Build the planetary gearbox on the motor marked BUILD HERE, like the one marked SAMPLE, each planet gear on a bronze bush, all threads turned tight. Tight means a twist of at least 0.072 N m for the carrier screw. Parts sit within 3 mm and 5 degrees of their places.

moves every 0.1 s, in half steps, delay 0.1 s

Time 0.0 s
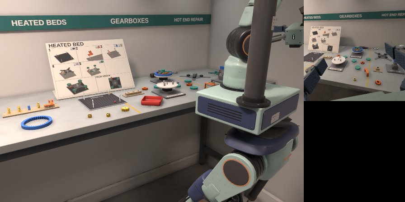C518 R610516509429507570568478570138e615435454

hold
B499502499
B495506497
B491511495
B486516492
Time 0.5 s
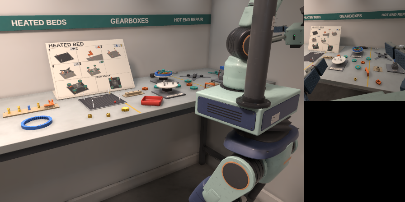C518 R610516507429507571568478570138e614435453

B482521489
B478527487
B476531485
B474533484
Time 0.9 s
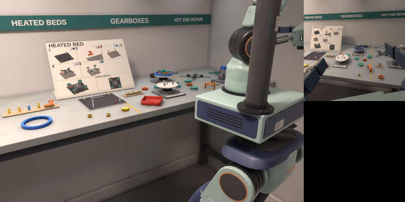C518 R609516493432507573570478568138e613435440

B472535483
B471535482
B470536482
B471536482
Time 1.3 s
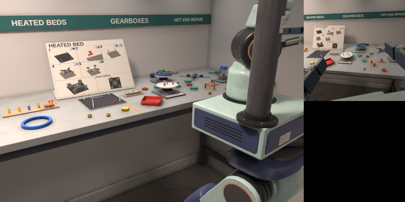C518 R608516472436507577574478564138e609435420

B472535483
B474533484
B477528486
B480525487
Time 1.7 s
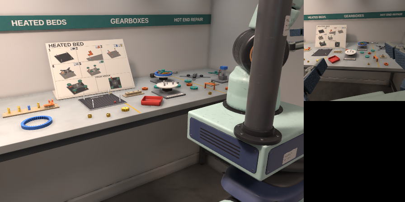C518 R606515452440507580577478560138e603435400

B483521490
B487516492
B491510495
hold
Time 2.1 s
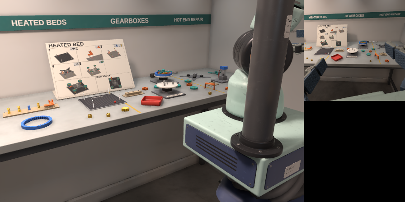C518 R604515441442507581579478558138e600435387

hold
hold
hold
hold
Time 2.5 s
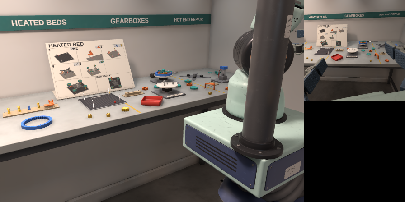C518 R604516441442507581579478558138e599435386

hold
R496508505496496499500
R488520513488490499500
R477536525480482497500e503500510
R468552534471474496500e503502512
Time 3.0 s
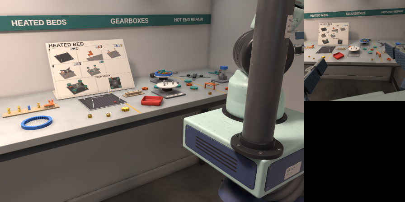C518 R603517442440510579577480561138e599435387

R466564540463470490500e503502517
R466570547460468483500e499500522
R467574555459470475500e498498526
R470570565464474468500e493498527
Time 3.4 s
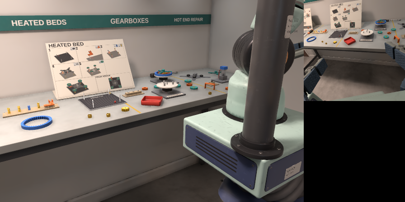C518 R596531450425533558559494580138e601436390

R472560576471478461500e490496527
R476548587479482457500e488496526
R475532598486488458500e488496523
R473514601496494462500e486496519
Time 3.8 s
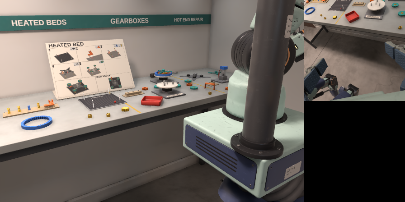C518 R590544466430563533543500591138e601436397

R469500596506498468500e485496517
R469490586509498474500e486496512
R472486569509500482500e488498509
R477486548508502489500e492496504
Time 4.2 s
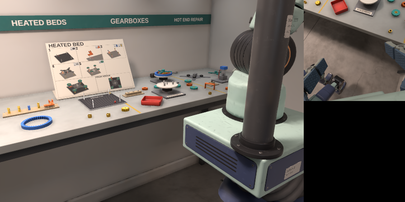C518 R583546487446578530537490592138e599436401

R487492525506502495500
R497496508
hold
R500500500
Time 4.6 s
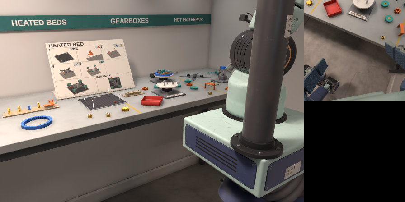C518 R580544494450580534537484592138e598435402

hold
hold
R500504503500502500500
R501510513500508500500
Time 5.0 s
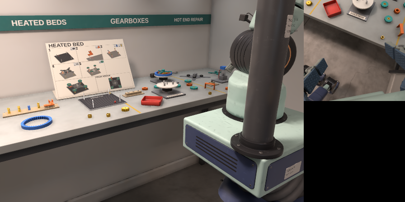C518 R580544494450580534537484591138e598435402

R499518524503514500500e516508505
R498524533503520500500e524514508
R496528542502526501500e529516514
R496532549503530502500e533520519
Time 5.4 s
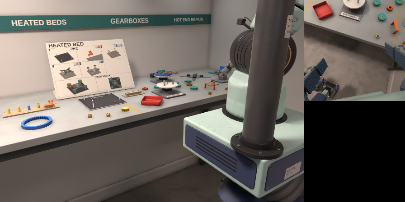C518 R580548500454579541548483586138e602437403

R494536555505536504500e535524523
R493534557505540504500e537528524
R491532556505542506500e539530528
R491530556507546510500
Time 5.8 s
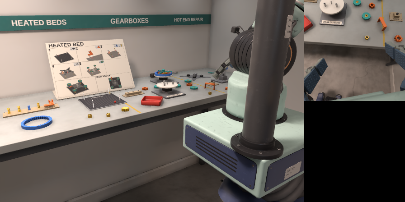C518 R579556512465577554569483570138e609442408

R489526552509546512500
R490520545511544513500e537540534
R491518536511544513500
R490512530512542514500
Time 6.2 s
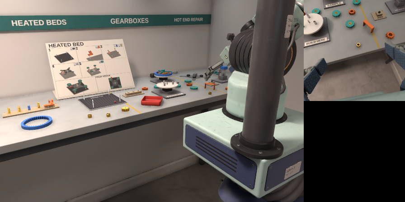C518 R576561523479570568590487541138e617450416

R491508523511538515500e525540533
R494506518509534514500
R495502514509530512500
R496502509508524509500
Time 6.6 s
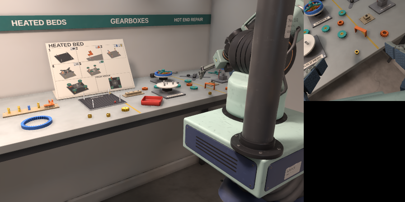C518 R575563528492563577599495514138e622459424

R498502503507518508500
R498500503505512506500
hold
R500500500502502501500
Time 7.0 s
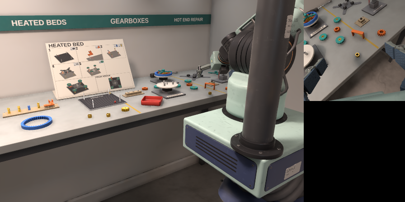C518 R574563529499559581600500501138e625464428

hold
hold
R498520509500500500460
R499542519500500500460
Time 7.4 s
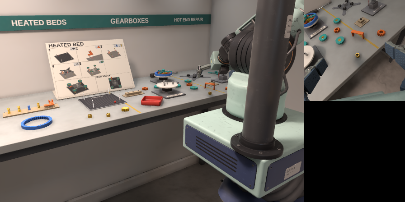C518 R574563529499559581600500501138e625465428

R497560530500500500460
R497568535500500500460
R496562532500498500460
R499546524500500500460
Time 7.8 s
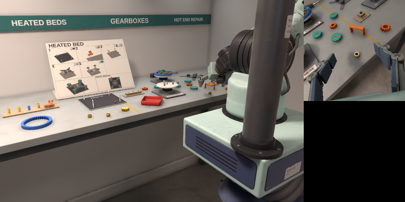C518 R573576536499559581600500501091e628477438

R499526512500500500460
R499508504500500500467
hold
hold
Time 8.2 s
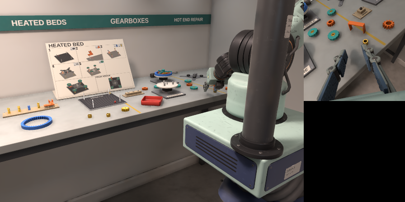C518 R573581538499559581600500501036e629484442

hold
R508488509500504500500
R520476520500508500500
R534484535500512500500
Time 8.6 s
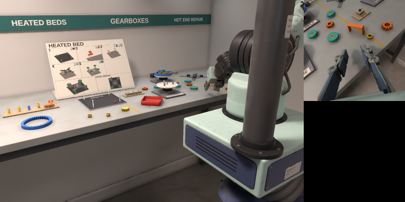C518 R575579539501559581600500499036e628483442

R542500544500514500500
R535516540500514500500
R523522529500510500500
R511518515500506500500
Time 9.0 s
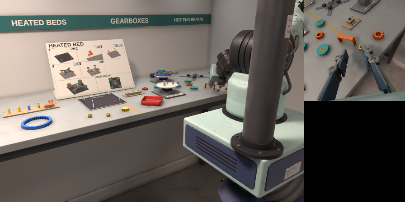C518 R582580548508559581599500490036e626483444

hold
hold
hold
R509500514
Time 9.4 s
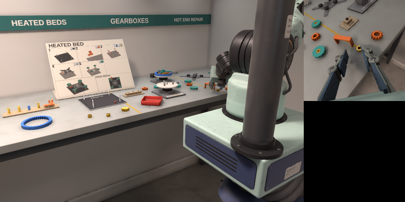C518 R583582549510559580599500488036e626485446

R518500526
R520502527
R516502522
R511502513
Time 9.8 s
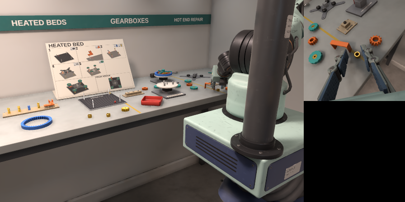C518 R586582554510559580599500488036e626485447

hold
hold
R500498500
hold
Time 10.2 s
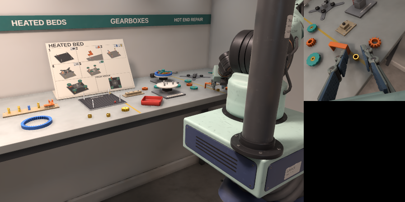C518 R587582555509559580599500488036e626486447

hold
R500502500
R500506500
R500510500
R500510500
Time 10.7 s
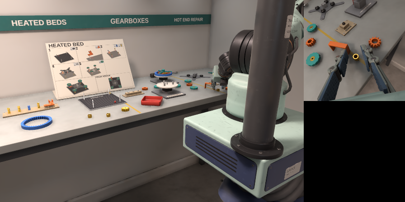C518 R587583555509559580599500488036e626486447

R500508500
R500508500
R500508500
R500508500
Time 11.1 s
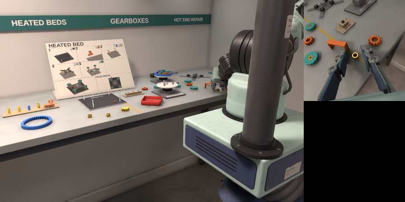C518 R587585555510559580599500488036e626488448

R500506500
R500500500
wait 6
R500498500500500500464
hold
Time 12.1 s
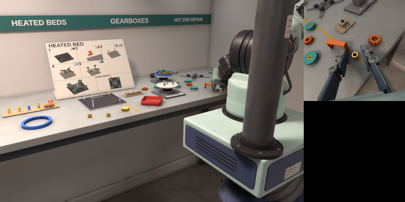C518 R587585555509559580599500488036e626489448

hold
hold
hold
hold
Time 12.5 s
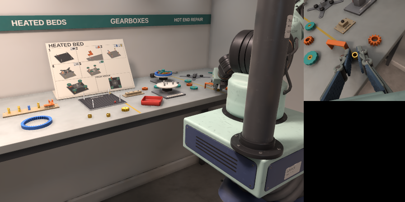C518 R587585555509559580599500488015e626488448

hold
hold
R497478500500498500500
R491456498500496500500
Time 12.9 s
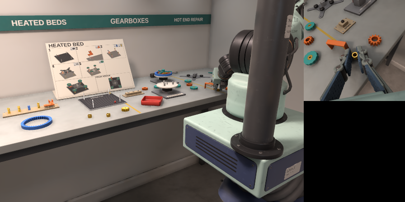C518 R587585555509559580599500488015e626488448

R472442491498494499500
R450440483500490500500
R428446477500486500500
R416456473500484500500
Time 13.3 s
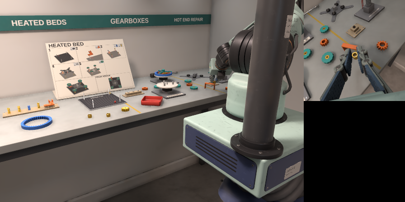C518 R579572552504559581600500494015e623478445

R407466471500484500500
R403472471500482500500
R400478471500480500500
R398484470500480500500
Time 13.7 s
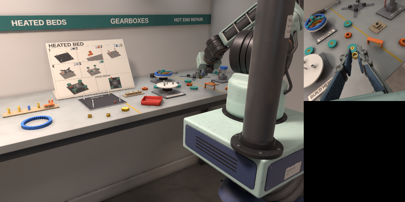C518 R559565546494559581600500508015e617470445

R400492471500482500500
R401496472500482500500
R405500475499484502500
R415504480499488502500
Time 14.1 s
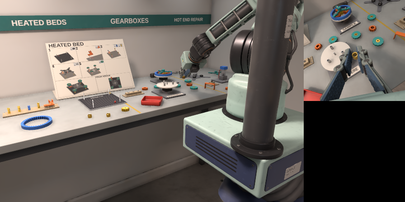C518 R537563540483559579598500521015e610468449

R429512488500490500500
R451518496500492500500
R474514501
hold
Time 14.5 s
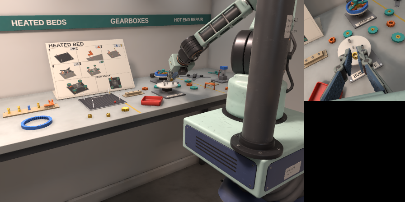C518 R524566537478559578596500527015e604471455

hold
hold
R488500506
R475500514
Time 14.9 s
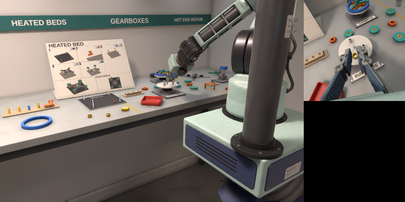C518 R523566538478559578596500527015e603472456

R469504519e479516522
R471508519
R482512511
R491514506
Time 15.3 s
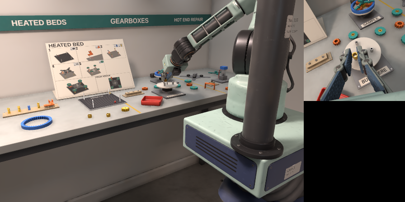C518 R517567542478559578596500527015e599474460

R498508503
hold
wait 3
R500502500
R500504500
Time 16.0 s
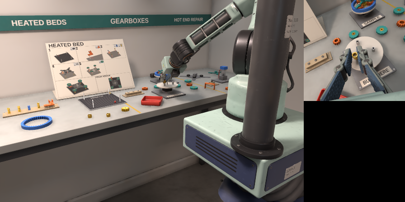C518 R516569542478559578596500527015e598476462

R500506500
R500506500
R500506500
R500506500
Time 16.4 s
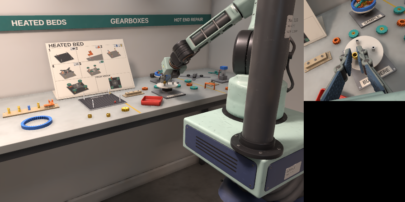C518 R516570542478559578596500527015e598477462

R500508500
R500508500
R500506500
R500504500
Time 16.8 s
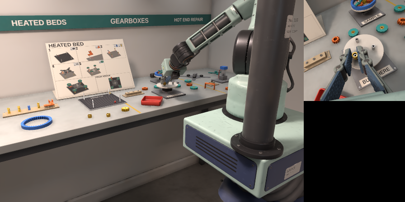C518 R516571542478559578596500527015e599479463

R500506500
R500508500
R500508500
R500506500
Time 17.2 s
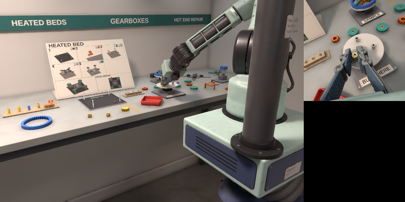C518 R516573542478559578596500527015e599480464

R500506500
R500510500
R500512500
R500502500
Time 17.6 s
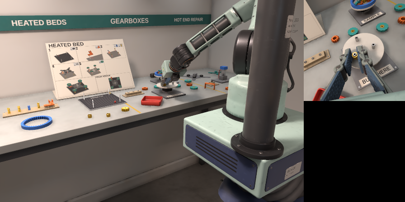C518 R516573542478558578596500527015e599480464

hold
hold
hold
hold
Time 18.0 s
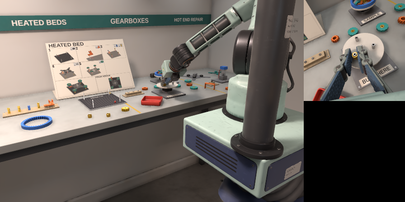C518 R516573542478559578596500527015e599480464

hold
R500502500500500500510
R500502500500500500508
hold
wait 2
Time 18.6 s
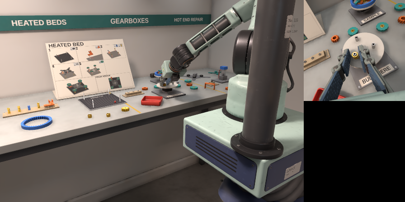C518 R516573542478559578596500527023e599480464

hold
R496478495500500500530
R491458486
R474458458
R454472434
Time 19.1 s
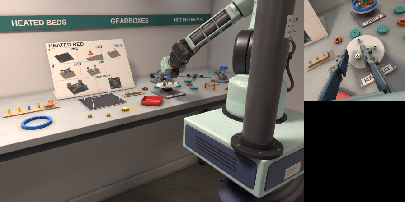C518 R515567540478559578596500527039e598476462

R443486416
R439494411500502500500
R438502409
R434506407
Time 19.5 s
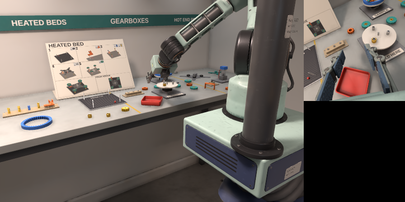C518 R503564522478559578596500527053e590471462

R436512408e425516527
R435518413498502499500e417524528
R432524413e405532527
R434530417
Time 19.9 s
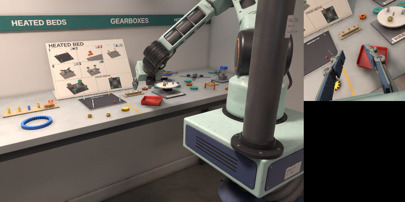C518 R488567502479559578597500526053e574474468

R437540427
R443548443
R458550469
R475548489500500500500
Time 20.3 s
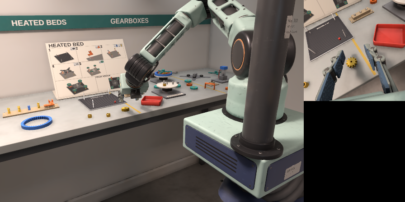C518 R475576487479559578597500526053e552483472

R490530500
hold
hold
hold
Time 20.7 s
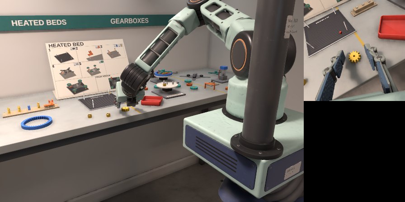C518 R473581487479559578597500525053e546489473

hold
R497500500
R495502504
R493504502500498500500
R494504501
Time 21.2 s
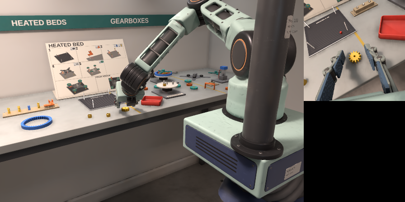C518 R473582487479559578597500526053e546489473

R497506500500498500500
R499508502
R499508502
R498508499
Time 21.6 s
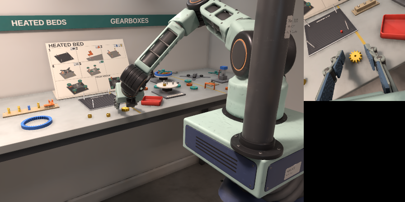C518 R472583488478559578596500527053e546490474

R500508500
R500508500
R500508500
R500506500
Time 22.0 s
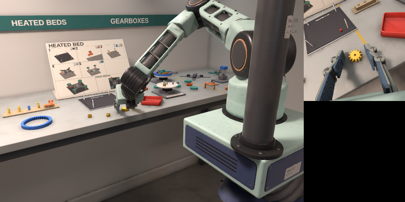C518 R472585488478559578596500527053e545491474

R500500500
hold
hold
hold
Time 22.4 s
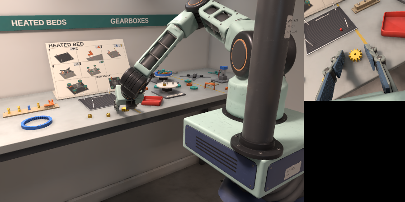C518 R472585488478559578596500527053e545492474

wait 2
R502498501
R502498501500500500460
R500498500500500500460
R500498500500500500460
R500500500500500500460
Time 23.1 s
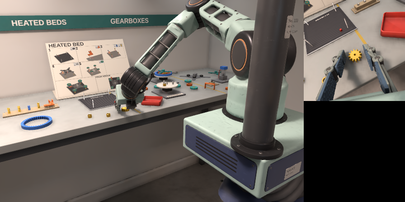C518 R472585488478559578596500527042e545491474

R500500500500500500490
R500500500500500500490
R500500500500500500490
hold
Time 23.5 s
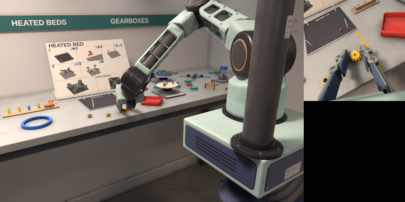C518 R472584488478559578596500527033e545491474

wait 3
R502478501500504500500
R505456506500506500500
R519442521500512500500
R533440539500520500500
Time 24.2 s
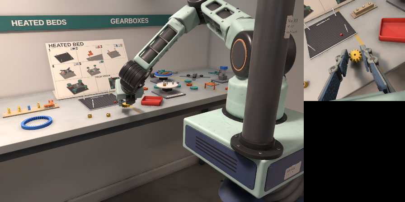C518 R473578489481559579597500524033e546488473

R547446557500528500500
R557454567500532500500
R564466575500534500500e538486498
R564476575500534500500e532498501
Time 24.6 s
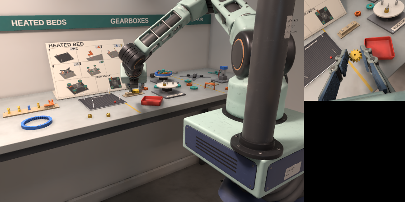C518 R484567502498559581600500503033e554479471

R566482576501536498500e523500502
R568486577501536498500e519502501
R568492577502536501500e516508505
R568496577502534501500e515514506
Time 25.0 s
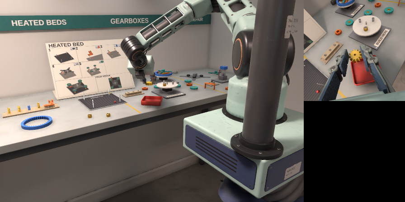C518 R498564518520559578597500476033e561479471

R561502572500530500500e512514507
R556508566500524500500e511518508
R544514555501518498500
R530518540503510500500
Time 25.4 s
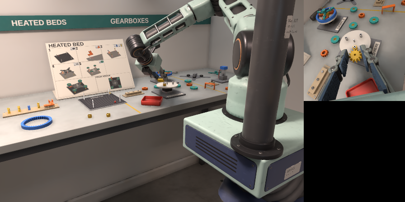C518 R512564534536559572590500456033e564482472

R513510519502504501500
R505502506
R500500500500500500500
hold
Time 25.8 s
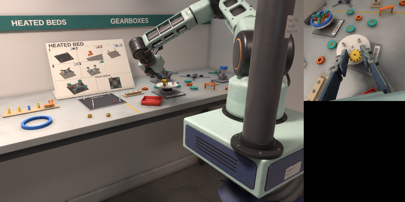C518 R515566538538559571588500453033e565484473

R499500502
R505500514
R509500524
R512500531
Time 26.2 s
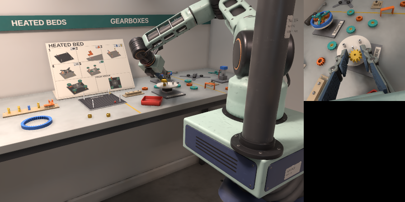C518 R515566540538559571588500453033e564485474

R511500533
R512502534
R512504531
R509508522
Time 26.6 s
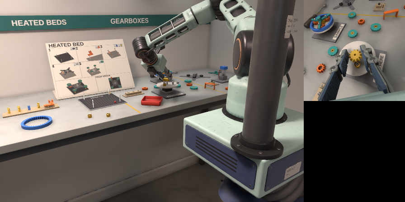C518 R518567547538559571588500452033e566486474

R505508514
R501506506
hold
hold
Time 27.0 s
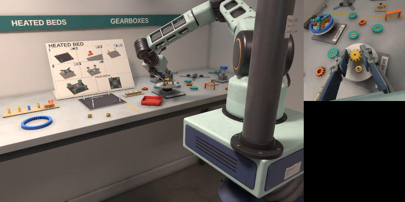C518 R518568549538559571588500453033e566487474

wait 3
R501502498500502500500
R501504498
R500506500
R500506500
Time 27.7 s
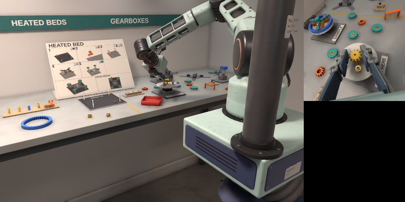C518 R519569549539559571588500452033e566487475

R500506500
R500506500
R500506500
R500506500
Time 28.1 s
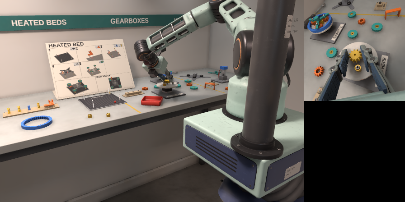C518 R519570549539559571588500452033e566488475

R500506500
R500506500
R500506500
R500506500
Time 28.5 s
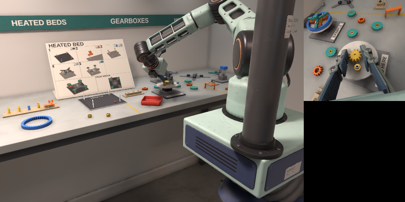C518 R519571549539559571588500452033e565489475

R500506500
R500508500
R500510500
R500512500
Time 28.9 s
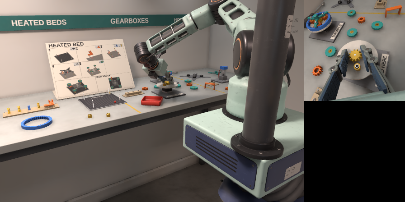C518 R519572549539558571588500452033e565489475

R499502502500500500500
R500502500497500500500
hold
hold
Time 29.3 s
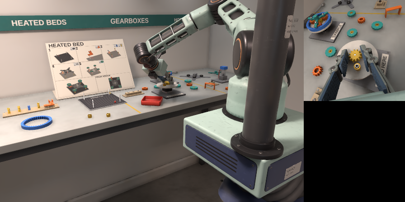C518 R519572549539558571588500452033e565489475

hold
hold
R500502500498500499510
R500502500498500499507
hold
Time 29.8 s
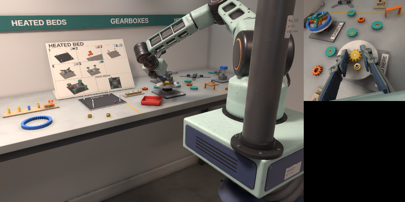C518 R519572549539559571588500452034e565489475

hold
hold
hold
R500478500500500500513
R496454499
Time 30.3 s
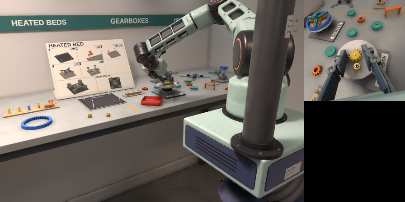C518 R518572549539559571588500452040e565489475

R479434492
R459434485501500498500
R430450483503502500500
R411476489503504500500e422518502
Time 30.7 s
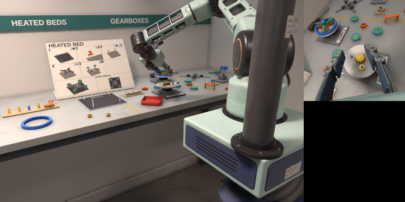C518 R514560547539558571588500452053e563483473

R402508505502504497500e406546506
R410534528
R433554547504502498500
R453566560
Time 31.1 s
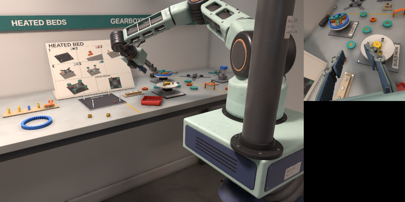C518 R494560549542557571586499449053e544491473

R473574567504502501500
R492568561
R503558547503500500500
R508546533
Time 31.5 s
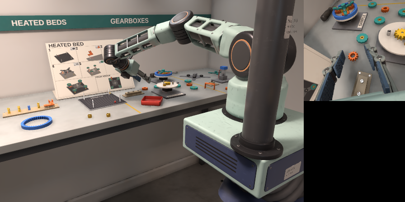C518 R487575561544556570585500447053e530507473

R506528519503498500500
hold
hold
hold
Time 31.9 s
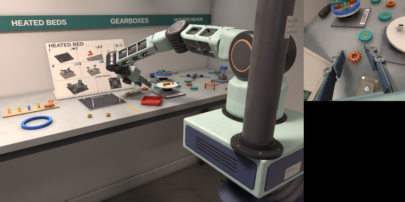C518 R488581566544554571585500447053e527513472

hold
R500504503
R500506503
R500508503500498500500
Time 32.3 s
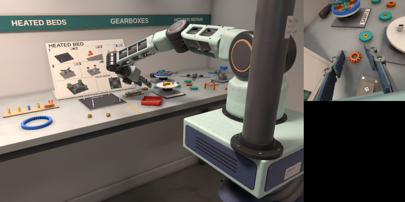C518 R489581566544554571585500447053e528513472

R499508504
R499506504
R498508503500498500500
R499508502
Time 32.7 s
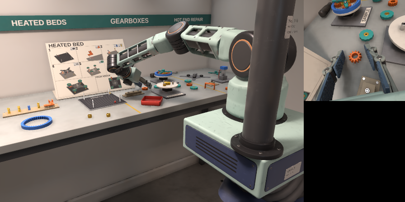C518 R489583567544554572586500448053e528514472

R502510501
R502508501
R500506500
R498506499
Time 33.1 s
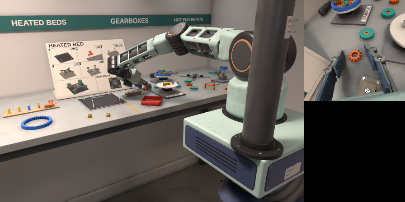C518 R489585567543554572586500449053e528515472

R498508499
R500500500
hold
hold
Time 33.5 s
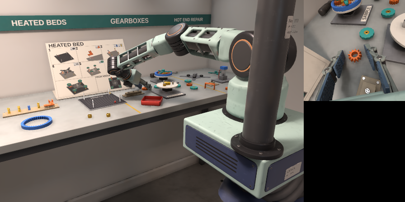C518 R489585567543554572586500449053e527516472

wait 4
R498498499500500500460
R498498499500500500460
R500498500500500500460
R500500500500500500460
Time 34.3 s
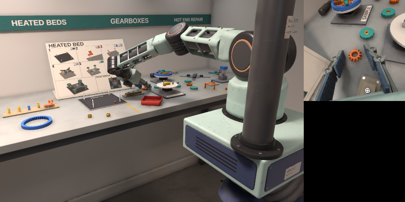C518 R488585567543554572586500449047e527515472

R500500500500500500465
hold
hold
hold
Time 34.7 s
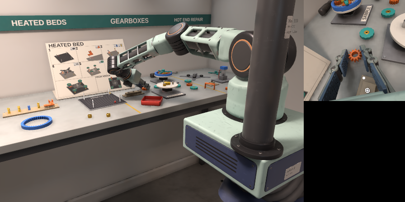C518 R488584567543554572586500449032e527515472

R500480500
R502458497
R507440488
R512436477
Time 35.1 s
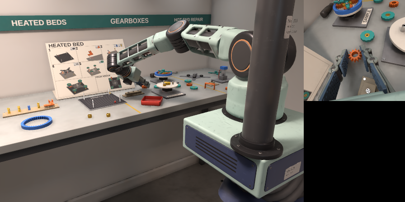C518 R488580567543554572586500449032e529512473

R521434458500498500500
R531438441
R539452427498498499500
R542468419
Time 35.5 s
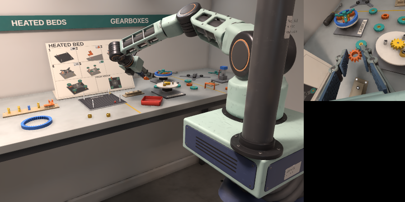C518 R493566558541554574587501451032e539497474

R543482418498500499500e555452496
R545492419498500499500
R544504426498500499500
R541512434
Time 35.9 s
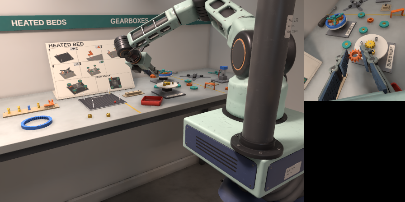C518 R502561541540554574588500453032e551485473

R533520455
R525526473
R514518488
hold
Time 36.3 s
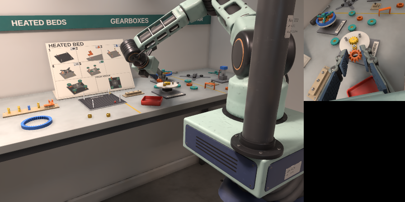C518 R509565530540554574588500453032e557482472

hold
hold
R505502516
R510500530
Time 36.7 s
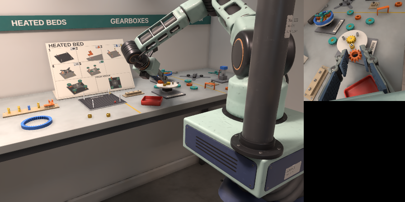C518 R510566529540554574588500452032e557482472

R513502537500502500500e511512505
R513502537500504500500
R514504538500506500500
R512504534502506501500
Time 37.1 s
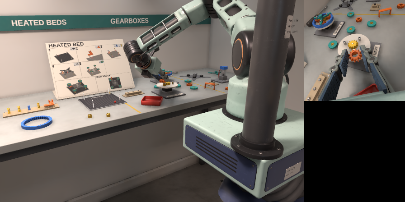C518 R512566537542555573587499451032e558484473

R509508524502504501500
R504512515
R501510506500500500500
hold
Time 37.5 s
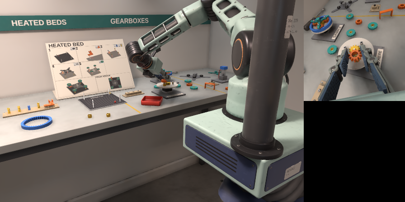C518 R515568542544554572585500448032e558486474

hold
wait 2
R503500500
R503502500
R500506500
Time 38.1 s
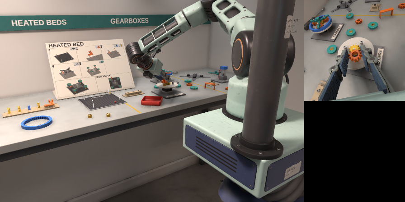C518 R515568542544554572585500448032e558487474

R500508500
R500506500
R500506500
R500506500
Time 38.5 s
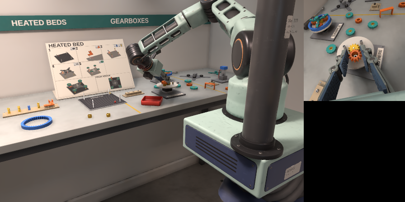C518 R515570542544554572585500448032e558487474

R500508500
R500508500
R500506500
R500506500
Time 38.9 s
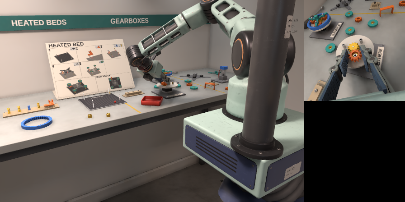C518 R515571542544554572585500448032e558488475

R500506500
R500506500
R500506500
R500506500
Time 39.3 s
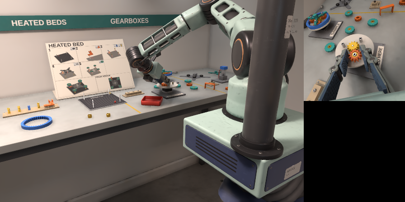C518 R515573542544554572585500448032e557489475

R500508500
R500510500
R499502502
R500502500
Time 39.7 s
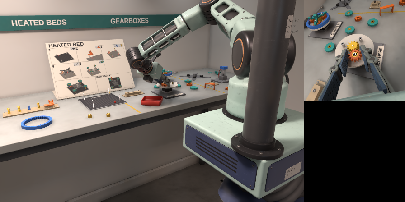C518 R515573542544554572585500448032e557489475

hold
hold
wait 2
R500502500500500500510
R500502500500500500508
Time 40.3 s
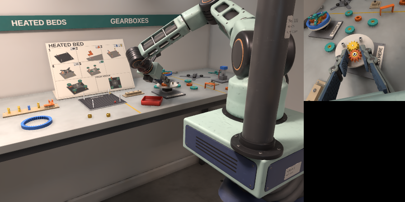C518 R515573542544554572585500448032e557489475

R500500500
hold
hold
hold
R497478498
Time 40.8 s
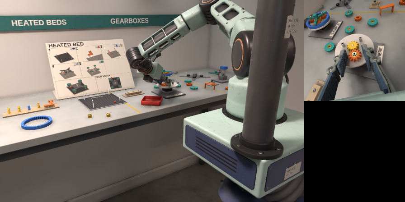C518 R515573542544554572585500448040e557489475

R492460491499496502500
R474456471499486502500
R456468448497478500496
R440478433497472500500e501468486
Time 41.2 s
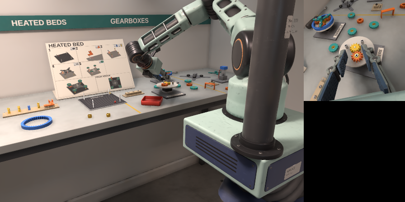C518 R512566539540555573588500452040e559484473

R433486429497468500500e499474487
R437492431497466500500e500478490
R439496435497464500500e500480490
R440498436497464500500e502482491
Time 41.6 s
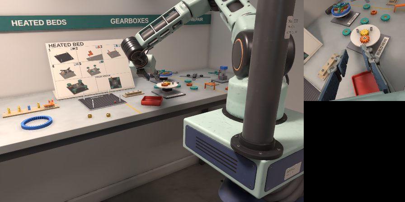C518 R499563525522556580596500474036e559477470

R443500439497464500500
R445502443497464500500
R443504443497464500500
R443506443497464500500
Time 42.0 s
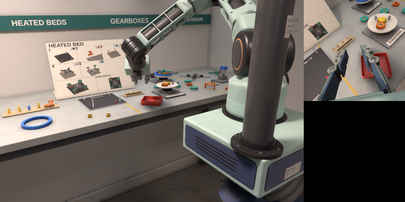C518 R486563511499558582600500501036e559474468

R446506445497466500500e503498500
R447508444497464500500e504502501
R446510445497464500500e502502501
R444510444498464499500e499502502
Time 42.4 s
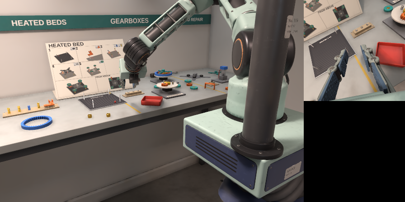C518 R474564499478559578596500527036e558473468

R441512442497464498500e495506504
R443514443496464499500
R438518442497464500500
R435524440498464499500
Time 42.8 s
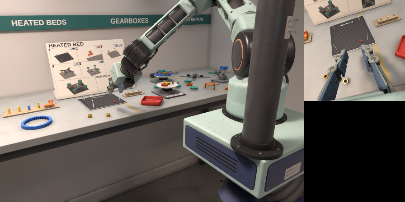C518 R461567486459561568585500552036e557474468

R432530440497464498500
R435534447498468499500
R439540458498472499500
R453542473498478499500
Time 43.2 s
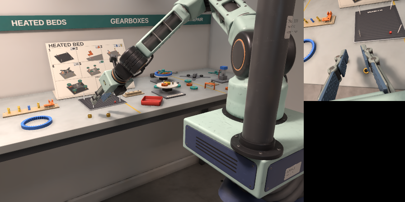C518 R447573474444562554569499572036e550479470

R467538488497484500500
R482524497
hold
R501500498500498500500
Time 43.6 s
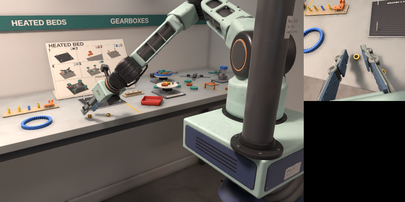C518 R439580470438563547560500580036e546486472

R502500501
R502500501500500500500
hold
R500504500
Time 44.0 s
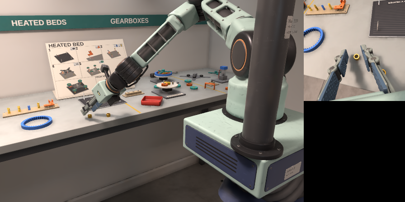C518 R439580470438563546560500580036e546486472

R500510503
R500512503
R502510501
R502510501
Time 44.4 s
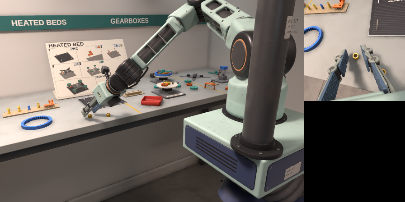C518 R439582470438563546560500580036e546487472

R502512501
R500510500
R500506500
R500504500
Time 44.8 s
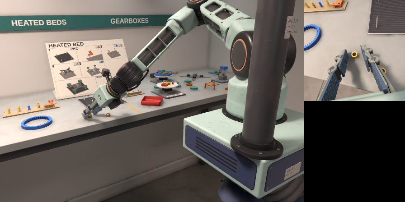C518 R440584470438563546560500580036e546489473

R500506500
R500506500
R500500500
hold
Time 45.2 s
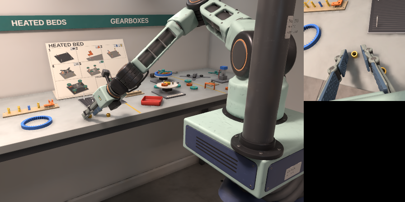C518 R440585470438563547560500580036e545490473

hold
hold
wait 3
R500498500500500500464
hold
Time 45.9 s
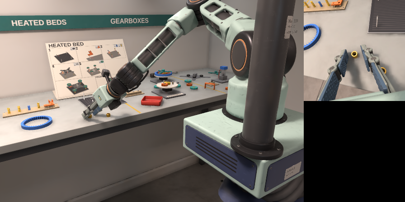C518 R440585470438563546560500580036e545489473

hold
hold
hold
hold
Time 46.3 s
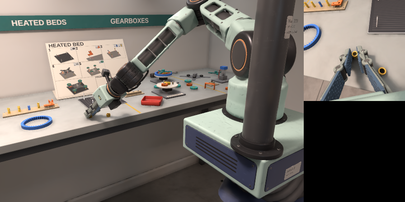C518 R440585470438563546560500580015e545489473

hold
hold
R502478501
R507456508500502500500
R525444521500504500500
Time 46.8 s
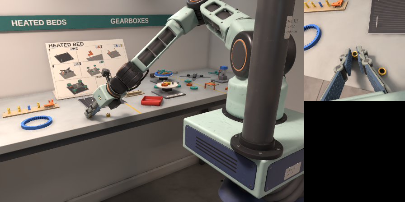C518 R440583470438563546560500580015e546488473

R542444538500506500500
R558450553500508500500
R568458563500508500500
R573468569500510500500
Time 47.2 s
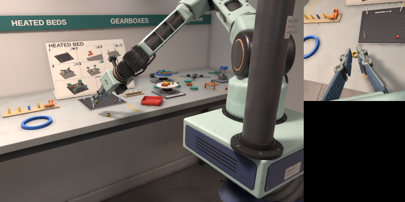C518 R448571478440563549563500578015e557476469

R575474570500510500500
R575480570500510500500
R575484570500512500500
R577486571502512501500
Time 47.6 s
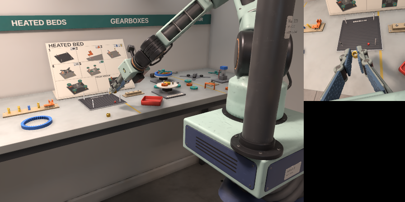C518 R465565493443563553568500573015e574468464

R577488571502512501500
R578490572501512498500
R577492574501512498500
R577496574500512500500
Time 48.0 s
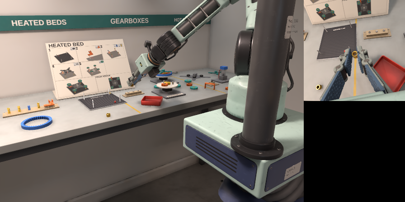C518 R481563508448563558575500567015e586465459

R578498572500512500500
R578498572500512500500
R577500574500512500500
R576502576500510500500
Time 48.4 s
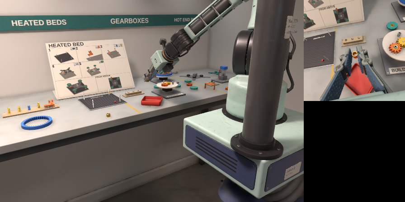C518 R498562524453563562580500560015e595464454

R572504571500508500500
R571506569503508500500
R563510563503508500500
R545516553500506500500
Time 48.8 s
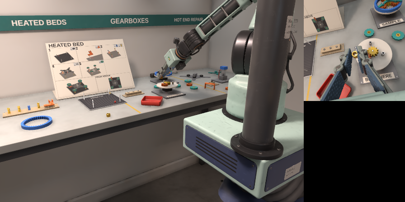C518 R514563540458563565584500555015e601466453

R530516540500504500500
R516512522
hold
hold
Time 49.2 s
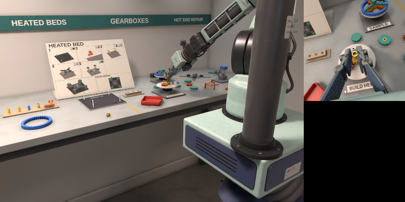C518 R522566549459563566585500552015e602469455

hold
hold
hold
R489500512
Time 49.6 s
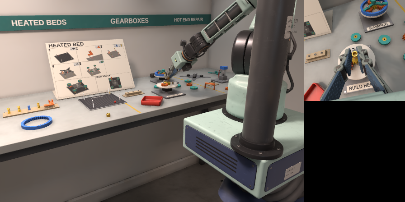C518 R522566549459563566585500552015e602469455

R482500521
R477502525
R479504522
R485510517
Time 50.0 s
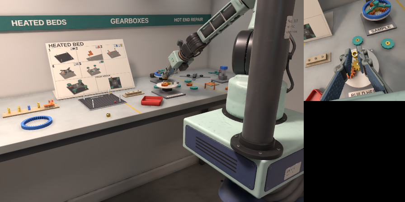C518 R518566553459563566585500552015e598470457

R494512508
R499508502
R500502500
hold
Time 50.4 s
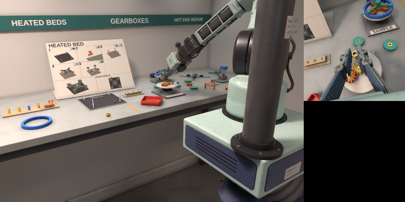C518 R517568554459563566585500552015e597472460

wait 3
R502502501
R502506501
R500508500
R500506500
R500506500
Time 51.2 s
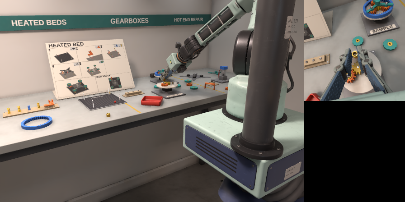C518 R517569555459563566585500552015e597473460

R500506500
R500506500
R500506500
R500508500
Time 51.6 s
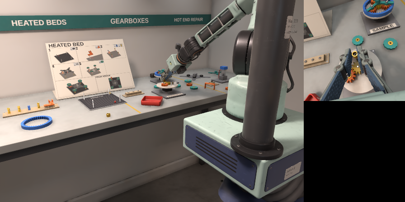C518 R517570555459563566585500552015e598474461

R500508500
R500506500
R500506500
R500506500
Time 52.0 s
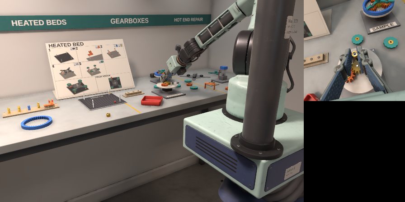C518 R517572555459563566585500552015e598476461

R500506500
R500506500
R500508500
R500508500498500499500
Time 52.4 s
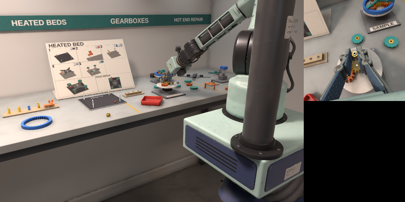C518 R517573555459562567585500552015e599477462

hold
R500502500
R500502500500500500500
hold
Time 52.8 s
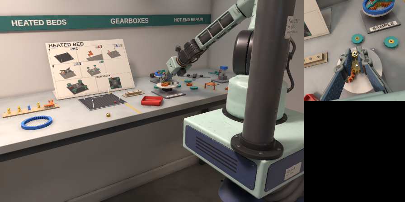C518 R517573555459563566585500552015e598477462

hold
hold
hold
R500502500498500499510
R500502500498500499508
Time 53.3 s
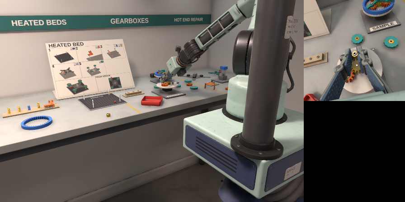C518 R517573555459563567585500552015e599477462

hold
hold
hold
hold
R503478500500502500530
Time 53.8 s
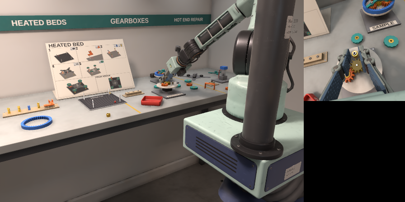C518 R517573555460563566585500552023e598476462

R510456500500504500500
R534448498502510501500
R564456495502516501500
R589468494500520500500
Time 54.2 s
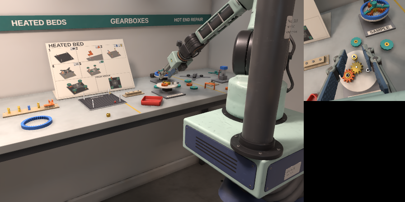C518 R520566554462563568587500549048e598470458

R601480495500524500500
R602490496502528501500
R605498495502530501500
R610502496503532500500
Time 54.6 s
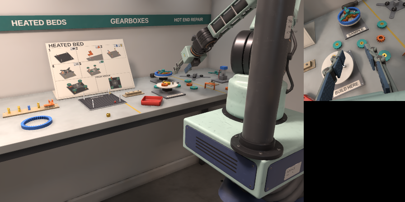C518 R541561553475562574595500532053e605464449

R608508498503532500500
R607512499502534501500
R607516499500534500500
R606522501501534498500
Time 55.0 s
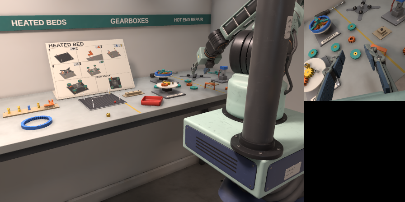C518 R564562552493561579600501509053e613465443

R605526503501532498500
R602532506501530498500
R597538509503528500500
R585548513503526500500
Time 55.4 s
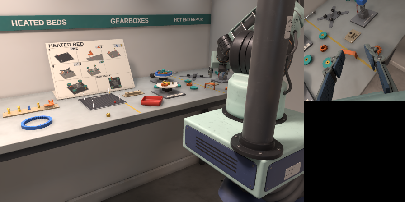C518 R587567553512560579599500485053e618469443

R571550515501522498500
R547550517500516500500
R527544517500510500500
R512524511
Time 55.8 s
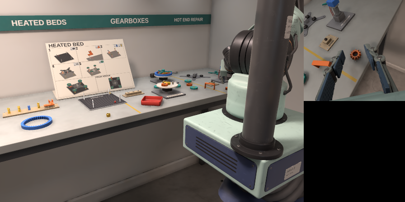C518 R602578556525559577595500469053e622479447

R503508502
hold
hold
hold
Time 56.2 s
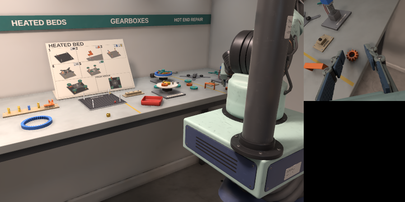C518 R604581557526559576595500467053e622482449

R499500504
R497500508500498500500
R495502511500496500500
R494502508500496500500
R494502508500496500500
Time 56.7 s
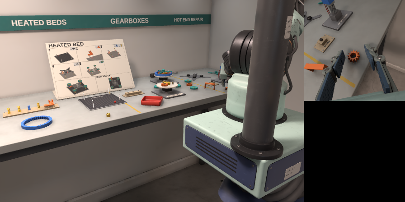C518 R603581559525559577595500469053e622483449

R494502508500496500500
R496506505
R500508503
R502508501
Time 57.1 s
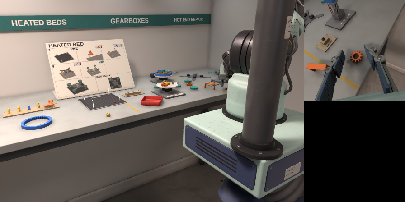C518 R602582560523559577596500471053e621483450

R501508498
R500510497
R500510500
hold
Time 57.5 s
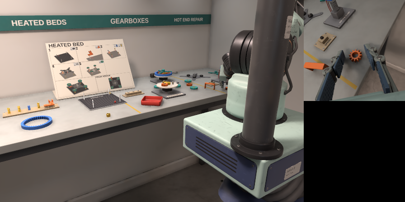C518 R602584560523559577596500471053e622485450

R500504500
R500506500
R500508500
R500500500
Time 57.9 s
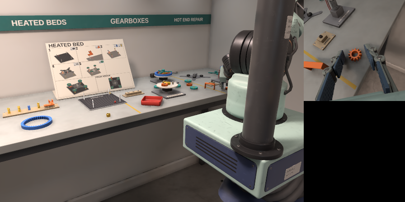C518 R602585560523559577596500471053e622486451

hold
hold
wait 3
R500498500
R500498500500500500460
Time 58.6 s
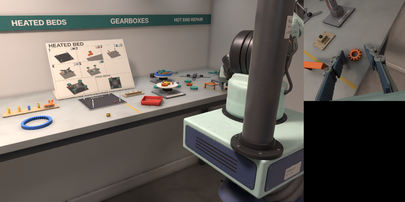C518 R602585560523559577596500471053e622486451

R500498500500500500460
R500498500500500500460
R500500500500500500460
R500500500500500500467
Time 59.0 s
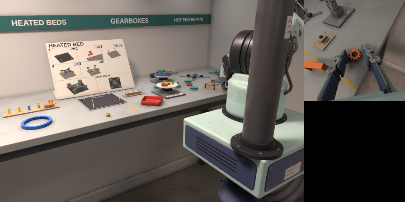C518 R602585560523559577596500471033e622486451

hold
hold
hold
R496478499500498500500
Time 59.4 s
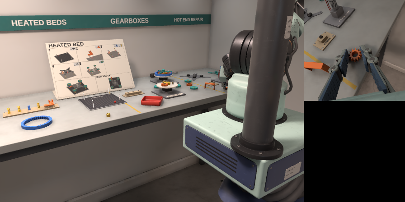C518 R602585560523559577596500471032e622486451

R490456497500494500500
R469440492500488500500
R445440487500482500500
R424448482500478500500
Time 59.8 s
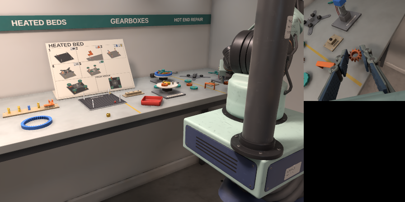C518 R598575559518559579597500477032e621479447

R411458479500474500500
R402466478500470500500
R401474477500468500500
R399480475500468500500
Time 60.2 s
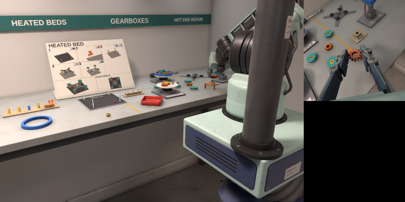C518 R578566554502559581600500498032e617470444

R399486475500466500500
R393488476500466500500
R393492476500466500500
R393494476499468502500
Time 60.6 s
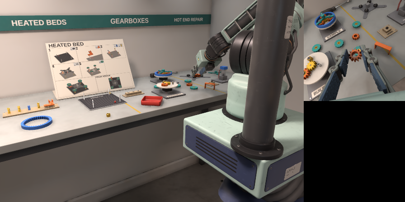C518 R555563549483559579598499522032e615467444

R398500477499472502500
R403504481500474500500
R407508484502478501500
R429514492500484503500
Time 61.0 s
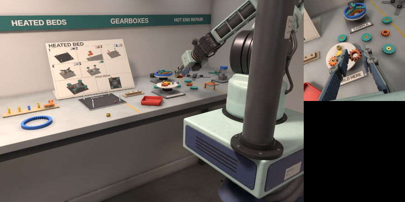C518 R533563545467559573591499542032e611468448

R450518498500488500500
R473512500
hold
hold
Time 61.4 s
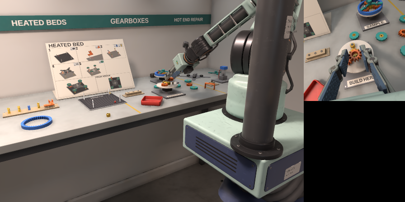C518 R524566544462559571588500548032e608471453

R503500500
hold
hold
R491500513
R482500524
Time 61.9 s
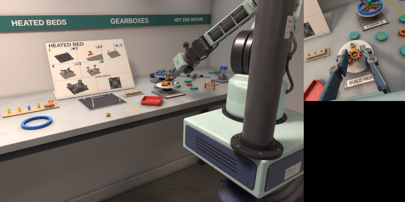C518 R524566544462559571588500548032e608471453

R479502529
R480500530
R479502529
R480506527500498500500
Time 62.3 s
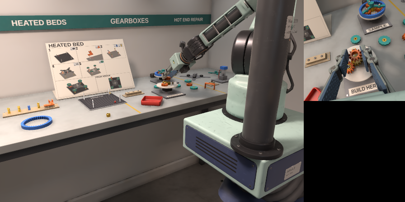C518 R520566550462559571588500548032e603472457

R486510519
R492510511
R496506505
hold
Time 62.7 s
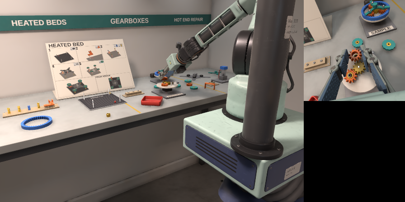C518 R517568554461559571587500549032e599475460

hold
hold
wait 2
R499502502500498500500
R499504502
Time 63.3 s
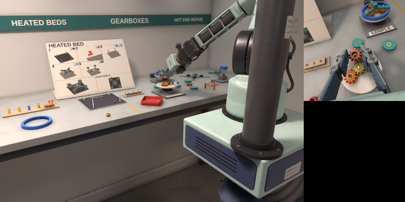C518 R517568554461559571588500548032e599475460

R502506501
R501506498
R500506500
R500506500
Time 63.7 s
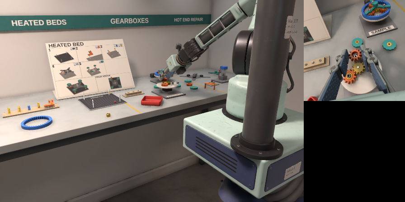C518 R517569554460559570587500549032e600476461

R500508500
R500506500
R500506500
R500506500
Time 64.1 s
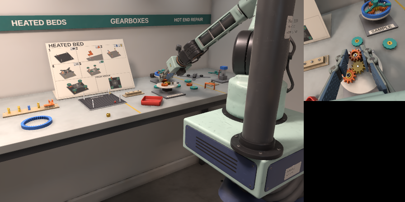C518 R517571554460559570587500549032e600478461

R500508500
R500506500
R500506500
R500506500
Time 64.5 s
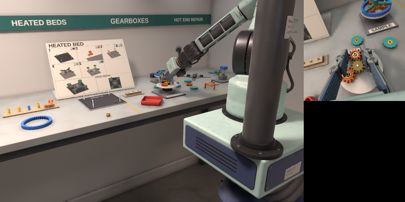C518 R517572554460559570587500549032e601479462

R500506500
R500506500
R501508498
R501510498
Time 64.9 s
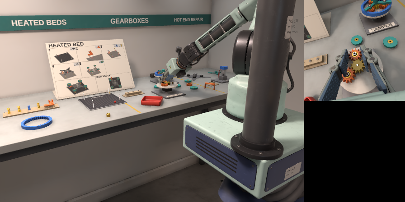C518 R517573554460559571587500549032e601480462

hold
R500500500
hold
R500500500500500500500
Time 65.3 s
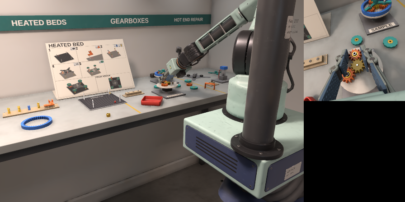C518 R517573554460559571587500549032e601480462

hold
hold
hold
hold
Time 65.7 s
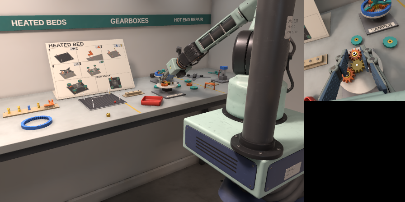C518 R517573554460559571587500549032e601480462

R500500500500500500510
R500500500500500500508
hold
hold
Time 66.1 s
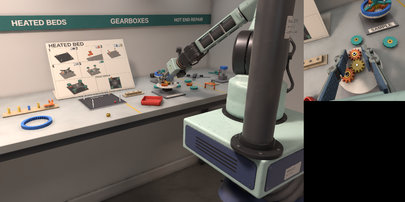C518 R517573554460559571587500549040e601480462

hold
hold
R500486500
R500470500
R498456499
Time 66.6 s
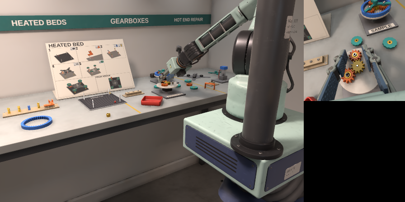C518 R517571555460559571587500549040e601479462

R498454499
R498470499
hold
hold
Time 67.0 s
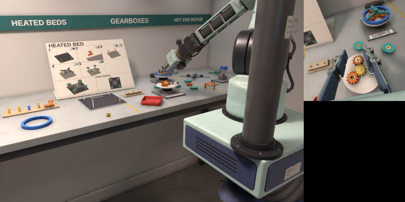C518 R517563554460559571587500549040e599471458

hold
hold
B501498500
B503494500
B506490500
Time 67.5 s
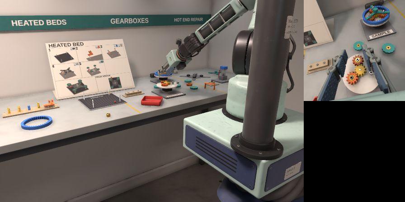C518 R517563554460559571587500549040e599471459

B508486500
B510482500
B511478500
B513475500
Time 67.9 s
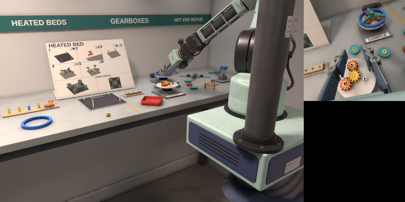C518 R520563560460559571587500549040e602471464

B515472500
B516469500
B518467501
B519464501
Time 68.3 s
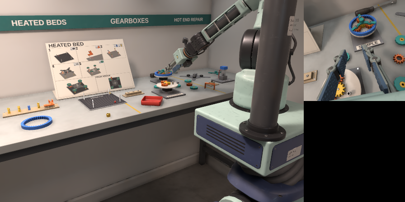C518 R527564572460559571587500549040e609471476

B519464500
B519463500
B520462500
B520462500
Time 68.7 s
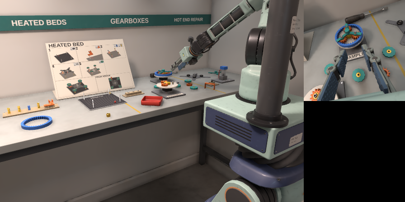C518 R536563587460559571587500549040e619471491

B520463500
B520463500
B519464500
B518467500
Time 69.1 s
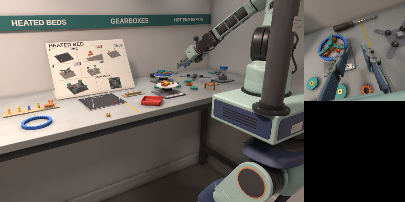C518 R546564603460559570587500549040e628471507

B517469500
B516471500
B514474501
B512478501
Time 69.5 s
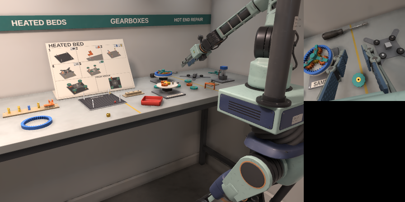C518 R554564617460559570587500549040e636471521

B510480500
B508484500
R500498500 B506489500
B504493500
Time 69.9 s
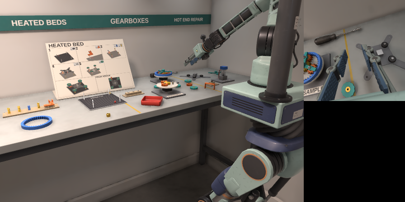C518 R559564625460559570587500549040e641471529

hold
hold
hold
hold
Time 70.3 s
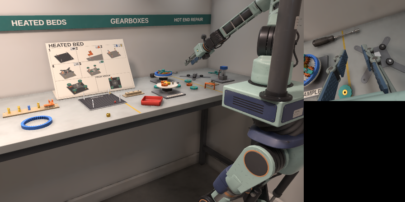C518 R560563627460559570587500549040e642471531

hold
R489494482500498500496
R477488461500496500500
R464486441500494500500
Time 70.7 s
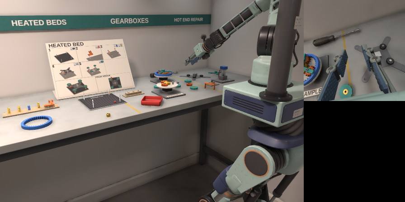C518 R559563625460559570587500550040e642471530

R454492427500490500500
R448494415498488499500
R446498408498486499500
R443500409500486500500
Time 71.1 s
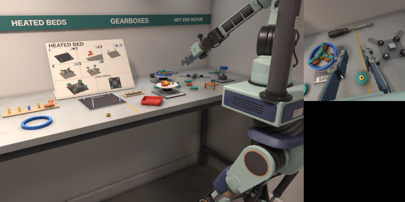C518 R550561610455559567583500555036e642467528

R443500409500486500500
R442500410498484499500
R442502407498482499500
R442504407497482500500
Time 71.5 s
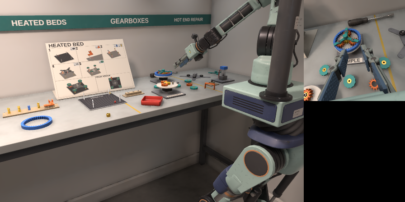C518 R538561590449559562577499564036e640465527

R443504409497482500500
R442504407498482499500
R443504409500482500500
R442504407500480500500
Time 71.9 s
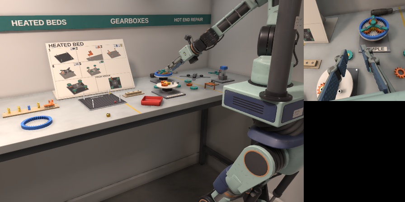C518 R525561570441560554568500574036e635464529

R442506410498480499500
R442506410498482499500
R443508409498482499500
R443508409498480499500
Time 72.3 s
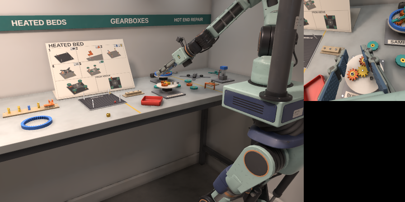C518 R512562549435561545557500582036e625465533

R442508410498480499500
R442510407498480499500
R440510406498482499500
R440512409500482500500
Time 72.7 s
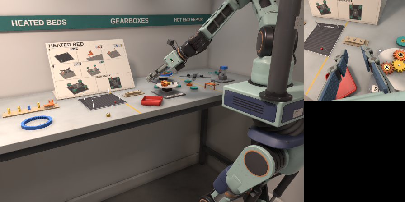C518 R500564529429562535544500590036e611467536

R439512408500482500500
R440514409498482499500
R440514409498482499500
R440516409498484499500
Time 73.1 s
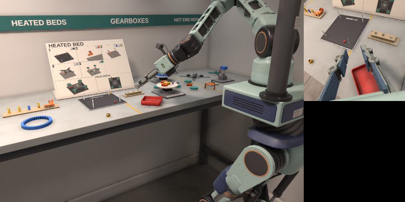C518 R487567510426562526532500595036e593471538

R440518413500486500500
R438522412500484500500
R438526415500486500500
R441530422498488499500
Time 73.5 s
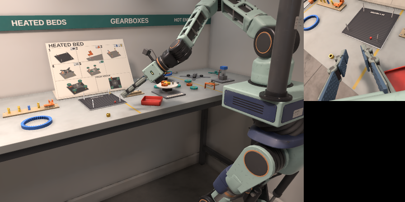C518 R473571491424562517521500598036e573477534

R444534434498488499500
R456536455500490500500
R467534474
R484522488
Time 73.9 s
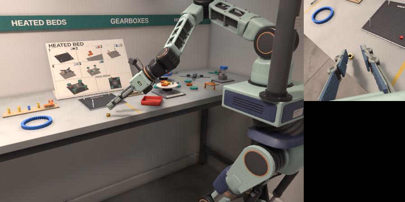C518 R461578476423563511513499599036e557485529

R495508496499498502500
hold
hold
R500500500
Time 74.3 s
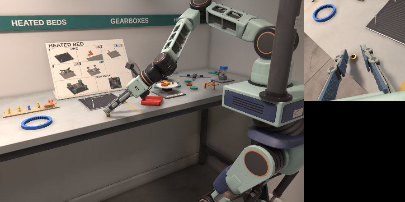C518 R459581475423562509512500599036e555489529

R498500496
R496502495
R496504495
R496504495
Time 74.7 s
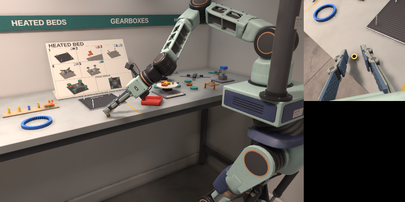C518 R459581474423563509512500599036e554489529

R498504496
R500508497
R501510498
R500508500
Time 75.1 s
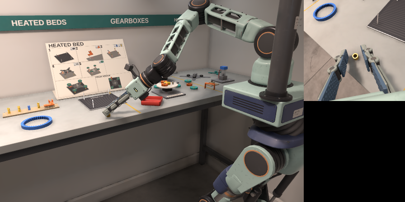C518 R458583474423563509512500599036e553490528

R500508500
R500508500
R500506500
R500506500
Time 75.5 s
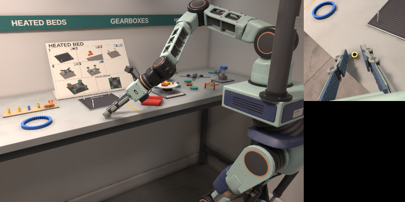C518 R458584474422562509512500599036e552492528

R500506500
R500500500
hold
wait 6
R500498500498500499464
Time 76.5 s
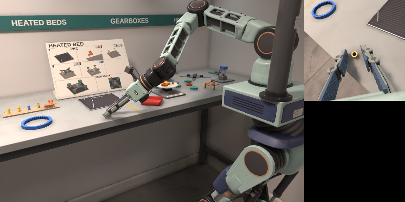C518 R458585474422562509512500599036e552492529

hold
hold
hold
hold
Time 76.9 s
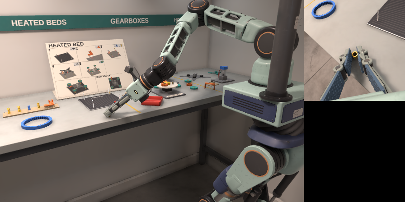C518 R458585474423563509512501599015e553492529

hold
hold
hold
R503478502
R508456506
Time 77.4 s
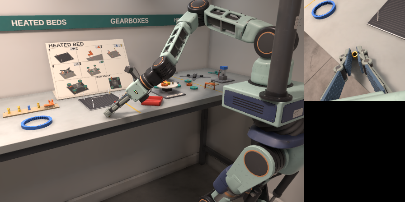C518 R458585474423563509512501599015e553492529

R523444522501498498500
R540444540
R557450554500496500500
R565460563
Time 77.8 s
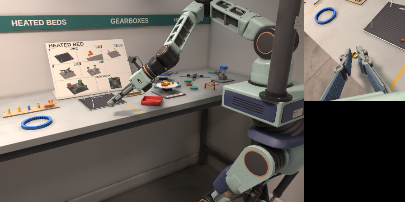C518 R463574478423563509511500599015e562481530

R569468568500496500500
R574474572500496500500
R576480573500496500500
R574484572500496500500
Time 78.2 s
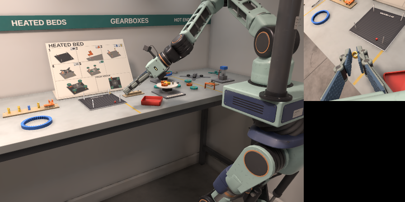C518 R478566493423563506508500600015e586470536

R572486571500496500500
R574490572502496501500
R576492573502496501500
R574492574500496500500
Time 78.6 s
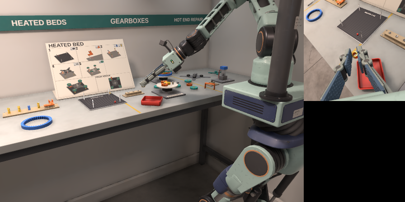C518 R495563508422563504505500600015e612466535

R576494576500496500500
R574498574500496500500
R576500576500496500500
R574500574500496500500
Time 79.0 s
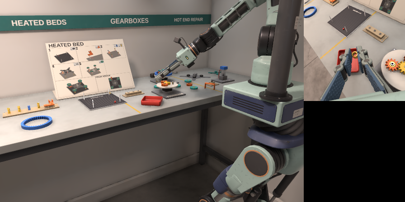C518 R511562524422563501502500600015e636465529

R574502574
R573504573500498500500
R568508570501498498500
R558510563501498498500
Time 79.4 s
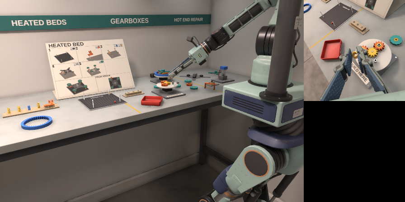C518 R528562540422563499499500600015e651466522

R545516553500498500500
R530518540
R515514521
R504506505501500498500e502504501
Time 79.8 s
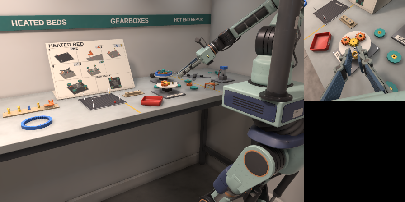C518 R538565551422562498497500600015e656469521

R498500499
hold
hold
hold
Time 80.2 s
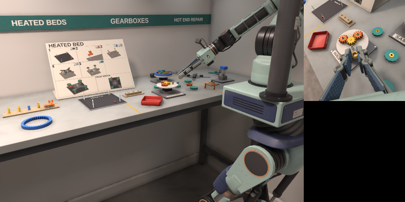C518 R539566552422563498497500600015e656470521

R484500495
R468500494
R459502492
R463504493
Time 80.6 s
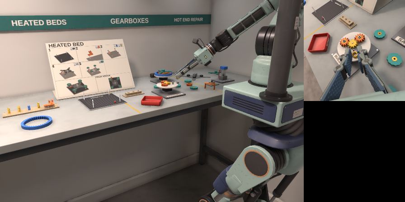C518 R534566551422563498497500600015e653470523

R475510494
R485514497
R494510498
hold
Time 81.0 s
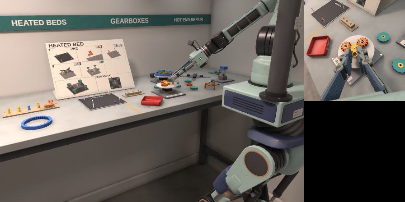C518 R529568550422563498497500600015e649471527

R500500500
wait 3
R502500501
R502504501
R502506501
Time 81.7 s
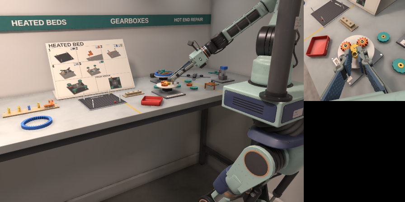C518 R529569550422563498497500600015e649471527

R500506500
R500506500
R500506500
R500506500
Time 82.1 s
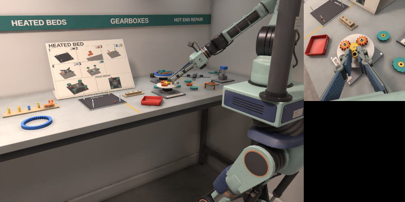C518 R529570550422563498497500600015e649472528

R500506500
R499506502
R499506502
R500506500
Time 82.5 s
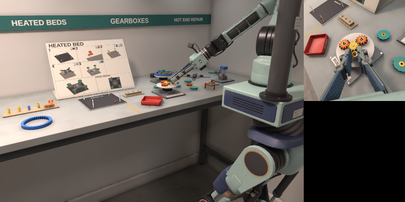C518 R529571550422563498497500600015e649474528

R500506500
R500506500
R500506500
R500506500
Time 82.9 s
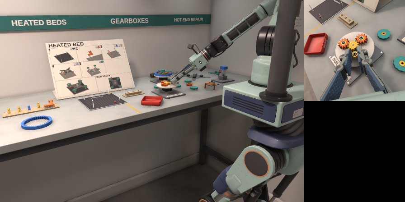C518 R529573550422563498497500600015e649475529

R500508500
R500508500
R500500500
hold
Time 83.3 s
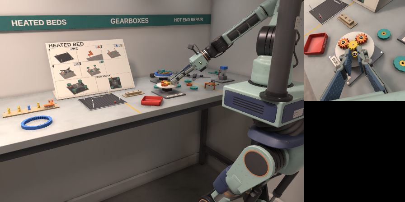C518 R529573550422562498497500600015e650476529

hold
hold
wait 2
R500500500500500500510
R500500500500500500508
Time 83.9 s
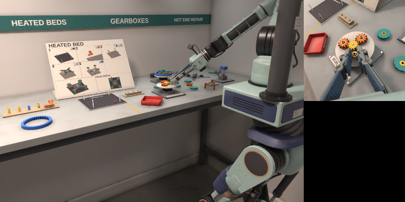C518 R529573550422563498497500600015e649475529

hold
hold
hold
hold
R502480501500506500530
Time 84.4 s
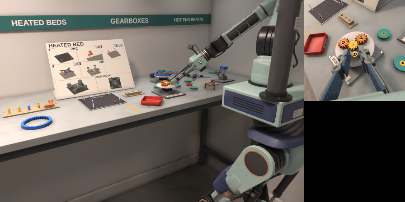C518 R529573550422563498497500600023e649475529

R502460504500514500500
R507458510501524498500
R513470519498534499500
R517482525498538499500
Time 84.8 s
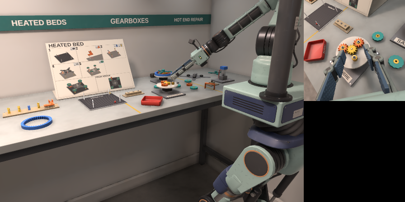C518 R530566552423563509511500599053e650469524

R519490529500538500500
R519496529500538500500
R520500527498538499500
R518502523500538497500
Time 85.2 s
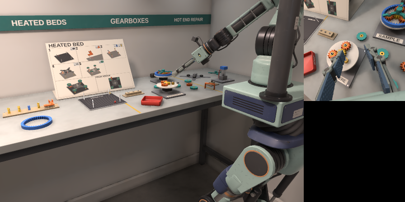C518 R535564558429564530539501592053e652465520

R515502523501538498500
R517504525500540500500
R516506522498538499500e471496516
R515506521498538499500e461492519
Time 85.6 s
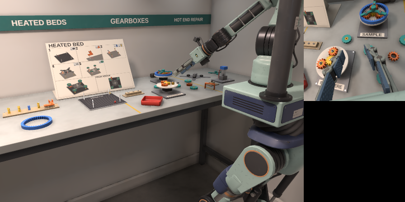C518 R538564563441565549564500577053e649465522

R515508521498538499500
R516508522498540499500
R515508521500538497500
R515510521500538497500
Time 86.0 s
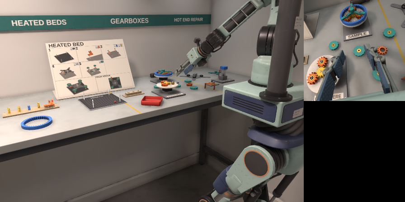C518 R542566568458566563583501555053e641465527

R515512521498540499500
R516512519498538499500
R516510519498538499500
R516512519498540499500e450522528
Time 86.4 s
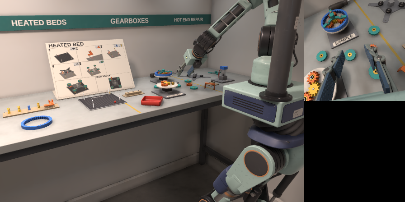C518 R545568572478567571596500529053e629466533

R514514518500538500500
R514516518500538500500
R514516518498538499500
R513516519498538499500
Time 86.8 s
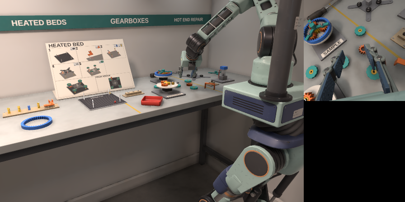C518 R548571576500567574600500500053e619471538

R515520521498540499500
R516524519498540499500
R514526518499538502500e465540521
R514530518499538502500e467544521
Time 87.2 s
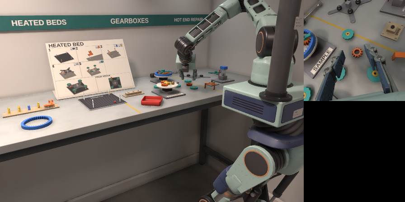C518 R552576581522568570596500471053e609477542

R511530515500534500500e465542517
R506520509500520500500
R503506502500506500500
hold
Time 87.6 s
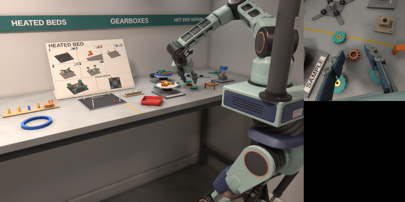C518 R554581584535568564588500452053e603486546

hold
R499500502
R499502504
R498504509500498500500
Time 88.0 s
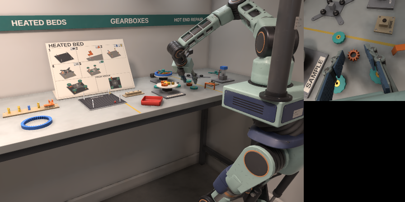C518 R554581584535568564588500452053e603486546

R496504509
R497504508500498500500
R498506506
R500506503
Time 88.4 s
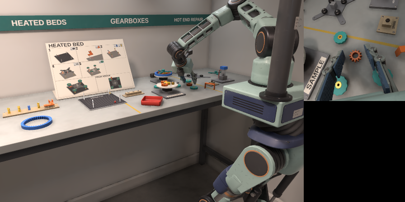C518 R553582585534568565588500453053e603486546

R500508500
R500508500
R500508500
R500508500
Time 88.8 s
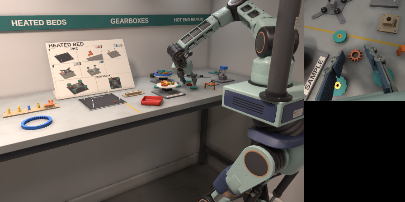C518 R553584586534568565588500453053e602487547

R500508500
R500506500
R500500500
hold
hold
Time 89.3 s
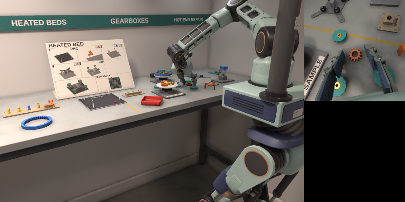C518 R553585586534568565589500453053e602488547

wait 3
R500498500
R500498500500500500460
R500498500500500500460
R500498500500500500460
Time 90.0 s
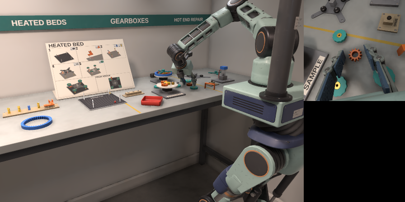C518 R553584586534568565589500453047e602488547

R500498500500500500460
R502500501500500500490
R502500501500500500490
R500500500500500500490
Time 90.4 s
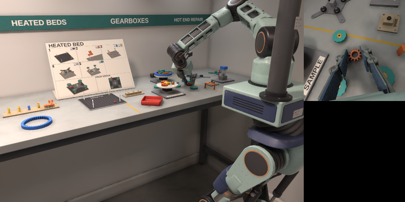C518 R553584586534568565588500453032e602487547

hold
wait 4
R500484497500490500500
R499468492500480500500
R496466485500472500500
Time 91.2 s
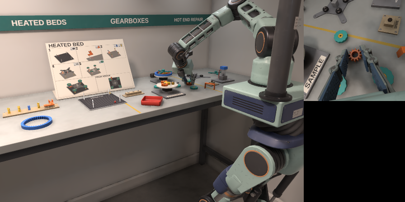C518 R553582585531568566591500458032e603486546

R495474484500466500500
R493480482500464500500
R494482478500464500500
R494484478500464500500e549474481
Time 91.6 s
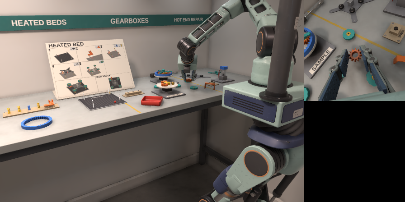C518 R552576581513568572598500482032e611477542

R491486481500464500500e550478482
R493486482500464500500
R494486481500462500500
R494488481500462500500
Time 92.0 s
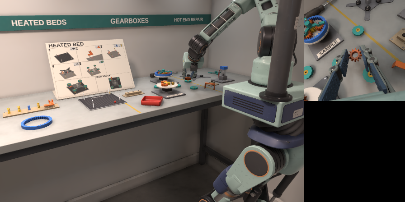C518 R550573577493568573600500510032e621471538

R493490482499464502500
R493490482499464502500
R494490481500462500500
R494490481500462500500
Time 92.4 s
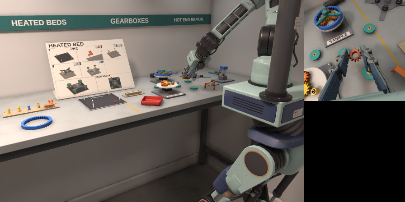C518 R549571573473568568593500537032e633466531

R494490481500464500500
R494490481500464500500
R493490480500464500500
R493490480500462500500
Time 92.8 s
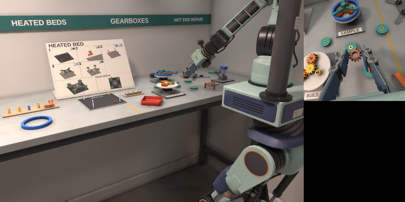C518 R547569568456568558579500561032e643463524

R493492480499464502500
R494492481499464502500
R493492480502462501500
R491492478502462501500
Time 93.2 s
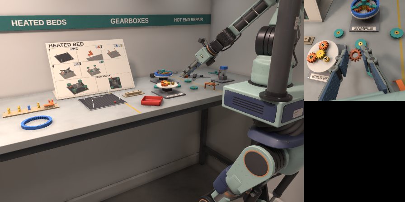C518 R546567563441568543559500580032e650461517

R492492477500464500500
R492492477500464500500
R491492476500462500500
R490494473500464500500
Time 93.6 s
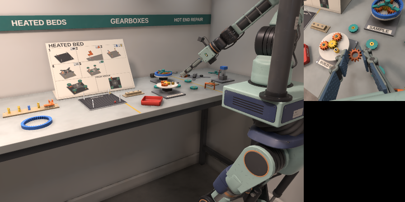C518 R544565558431568525534500594032e653460514

R489498472500464500500
R486504472500464500500
R483510475500466500500
R489508485498478499500
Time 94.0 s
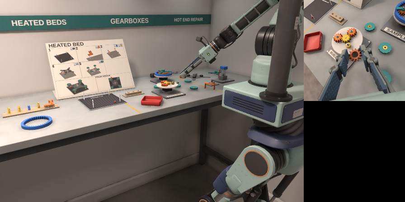C518 R541565552427568506508500600032e652460515

R496504495
R500500500500500500500
hold
R497500500
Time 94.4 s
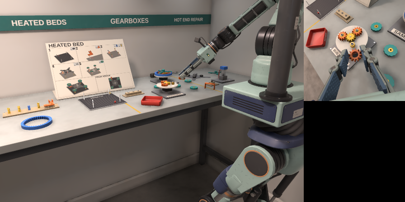C518 R540566551427568501501500600032e650462518

R481500499
R465500497
R456502495
R458504496
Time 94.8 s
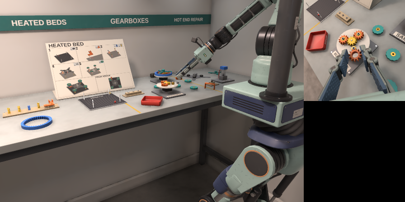C518 R535566551427569501501500600032e648462520

R468508496
R478512496
R490508500
hold
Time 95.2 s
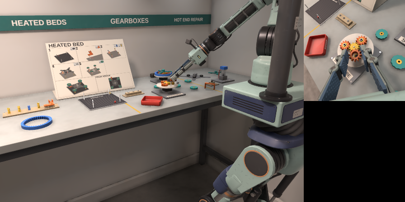C518 R529568550427568501501500600032e642463524

R500500500
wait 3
R502502501
R502504501
R500506500
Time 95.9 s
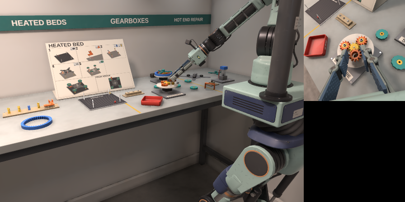C518 R529568550427568501502500600032e642463525

R500506500
R500506500
R500506500
R499506502
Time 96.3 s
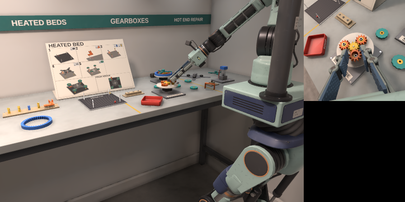C518 R529570550427568501502500600032e642464525

R499506502
R500506500
R500506500
R500506500
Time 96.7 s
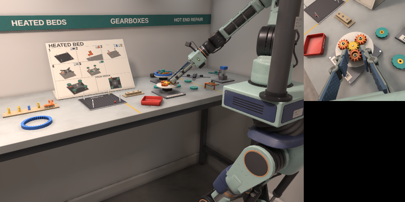C518 R529571550427568501502500600032e642465526

R500506500
R500506500
R500506500
R500506500
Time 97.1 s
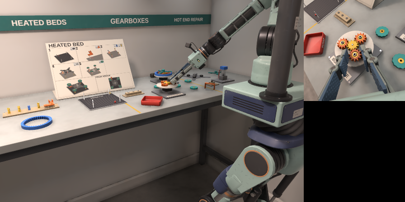C518 R529572550427568501501500600032e643467527

R500508500
R500510500
R500500500
hold
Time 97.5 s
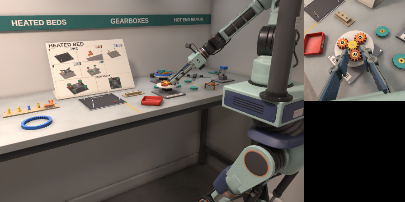C518 R529573550427568501501500600032e643467528

hold
hold
hold
hold
R500500500500500500510
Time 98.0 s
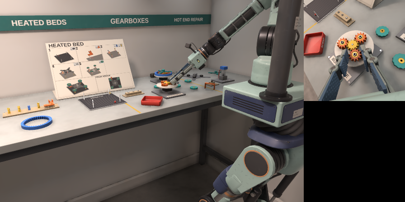C518 R529573550427568501502500600032e642467527

R500500500500500500508
hold
hold
hold
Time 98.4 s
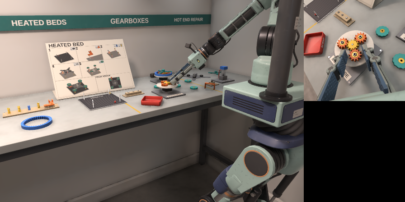C518 R529573550427568501501500600040e642467527

hold
R496478495500500500540
R488458489500500500540
R463458473500500503540
R438470457500500503540
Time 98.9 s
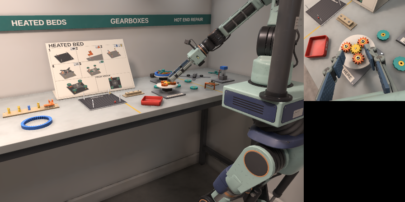C518 R527567549427568501502500600059e641463525

R420478444500498503540
R413484436499498504540
R413490436499500504537
R412494438499500504500
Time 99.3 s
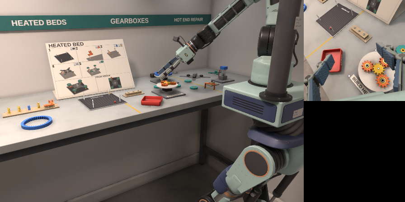C518 R509563536425566501501500600115e631460527

R412496438499500504500
R410498436501500506500
R413498436501500506500
R413500436499498504500e411518516
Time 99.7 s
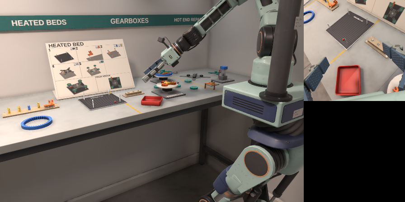C518 R490562522423564501501500600130e615463533

R410502436499498504500e406520510
R412504438501500506500e408528507
R410504436500500507500e406532503
R410504436e405532497
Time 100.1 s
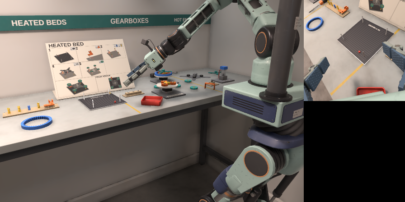C518 R470563509421561500500500600130e595467535

R412506438501500506500e407534491
R412510438501500506500
R411510439501498506500
R411510439499498504500
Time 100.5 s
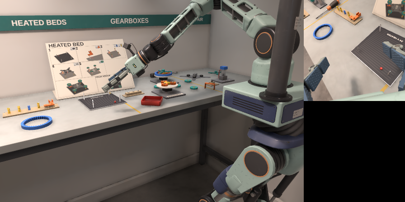C518 R451564495419558500500500600130e574474533

R411512439498500506500
R411514439500500507500
R411516442501500506500
R413516443501500506500
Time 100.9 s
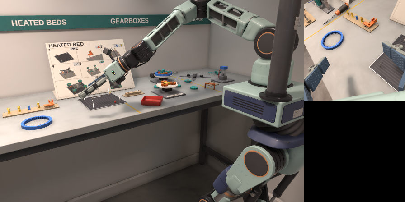C518 R431567482417555500500500600130e554483526

R411518445
R410522446499500504500
R410524446501498506500
R412530450501498506500
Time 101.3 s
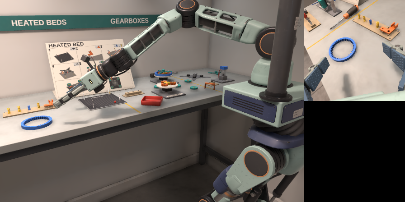C518 R411572469415553499500500600130e538493514

R416534456
R426538463499500504500
R441540476
R457538488
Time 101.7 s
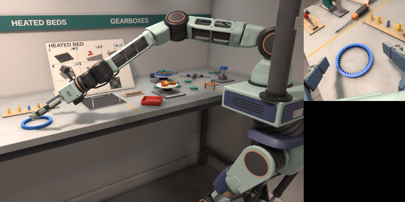C518 R394579459414551499499500600130e526505499

R478520499500500503500
R493504502
hold
R500500503
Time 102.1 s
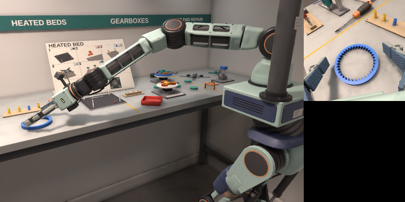C518 R390583458413550499499500600130e523512493

hold
hold
R501502498
R504506498
R506508499
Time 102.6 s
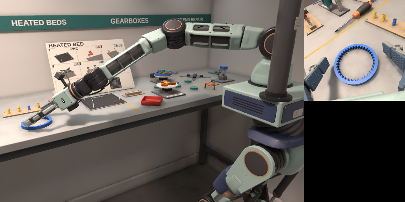C518 R390583459413550499499500600130e523512493

R506508499
R505506496
R505508496
R503510500
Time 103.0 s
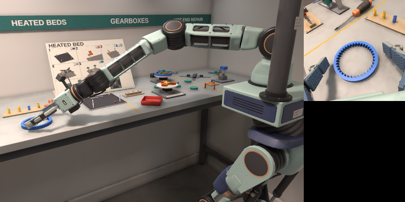C518 R391585458413550499499500600130e523513494

R500512500
R500508500
R501506498
R500504500
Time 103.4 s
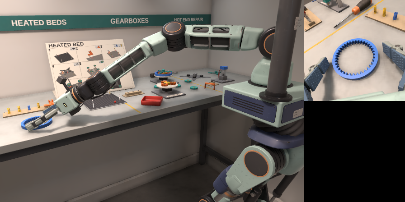C518 R392587458413550499499500600130e523514494

R500506500
R500506500
R500500500
hold
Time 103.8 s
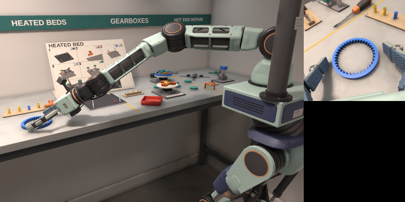C518 R392588458413550499499499600131e523515494

hold
hold
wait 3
R500496500
R500490500500500500460
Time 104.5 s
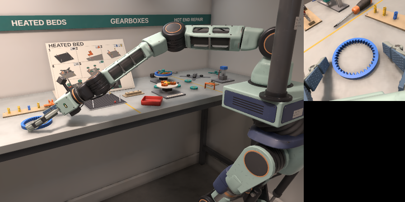C518 R392588458413550499499500600130e523515494

R499492502500500500460
R500498500500500500460
R500500500500500500460
R500500500500500500460
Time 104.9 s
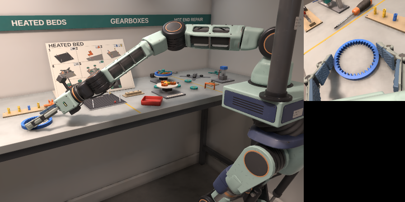C518 R392586458413550499499500600107e523514495

R500500500500500500490
R500500500500500500490
R500500500500500500490
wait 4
R502478501
R509456504
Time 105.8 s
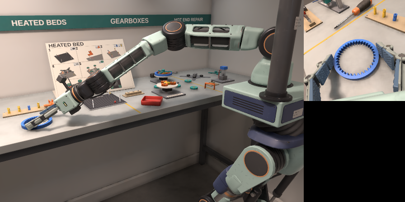C518 R392586458413550499499500600107e523514495

R525440516
R542438531
R560446544
R574454552
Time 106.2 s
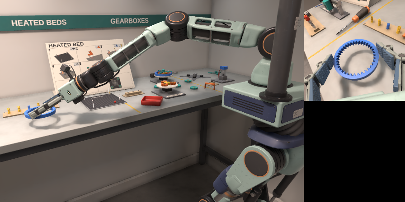C518 R397575461413550499499500600107e528503501

R582462558
R585470560
R585478560
R584482562
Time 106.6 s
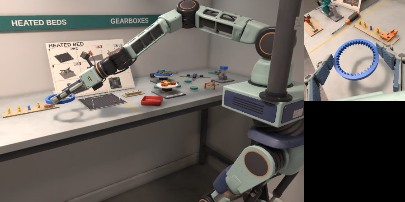C518 R414566473413550499499500600107e541492517

R584484562
R587486561
R587490561
R587492564
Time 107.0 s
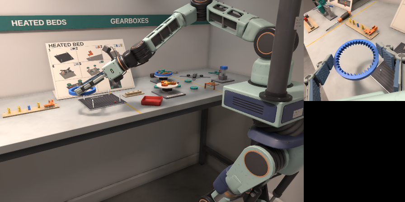C518 R433563486413550499499500600107e558486530

R585494563
R588494562500502500500
R587496561
R585498563
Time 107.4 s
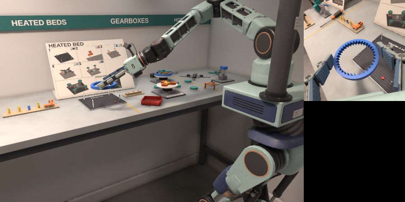C518 R452561499413550499499500600107e578483539

R585498563
R588500562
R587502561
R585502563
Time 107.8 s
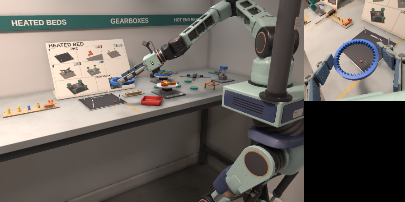C518 R471560513413550500500500600107e601482544

R585504563
R585504563
R584506562
R584508562
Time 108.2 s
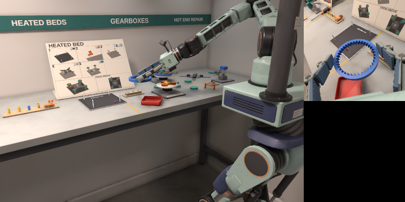C518 R490561526413550500500500600107e625483543

R584510562
R583510563
R578512562
R567516554
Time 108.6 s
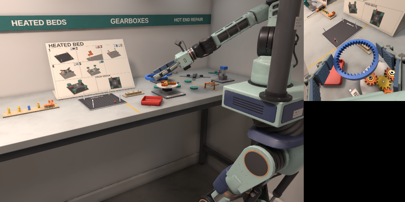C518 R508563540413550500500500600107e646485537

R551520542
R534522532
R517514520501502498500
hold
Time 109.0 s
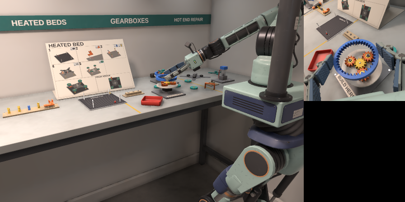C518 R520567549413550499500500600107e655489533

hold
hold
R500508497
R500514497
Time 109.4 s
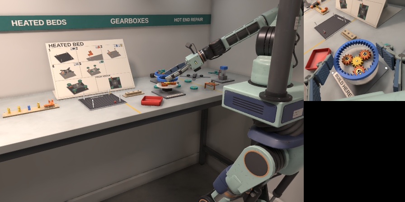C518 R520568550414550500500500600107e655489533

R498512499
R498508499
R500504500
hold
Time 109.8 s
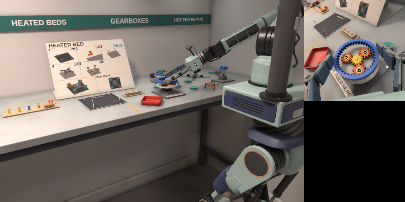C518 R520570550413550500500500600107e655491534

hold
hold
R500502503
hold
R500504500
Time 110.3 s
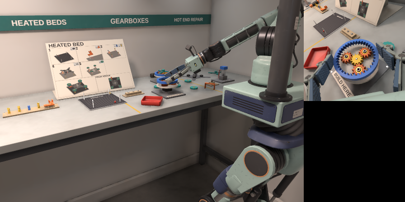C518 R520570550414550500500500600107e655491534

R500506500
R500506500
R500504500
R500504500
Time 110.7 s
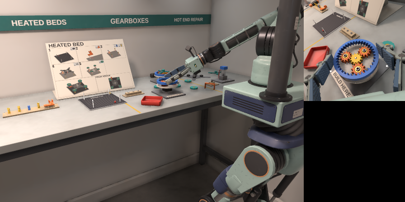C518 R520571550414550500500500600107e655492534

R500506500
R502506501
R500506500
R500504500
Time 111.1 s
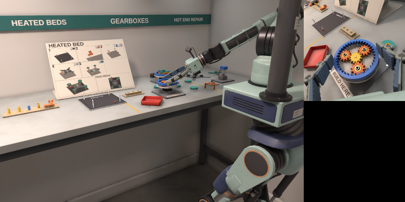C518 R520573550414550500500500600107e655493534

R500504500
R500504500
R500506500
R500506500
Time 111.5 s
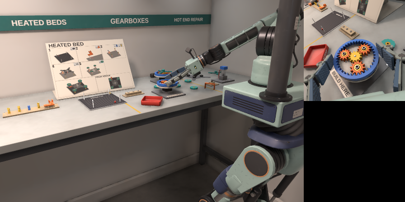C518 R520574550414550500500500600107e655494535

R500504500
R500506500
R500508500
R500500500
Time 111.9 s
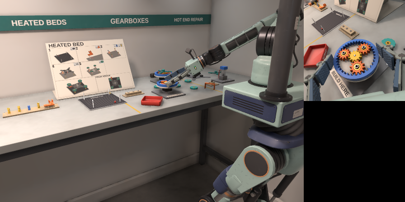C518 R520574550413550500500500600107e655495535

hold
hold
hold
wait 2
R500500500500500500510
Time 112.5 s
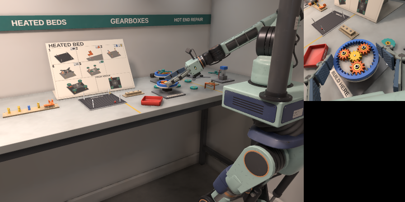C518 R520574550413550500500500600107e655495535

hold
hold
hold
hold
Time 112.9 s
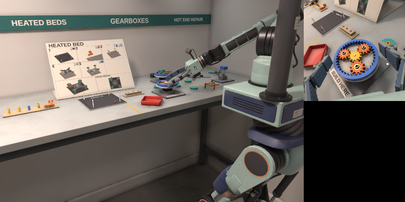C518 R520574550413550500500500600117e656495535

hold
R503478502500502500500
R508454509500504500500
R527448530501510498500
R546456552501516496460
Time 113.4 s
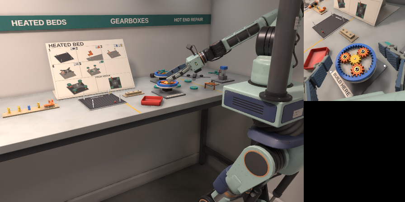C518 R522568552414550502503500600117e656490533

R563466569499522494460
R570474577498526496460
R576482583498528496466
R574488582499528494500
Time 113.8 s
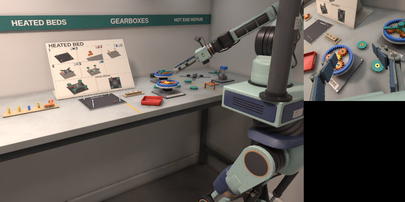C518 R536561567417554517520500598083e661479523

R574492584499532492500
R574496584498534493500
R574498584498536493500
R574500584498536493500
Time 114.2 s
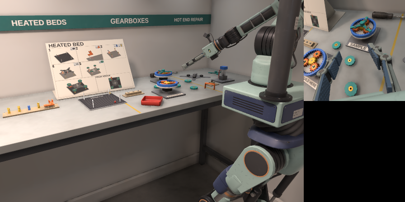C518 R552559585426558534543501590070e663472516

R574500584498536493500
R577504584495538494500
R574506582495538494500
R571508582496536492500
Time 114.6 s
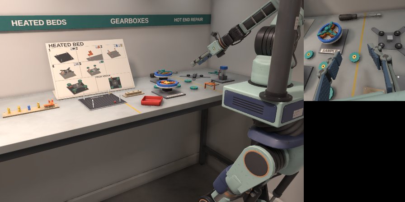C518 R569560603441563551566501575070e659466514

R573510583495536494500
R573510583494538495500
R573512583494538495500
R570516581495534494500
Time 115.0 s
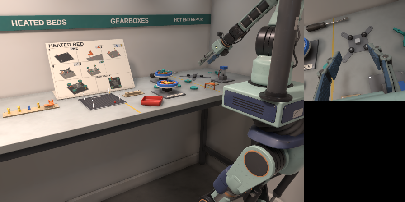C518 R585562621459567562584501555070e649461518

R570520584494534495500
R570522584494532495500
R567526584495530496500
R564532582495530496500
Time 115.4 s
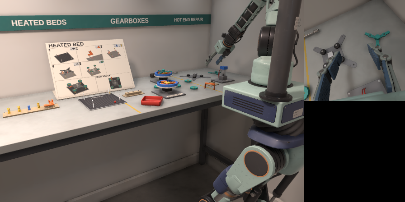C518 R601566640476571566594501533070e634460526

R556538576494526498500e432544552
R545540568497522498500e446554550
R535548553497518498500
R518546536498512499500
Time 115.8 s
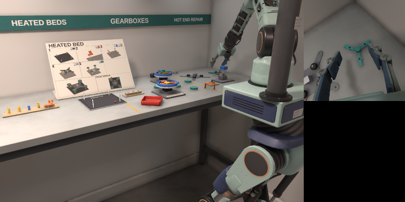C518 R613574656489574567599501515070e620469537

R507530518
hold
hold
hold
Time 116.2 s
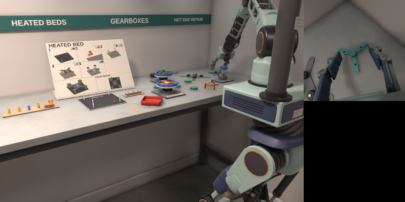C518 R614579659492574567599500512070e616476541

hold
hold
R499502502
R498504503
R496506505
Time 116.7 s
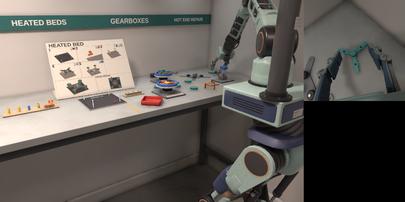C518 R614579659492574567599500512070e616476541

R496508505
R496508505
R495506506
R495504506
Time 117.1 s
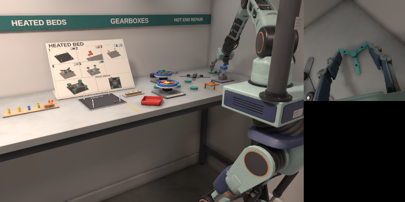C518 R613581660492574567599500512070e615478542

R494506505
R496508502
R499508502
R500508500
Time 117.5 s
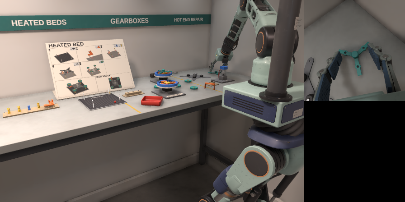C518 R612582661492574567599500512070e614479543

R500508500
R500508500
R500508500
R500508500
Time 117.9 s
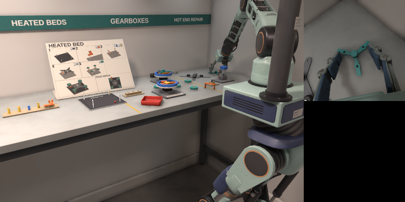C518 R612584661492574567599500512070e615480544

R500506500
R500504500
R500506500
R500506500
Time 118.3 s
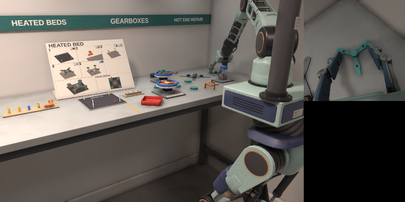C518 R612585661492574567599500512070e615481544

R500508500
R500502500
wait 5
R500492500
R500486500498500499460
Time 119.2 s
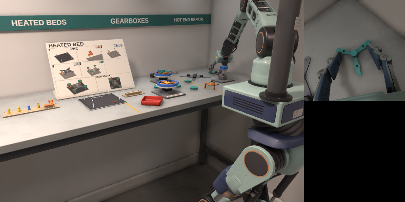C518 R612585661492574567599500512070e615481544

R500486500500498500460
R499494502500498500460
hold
hold
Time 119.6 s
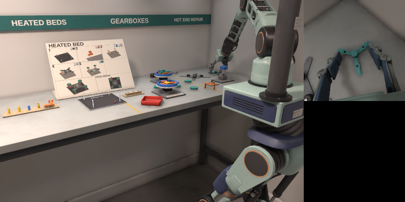C518 R613583661492574566599500513070e615480543

hold
R501500498500502500460
R500500500500500500460
R500500500500500500460
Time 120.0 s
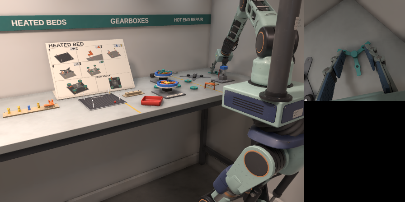C518 R612583661492574566599500512046e614480544

R502500501500500500468
R500500500
hold
hold
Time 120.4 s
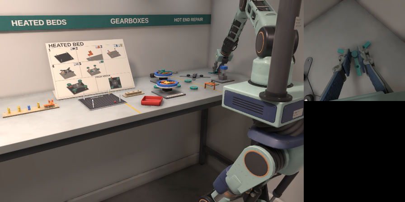C518 R612583662492574566599500512017e614480544

hold
hold
hold
R497478498500498500500
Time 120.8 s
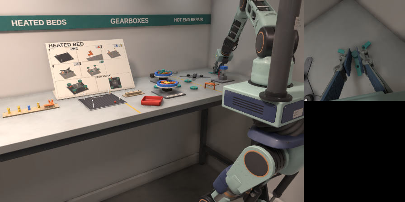C518 R612583661492574566599500512017e614480543

R490456493500494500500
R474444478500488500500
R454448461500482500500
R440452446500478500500
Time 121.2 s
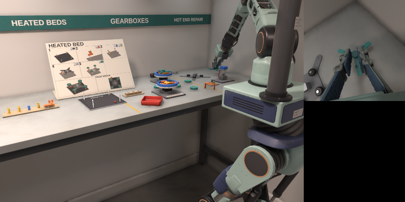C518 R608574658488574566598500519017e615474540

R433458436499474502500
R428468429497470500500
R428476425498466499500
R428480422500466500500
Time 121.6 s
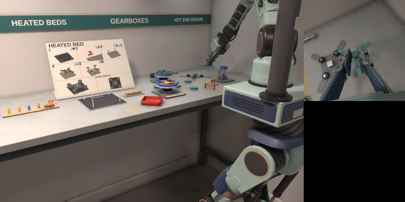C518 R594566644475574562593499538017e619462532

R432482423499466502500
R434486421499464502500
R432488417499462502500e539486474
R438490419499462502500e534490478
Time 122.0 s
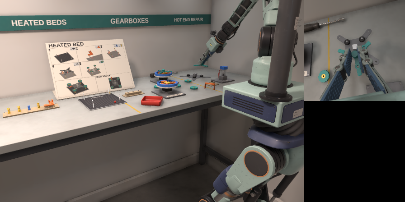C518 R579562627460574554580499560017e626456524

R440492419497462500500e527490480
R442494417499464502500e523492482
R444494417500464500500e517492483
R442496413500462500500
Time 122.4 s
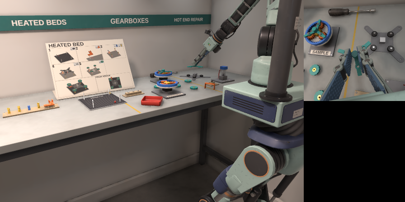C518 R566560609447574541561500579017e632453520

R445496413499464502500
R445498410499464502500
R448500409498464499500
R447502407498464499500
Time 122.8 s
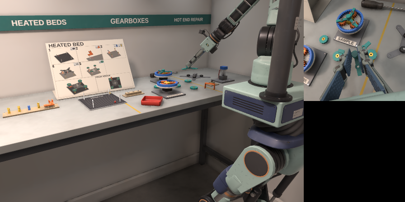C518 R554560590438574525537499593017e635452516

R450502406499466502500
R454504407499470502500
R455506405499472502500
R459508410500474500500e500500500
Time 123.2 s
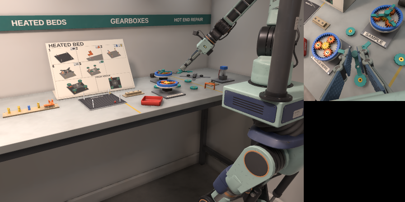C518 R543560569434574510514500599017e634450515

R465512420498478499500e500502503
R471516434498484499500e498506509
R478516452499488502500e497508510
R488510476e498506509
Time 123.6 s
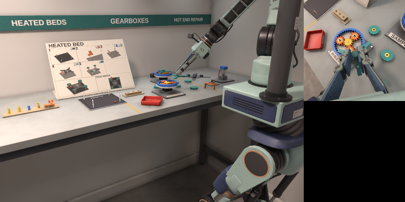C518 R536563553433575500499500600017e634450515

R498504493500498500500e499502504
R500500500
hold
R497500500
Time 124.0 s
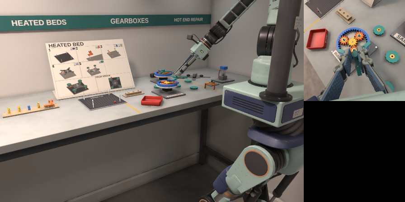C518 R535564551433574498498500600017e634451516

R486500499
R471500496
R464500496
R464500496
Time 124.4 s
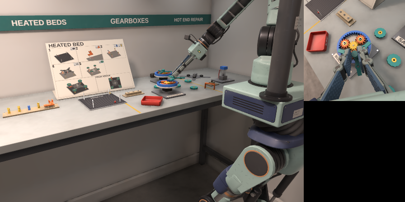C518 R531564551433574498497500600017e632451517

R464504496
R465506497
R476510499
R486512499
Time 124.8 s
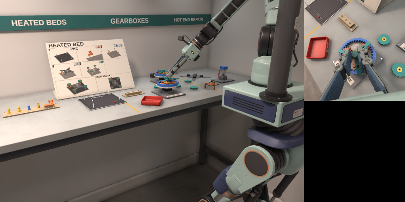C518 R523565550433574498498500600017e626452520

hold
hold
hold
R500500500
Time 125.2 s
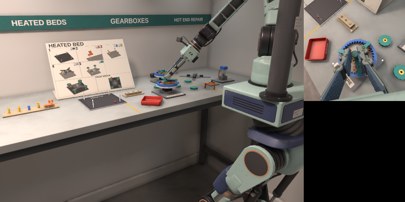C518 R522566550433574499498500600017e625453522

R500502500
hold
R500504500
R500506500
R500506500
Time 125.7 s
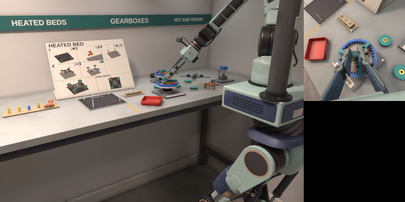C518 R522567550433574499498500600017e625453522

R500504500
R500504500
R500504500
R500504500
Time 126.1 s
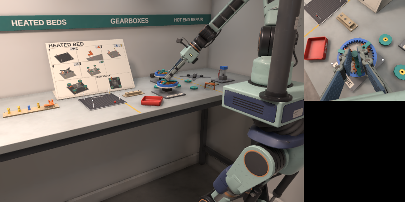C518 R522568550433574499498500600017e625454523

R500506500
R500500500
hold
hold
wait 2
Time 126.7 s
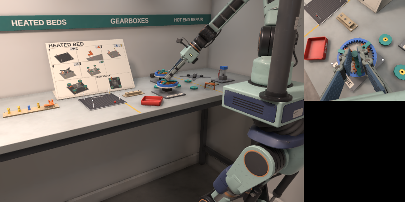C518 R522568550433574499498500600017e625454523

hold
R500500500500500500510
R500500500500500500508
hold
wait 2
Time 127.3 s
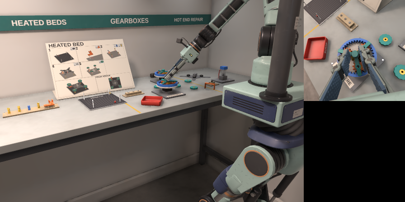C518 R522568550433574499498500600025e625454523

hold
R494480498500500497500
R484462498499500492500
R460470498500500483500e412450458
R436486500500500473492e380462464
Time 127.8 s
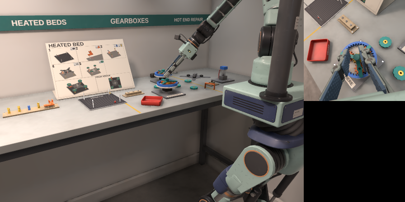C518 R520563550436577498498500600025e621450519

R427500498500500466500e372478468
R435506497502502467500
R440510498502502467500
R435518497502500464500
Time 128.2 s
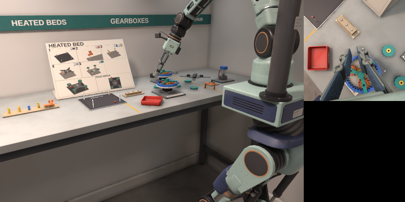C518 R505563550457590499498501600017e595445513

R431526496501500461500
R428538497501502458500
R435546497502502460500
R454552496502500467500
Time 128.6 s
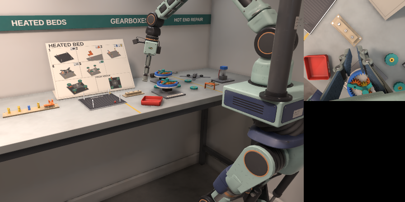C518 R491569550485599499499501600017e568453510

R471550496502500477500
R488532499503500490500
R496512499
hold
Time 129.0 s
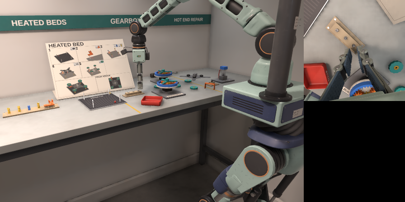C518 R485578550501600500499500600017e552466510

hold
hold
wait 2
R496504499
R493506500498500499500
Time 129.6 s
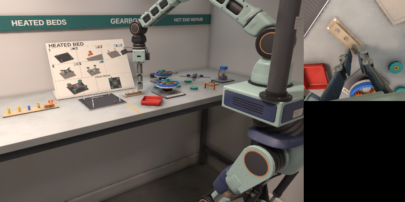C518 R485578550500600500499500600017e552466510

R492506501
R492506501
R493506500
R496508499
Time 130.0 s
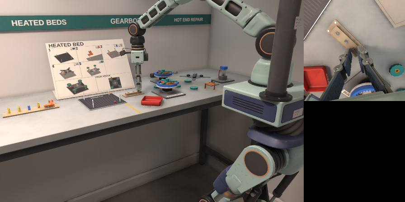C518 R483579550500600500499500600017e550468510

R497510500
R499510502
R500506500
R500504500
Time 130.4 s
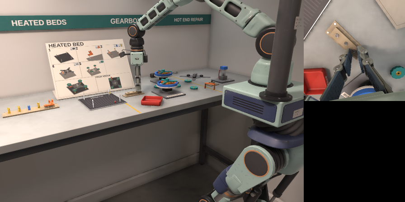C518 R483581550500600500499500600017e549470511

R500506500
R500508500
R500500500
hold
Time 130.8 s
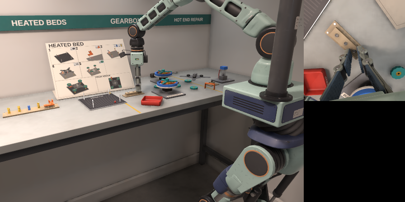C518 R483581550500600500499500600017e549470511

hold
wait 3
R500500500500500500483
hold
hold
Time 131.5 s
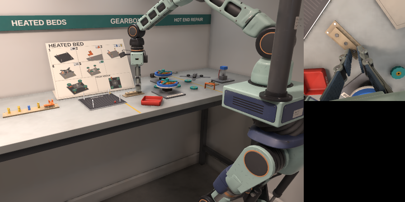C518 R483581550500600500499500600014e549470511

hold
hold
hold
hold
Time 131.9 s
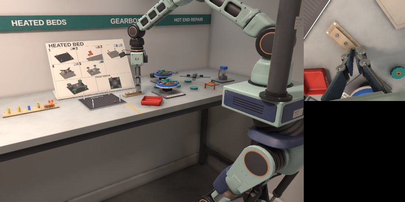C518 R483581550500600500499500600008e549470511

hold
R500480500500488500500
R503460500500470500500
R506452502502438501500
R509460502500408500500
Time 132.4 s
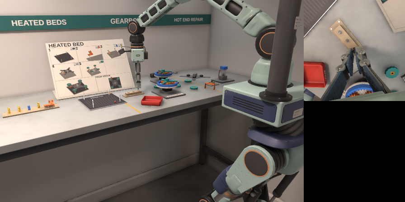C518 R483576550500600500483500598008e551468510

R513468502500394500500
R515474503500394500500
R518474503500390500500e535492526
R519478504500392500500
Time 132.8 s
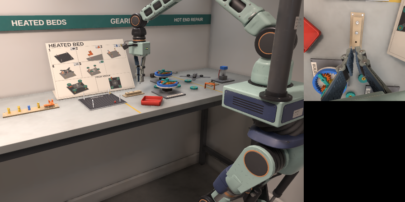C518 R486569551500600500418500557008e557464513

R521482505500390500500
R520484503500390500500
R522486504500392500500
R522486507500392500500
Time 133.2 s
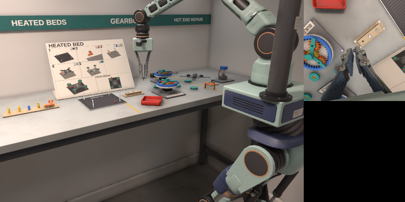C518 R490565551500600500402500479008e564462518

R522488507500390500500e535502526
R522490504500390500500e535504526
R522490504500392500500e535504523
R522492504500392500500e533504522
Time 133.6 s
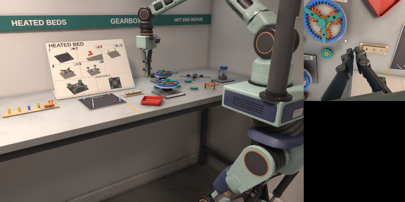C518 R495562553500600500449500414008e572462523

R522494504500394500500e533506522
R524494505500392500500e533508522
R524494505500392500500e533510522
R524496505500392500500e533512522
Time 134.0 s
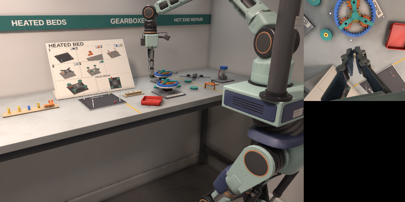C518 R500560553500600500528500404008e579463528

R526498505500392500500e536512522
R526496505502390501500e536514522
R526498505502390501500e536516522
R528500506500390500500e535518523
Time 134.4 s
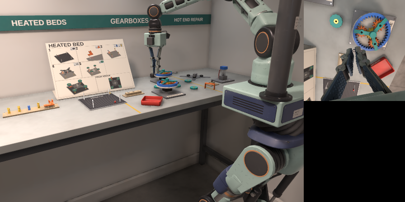C518 R506560554500600500589500454008e587466532

R528502506500390500500e535520523
R528504506500392500500e536522522
R528508506500392500500e536526522
R530512507500392500500e536528522
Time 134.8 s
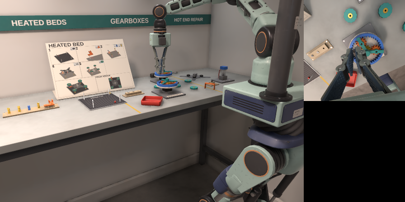C518 R512560555500600500594500535008e595470537

R526522505500396500500e532532521
R522526504500402500500e526534522
R510518503500438500500
hold
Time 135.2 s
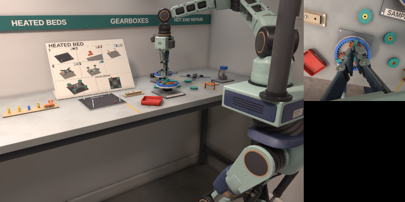C518 R517565556500600500547500588008e602477542

R500502500
hold
R500500500502500501500
R500502500
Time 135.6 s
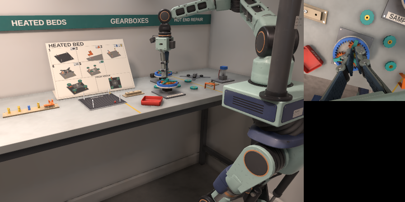C518 R517565557500600500543500590008e602478543

R499502502
R498502503
R498504503
hold
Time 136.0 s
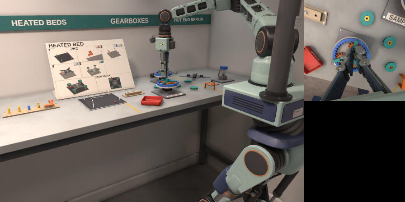C518 R517565557500600500543500590008e602478543

R500504500
R500506500
R500506500
R500506500
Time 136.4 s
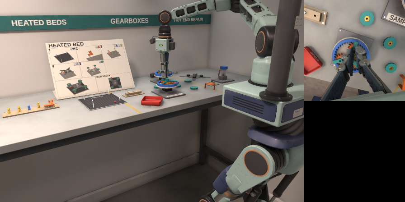C518 R517567557500600500543500590008e602478543

hold
R500504500
R500506500
R502506501
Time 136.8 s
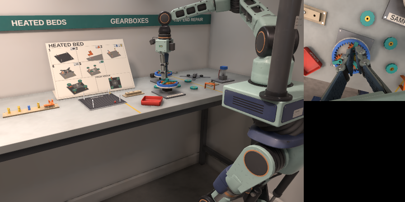C518 R517568557500600500543500590008e602479543

R502506501
R502508501
R500500500
hold
hold
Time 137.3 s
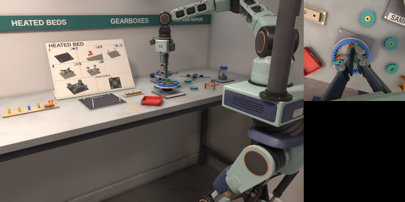C518 R517568557500600500543500590008e602479543

hold
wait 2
R502502501498546499500
R500504500498594499500
R500504500500614500500e487470483
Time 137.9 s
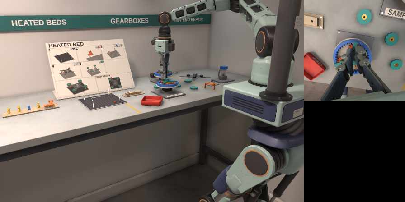C518 R517568557500600499563501578008e601478543

R500504500501616498500
R502504501500616497500
R500504503498614499500e484474481
R500504503498616499500
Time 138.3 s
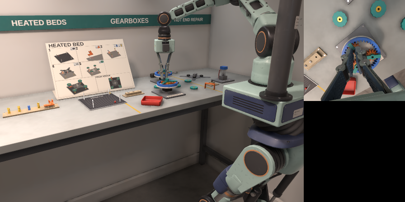C518 R516568557500600500600500504008e598471538

R500504503500616497500
R502504501500616497500e481472479
R503504502500616497500
R503504502498614499500
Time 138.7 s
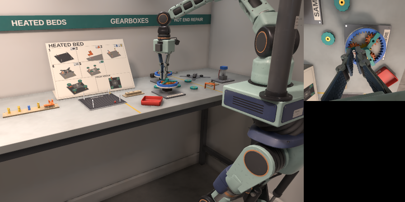C518 R516568557499600500567500426008e594465534

R503504502500614497500
R504502501500616497500e479478475
R504502501498614499500
R504502501498612499500
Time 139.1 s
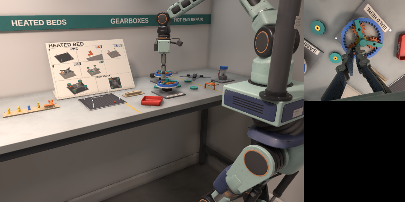C518 R516568557499600500488500401008e590459528

R504502501500614497500
R503502500500614497500
R504502498498612499500e479488477
R504502498498614499500
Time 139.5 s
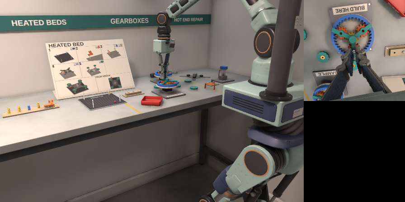C518 R516568558500600500417500444008e584455522

R502502497498606499500
R502502497498570499500
hold
hold
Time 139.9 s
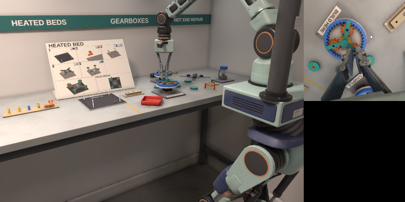C518 R516568558500600500400500503008e580452517

hold
R500502497498500499510
R500502497498500499507
R501502498500498500500
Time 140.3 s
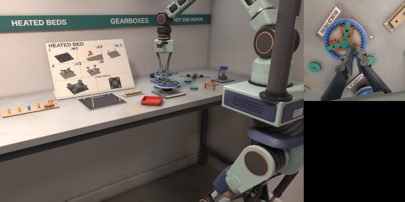C518 R516568557500600500400500504014e580452517

hold
R500496500500474500500
R500490500500428500500
R500486500500396500500e528508523
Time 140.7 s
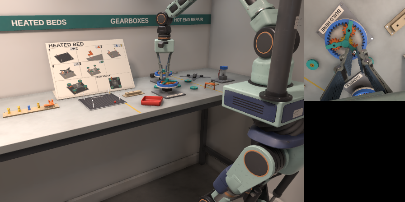C518 R517568557500600500401500488015e581453518

R500484500500388500500e531510525
R500488500500386500500e527512525
R500496500500388500500e524516525
R500500500502386501500
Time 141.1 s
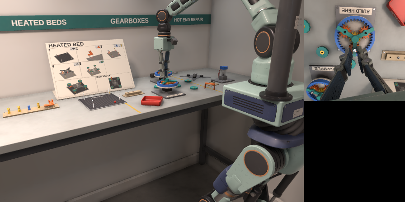C518 R517565557500600500443500418015e586455523

R500502500502388501500
R500500500500386500500
R500500500500384500500e522528531
R502502501500384500500
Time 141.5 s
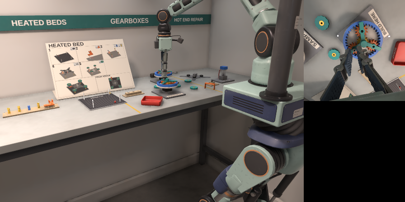C518 R516565557500600500525500403015e591459528

R502502501500388500500
R498500499502388501500e518528526
R498500499502384501500
R502502501502386501500
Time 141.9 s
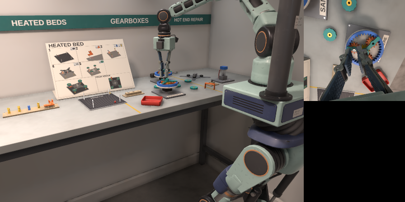C518 R516565557500600500589500455015e596465534

R500506500500384500500e517534525
R501508498500386500500
R500512500500386500500
R500514500502386501500e512540524
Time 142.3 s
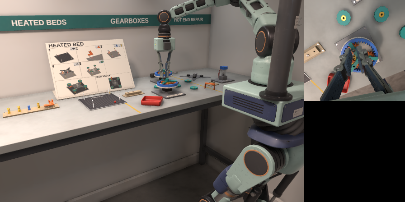C518 R517566557500600500592500538015e599472539

R500514500502384501500e511542523
R500512500500412500500e507530515
R501506498500458500500
R500502500500488500485
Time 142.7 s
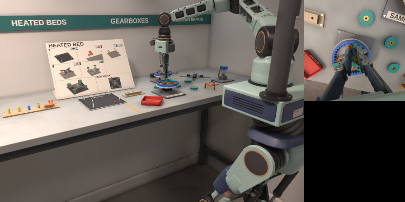C518 R516569557500600500544500590015e601479543

hold
hold
hold
hold
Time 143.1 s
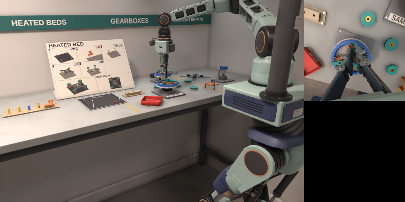C518 R516569557500600500542500591008e601480544

hold
R500500500500526500500
R500500500500572500500
R500500500500604500500e491472486
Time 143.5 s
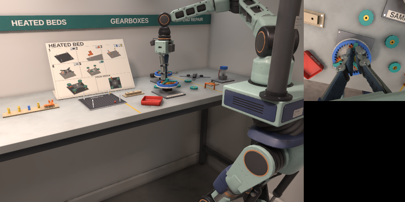C518 R516569557500600500555500583008e601479543

R502500501500614500500
R500500503498616499500
R500500503500616497500e483472480
R500500503500614497500
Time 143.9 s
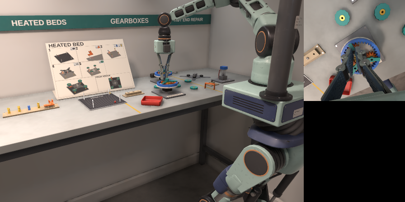C518 R516569557500600499599501514008e599472539

R503500502501614498500
R503500502501612498500e482470477
R503500502500616497500
R503500502498616499500
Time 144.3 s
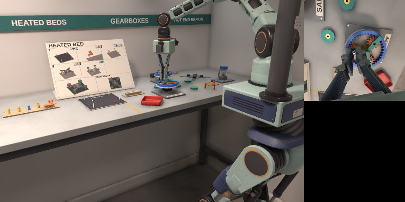C518 R516569557500600500575500434008e595466535

R503500502500614500500
R504500501500618500500e480472473
R504500501500614497500
R504500501498616499500
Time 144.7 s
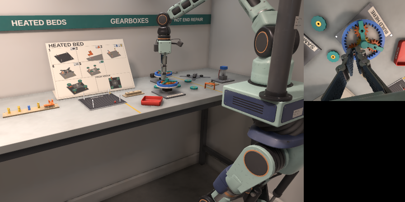C518 R516569557500600500499500400008e590461529

R504500501498616499500
R503500500500616497500e477482473
R503500500500614497500
R503500500498614499500
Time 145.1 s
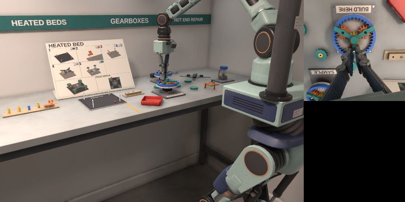C518 R516569558500600500424500436008e585456524

R503500500498614499500
R501500498500590500500
R501500498500544500500
R501500498500512500500
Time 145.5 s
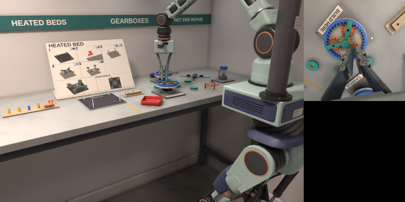C518 R516569558500600500400500501008e580453518

hold
hold
R501500498500500500510
R501500498500500500507
hold
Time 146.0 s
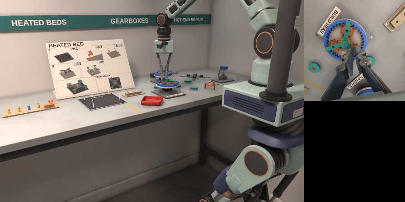C518 R517569558500600500400500503008e580453518

hold
R498498499500474500500e510504510
R498490499500428500500
R502484501500396500500
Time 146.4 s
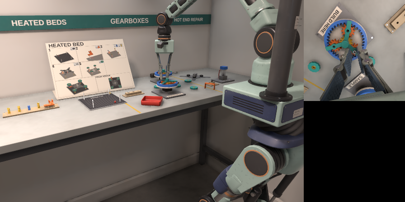C518 R516568557500600500400500496015e581453518

R500484500502388501500
R500490500502386501500e528512526
R500496500500384500500e527520530
R502500501500386500500
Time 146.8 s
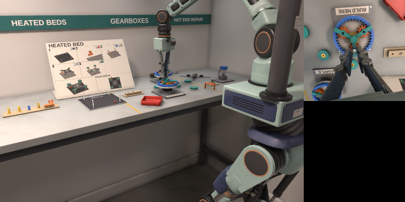C518 R516565557500600500435500424015e586455523

R500500500500386500500
R500498500502386501500
R500500500502384501500e523526529
R500500500500386500500
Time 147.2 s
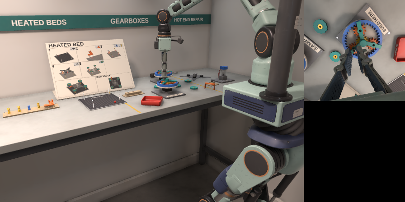C518 R517565557500600500515500401015e591459528

R500502500500386500500
R500502500502386501500e518530526
R500500500502388501500
R500500500500388500500
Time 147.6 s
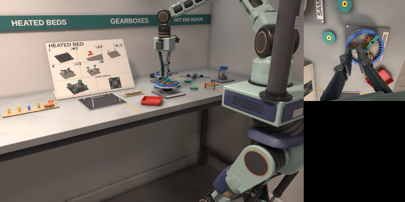C518 R517565557500600500585500447015e596465534

R500504500500386500500e514534525
R500508500502386501500
R500512500502388501500
R501514498500388500500e511538523
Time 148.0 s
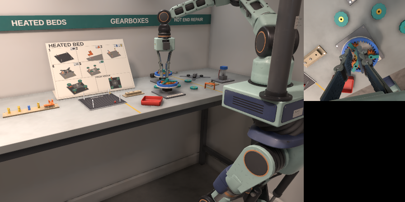C518 R516566557500600500596500530015e599472539

R501514498500384500500e511542523
R500510500502410501500e508532516
R500504500502458501500
R500502500500490500485
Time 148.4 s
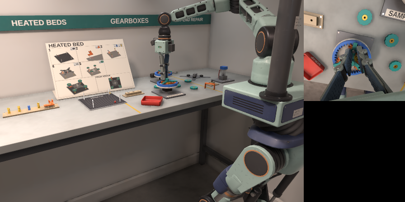C518 R516569557500600500547500588015e601480544

hold
hold
R500500500500500500500
hold
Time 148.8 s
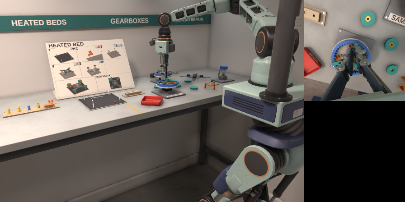C518 R516569557500600500543500590008e601480544

hold
R500500500500526500500
R500500500500572500500
R502500501500604500500e491472486
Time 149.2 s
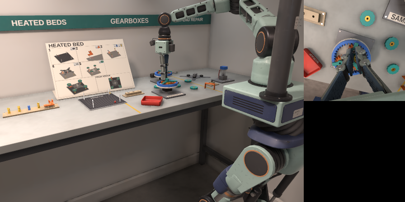C518 R516569557500600500549500587008e601480543

R500500503498614499500
R500500503498614499500
R500500503500614497500e484470481
R500500503501614498500
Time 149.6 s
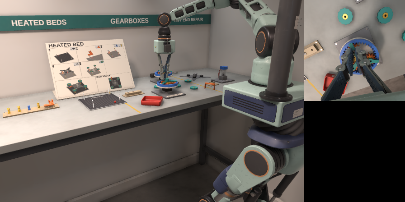C518 R516569557500600499597501524008e599473540

R502500504500614500500
R503500502500616500500e482470477
R503500502501614498500
R503500502500614497500
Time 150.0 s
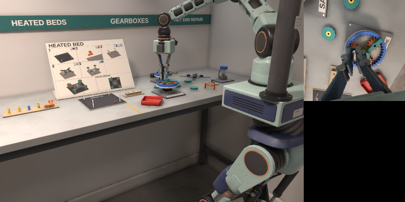C518 R516569557499600500582500442008e595467535

R503500502498614499500
R504500501500614500500e481476476
R504500501500616497500
R504500501500616497500
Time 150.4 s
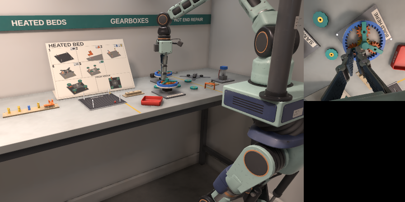C518 R516569557499600500510500401008e591461530

R504500501500614497500
R504500501498614499500e479480475
R504500498498614499500
R504500498498612499500
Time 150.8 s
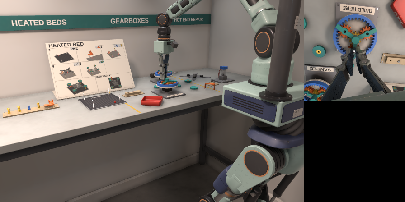C518 R516569558499600500430499428008e586456524

R501500498500614497500e476486475
R501500498498590499500
R501500498498544499500
hold
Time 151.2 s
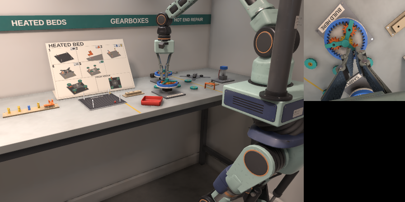C518 R516569558500600500400500498008e581453519

hold
R501500498500500500510
R501500498500500500507
hold
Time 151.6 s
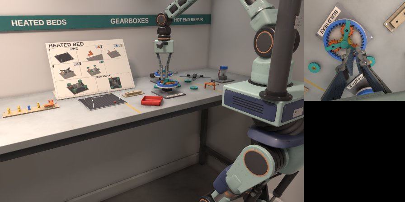C518 R516569558500600500400500504010e581453519

hold
R500500500500490500500
R500494500500452500500
R500486500500410500500
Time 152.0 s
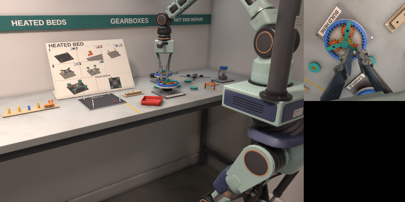C518 R517569557500600500400500501015e581453519

R500484500502390501500
R500486500502388501500e529512524
R500492500500386500500
R500498503500384500500
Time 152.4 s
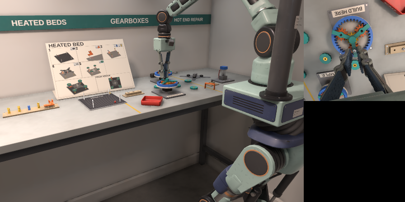C518 R517566557500600500426500433015e586454522

R500500500500388500500
R500500500502388501500e523522527
R500500500502384501500
R502500501500386500500
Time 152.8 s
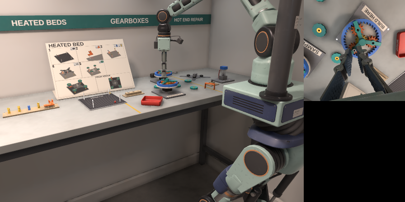C518 R516565557500600500504500400015e591459528

R498500499500388500500e520530527
R500500500502386501500
R501500498502386501500
R501500498500386500500e518532526
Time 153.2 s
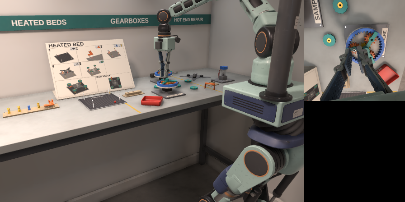C518 R516565557500600500578500438015e596465534

R500504500500386500500
R500508503502386501500
R500510500502386501500e512536524
R501512498500388500500e511538523
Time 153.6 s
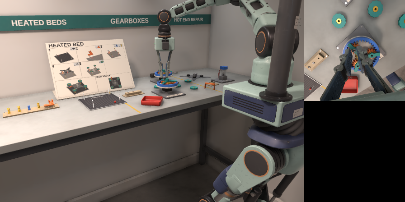C518 R517566557500600500598500519015e599471539

R500514500500386500500e509538522
R500512500502392501500e509534519
R500508500502434501500e505520511
R500502500500478500485
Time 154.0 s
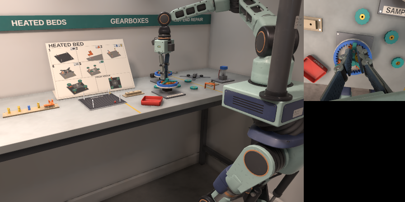C518 R516568557500600500551500586015e601480544

hold
hold
hold
hold
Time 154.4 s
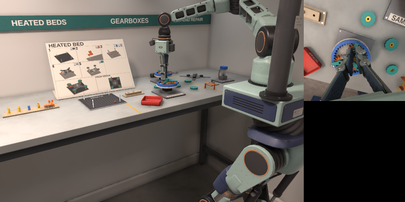C518 R516569557500600500542500591008e601480544

hold
R502500501500508500500
R502500501500548500500
R502500501500590500500e492476487
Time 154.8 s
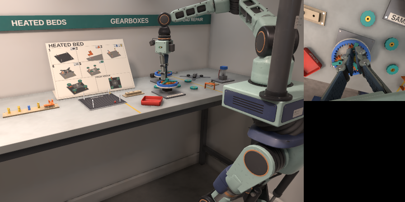C518 R516569557500600500545500590007e601480544

R502500501500612500500
R502500501498616499500e487470483
R502500501500616497500
R502500501500616497500e483468480
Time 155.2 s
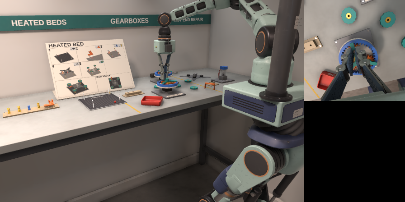C518 R516569557499600499593501536007e600474541

R503500502501618498500
R503500502500616497500
R503500502500616497500e482472477
R503500502500616497500
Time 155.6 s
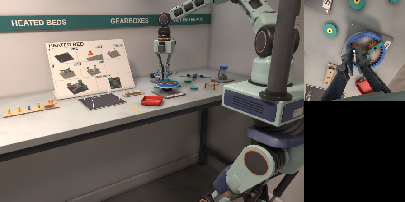C518 R516569557500600500588500452007e596467536

R503500502500616500500
R504500501500618497500
R504500501500616497500e479476475
R504500501498614499500
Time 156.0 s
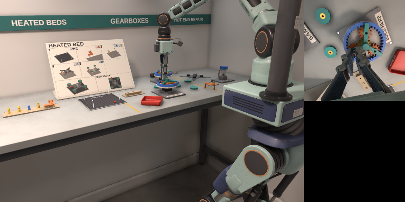C518 R516569557499600500520500402007e591461530

R504500501498614499500
R504500501498616499500
R503500500500616497500e477482473
R503500500500618497500
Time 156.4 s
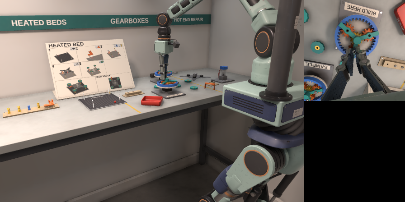C518 R516569557499600500440499420008e587457525

R503500500498616499500
R503500500498606499500
R501500498498568499500
R501500498500524500500
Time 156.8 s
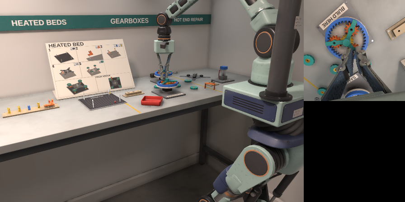C518 R516569558500600500400500492008e581454519

hold
hold
R501500498500500500510
R501500498500500500507
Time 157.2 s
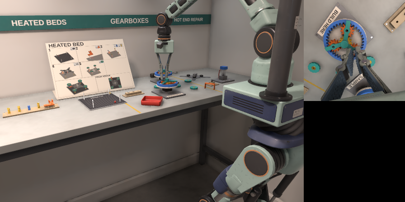C518 R516569558500600500400500503008e581453518

hold
hold
R500496500500474500500
R500490500500428500500
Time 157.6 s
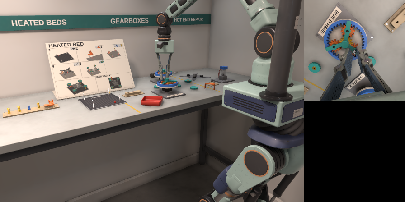C518 R517569557500600500400500503015e581453518

R500486500500398500500e528510523
R500484500502386501500e531512525
R500488500502386501500e528512526
R500494500500384500500e524518528
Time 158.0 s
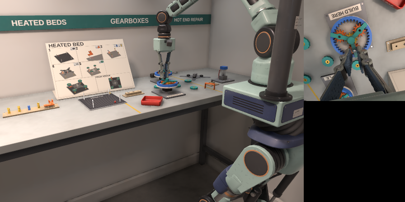C518 R517566557500600500419500441015e586454522

R499500502500386500500
R500502500500384500500
R500500500502388501500
R500500500502388501500e523526527
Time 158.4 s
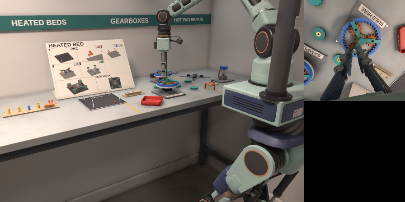C518 R516565557500600500494500400015e591458528

R500500500500388500500
R502500501500386500500
R500500500502386501500e518528526
R500500500502388501500
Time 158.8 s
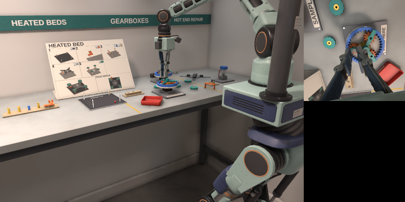C518 R517565557500600500571500430015e595464533

R501502498500386500500
R501504498500386500500e514536525
R500508500502384501500
R502512501502388501500
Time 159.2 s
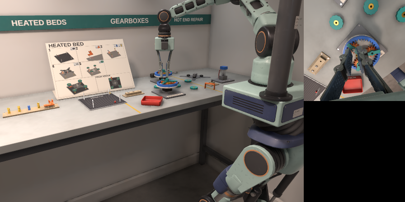C518 R517565557500600500600500508015e599471539

R500512500500386500500e509538522
R500514500500386500500e509542522
R500512500502412501500e507530515
R500504500502458501500
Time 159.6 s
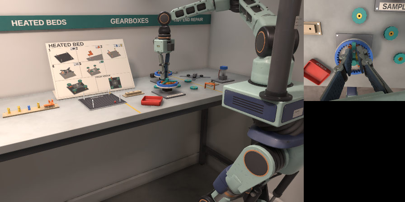C518 R516568557500600499558500581015e601479543

R501500498500490500493
R500500500500500500485
hold
hold
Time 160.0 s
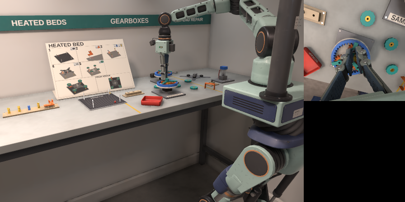C518 R517569557500600500542500591009e602481544

hold
hold
R499500502500526500500
R499500502500572500500
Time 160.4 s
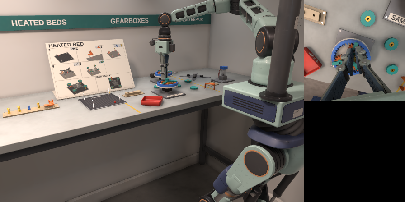C518 R517569557500600500543500591008e602481544

R499500502500604500500e489474487
R500500503500614497500
R500500503498616499500
R500500503501616498500e487468481
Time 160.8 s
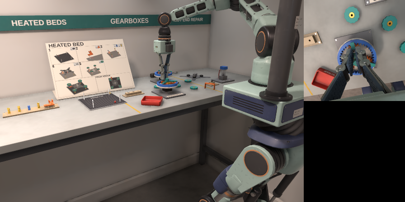C518 R516569557500600499589500545008e600476541

R502500504501618498500
R502500504500616497500
R502500504500618497500
R505500504501618498500e483470475
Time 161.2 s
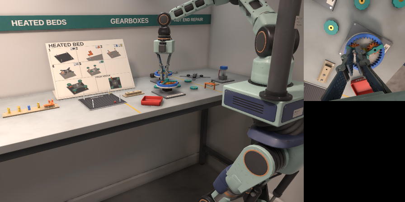C518 R516569557500600499593500462008e596469537

R505500504501616498500
R505500504498618499500
R506500502498616499500
R506500502500616497500e477476473
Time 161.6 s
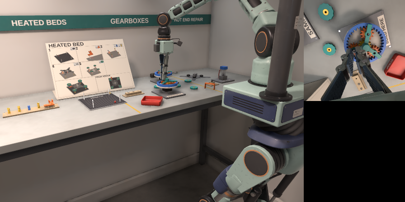C518 R516569557499600500531500405008e592463532

R504500501500616497500
R506500499500618497500
R506500499498616499500
R506500499497616498500e478484476
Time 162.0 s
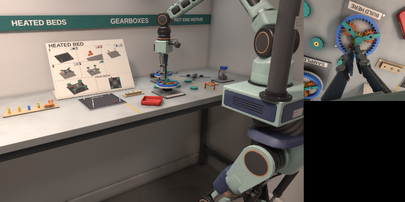C518 R516569557499600500448500415008e587457526

R504500498497614498500
R504500498498616499500
R502500497500590497500
R502500497500546497500
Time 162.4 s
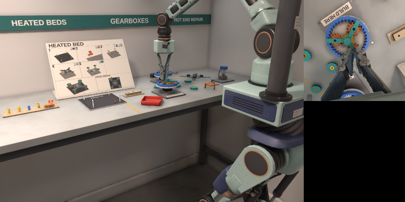C518 R516569558499600500402499483008e582454520

hold
hold
R501500496500502500510
R501500496500502500507
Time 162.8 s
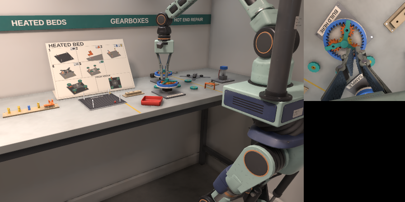C518 R516569558500600500400500503008e581453518

hold
R500500500
R500500500500492500500
R500494500500452500500e518506516
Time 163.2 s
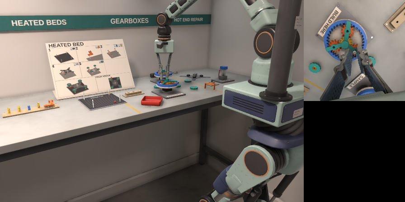C518 R517569557500600500400500503015e581453518

R500486500500410500500
R500482503500390500500
R500486500500386500500
R500492500500384500500
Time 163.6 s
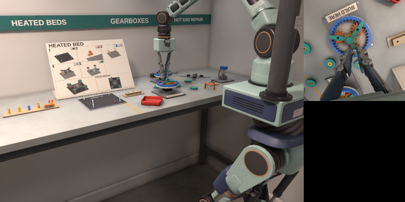C518 R517566557500600500414500450015e585454522

R502498501500386500500e526520529
R500500500500386500500
R500500500500386500500
R500500500502386501500e524526528
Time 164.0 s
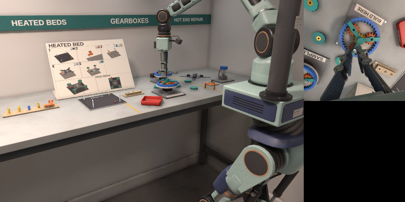C518 R517565557500600500482500402015e590458527

R500500500502386501500
R502500501500386500500
R500500500500386500500
R500502500500386500500e520532527
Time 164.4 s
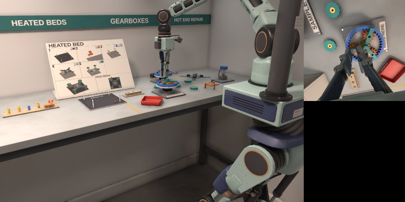C518 R517565557500600500563500422015e595463533

R501502498502386501500
R500504500502386501500
R500504500500386500500e512536524
R500508500500386500500
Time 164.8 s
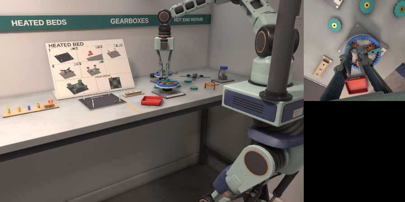C518 R517565557500600500600500497015e599470538

R500514500500384500500
R501514498502388501500e510538520
R501512498502392501500e510538520
R500508500500434500500
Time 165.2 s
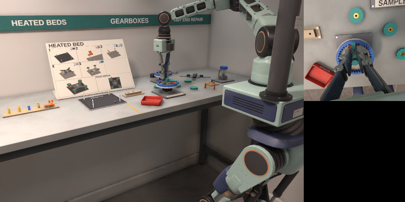C518 R516568557500600500567500574015e601478543

R498502499500476500485
R498500499500498500500
hold
hold
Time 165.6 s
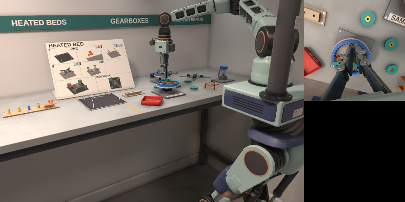C518 R516569557500600500543500590008e602481544

hold
hold
R502500501500508500500
R502500501500544500500
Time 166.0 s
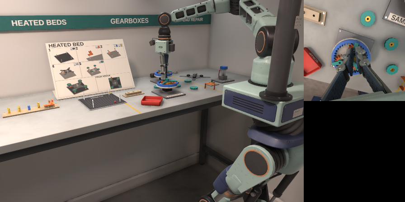C518 R516569557500600500543500590008e602481544

R502500501500584500500
R502500501498604499500e491474486
R502500501498610499500
R500500503500608497500e487472483
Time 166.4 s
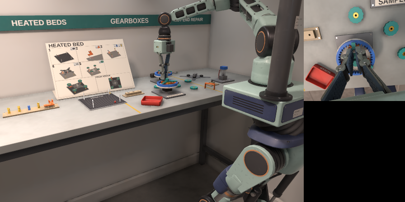C518 R516569557500600500582501557008e600477542

R500500503501610498500
R502500504501610498500
R503500502500608497500e487472481
R503500502500610497500
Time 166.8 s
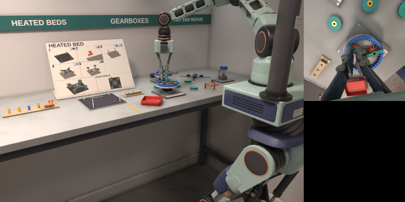C518 R516569557499600500598501480008e597470538

R503500502500610497500
R503500502500610497500e482474477
R505502504500610497500
R506502502498608499500
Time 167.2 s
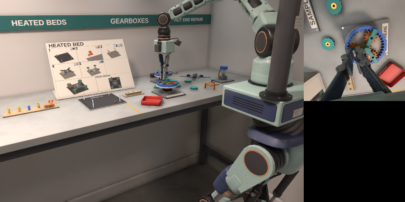C518 R516569557500600500552500415008e594465533

R504502501500610497500
R504502501500610497500e478478476
R504502501500600497500
R504502501498562499500
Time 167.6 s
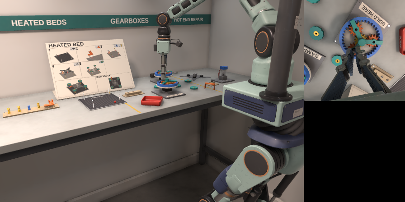C518 R516569557499600500475500403008e589459528

R506502499498524499500
hold
R504500498501502498500
hold
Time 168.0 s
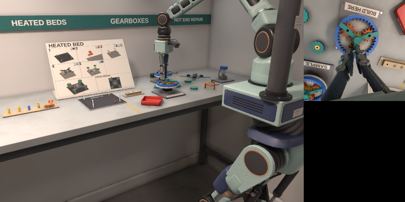C518 R516569557499600500449499414008e588458526

hold
R503500500498500499510
R503500500498500499507
hold
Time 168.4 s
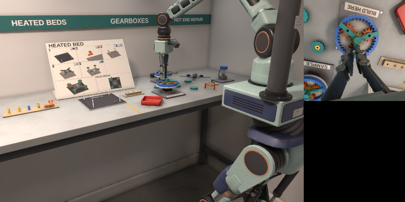C518 R516569557500600500449500414008e588458526

R501502498
hold
hold
R495480496500494500500
R485460494500482500503
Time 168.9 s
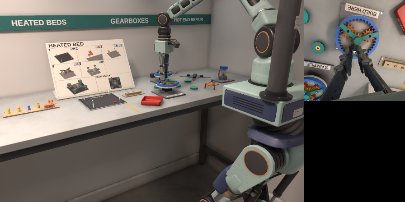C518 R516569557500600500449500414015e588458526

R453462486500452500500
R425480477500424500500e464534518
R410498471500404500500e449550525
R410508471502394501500e443556523
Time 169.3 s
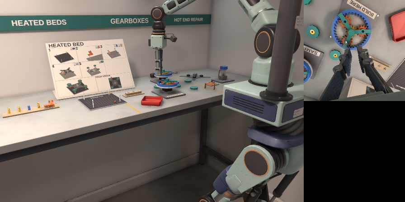C518 R507562554500600500481500402018e584460527

R413516470502390501500e440560518
R416526473502392501500e438562514
R422536475502398501500e438564509
R429546475502406501500
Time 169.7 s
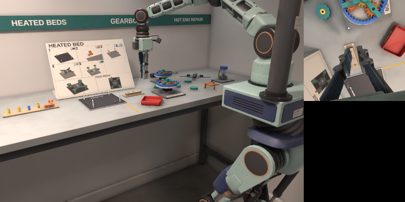C518 R488565548501600500558499418018e571473531

R450550483500426503500
R472546491500450503500
R488528499500474503500
R497510498
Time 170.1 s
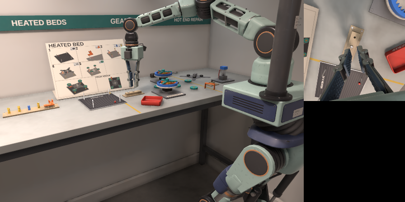C518 R476575544501600500592499462018e561485532

R500500500
hold
R499500502500500500500
R500502503
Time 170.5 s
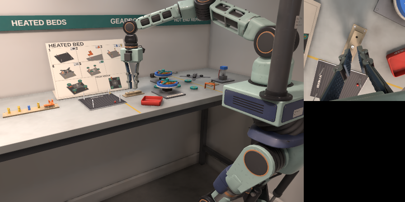C518 R476577544500600500594500465018e560486532

R502506504
R502508507
R501508506
R501506506
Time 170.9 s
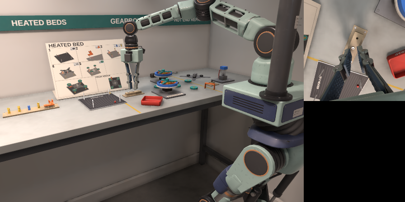C518 R476578545500600500594500465018e560486532

R501506506
R501508506
R499512502
R500510500
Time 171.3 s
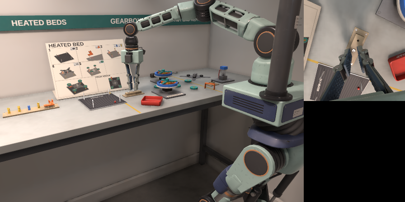C518 R476579546500600500594500465018e560487533

R500506500
R500504500
R500506500
R500506500
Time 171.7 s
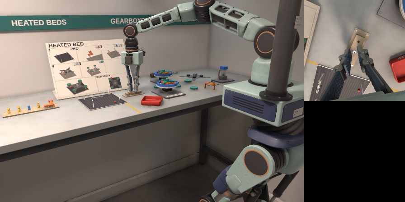C518 R476581546500600500594500465018e560488533

R500504500
R500500500
hold
hold
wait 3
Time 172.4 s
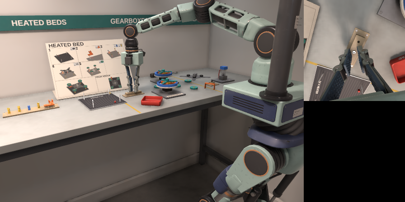C518 R476581546500600500594500465018e560488533

R500500500500500500482
hold
hold
hold
hold
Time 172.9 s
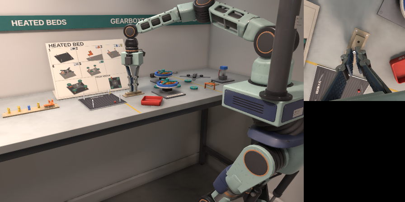C518 R476581546500600500594500465008e560488533

hold
hold
hold
R501476498500502500500
R503450500500506500500
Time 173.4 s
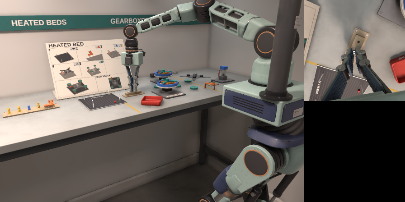C518 R476581546500600500594500465007e560488533

R517430500500516500500
R535422503500528500500
R561426508500540500500
R581438508498546499500e576432498
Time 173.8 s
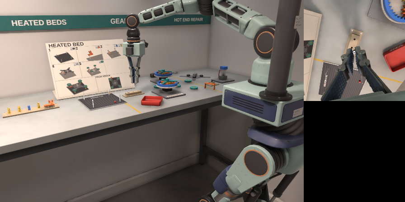C518 R480568547499600500589501454007e565479531

R597456509498550499500e586436498
R603472509498552499500e586440491
R611488512497554498500
R606500511497552498500
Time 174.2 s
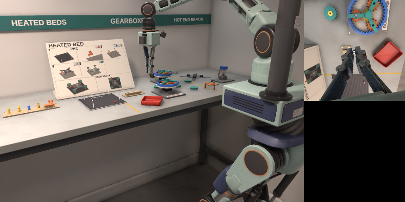C518 R500557548499600501566501425007e584463530

R601512512500548497500
R590520509500538497500
R567530507498528499500
R544534505500518500500
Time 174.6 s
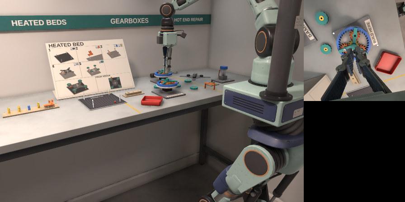C518 R522559550500600500536500407007e598454525

R520524503500510500500e511504505
hold
hold
R500500500
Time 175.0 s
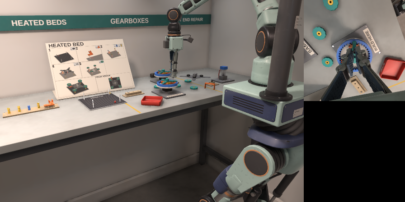C518 R528564551500600500527500404007e602453525

hold
R500502500
R500506500
R498508499
R498508499
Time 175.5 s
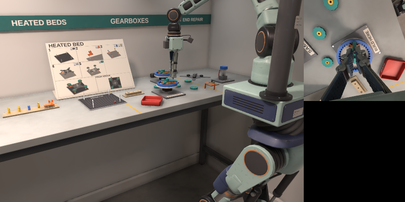C518 R528565551500600500527500404007e602454525

R500506500
R500504500
R500504500
R500506500
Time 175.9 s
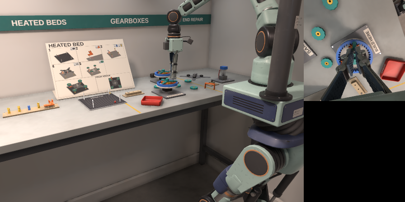C518 R528566551500600500527500404007e601454526

R500506500
R500506500
R500506500
hold
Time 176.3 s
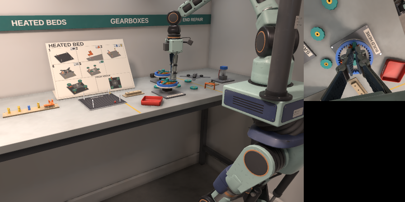C518 R528567551500600500527500404007e601455526

R500504500
R500506500
R500508500
R500500500
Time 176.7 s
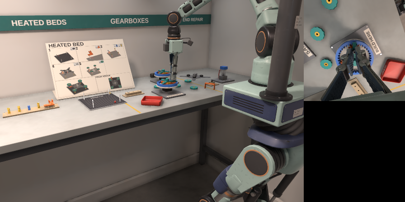C518 R528568551499600500527500404007e601455526

hold
hold
hold
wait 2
R500502500498544499500
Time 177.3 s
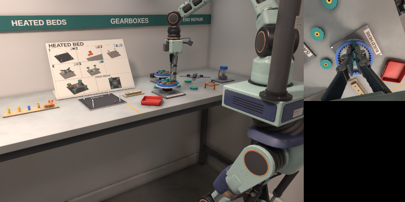C518 R528568551500600500527500404007e601455526

R500504500498590499500
R500504500501608498500
R498504499501608498500e475482474
R498504499498606499500
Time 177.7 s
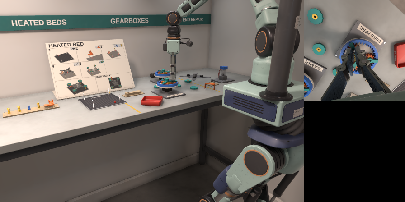C518 R528568551500600500474500403007e596451522

R498504499497608500500
R498504499500608500500
R498506499500608500500
R498506499498608499500
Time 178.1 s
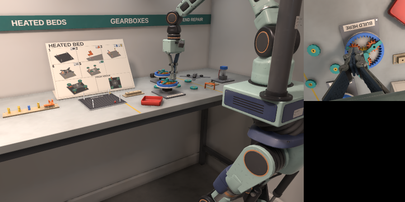C518 R528567551500600500413500451000e591448516

R497506500498610499500e476492482
R497506500500608500500
R497506500500608500500
R497508500500610500500
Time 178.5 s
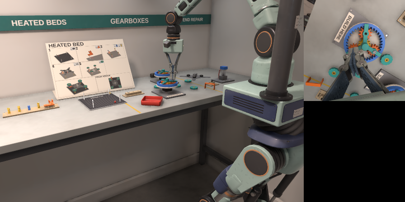C518 R528567551500600500404500529000e586445511

R497508500500608500500
R497508500500606500500e482498484
R497508500500606500500
R497508500500608500500
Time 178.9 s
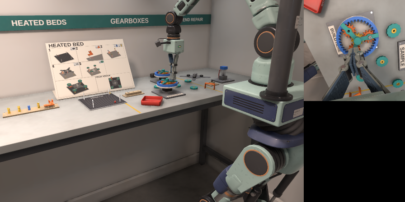C518 R528567551500600500455500590000e581444507

R497508500500600500500
R497508500499562502500
R497508500499522502500
R497508500500504500500
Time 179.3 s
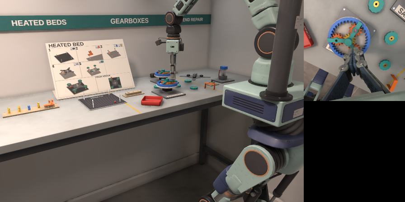C518 R528567551500600500521500598000e577443503

hold
hold
R497494500
R497482500500498500510
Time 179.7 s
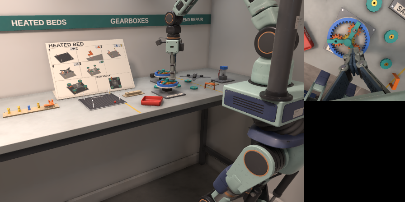C518 R528567551500600500523500597000e577443503

R498482499500498500515
hold
hold
hold
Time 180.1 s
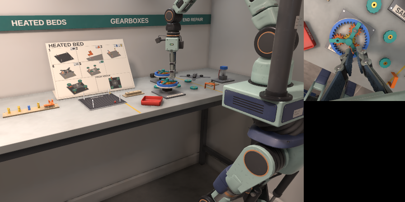C518 R527565551500600500522500598015e578443502

hold
R500502500500456500500
R500502500500410500500
R502502501500392500500e524504525
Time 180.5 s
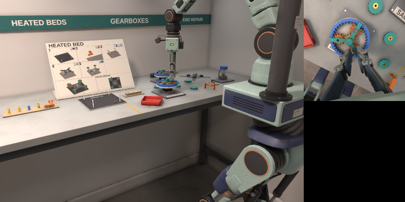C518 R527565551500600500509500600015e578443502

R500502500500390500500
R500504500500388500500
R500504500502390501500
R501502498502392501500
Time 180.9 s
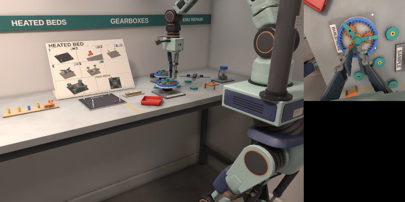C518 R527565551500600500433500574015e583444507

R501502498500390500500e525510526
R500504500500392500500
R502504501500392500500
R501502498500392500500
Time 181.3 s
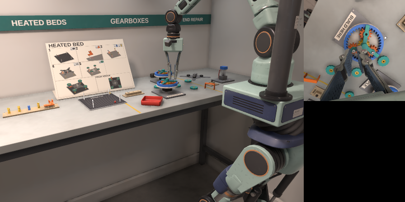C518 R527566551500600500400500501015e588445512

R500502500500390500500e524514528
R500504500500392500500
R498504499500392500500
R500504497500390500500e525520531
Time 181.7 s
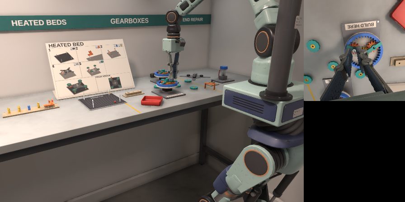C518 R528566551500600500431500427015e593448517

R502502501502390501500
R502504501502390501500
R500504500500396500500e523526529
R500508500500436500500
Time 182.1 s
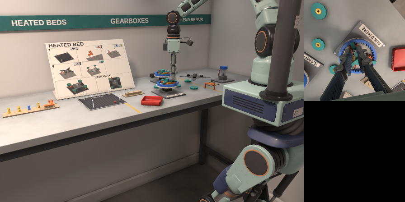C518 R528567551500600500507500400015e598452523

R500510500
R498508499
R500504500500500500485
hold
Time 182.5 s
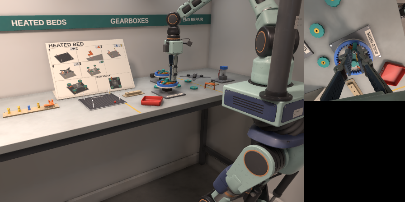C518 R527569551500600500535500406015e600455526

hold
hold
hold
hold
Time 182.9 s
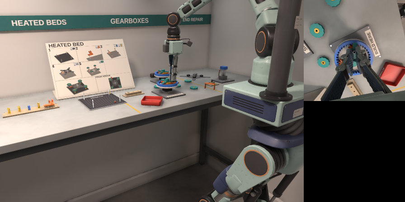C518 R527569551500600500535500406008e600455526

R500500500500508500500
R500502500500548500500
R500502500500590500500e480482480
R500502500498608499500
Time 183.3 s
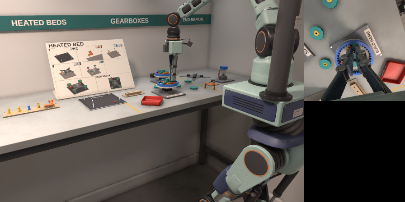C518 R527569551500600500521500402008e599454525

R500502500498612499500
R500502500498612499500
R498502499498612499500e475484474
R498502499500612500500
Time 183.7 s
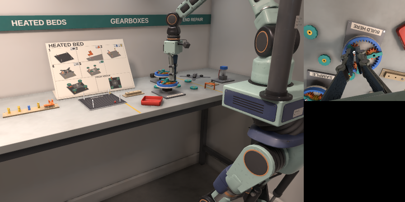C518 R528569551500600500442500419008e593449519

R498502499500612500500
R498502499500610500500
R498502499500612500500e480492480
R498502499499612502500
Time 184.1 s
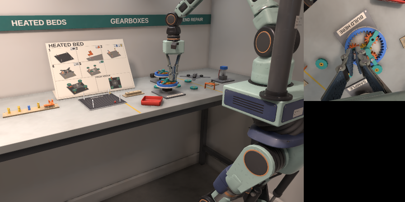C518 R528569551500600500401500489008e587446513

R497502498499612502500
R497502498500612500500
R496502499499614502500
R496502499499612502500
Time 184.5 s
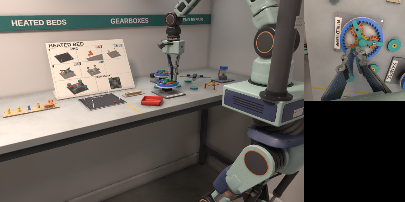C518 R528569551501600500426501567008e582445509

R496502499500612500500
R496504499502612501500e483498483
R494504501502604501500
R494504501499566502500
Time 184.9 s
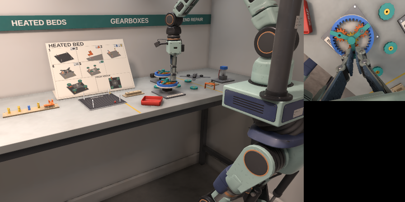C518 R528569551501600500501500600008e578444504

R494504501500524500500
hold
hold
R499500502500500500500
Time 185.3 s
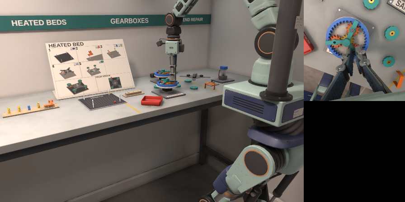C518 R528569551501600500531500595008e576444503

hold
hold
hold
R500500500500500500500
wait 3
R500500500500500500510
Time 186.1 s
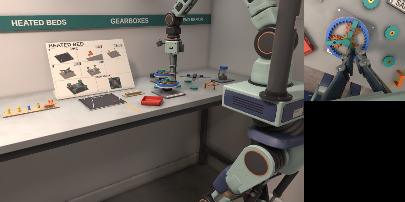C518 R528569551501600500531500595008e576444503

R500500500500500500507
hold
hold
hold
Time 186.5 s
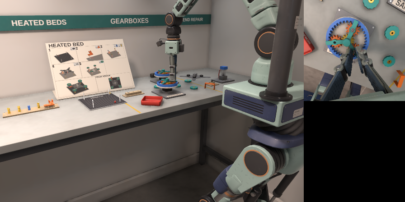C518 R528569551501600500531500595014e576444503

R499498502500468503500
R497492500500422503500
R497486500502394501500
R497484500500388500500
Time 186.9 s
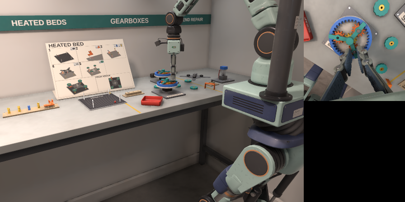C518 R528567551500600500494500600015e578444503

R498490499500390500500
R500496500500388500500e526504522
R500498500500388500500
R500500500500390500500
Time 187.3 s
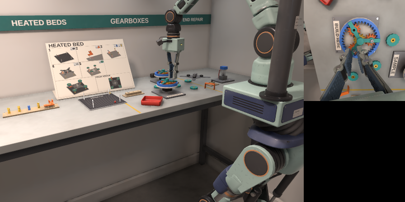C518 R528565551500600500422500562015e583444507

R500500500502388501500
R500500500502388501500
R500500500500388500500e527512527
R500500500500388500500
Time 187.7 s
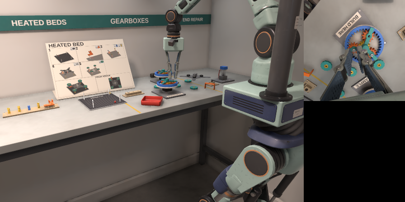C518 R527565551500600500401500483015e588445511

R502502501500386500500
R501504498500388500500
R500508500500388500500e524520532
R500512500500388500500e526524536
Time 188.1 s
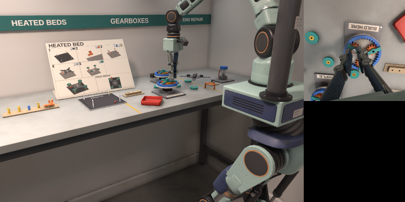C518 R528566551500600500448500415015e593448517

R500514500502390501500e524526535
R501514498502390501500e524526532
R500508500500418500500
R499504502500464500485
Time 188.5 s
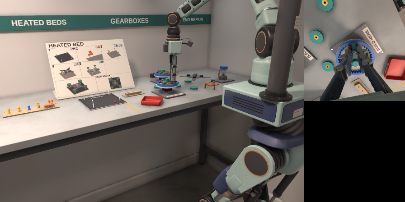C518 R528569551500600500526500404015e598453524

hold
R501502498500500500500
hold
hold
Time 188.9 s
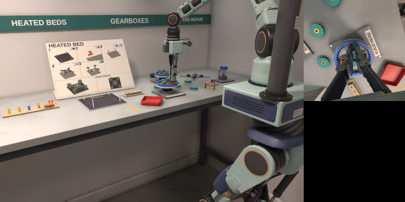C518 R527569551500600500535500406008e599455526

R500502500500530500500
R500502500500574500500
R500502500498602499500
R500502500498612499500e475482474
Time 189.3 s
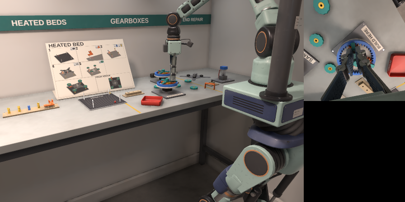C518 R527569551500600500499500400008e597453523

R500502500498612499500
R501502498500614500500
R501502498500612500500
R501502498500612500500e478488479
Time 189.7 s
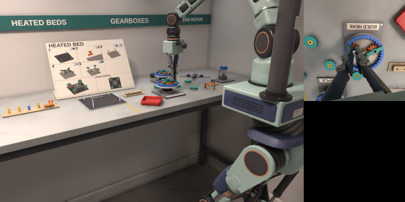C518 R528569551500600500425500434008e591449517

R500502497499614502500
R500502497499612502500
R500502497499614502500
R498502499499612502500
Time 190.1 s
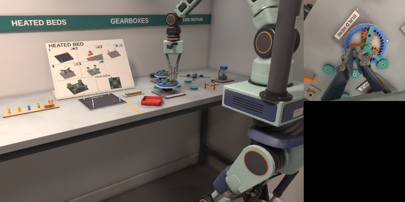C518 R528569551500600500401500513008e586446512

R498502499499612502500
R497502498500614500500e480496480
R497502498500614500500
R497502498499610502500
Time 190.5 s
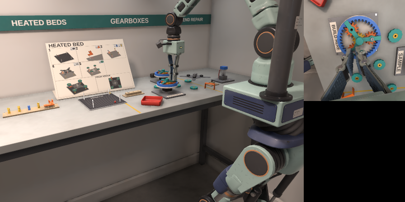C518 R528569551501600500444500583008e581445507

R496502499499610502500
R496502499500612500500
R497502500500584500500
R496502502500536500500
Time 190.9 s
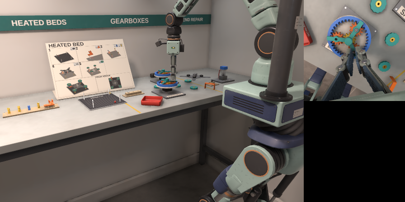C518 R528569551501600500522500598008e576444502

hold
hold
R500500500500500500500
hold
hold
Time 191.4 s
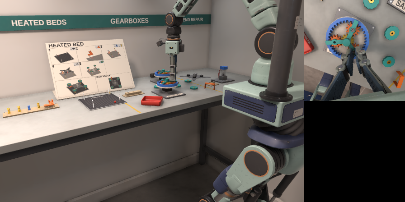C518 R528569551501600500531500595008e575444501

hold
R499500502500498500510
R499500502500500500507
R500500500500500500500
hold
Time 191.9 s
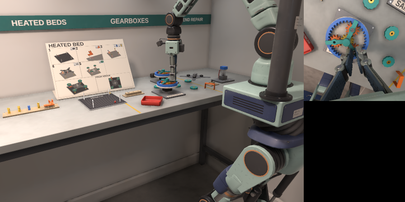C518 R528569551501600500531500595016e575444502

R500502500500494500500
R498496499500456500500
R497490500502414501500
R497484500502394501500
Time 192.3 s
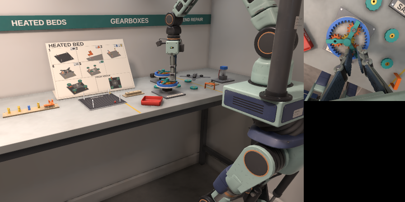C518 R528568551501600500517500599015e576444502

R500484500500388500500
R500490500500386500500
R499498502500388500500e525504523
R500500500500388500500
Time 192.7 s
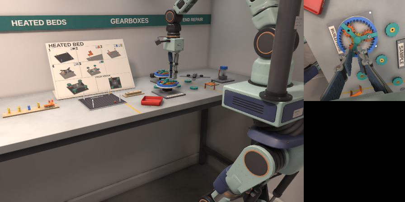C518 R528565551500600500440500580015e581443504

R500500500500388500500
R501500498500390500500
R500502500500390500500
R500502500500388500500e525512526
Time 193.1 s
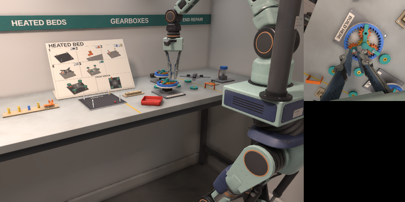C518 R528565551500600500400500507015e586444509

R500500500500386500500
R500502500500388500500
R499504502502388501500
R500508500502390501500e524518532
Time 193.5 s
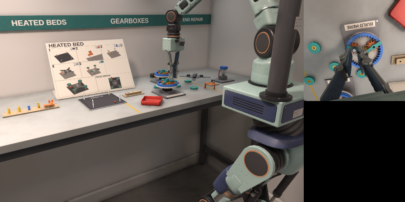C518 R528566551500600500429500430015e591447514

R501512498500388500500e526522536
R500514500500390500500e521526535
R500514500500394500500e521526533
R500508500500432500500e515516521
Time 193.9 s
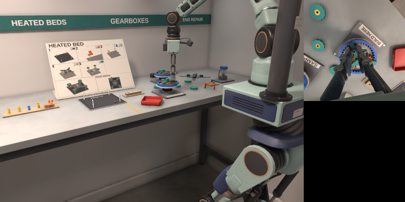C518 R527568551500600500505500400015e596451521

R500504500500472500485
hold
hold
R500502500
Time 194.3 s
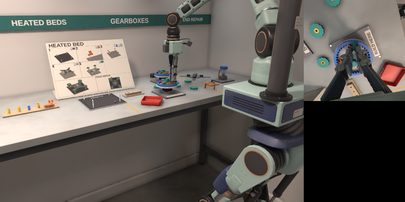C518 R527569551500600500535500406009e598454524

hold
hold
R500502500500506500500
R500502500500544500500
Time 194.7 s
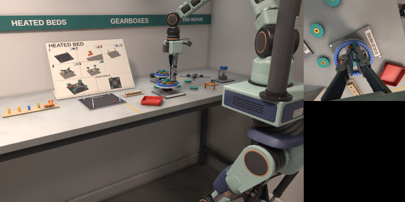C518 R527569551500600500535500406008e598453524

R500502500500588500500
R500502500500610500500
R500502500498612499500e476484475
R500502500498614499500
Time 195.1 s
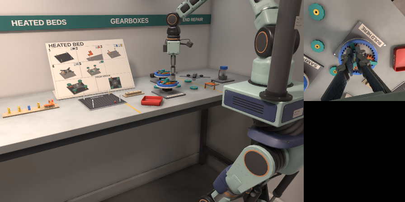C518 R527569551500600500483500401008e594450520

R500502500498612499500
R501502498500614500500
R500502497500610500500
R498502499498612499500e478492479
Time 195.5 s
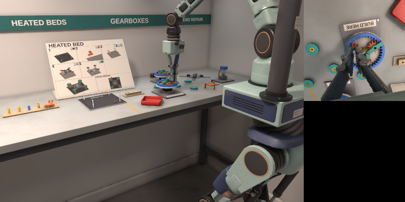C518 R528569551500600500415500448008e588447514

R498502499498612499500
R498502499500612500500
R498502499500610500500
R498502499500610500500
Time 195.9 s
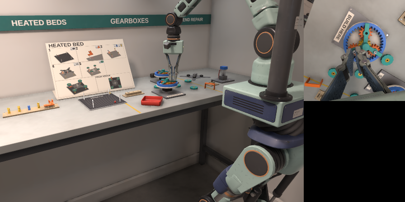C518 R528569551500600500405500530008e583445509

R497502498500612500500e483496483
R497500498499614502500
R496500499499612502500
R497500500500612500500
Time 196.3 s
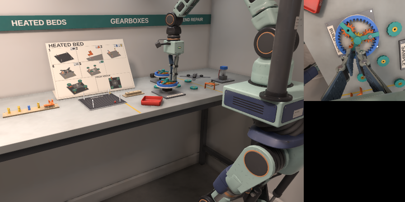C518 R528569551500600500458500591008e579444505

R497500500500606500500
R497500500500570500500
R496500502500526500500
hold
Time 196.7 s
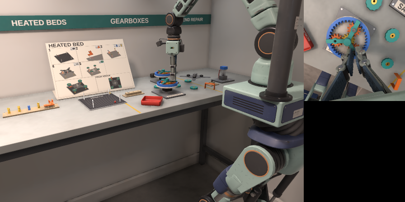C518 R528569551500600500528500596007e575444501

hold
R500500500500500500500
hold
hold
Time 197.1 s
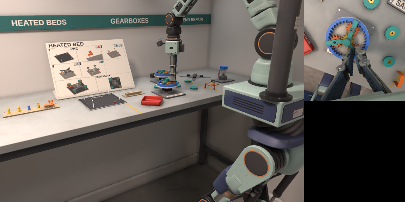C518 R528569551501600499531500595007e574444501

hold
R500500500500498500510
R500500500500498500507
R500500500500500500500
hold
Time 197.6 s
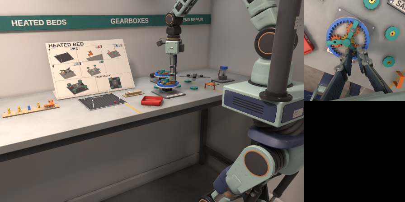C518 R528569551501600499530500595015e574444501

R499500502500486500500
R499494502502442501500
R497486500502404501500
R498482499502390501500
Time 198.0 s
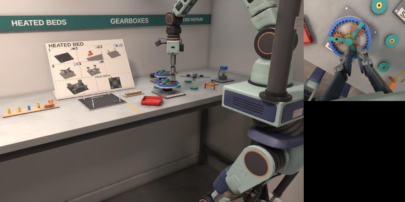C518 R528568551500600500502500600015e576444501

R498486499500390500500
R500494500500388500500
R499500502500390500500e524504525
R500502500500390500500
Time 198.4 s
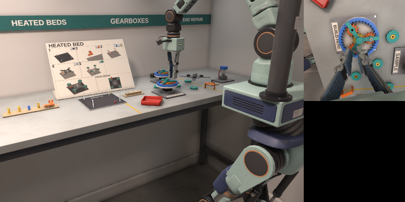C518 R528565551500600500427500568015e580443504

R500500500500388500500
R500500500500388500500
R500500500500386500500
R500500500500386500500
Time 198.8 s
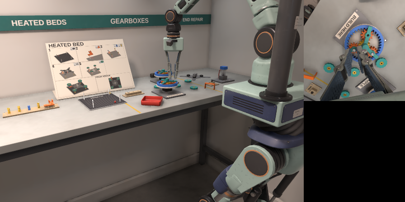C518 R528565551500600500400500491015e585444509

R500500500502388501500e527512525
R500504500502390501500
R502508501500388500500
R500510500500388500500
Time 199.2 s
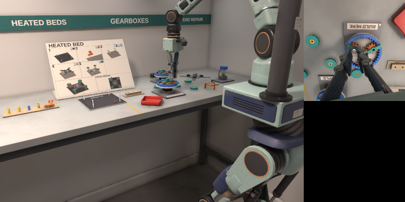C518 R528566551500600500441500419015e590446514

R500512500500388500500
R501512498500388500500e524524535
R500512500500400500500e522524534
R500508500500446500500e511514518
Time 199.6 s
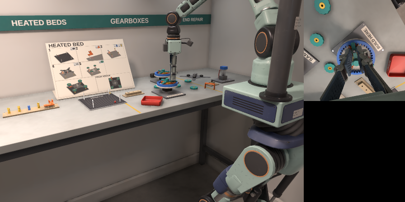C518 R528568551500600500520500402015e595451520

R498502499500484500485e504504505
hold
hold
hold
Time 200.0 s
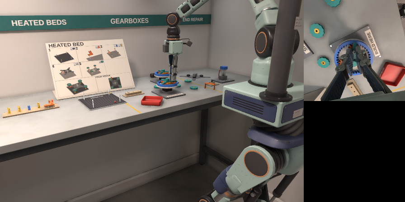C518 R527569551500600500535500406008e597453523

hold
hold
R500502500500514500500
R500502500500556500500
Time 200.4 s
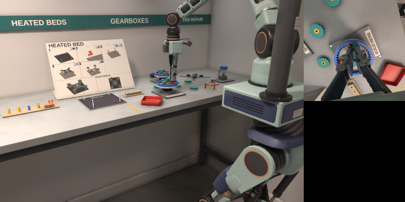C518 R527569551500600500533500406007e597453523

R500502500500594500500
R500502500500608500500
R500502500500612500500
R500502500498610499500e477488478
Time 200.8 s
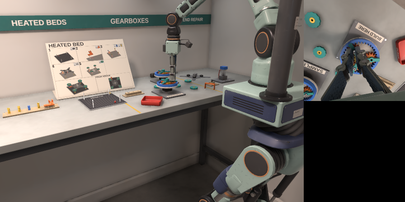C518 R528569551500600500466500406007e592449518

R500500500498614499500
R500502500498612499500
R500500497500610500500
R500500497500610500500e481492479
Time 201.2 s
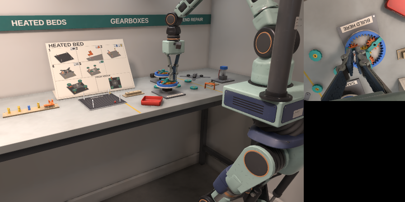C518 R528569551500600500407500463007e587447513

R498500499500610500500
R498500499499614502500
R498500499499610502500
R498500499500610500500
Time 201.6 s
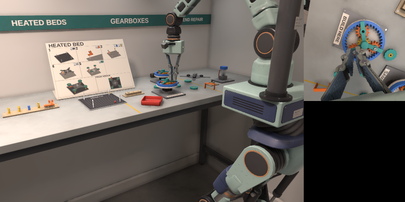C518 R528569551500600500410500545007e582445508

R497500498500614500500
R497500498500612500500
R496500499499610502500e483498485
R497500500499610502500
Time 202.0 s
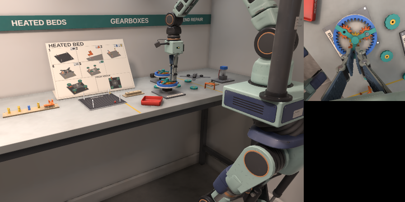C518 R528569551501600500474500597007e577444503

R497500500500598500500
R497500500500554500500
R496500502500518500500
hold
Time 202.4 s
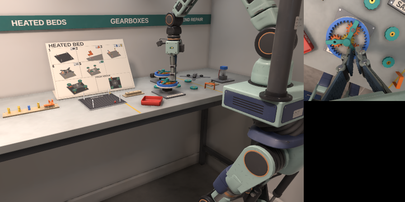C518 R528569551500600500530500595007e574444500

hold
R500500500500500500500
hold
hold
hold
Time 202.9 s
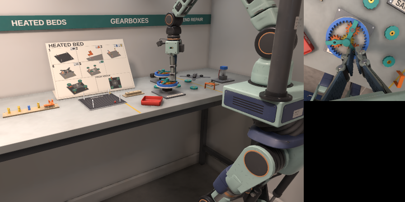C518 R528569551501600500531500595007e573444500

R500500500500498500510
R500500500500500500508
R500502500
hold
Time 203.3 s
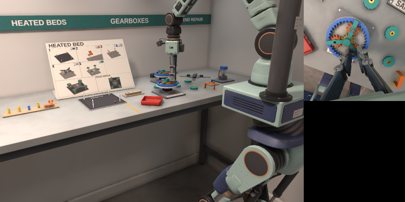C518 R528569551501600500531500595015e573444500

R499500502500490500500
R499494502502452501500
R497488500502410501500
R498484499500392500500
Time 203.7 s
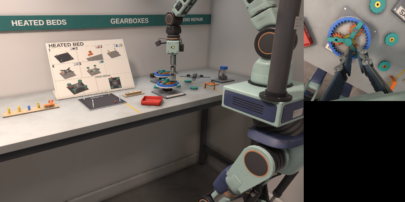C518 R528568551500600500507500600016e574444500

R500484500500386500500
R500492500500386500500
R500498500500388500500
R500500500500390500500e524504525
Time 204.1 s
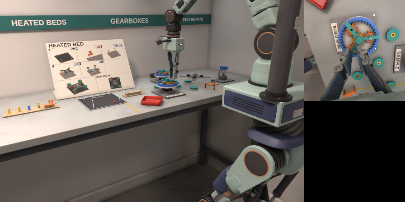C518 R528565551500600500430500571016e579443503

R500500500500386500500
R500500500500388500500
R498500499500388500500
R500500500500388500500
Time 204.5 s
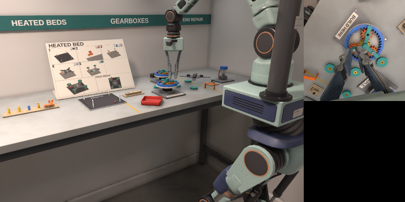C518 R528565551500600500400500495016e584444507

R500502500500390500500
R500504500500388500500e527512527
R500506500500388500500
R502508501500388500500
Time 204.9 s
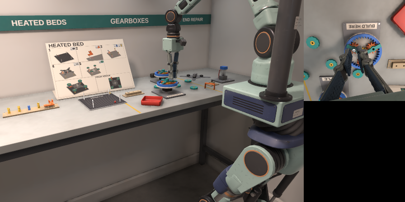C518 R528566551500600500437500422016e589446512

R500512500500388500500
R500514500500390500500
R500512500500396500500
R500508500500436500500
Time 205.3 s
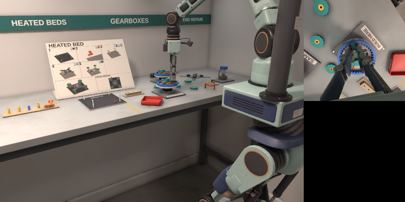C518 R528568551500600500516500401016e593450519

R498504499500478500484
hold
hold
hold
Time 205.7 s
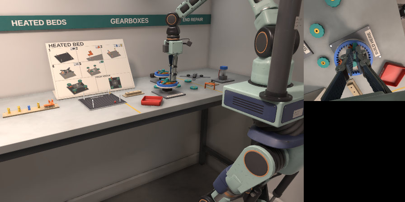C518 R527569551501600500535500406008e594451521

hold
hold
R500500500500508500500
R500500500499546502500e496494492
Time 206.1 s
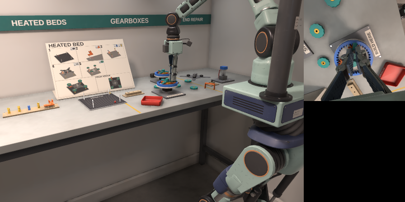C518 R527569551501600500534500406008e594451521

R500500500500588500500
R500500500500610500500
R500500500500612500500
R500500500500612500500e478490479
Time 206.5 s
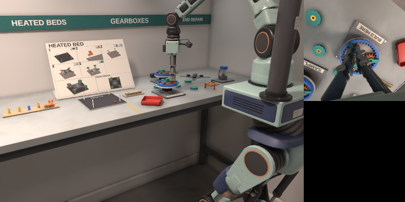C518 R528569551500600500470500405008e591449517

R500502500500612500500
R500502500499612502500
R500502497499610502500
R500502497499612502500
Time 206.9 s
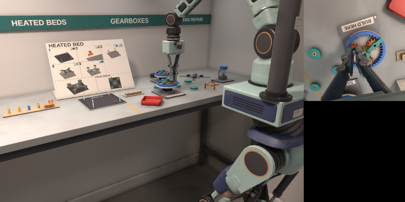C518 R528569551500600500409500459008e586446512

R498502499499612502500
R498502499499612502500
R498502499500612500500
R497502498500612500500e482498484
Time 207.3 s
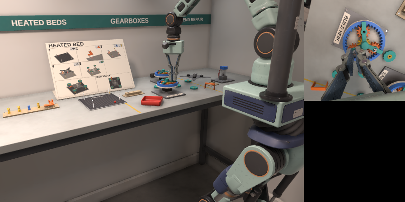C518 R528569551500600500409500541007e581445507

R497502498499612502500
R497502498499614502500
R496502499499612502500
R496502499500610500500
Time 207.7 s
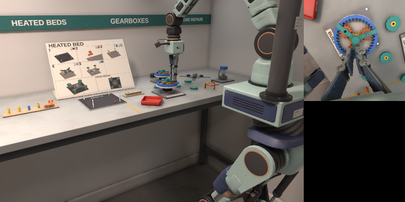C518 R528569551500600500470500595007e577444503

R497502500500604500500
R497502500500566500500
hold
R496502502
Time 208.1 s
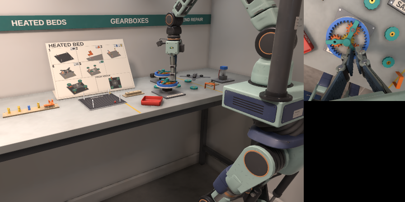C518 R528569551500600500530500595007e572444499

hold
R500500500500500500500
hold
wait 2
R500500500500498500510
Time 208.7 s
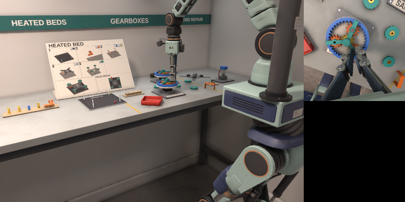C518 R528569551501600500531500595007e572444499

R500500500500500500507
hold
hold
R499502502500496500500
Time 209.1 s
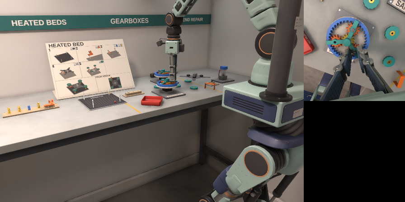C518 R528568551501600500531500595017e572444499

R499496502502460501500
R497490500502416501500
R499486502500394500500
R499484502500388500500
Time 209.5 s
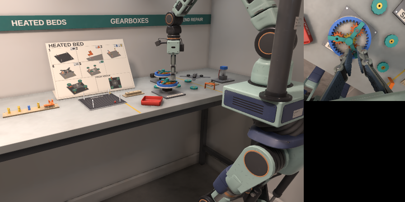C518 R528568551500600500500500600015e574443499

R500490500500388500500
R501496498500390500500
R500500500500388500500
R500502500500388500500e524504525
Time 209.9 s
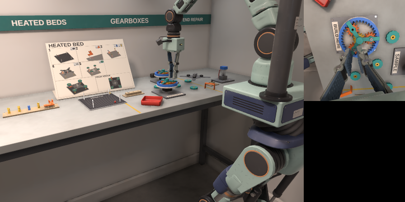C518 R528565551500600500425500567015e579443502

R500500500500388500500
R500500500500388500500
R498500499500386500500
R500500500500388500500
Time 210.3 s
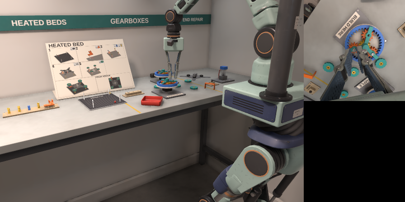C518 R528565551500600500401500489015e584444507

R500502500502386501500
R500504500502386501500e525512526
R500508500500388500500
R500512500500388500500
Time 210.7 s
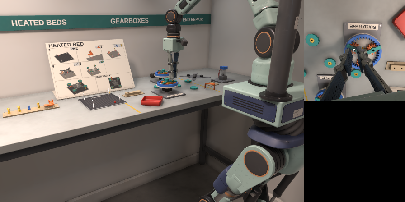C518 R528566551500600500442500418015e588446512

R500514500500388500500
R500514500500392500500
R500508500500428500500
R500504500500472500485
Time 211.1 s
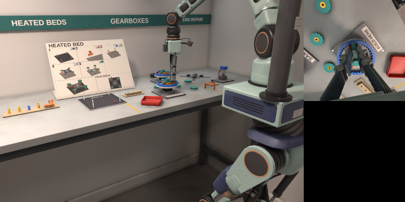C518 R527569551500600500523500403015e593450519

hold
hold
hold
hold
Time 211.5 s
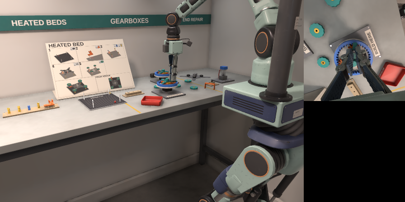C518 R527569551500600500535500406008e593450519

hold
R500502500500504500500
R502502501500538500500
R502502501500584500500e485490484
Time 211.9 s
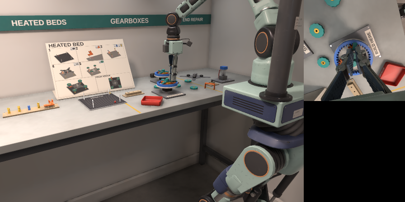C518 R527569551500600500534500406007e593450519

R500502500500608500500
R500502500500612500500
R500502500498616499500
R501502498498614499500
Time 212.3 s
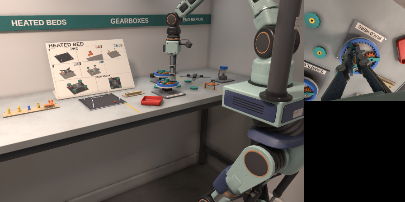C518 R527569551500600500464500407007e589447515

R501502498500614500500
R501502498500614500500
R500502497499616502500e481494481
R500502497497612500500
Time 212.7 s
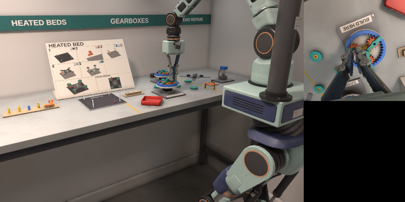C518 R528569551500600500406500467007e583445509

R500502497497614500500
R500502497500612500500
R497502498500610500500
R497502498500612500500
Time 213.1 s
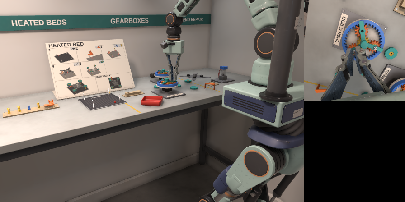C518 R528569551500600500412500548008e579444505

R497500500500576500500
R497502500500530500500
hold
hold
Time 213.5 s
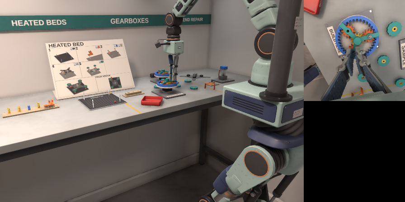C518 R528569551501600500451500587007e575444502

R499500502499500502510
R499500502499500502508
R500502500
hold
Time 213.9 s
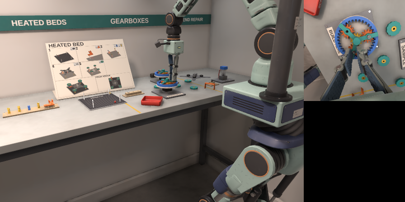C518 R528568551500600500452500588015e576444502

hold
hold
R497482498500494500500
R488464496500486500500
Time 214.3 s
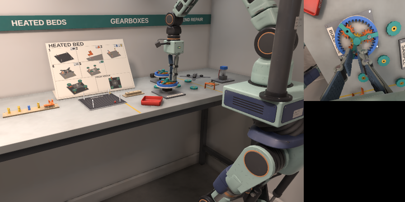C518 R528568551500600500452500588015e576444502

R461458496500466500500
R432472492501444498500e486512512
R412486488501424498500
R405492487500412500500
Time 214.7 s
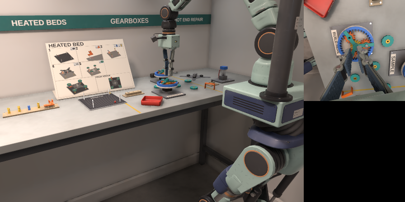C518 R519561550500600500431500573016e575444501

R403500486499404502500
R405506487500400503500
R409512488502400501500
R409516488502400501500
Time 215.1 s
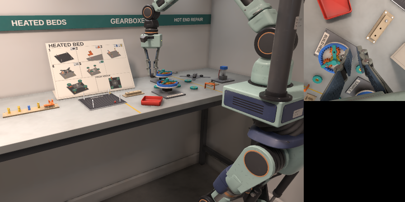C518 R499561547501600500401501510015e567452508

R409524488500400503500
R409530488500402503500
R418540490502412501500
R432548492502426501500
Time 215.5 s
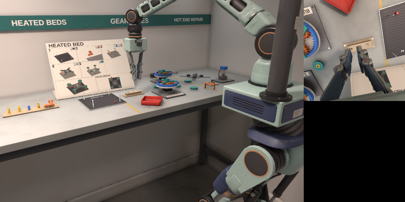C518 R479566545500600500420500439016e555466514

R455550494499444502500
R477544498500464503500
R490526500500482503500
R498508499502494501500
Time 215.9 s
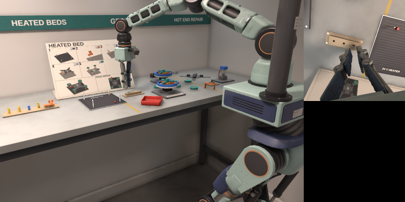C518 R468576544501600500454500411016e547479516

R500500500
hold
hold
R503502500
R506506499
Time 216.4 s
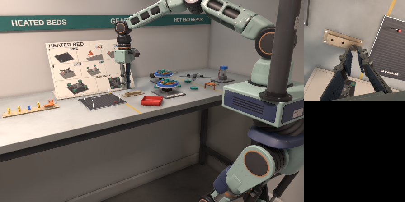C518 R468577544500600500456500410016e546479516

R508506499e508500509
R508506499e507500510
R507506498e506498505
R505506496e503496502
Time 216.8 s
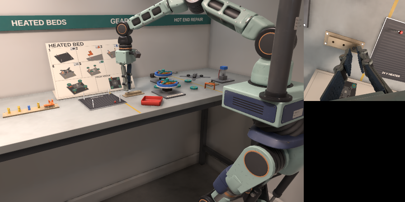C518 R469578543500600500456500410016e548479517

R503508500e502500501
R502510501e499504502
R503510500e497504500
R501506498
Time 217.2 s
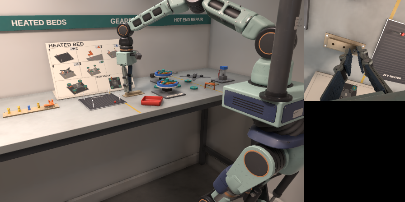C518 R470580543500600500456500410016e548479517

R500504500
R499506502
R499506502
R500506500
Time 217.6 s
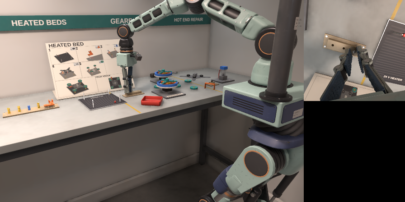C518 R470581543500600500456500410015e548479517

R500500500
hold
hold
hold
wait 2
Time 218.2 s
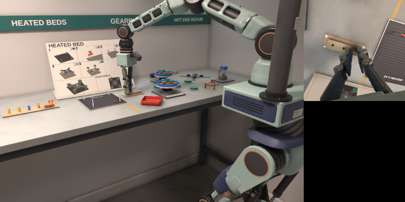C518 R470581543500600500456500410016e548479517

R500500500500500500485
hold
hold
hold
hold
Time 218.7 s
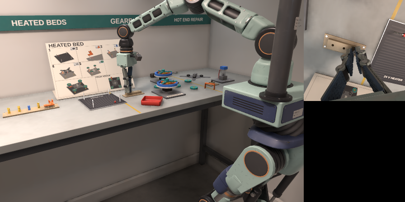C518 R470581543500600500456500410008e548479517

hold
hold
hold
R500476500500494500500
R506452499500484500500
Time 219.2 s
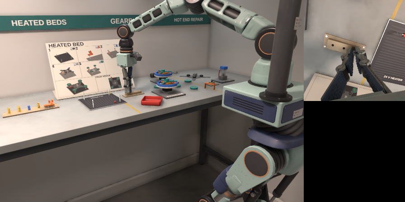C518 R470581543500600500456500410008e548479517

R523434499500458500500
R543430502500428500500
R562438503500408500500
R578452502498396499500
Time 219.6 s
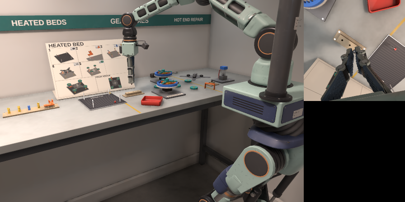C518 R476567543499600501495501400008e555471518

R582466503500392497500e581460525
R582474503501392498500e581468525
R582484503500394500500
R585490503498392499500
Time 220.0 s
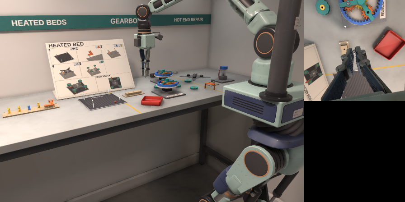C518 R494560544499600501568501427008e573461522

R586500504500398497500
R584510504501408498500
R568522503500428500500
R543528502498452499500
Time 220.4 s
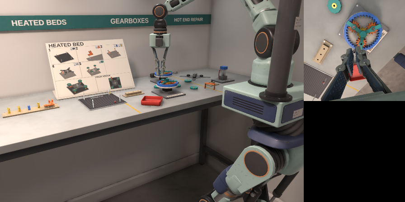C518 R513560544499600501600501491008e590456525

R520522500498474499500
hold
hold
hold
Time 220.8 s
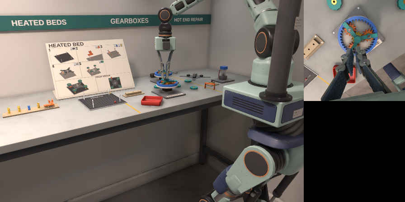C518 R517564544500600500600500508008e595457527

hold
R500502500
R500506500
R500508500
R500506500
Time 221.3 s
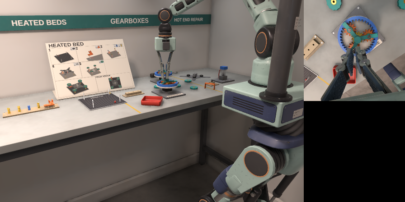C518 R517565544500600500600500508008e595457527

R498504499
R498506499
R500506500
R500504500
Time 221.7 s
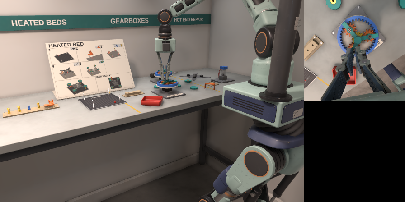C518 R517566544500600500600500508008e594458528

R500504500
R500506500e500508507
R500506500
R500506500
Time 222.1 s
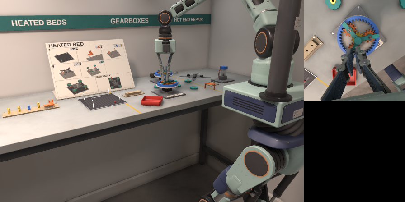C518 R517567544500600500600500508008e594459528

R500506500
R500506500
R500506500
R500508500
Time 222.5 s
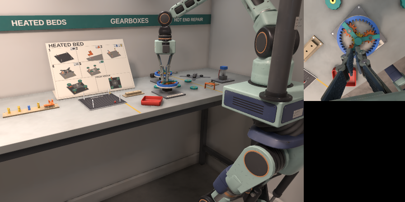C518 R517568544500600500600500508008e594459529

R500500500
hold
hold
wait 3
R500502500500546500500
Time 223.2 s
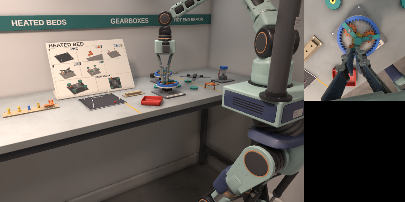C518 R517568544500600500600500508008e594459529

R500504500500594500500
R501504498500614497500
R501504498498612499500
R501504498498614499500
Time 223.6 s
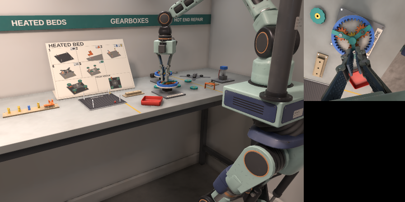C518 R517568544500600500588500453008e591455524

R501504498498614499500e477484473
R501504498498616499500
R501504498498616499500
R501504498498614499500
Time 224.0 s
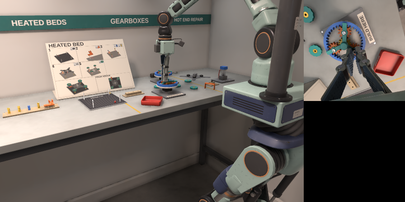C518 R517568544499600500523500403008e586451517

R501504498498614499500
R501504498498614499500
R501504498498616499500e478492479
R501504498498616499500
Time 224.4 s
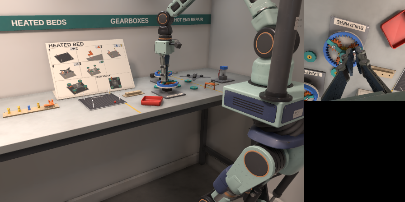C518 R517568544499600500442500419008e581447511

R501504498498612499500
R501504498498614499500
R501504498498614499500
R501504498498616499500
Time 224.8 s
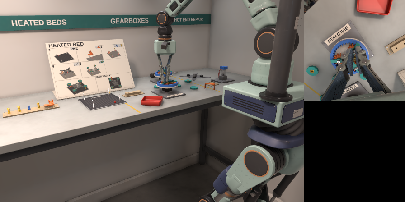C518 R517568544500600500400500491008e576446506

R501504498498614499500
R501504498498616499500e483500483
R500504500498608499500
R500504500500568500500
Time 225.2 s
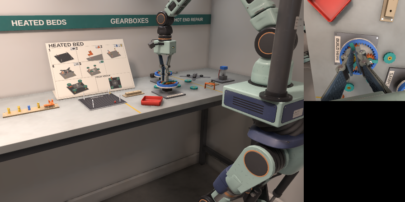C518 R517568544500600500429500570008e572445501

hold
R500504500500504500500
hold
R500504500500498500510
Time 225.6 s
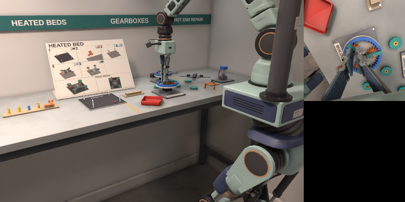C518 R517568544500600500453500589008e571445499

R500504500500498500507
hold
hold
R501498498500492500500
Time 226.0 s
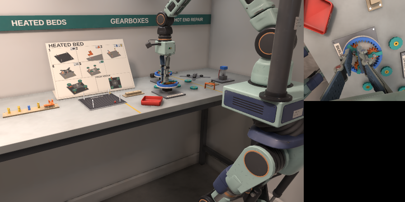C518 R517568544500600500453500588015e570445499

R500492500500452500500
R500486500500408500500
R500484500500388500500
R500486500500386500500
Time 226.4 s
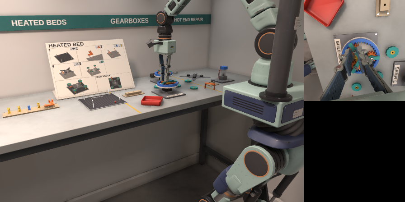C518 R517567544500600500426500567015e573445501

R500492500500386500500
R500498500500386500500
R500500500500386500500
R500500500500386500500e523508529
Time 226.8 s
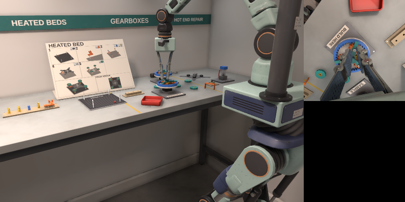C518 R517565544500600500401500487015e577445504

R500500500502386501500
R499502502502388501500
R498502499500386500500
R500500500500388500500
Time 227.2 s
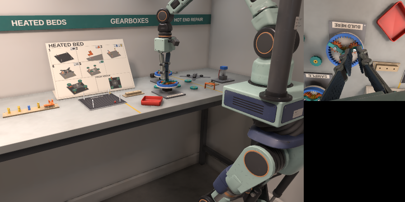C518 R517565544500600500446500416015e582447510

R502500501500386500500
R500502500500384500500e525518533
R500504500500384500500
R500506500500388500500
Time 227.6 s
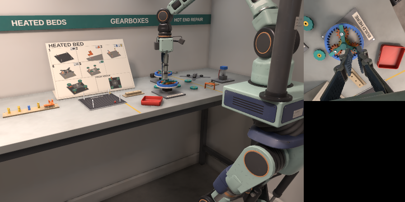C518 R517565544500600500528500404015e586450516

R500510500502386501500
R500512500502384501500
R500514500500384500500e522532538
R500512500500396500500e520532537
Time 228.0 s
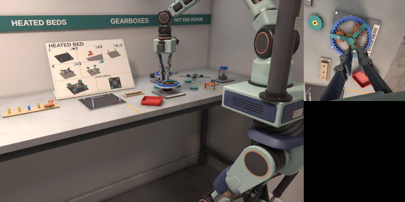C518 R517567544500600500591500459015e591454523

R500508500500434500500
R500504500500476500485
R500500500500496500500
hold
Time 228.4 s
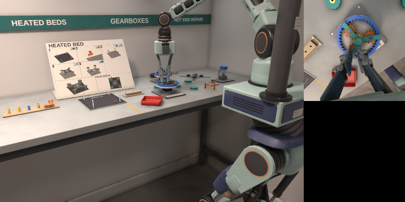C518 R516569544500600500600500508015e593459528

hold
hold
hold
R500500500500508500500
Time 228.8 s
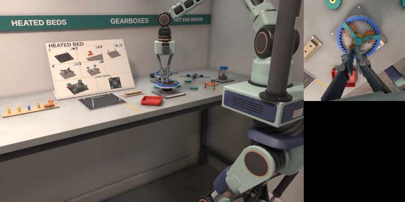C518 R516569544500600500600500508008e593459528

R500500500500548500500
R500500500500590500500
R500500500500610500500
R500500500500614500500
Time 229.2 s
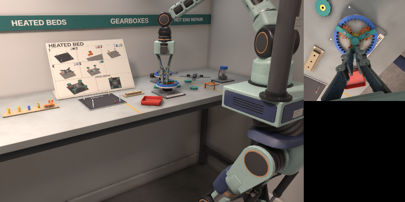C518 R517569544500600500597500474008e591456525

R500500500498614499500e480482473
R500500500498614499500
R500500500498616499500
R500500500500614500500
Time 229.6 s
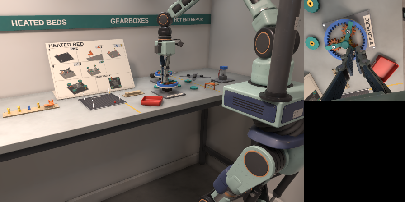C518 R517569544500600500543500410008e586452519

R500500500500616500500
R500500500498616499500
R500500500498614499500e479492477
R500500500498614499500
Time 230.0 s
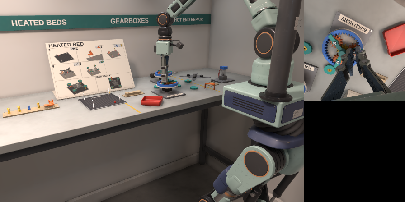C518 R517569544500600500460500408008e581448512

R502500501500614500500
R502500501500616500500
R502500501498614499500
R502500501498614499500
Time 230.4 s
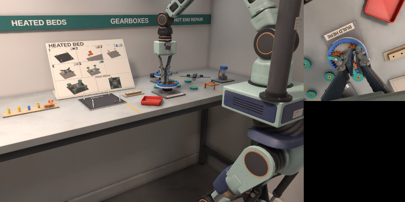C518 R517569544500600500404500471008e577446506

R502500501498616499500
R502500501500614500500e483496483
R502500501500614500500
R502500501500604500500
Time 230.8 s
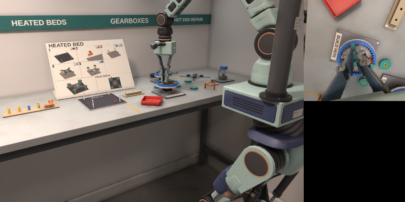C518 R517569544500600500416500554008e572445502

R500500503500566500500
R500500503498524499500
hold
R500500503500500500500
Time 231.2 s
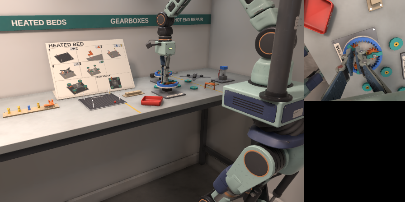C518 R517569544500600500453500588008e570445499

hold
R500500503500500500510
R500500503500500500507
hold
hold
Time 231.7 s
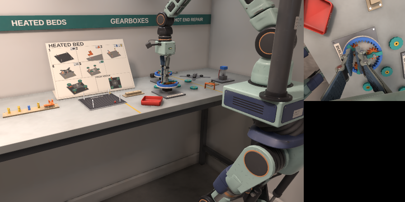C518 R517569544500600500454500589014e570445499

R500500500500490500500
R500494497500450500500
R498488499500408500500
R500484500502390501500
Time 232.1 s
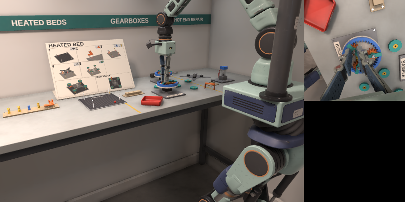C518 R517568544500600500440500580015e571445500

R500486500502388501500
R501490498500386500500
R500496500501384498500
R499502502500386500500e521508528
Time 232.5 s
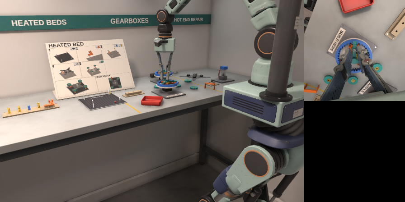C518 R517565544500600500400500509015e576444503

R498502499500388500500
R500500500500388500500
R501500498500386500500
R500500500502386501500
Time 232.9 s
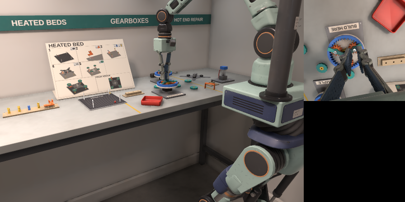C518 R517565544500600500429500430015e580446508

R500500500502384501500e526512529
R500500500500386500500
R500500500500388500500
R500502500500386500500
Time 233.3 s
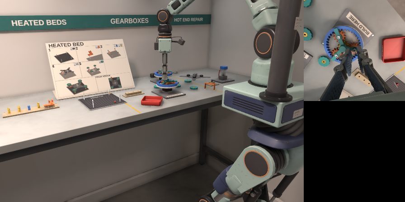C518 R517565544500600500507500400015e585449514

R501506498500388500500
R500510500502386501500
R500512500502388501500
R500514500500386500500e520532540
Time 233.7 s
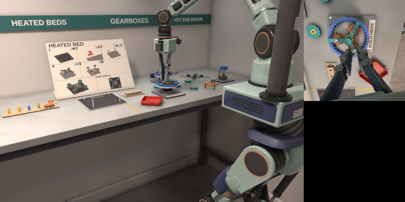C518 R517566544500600500580500440015e589452520

R500512500500394500500e520534540
R500508500500434500500
R500502500500476500485
hold
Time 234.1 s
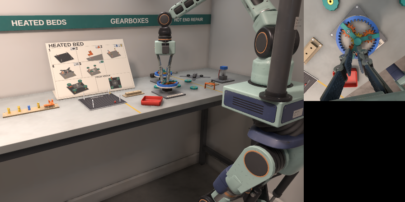C518 R517569544500600500600500507015e593458528

hold
hold
hold
R500500500
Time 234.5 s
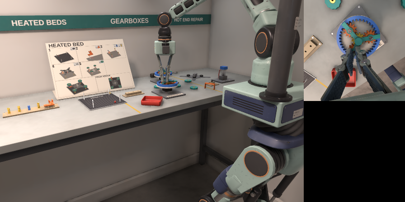C518 R517569544500600500600500508008e593458528

R500500500500508500500
R500500500500548500500
R500500500500590500500
R500500500500610500500
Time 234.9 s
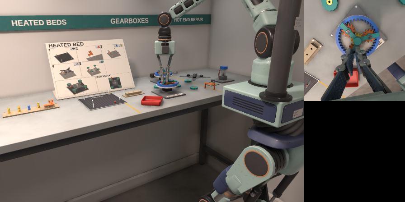C518 R517569544500600500600500493008e592457526

R500500500500616500500
R500500500500612497500
R500500500500612497500
R502500501498616499500e479486475
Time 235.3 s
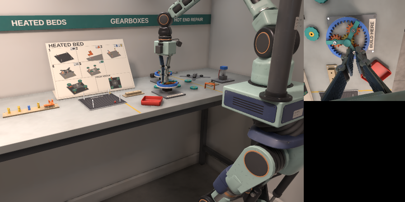C518 R517569544500600500562500421008e587452519

R502500501500614500500
R502500501500614500500
R502500501498612499500
R502500501498614499500
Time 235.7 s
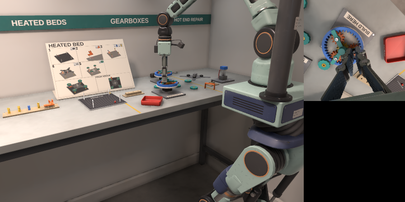C518 R517569544500600500479500402008e582449513

R502500501498616499500
R502500501500612500500e483494480
R502500501500616500500
R502500501498616499500
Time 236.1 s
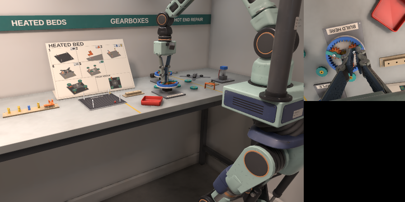C518 R517569544500600500413500451008e577447508

R502500501498612499500
R502500501500614500500
R502500501500612500500
R502500501498614499500
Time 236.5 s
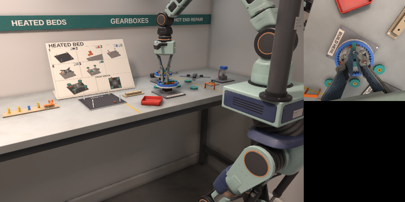C518 R517569544500600500406500534008e573446502

R502500501498608499500
R502500501501568498500
R502500501501524498500
hold
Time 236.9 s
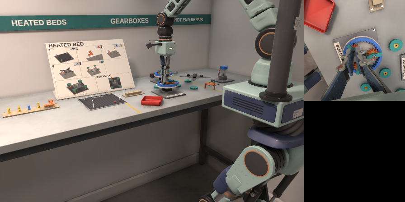C518 R517569544500600500452500588008e569445498

hold
R502500501500498500510
R502500501500498500507
hold
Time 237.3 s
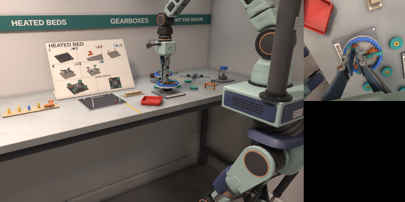C518 R517569544500600500453500588009e569445498

R498502499
R498498499501474498500
R498492499500428500500
R500484500502398501500e527496520
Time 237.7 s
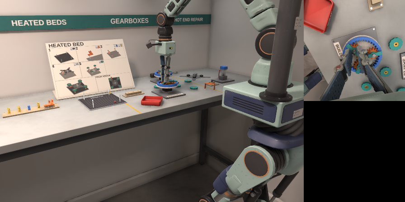C518 R517568544500600500446500584015e569445498

R500482500502386501500
R500488500500386500500
R498496499500386500500
R500500500500388500500
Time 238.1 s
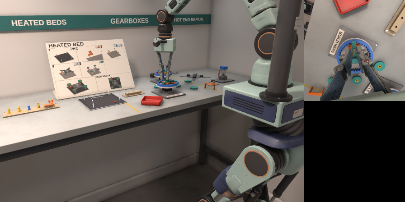C518 R517565544500600500402500519015e575445502

R500500500500386500500
R500500500500388500500
R500500500502384501500
R500500500502384501500e523510529
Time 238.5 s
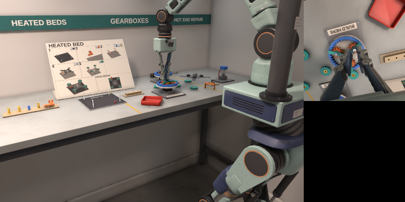C518 R517565544500600500421500439015e579446507

R500500500500384500500
R500500500500388500500
R498500499500388500500
R500502500500386500500
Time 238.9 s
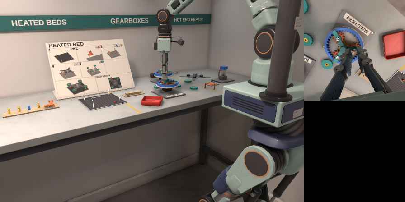C518 R517565544500600500495500400015e584448513

R500504500502388501500
R501508498502386501500
R500510500500386500500e522526538
R500514500500386500500e522532541
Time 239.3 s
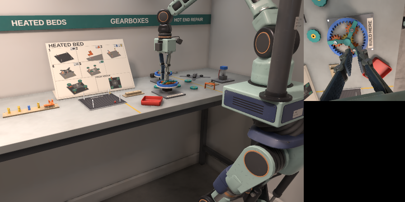C518 R517566544500600500573500432015e588451519

R500514500502388501500e520530537
R498510499502410501500
R500504500500456500500
R500502500500490500485
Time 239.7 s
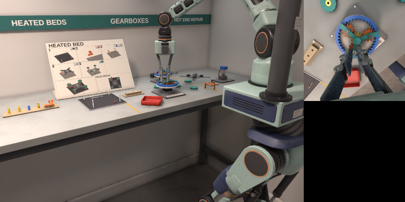C518 R516569544500600500600500503015e592457526

hold
hold
hold
hold
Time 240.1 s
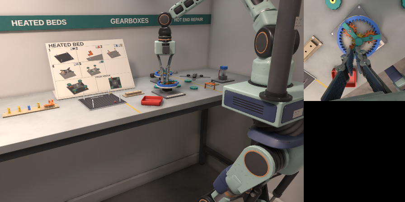C518 R517569544500600500600500508008e592457527

hold
R500500500500526500500
R500500500498570499500
R500500500498602499500
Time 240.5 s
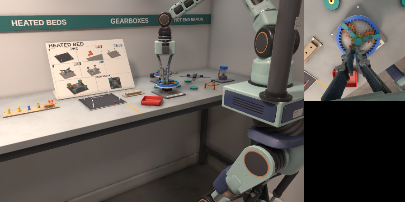C518 R517569544500600500600500500007e592457526

R500500500500614500500
R500500500500612500500
R500500500498616499500
R500500500498616499500e477486473
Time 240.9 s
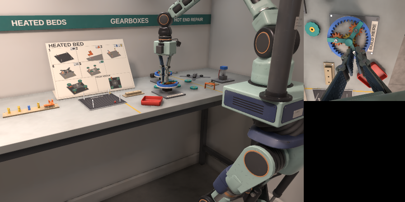C518 R517569544499600500570500428007e587452519

R500500500498614499500
R500500500498616499500
R500500500498616499500
R500500500498612499500
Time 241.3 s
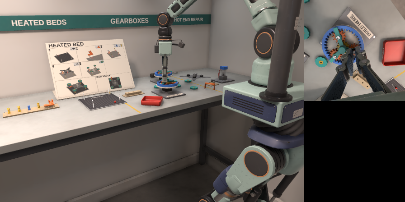C518 R517569544500600500490500401007e582449513

R500500500498614499500
R500500500498616499500
R502500501500616500500e481494479
R502500501501612498500
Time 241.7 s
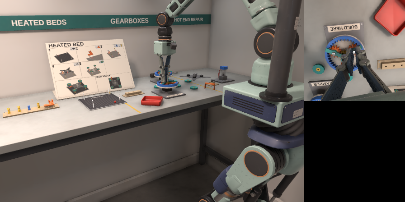C518 R517569544500600499418500443007e577447507

R502500501498614499500
R502500501498614499500
R502500501500614500500
R502502501500616500500
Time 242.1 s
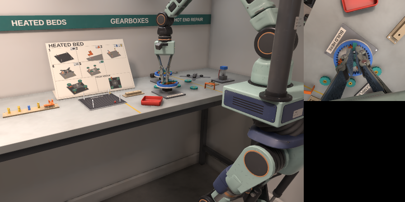C518 R517569544500600500403500524007e573446502

R502502501500614500500
R502500501500588500500
R502500501500542497500
hold
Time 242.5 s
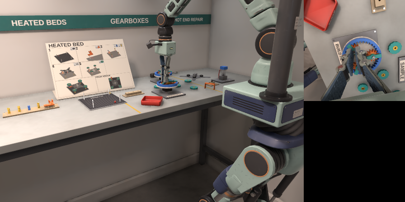C518 R517569544499600500449500586007e569445497

R502500501500500500500
hold
hold
R502500501500500500510
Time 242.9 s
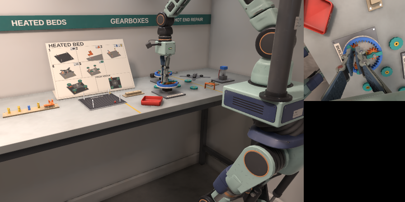C518 R517569544500600500453500588007e568445497

R502500501500500500508
hold
hold
R498498499501472498500
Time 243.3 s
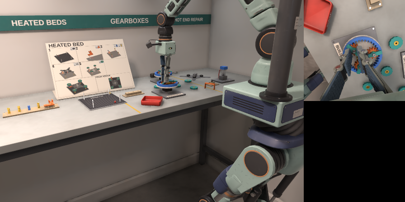C518 R517568545500600500454500589015e569445497

R498492499501428498500e518498516
R499486502500396500500
R500482503499388502500
R498488499500388500500
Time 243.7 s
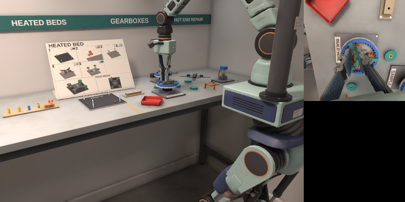C518 R517567545500600500419500558015e572445500

R500494497502384501500
R500500500500386500500
R500500500500386500500
R498500499500384500500
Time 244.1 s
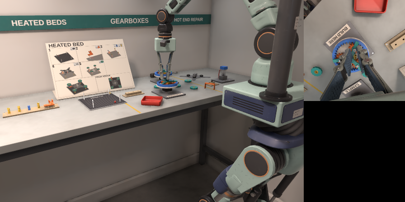C518 R517565544500600500403500477015e576445504

R500500500500388500500
R500500500500388500500
R500502500500386500500e526510529
R500500500502386501500
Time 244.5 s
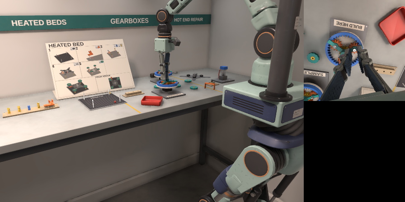C518 R517565544500600500454500411015e580446509

R500500500502384501500
R501502498500384500500
R500504500500388500500
R500506500500386500500
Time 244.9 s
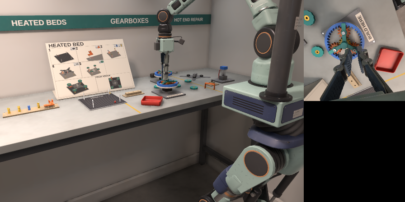C518 R517565544500600500538500408015e585449515

R500510500500386500500
R500514500500388500500e522528538
R500514500502388501500e523530539
R500510500502410501500
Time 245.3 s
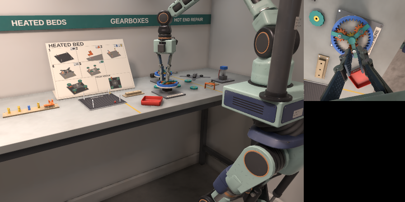C518 R517567544500600500595500468015e589454522

R498504499500460500500
R498502499500490500485
R500502500
hold
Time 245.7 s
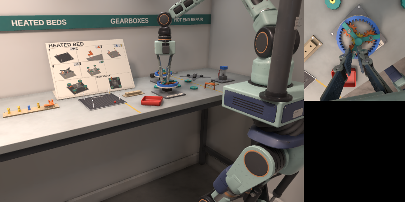C518 R517569544500600500600500508014e592457526

hold
hold
R500500500
R500500500500526500500
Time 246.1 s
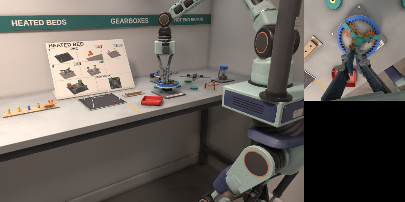C518 R517569544500600500600500508008e592457526

R500500500498572499500
R500500500498604499500
R500500500500614500500
R500500500500614500500
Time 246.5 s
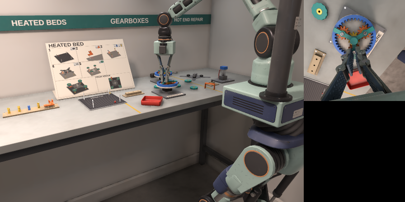C518 R517569544500600500593500463007e589454522

R500500500498614499500
R502500501498614499500
R502500501500612497500e479488475
R502500501500616497500
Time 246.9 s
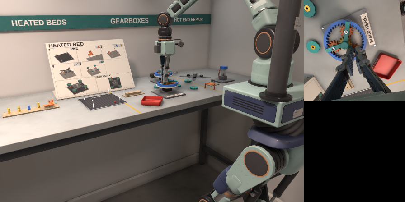C518 R517569544499600500534500406007e584450515

R502500501498616499500
R502500501500614500500
R502500501500616500500
R502500501498614499500
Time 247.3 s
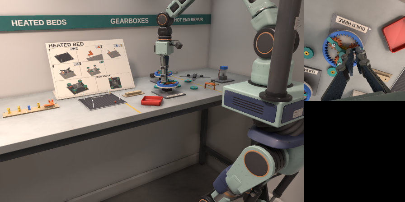C518 R517569544500600500450500413007e579447510

R502500501498612499500
R500500500498614499500
R500500500501616498500e481496479
R500500500501614498500
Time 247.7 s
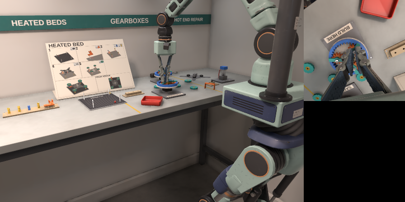C518 R517569544500600500402500481007e574446504

R502500501500616500500
R502500501500612500500
R502500501498616499500
R502500501500588500500
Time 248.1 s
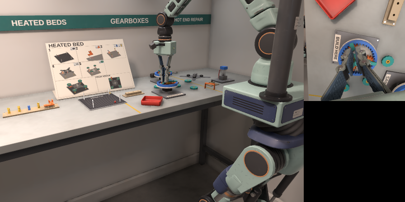C518 R517569544500600500422500563007e570445499

R500500500500544500500
hold
hold
R502500501500500500510
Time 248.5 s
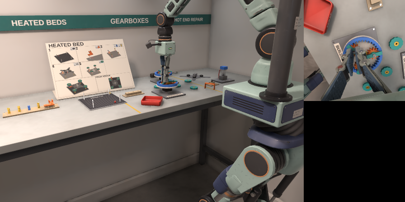C518 R517569544500600500453500588007e568445497

R502500501500500500507
R500502500
hold
R498500499500492500500
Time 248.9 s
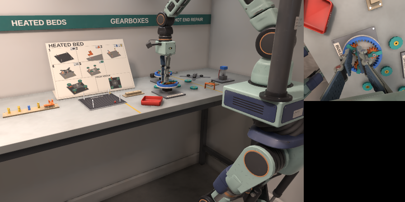C518 R517568545500600500453500588015e568445497

R498494499500452500500
R500488500500408500500
R500484500500388500500
R500486500500386500500
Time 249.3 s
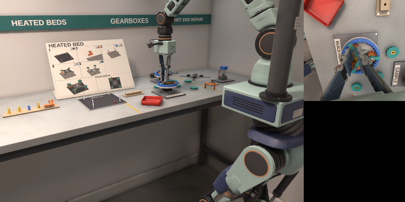C518 R517567544500600500425500567015e570445498

R500492500500386500500
R500496500502386501500
R500500500502386501500e524504525
R500500500500386500500
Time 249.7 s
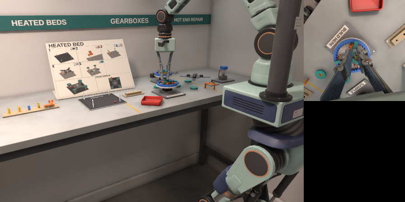C518 R517565544500600500401500487015e575444502

R500500500500384500500
R498500499500386500500
R498500499500384500500
R500500500500388500500
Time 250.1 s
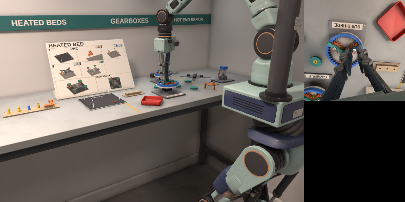C518 R517565544500600500446500416015e579446507

R500500500502386501500
R500500500502388501500e525512531
R500504500500386500500
R502506501500386500500
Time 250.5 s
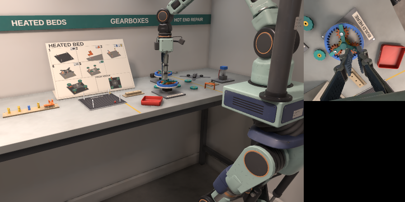C518 R517565544500600500527500404015e584448513

R500508500500386500500
R501512498500386500500
R498514499502386501500
R498512499502394501500
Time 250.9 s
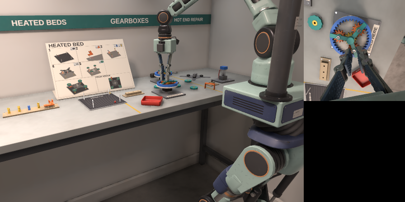C518 R517567544500600500591500458015e588452520

R500506500500434500500
R502504501500476500485
R500502500500496500500
hold
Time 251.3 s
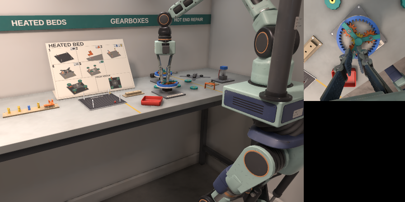C518 R517569544500600500600500508014e591456525

hold
hold
hold
R500500500500508500500
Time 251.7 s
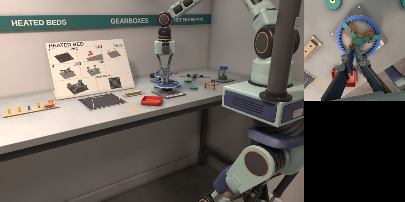C518 R517569544500600500600500508008e591456525

R500500500500544500500
R500500500500584500500
R500500500500606500500e483482475
R500500500498608499500
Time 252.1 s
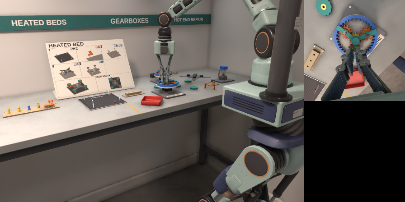C518 R517569544500600500597500476008e589454522

R500500500498608499500
R500500500500606500500
R500500500500608500500
R500500500498608499500
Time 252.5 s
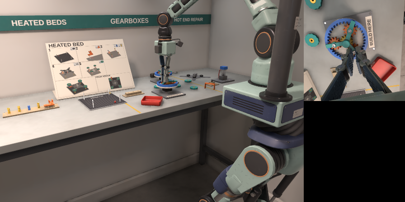C518 R517569544500600500550500413008e585450516

R500500500498608499500
R500500500498606499500
R500500500498608499500
R500500500498608499500
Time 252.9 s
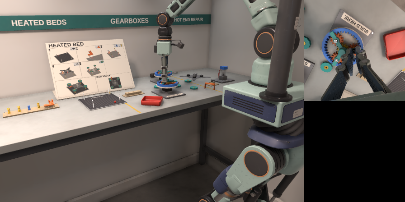C518 R517569544500600500471500404008e580447510

R500500500498608499500
R500500500501606498500e484496481
R500500500501608498500
R502500501500600500500
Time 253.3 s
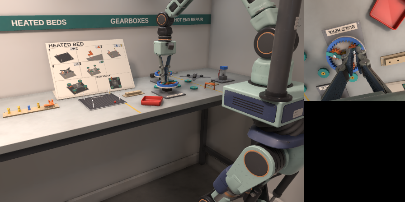C518 R517569544500600500411500455008e575446505

R502500501500564500500
R500500500500522500500
hold
hold
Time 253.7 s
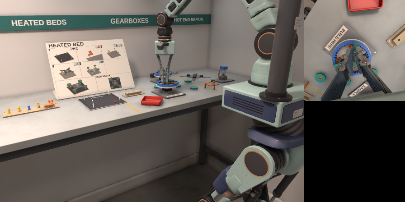C518 R517569544500600500400500502008e573446503

R500500500500512500500
R500500500500524500500
R500500500500530500500
R500500500500530500500
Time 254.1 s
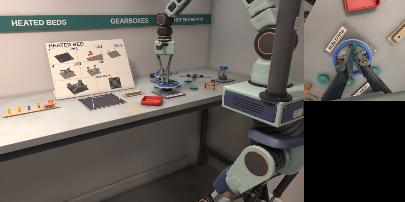C518 R517569544500600500401500511008e573446502

R500500500500530500500
R500500500500530500500
R500500500500522500500
R500500500500514500500
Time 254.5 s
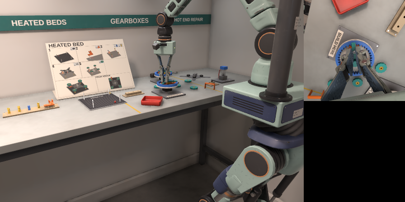C518 R517569544500600500406500533008e571445501

R500500500500494500500
hold
hold
hold
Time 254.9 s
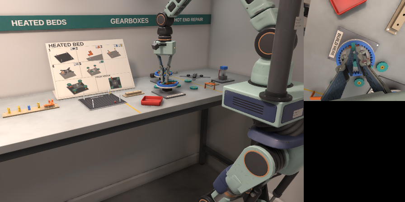C518 R517569544500600500406500534008e571445500

hold
R500500500500522500500
R500500500500546500500
R500500500500556500500
R500500500499552502500
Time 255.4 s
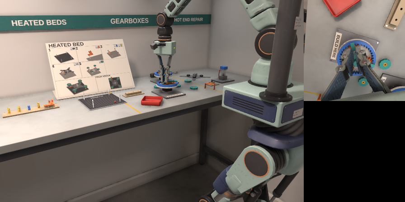C518 R517569544500600500413500549008e570445500

R500500500500532500500
R500500500500512500510
R500500500500502500507
R500500500
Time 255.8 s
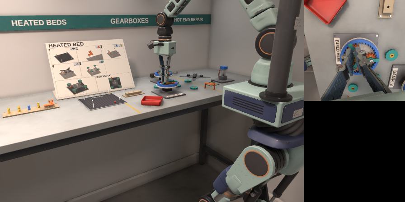C518 R517569544500600500428500569009e569445498

hold
hold
hold
R503478502500502500500
R511458505500506500500
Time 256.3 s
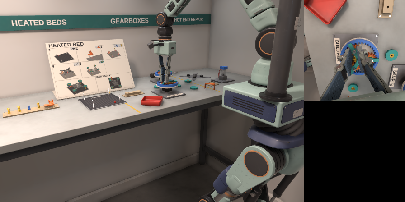C518 R517568544500600500428500569015e569445498

R533458519500518500500
R554476532500528500500
R551506532498526499500
R535526520498518499500
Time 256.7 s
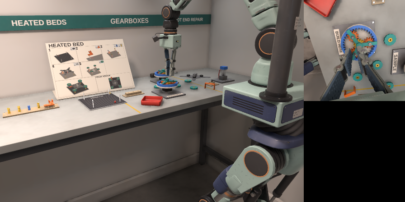C518 R525561549500600500439499579015e574442496

R516524512500510500500
hold
hold
hold
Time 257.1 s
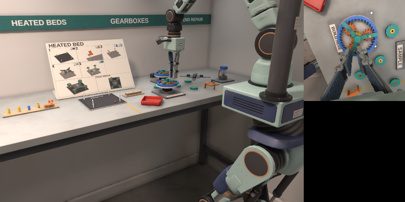C518 R528565551500600500444500583015e575443498

hold
R501502498
R500504497
R498506499
R500508500
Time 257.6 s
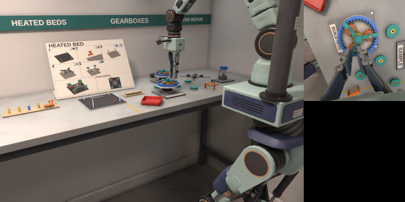C518 R528565551500600500444500583015e574443498

R500510500
R500510500
R500508500
R500506500
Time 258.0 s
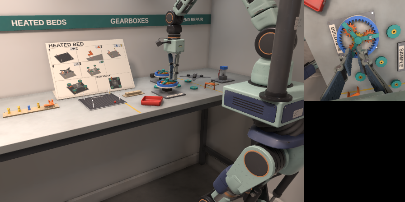C518 R528567551500600500444500583015e574443498

R500504500
R500504500
R500506500
R500506500
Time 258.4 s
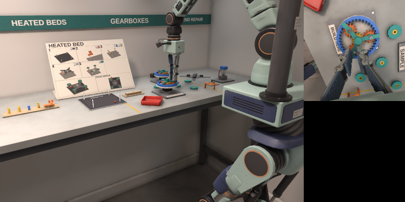C518 R528568551500600500444500583015e573444499

R500500500
hold
hold
hold
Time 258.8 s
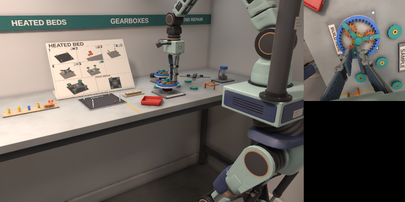C518 R528568551500600500444500583015e573444499

hold
hold
R500500500500500500485
hold
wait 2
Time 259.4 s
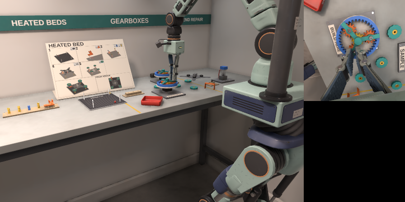C518 R528568551500600500444500583008e573444499

hold
hold
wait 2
R501500498500514500500
R501500498500526500500
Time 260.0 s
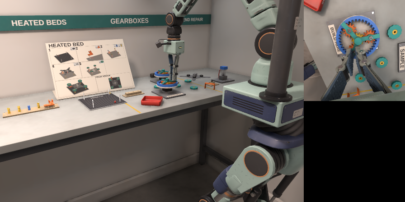C518 R528568551500600500444500583008e573444499

R501500498498530499500
R500500500500492500500
hold
hold
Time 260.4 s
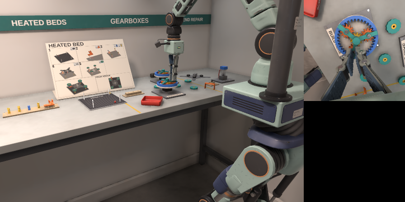C518 R528568551500600500452500588007e573444498

hold
hold
R500500500498524499500
R500500500498546499500
R500500500498554499500
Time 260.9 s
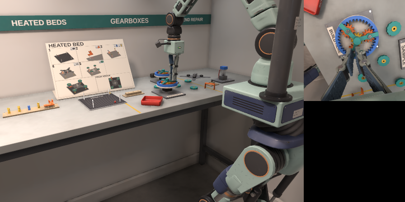C518 R528568551500600500455500589007e572444498

R500500500500554500500
R500500500500532500500
R500500500500510500510
R500500500500502500507
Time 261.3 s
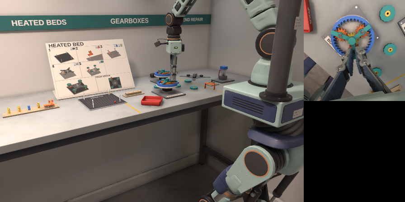C518 R528568551500600500488500599008e570444497

hold
hold
hold
hold
R500482500500484500500
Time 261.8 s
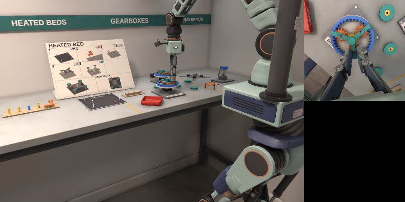C518 R528568551500600500489500599015e570444496

R497464500500464500500
R492464504500434500500
R487476508500408500500
R482486511502396501500
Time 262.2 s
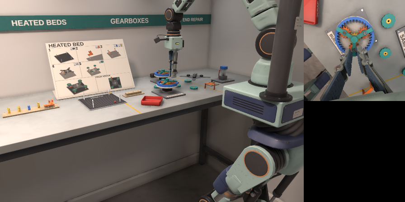C518 R527563551500600500462500592015e573442496

R483490510500392500500
R482494511500392500500
R482498511500390500500
R483500510502392501500
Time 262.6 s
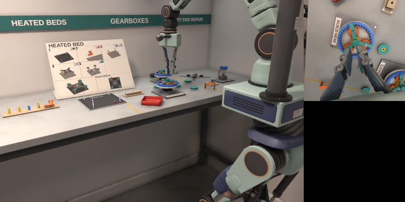C518 R523560554500600500407500537015e575444500

R480500510502394501500
R483506510500394500500
R483510510500390500500e511518535
R487518508502394501500e513518537
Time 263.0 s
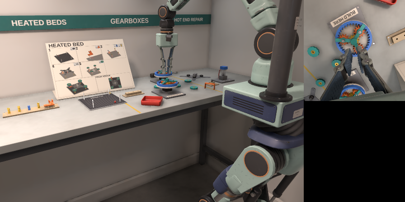C518 R519561556500600500409500458015e576446506

R490522507502402501500
R493516502500436500500
R497506500
R500500500
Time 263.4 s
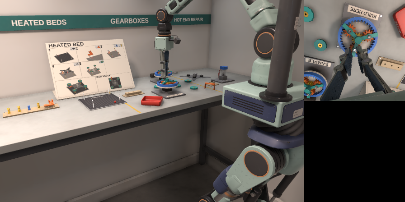C518 R517565557501600500455500411015e578450513

hold
hold
R498502499
hold
R497504500
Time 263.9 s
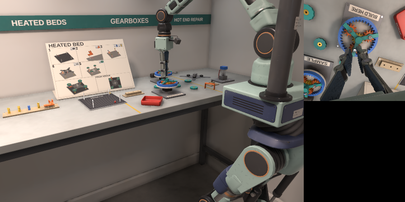C518 R517565557500600500456500410015e578450513

R497504500
R497506500
R499508502
R500508500
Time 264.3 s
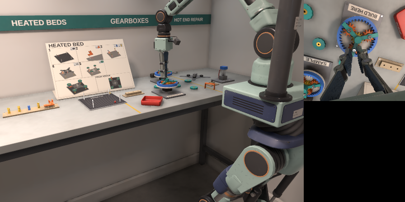C518 R516566557500600500456500410015e577451513

R500508500
R500508500
R500506500
R500506500
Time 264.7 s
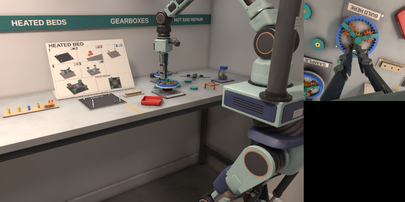C518 R516567557500600500456500410015e577451514

R500506500
R502506501
R502506501
R500506500
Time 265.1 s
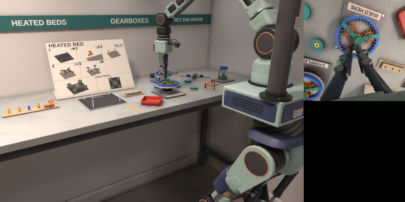C518 R516569557500600500456500410015e577452514

R500500500
hold
hold
hold
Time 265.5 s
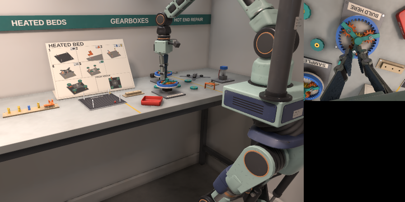C518 R516569557500600500456500410015e577452514

hold
hold
R500500500500500500485
hold
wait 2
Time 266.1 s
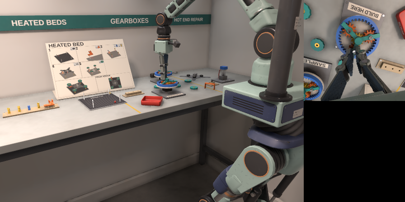C518 R516569557500600500456500410008e577452514

hold
hold
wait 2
R500500500500512500500
R500500500500524500500
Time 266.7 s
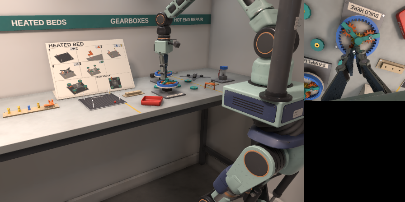C518 R516569557500600500456500410008e577452514

R500500500500530500500
R500500500500530500500
R500500500500530500500
R500500500500530500500
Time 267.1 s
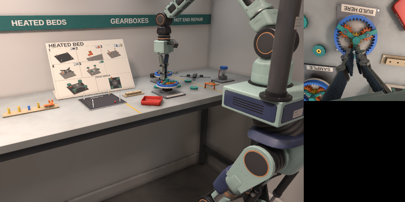C518 R516569557500600500439500421008e575451513

R500500500500530500500
R500500500500528500500
R500500500500522500500
R500500500500496500500
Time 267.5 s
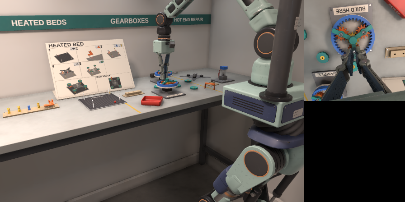C518 R516569557500600500423500437008e574451512

hold
hold
hold
hold
R500500500500524500500
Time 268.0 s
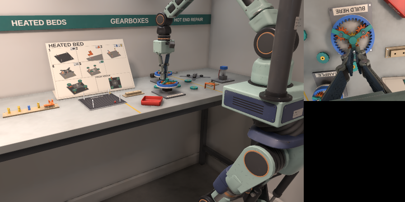C518 R516569557500600500424500435008e574451512

R500500500500546500500
R500500500500554500500
R500500500500552500500
R500500500500534500500
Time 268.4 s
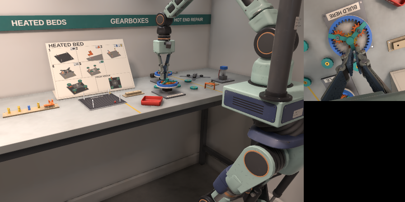C518 R516569557500600500409500458008e573451510

R500500500500514500510
R500500500500502500507
hold
hold
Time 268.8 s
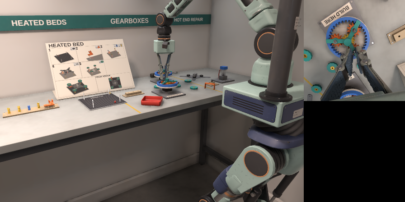C518 R516569557500600500404500472015e572450509

hold
hold
R500476497500500500540
R501450496500500500540
R507428488500500500540
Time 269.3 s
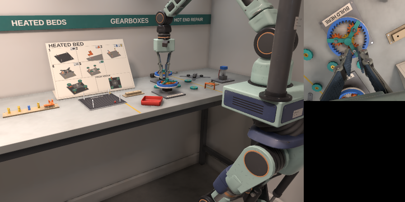C518 R516565557500600500404500472021e572450508

R511416481500500500534
R515412476
R515412476
R514428478
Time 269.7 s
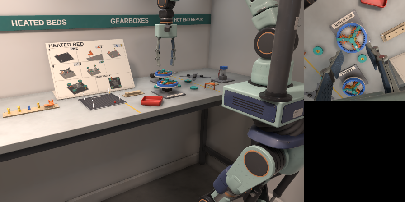C518 R519547553500600501404500472060e578442500

R510448483
R507472490
hold
hold
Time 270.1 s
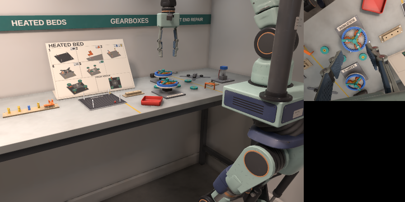C518 R521537550500600500404500472060e583438494

hold
hold
hold
hold
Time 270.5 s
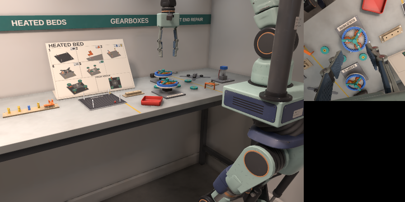C518 R521537550500600500404500472060e583438495

hold
hold
hold
hold
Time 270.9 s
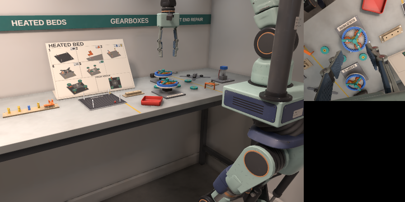C518 R521537550500600500404500472060e583438495

done
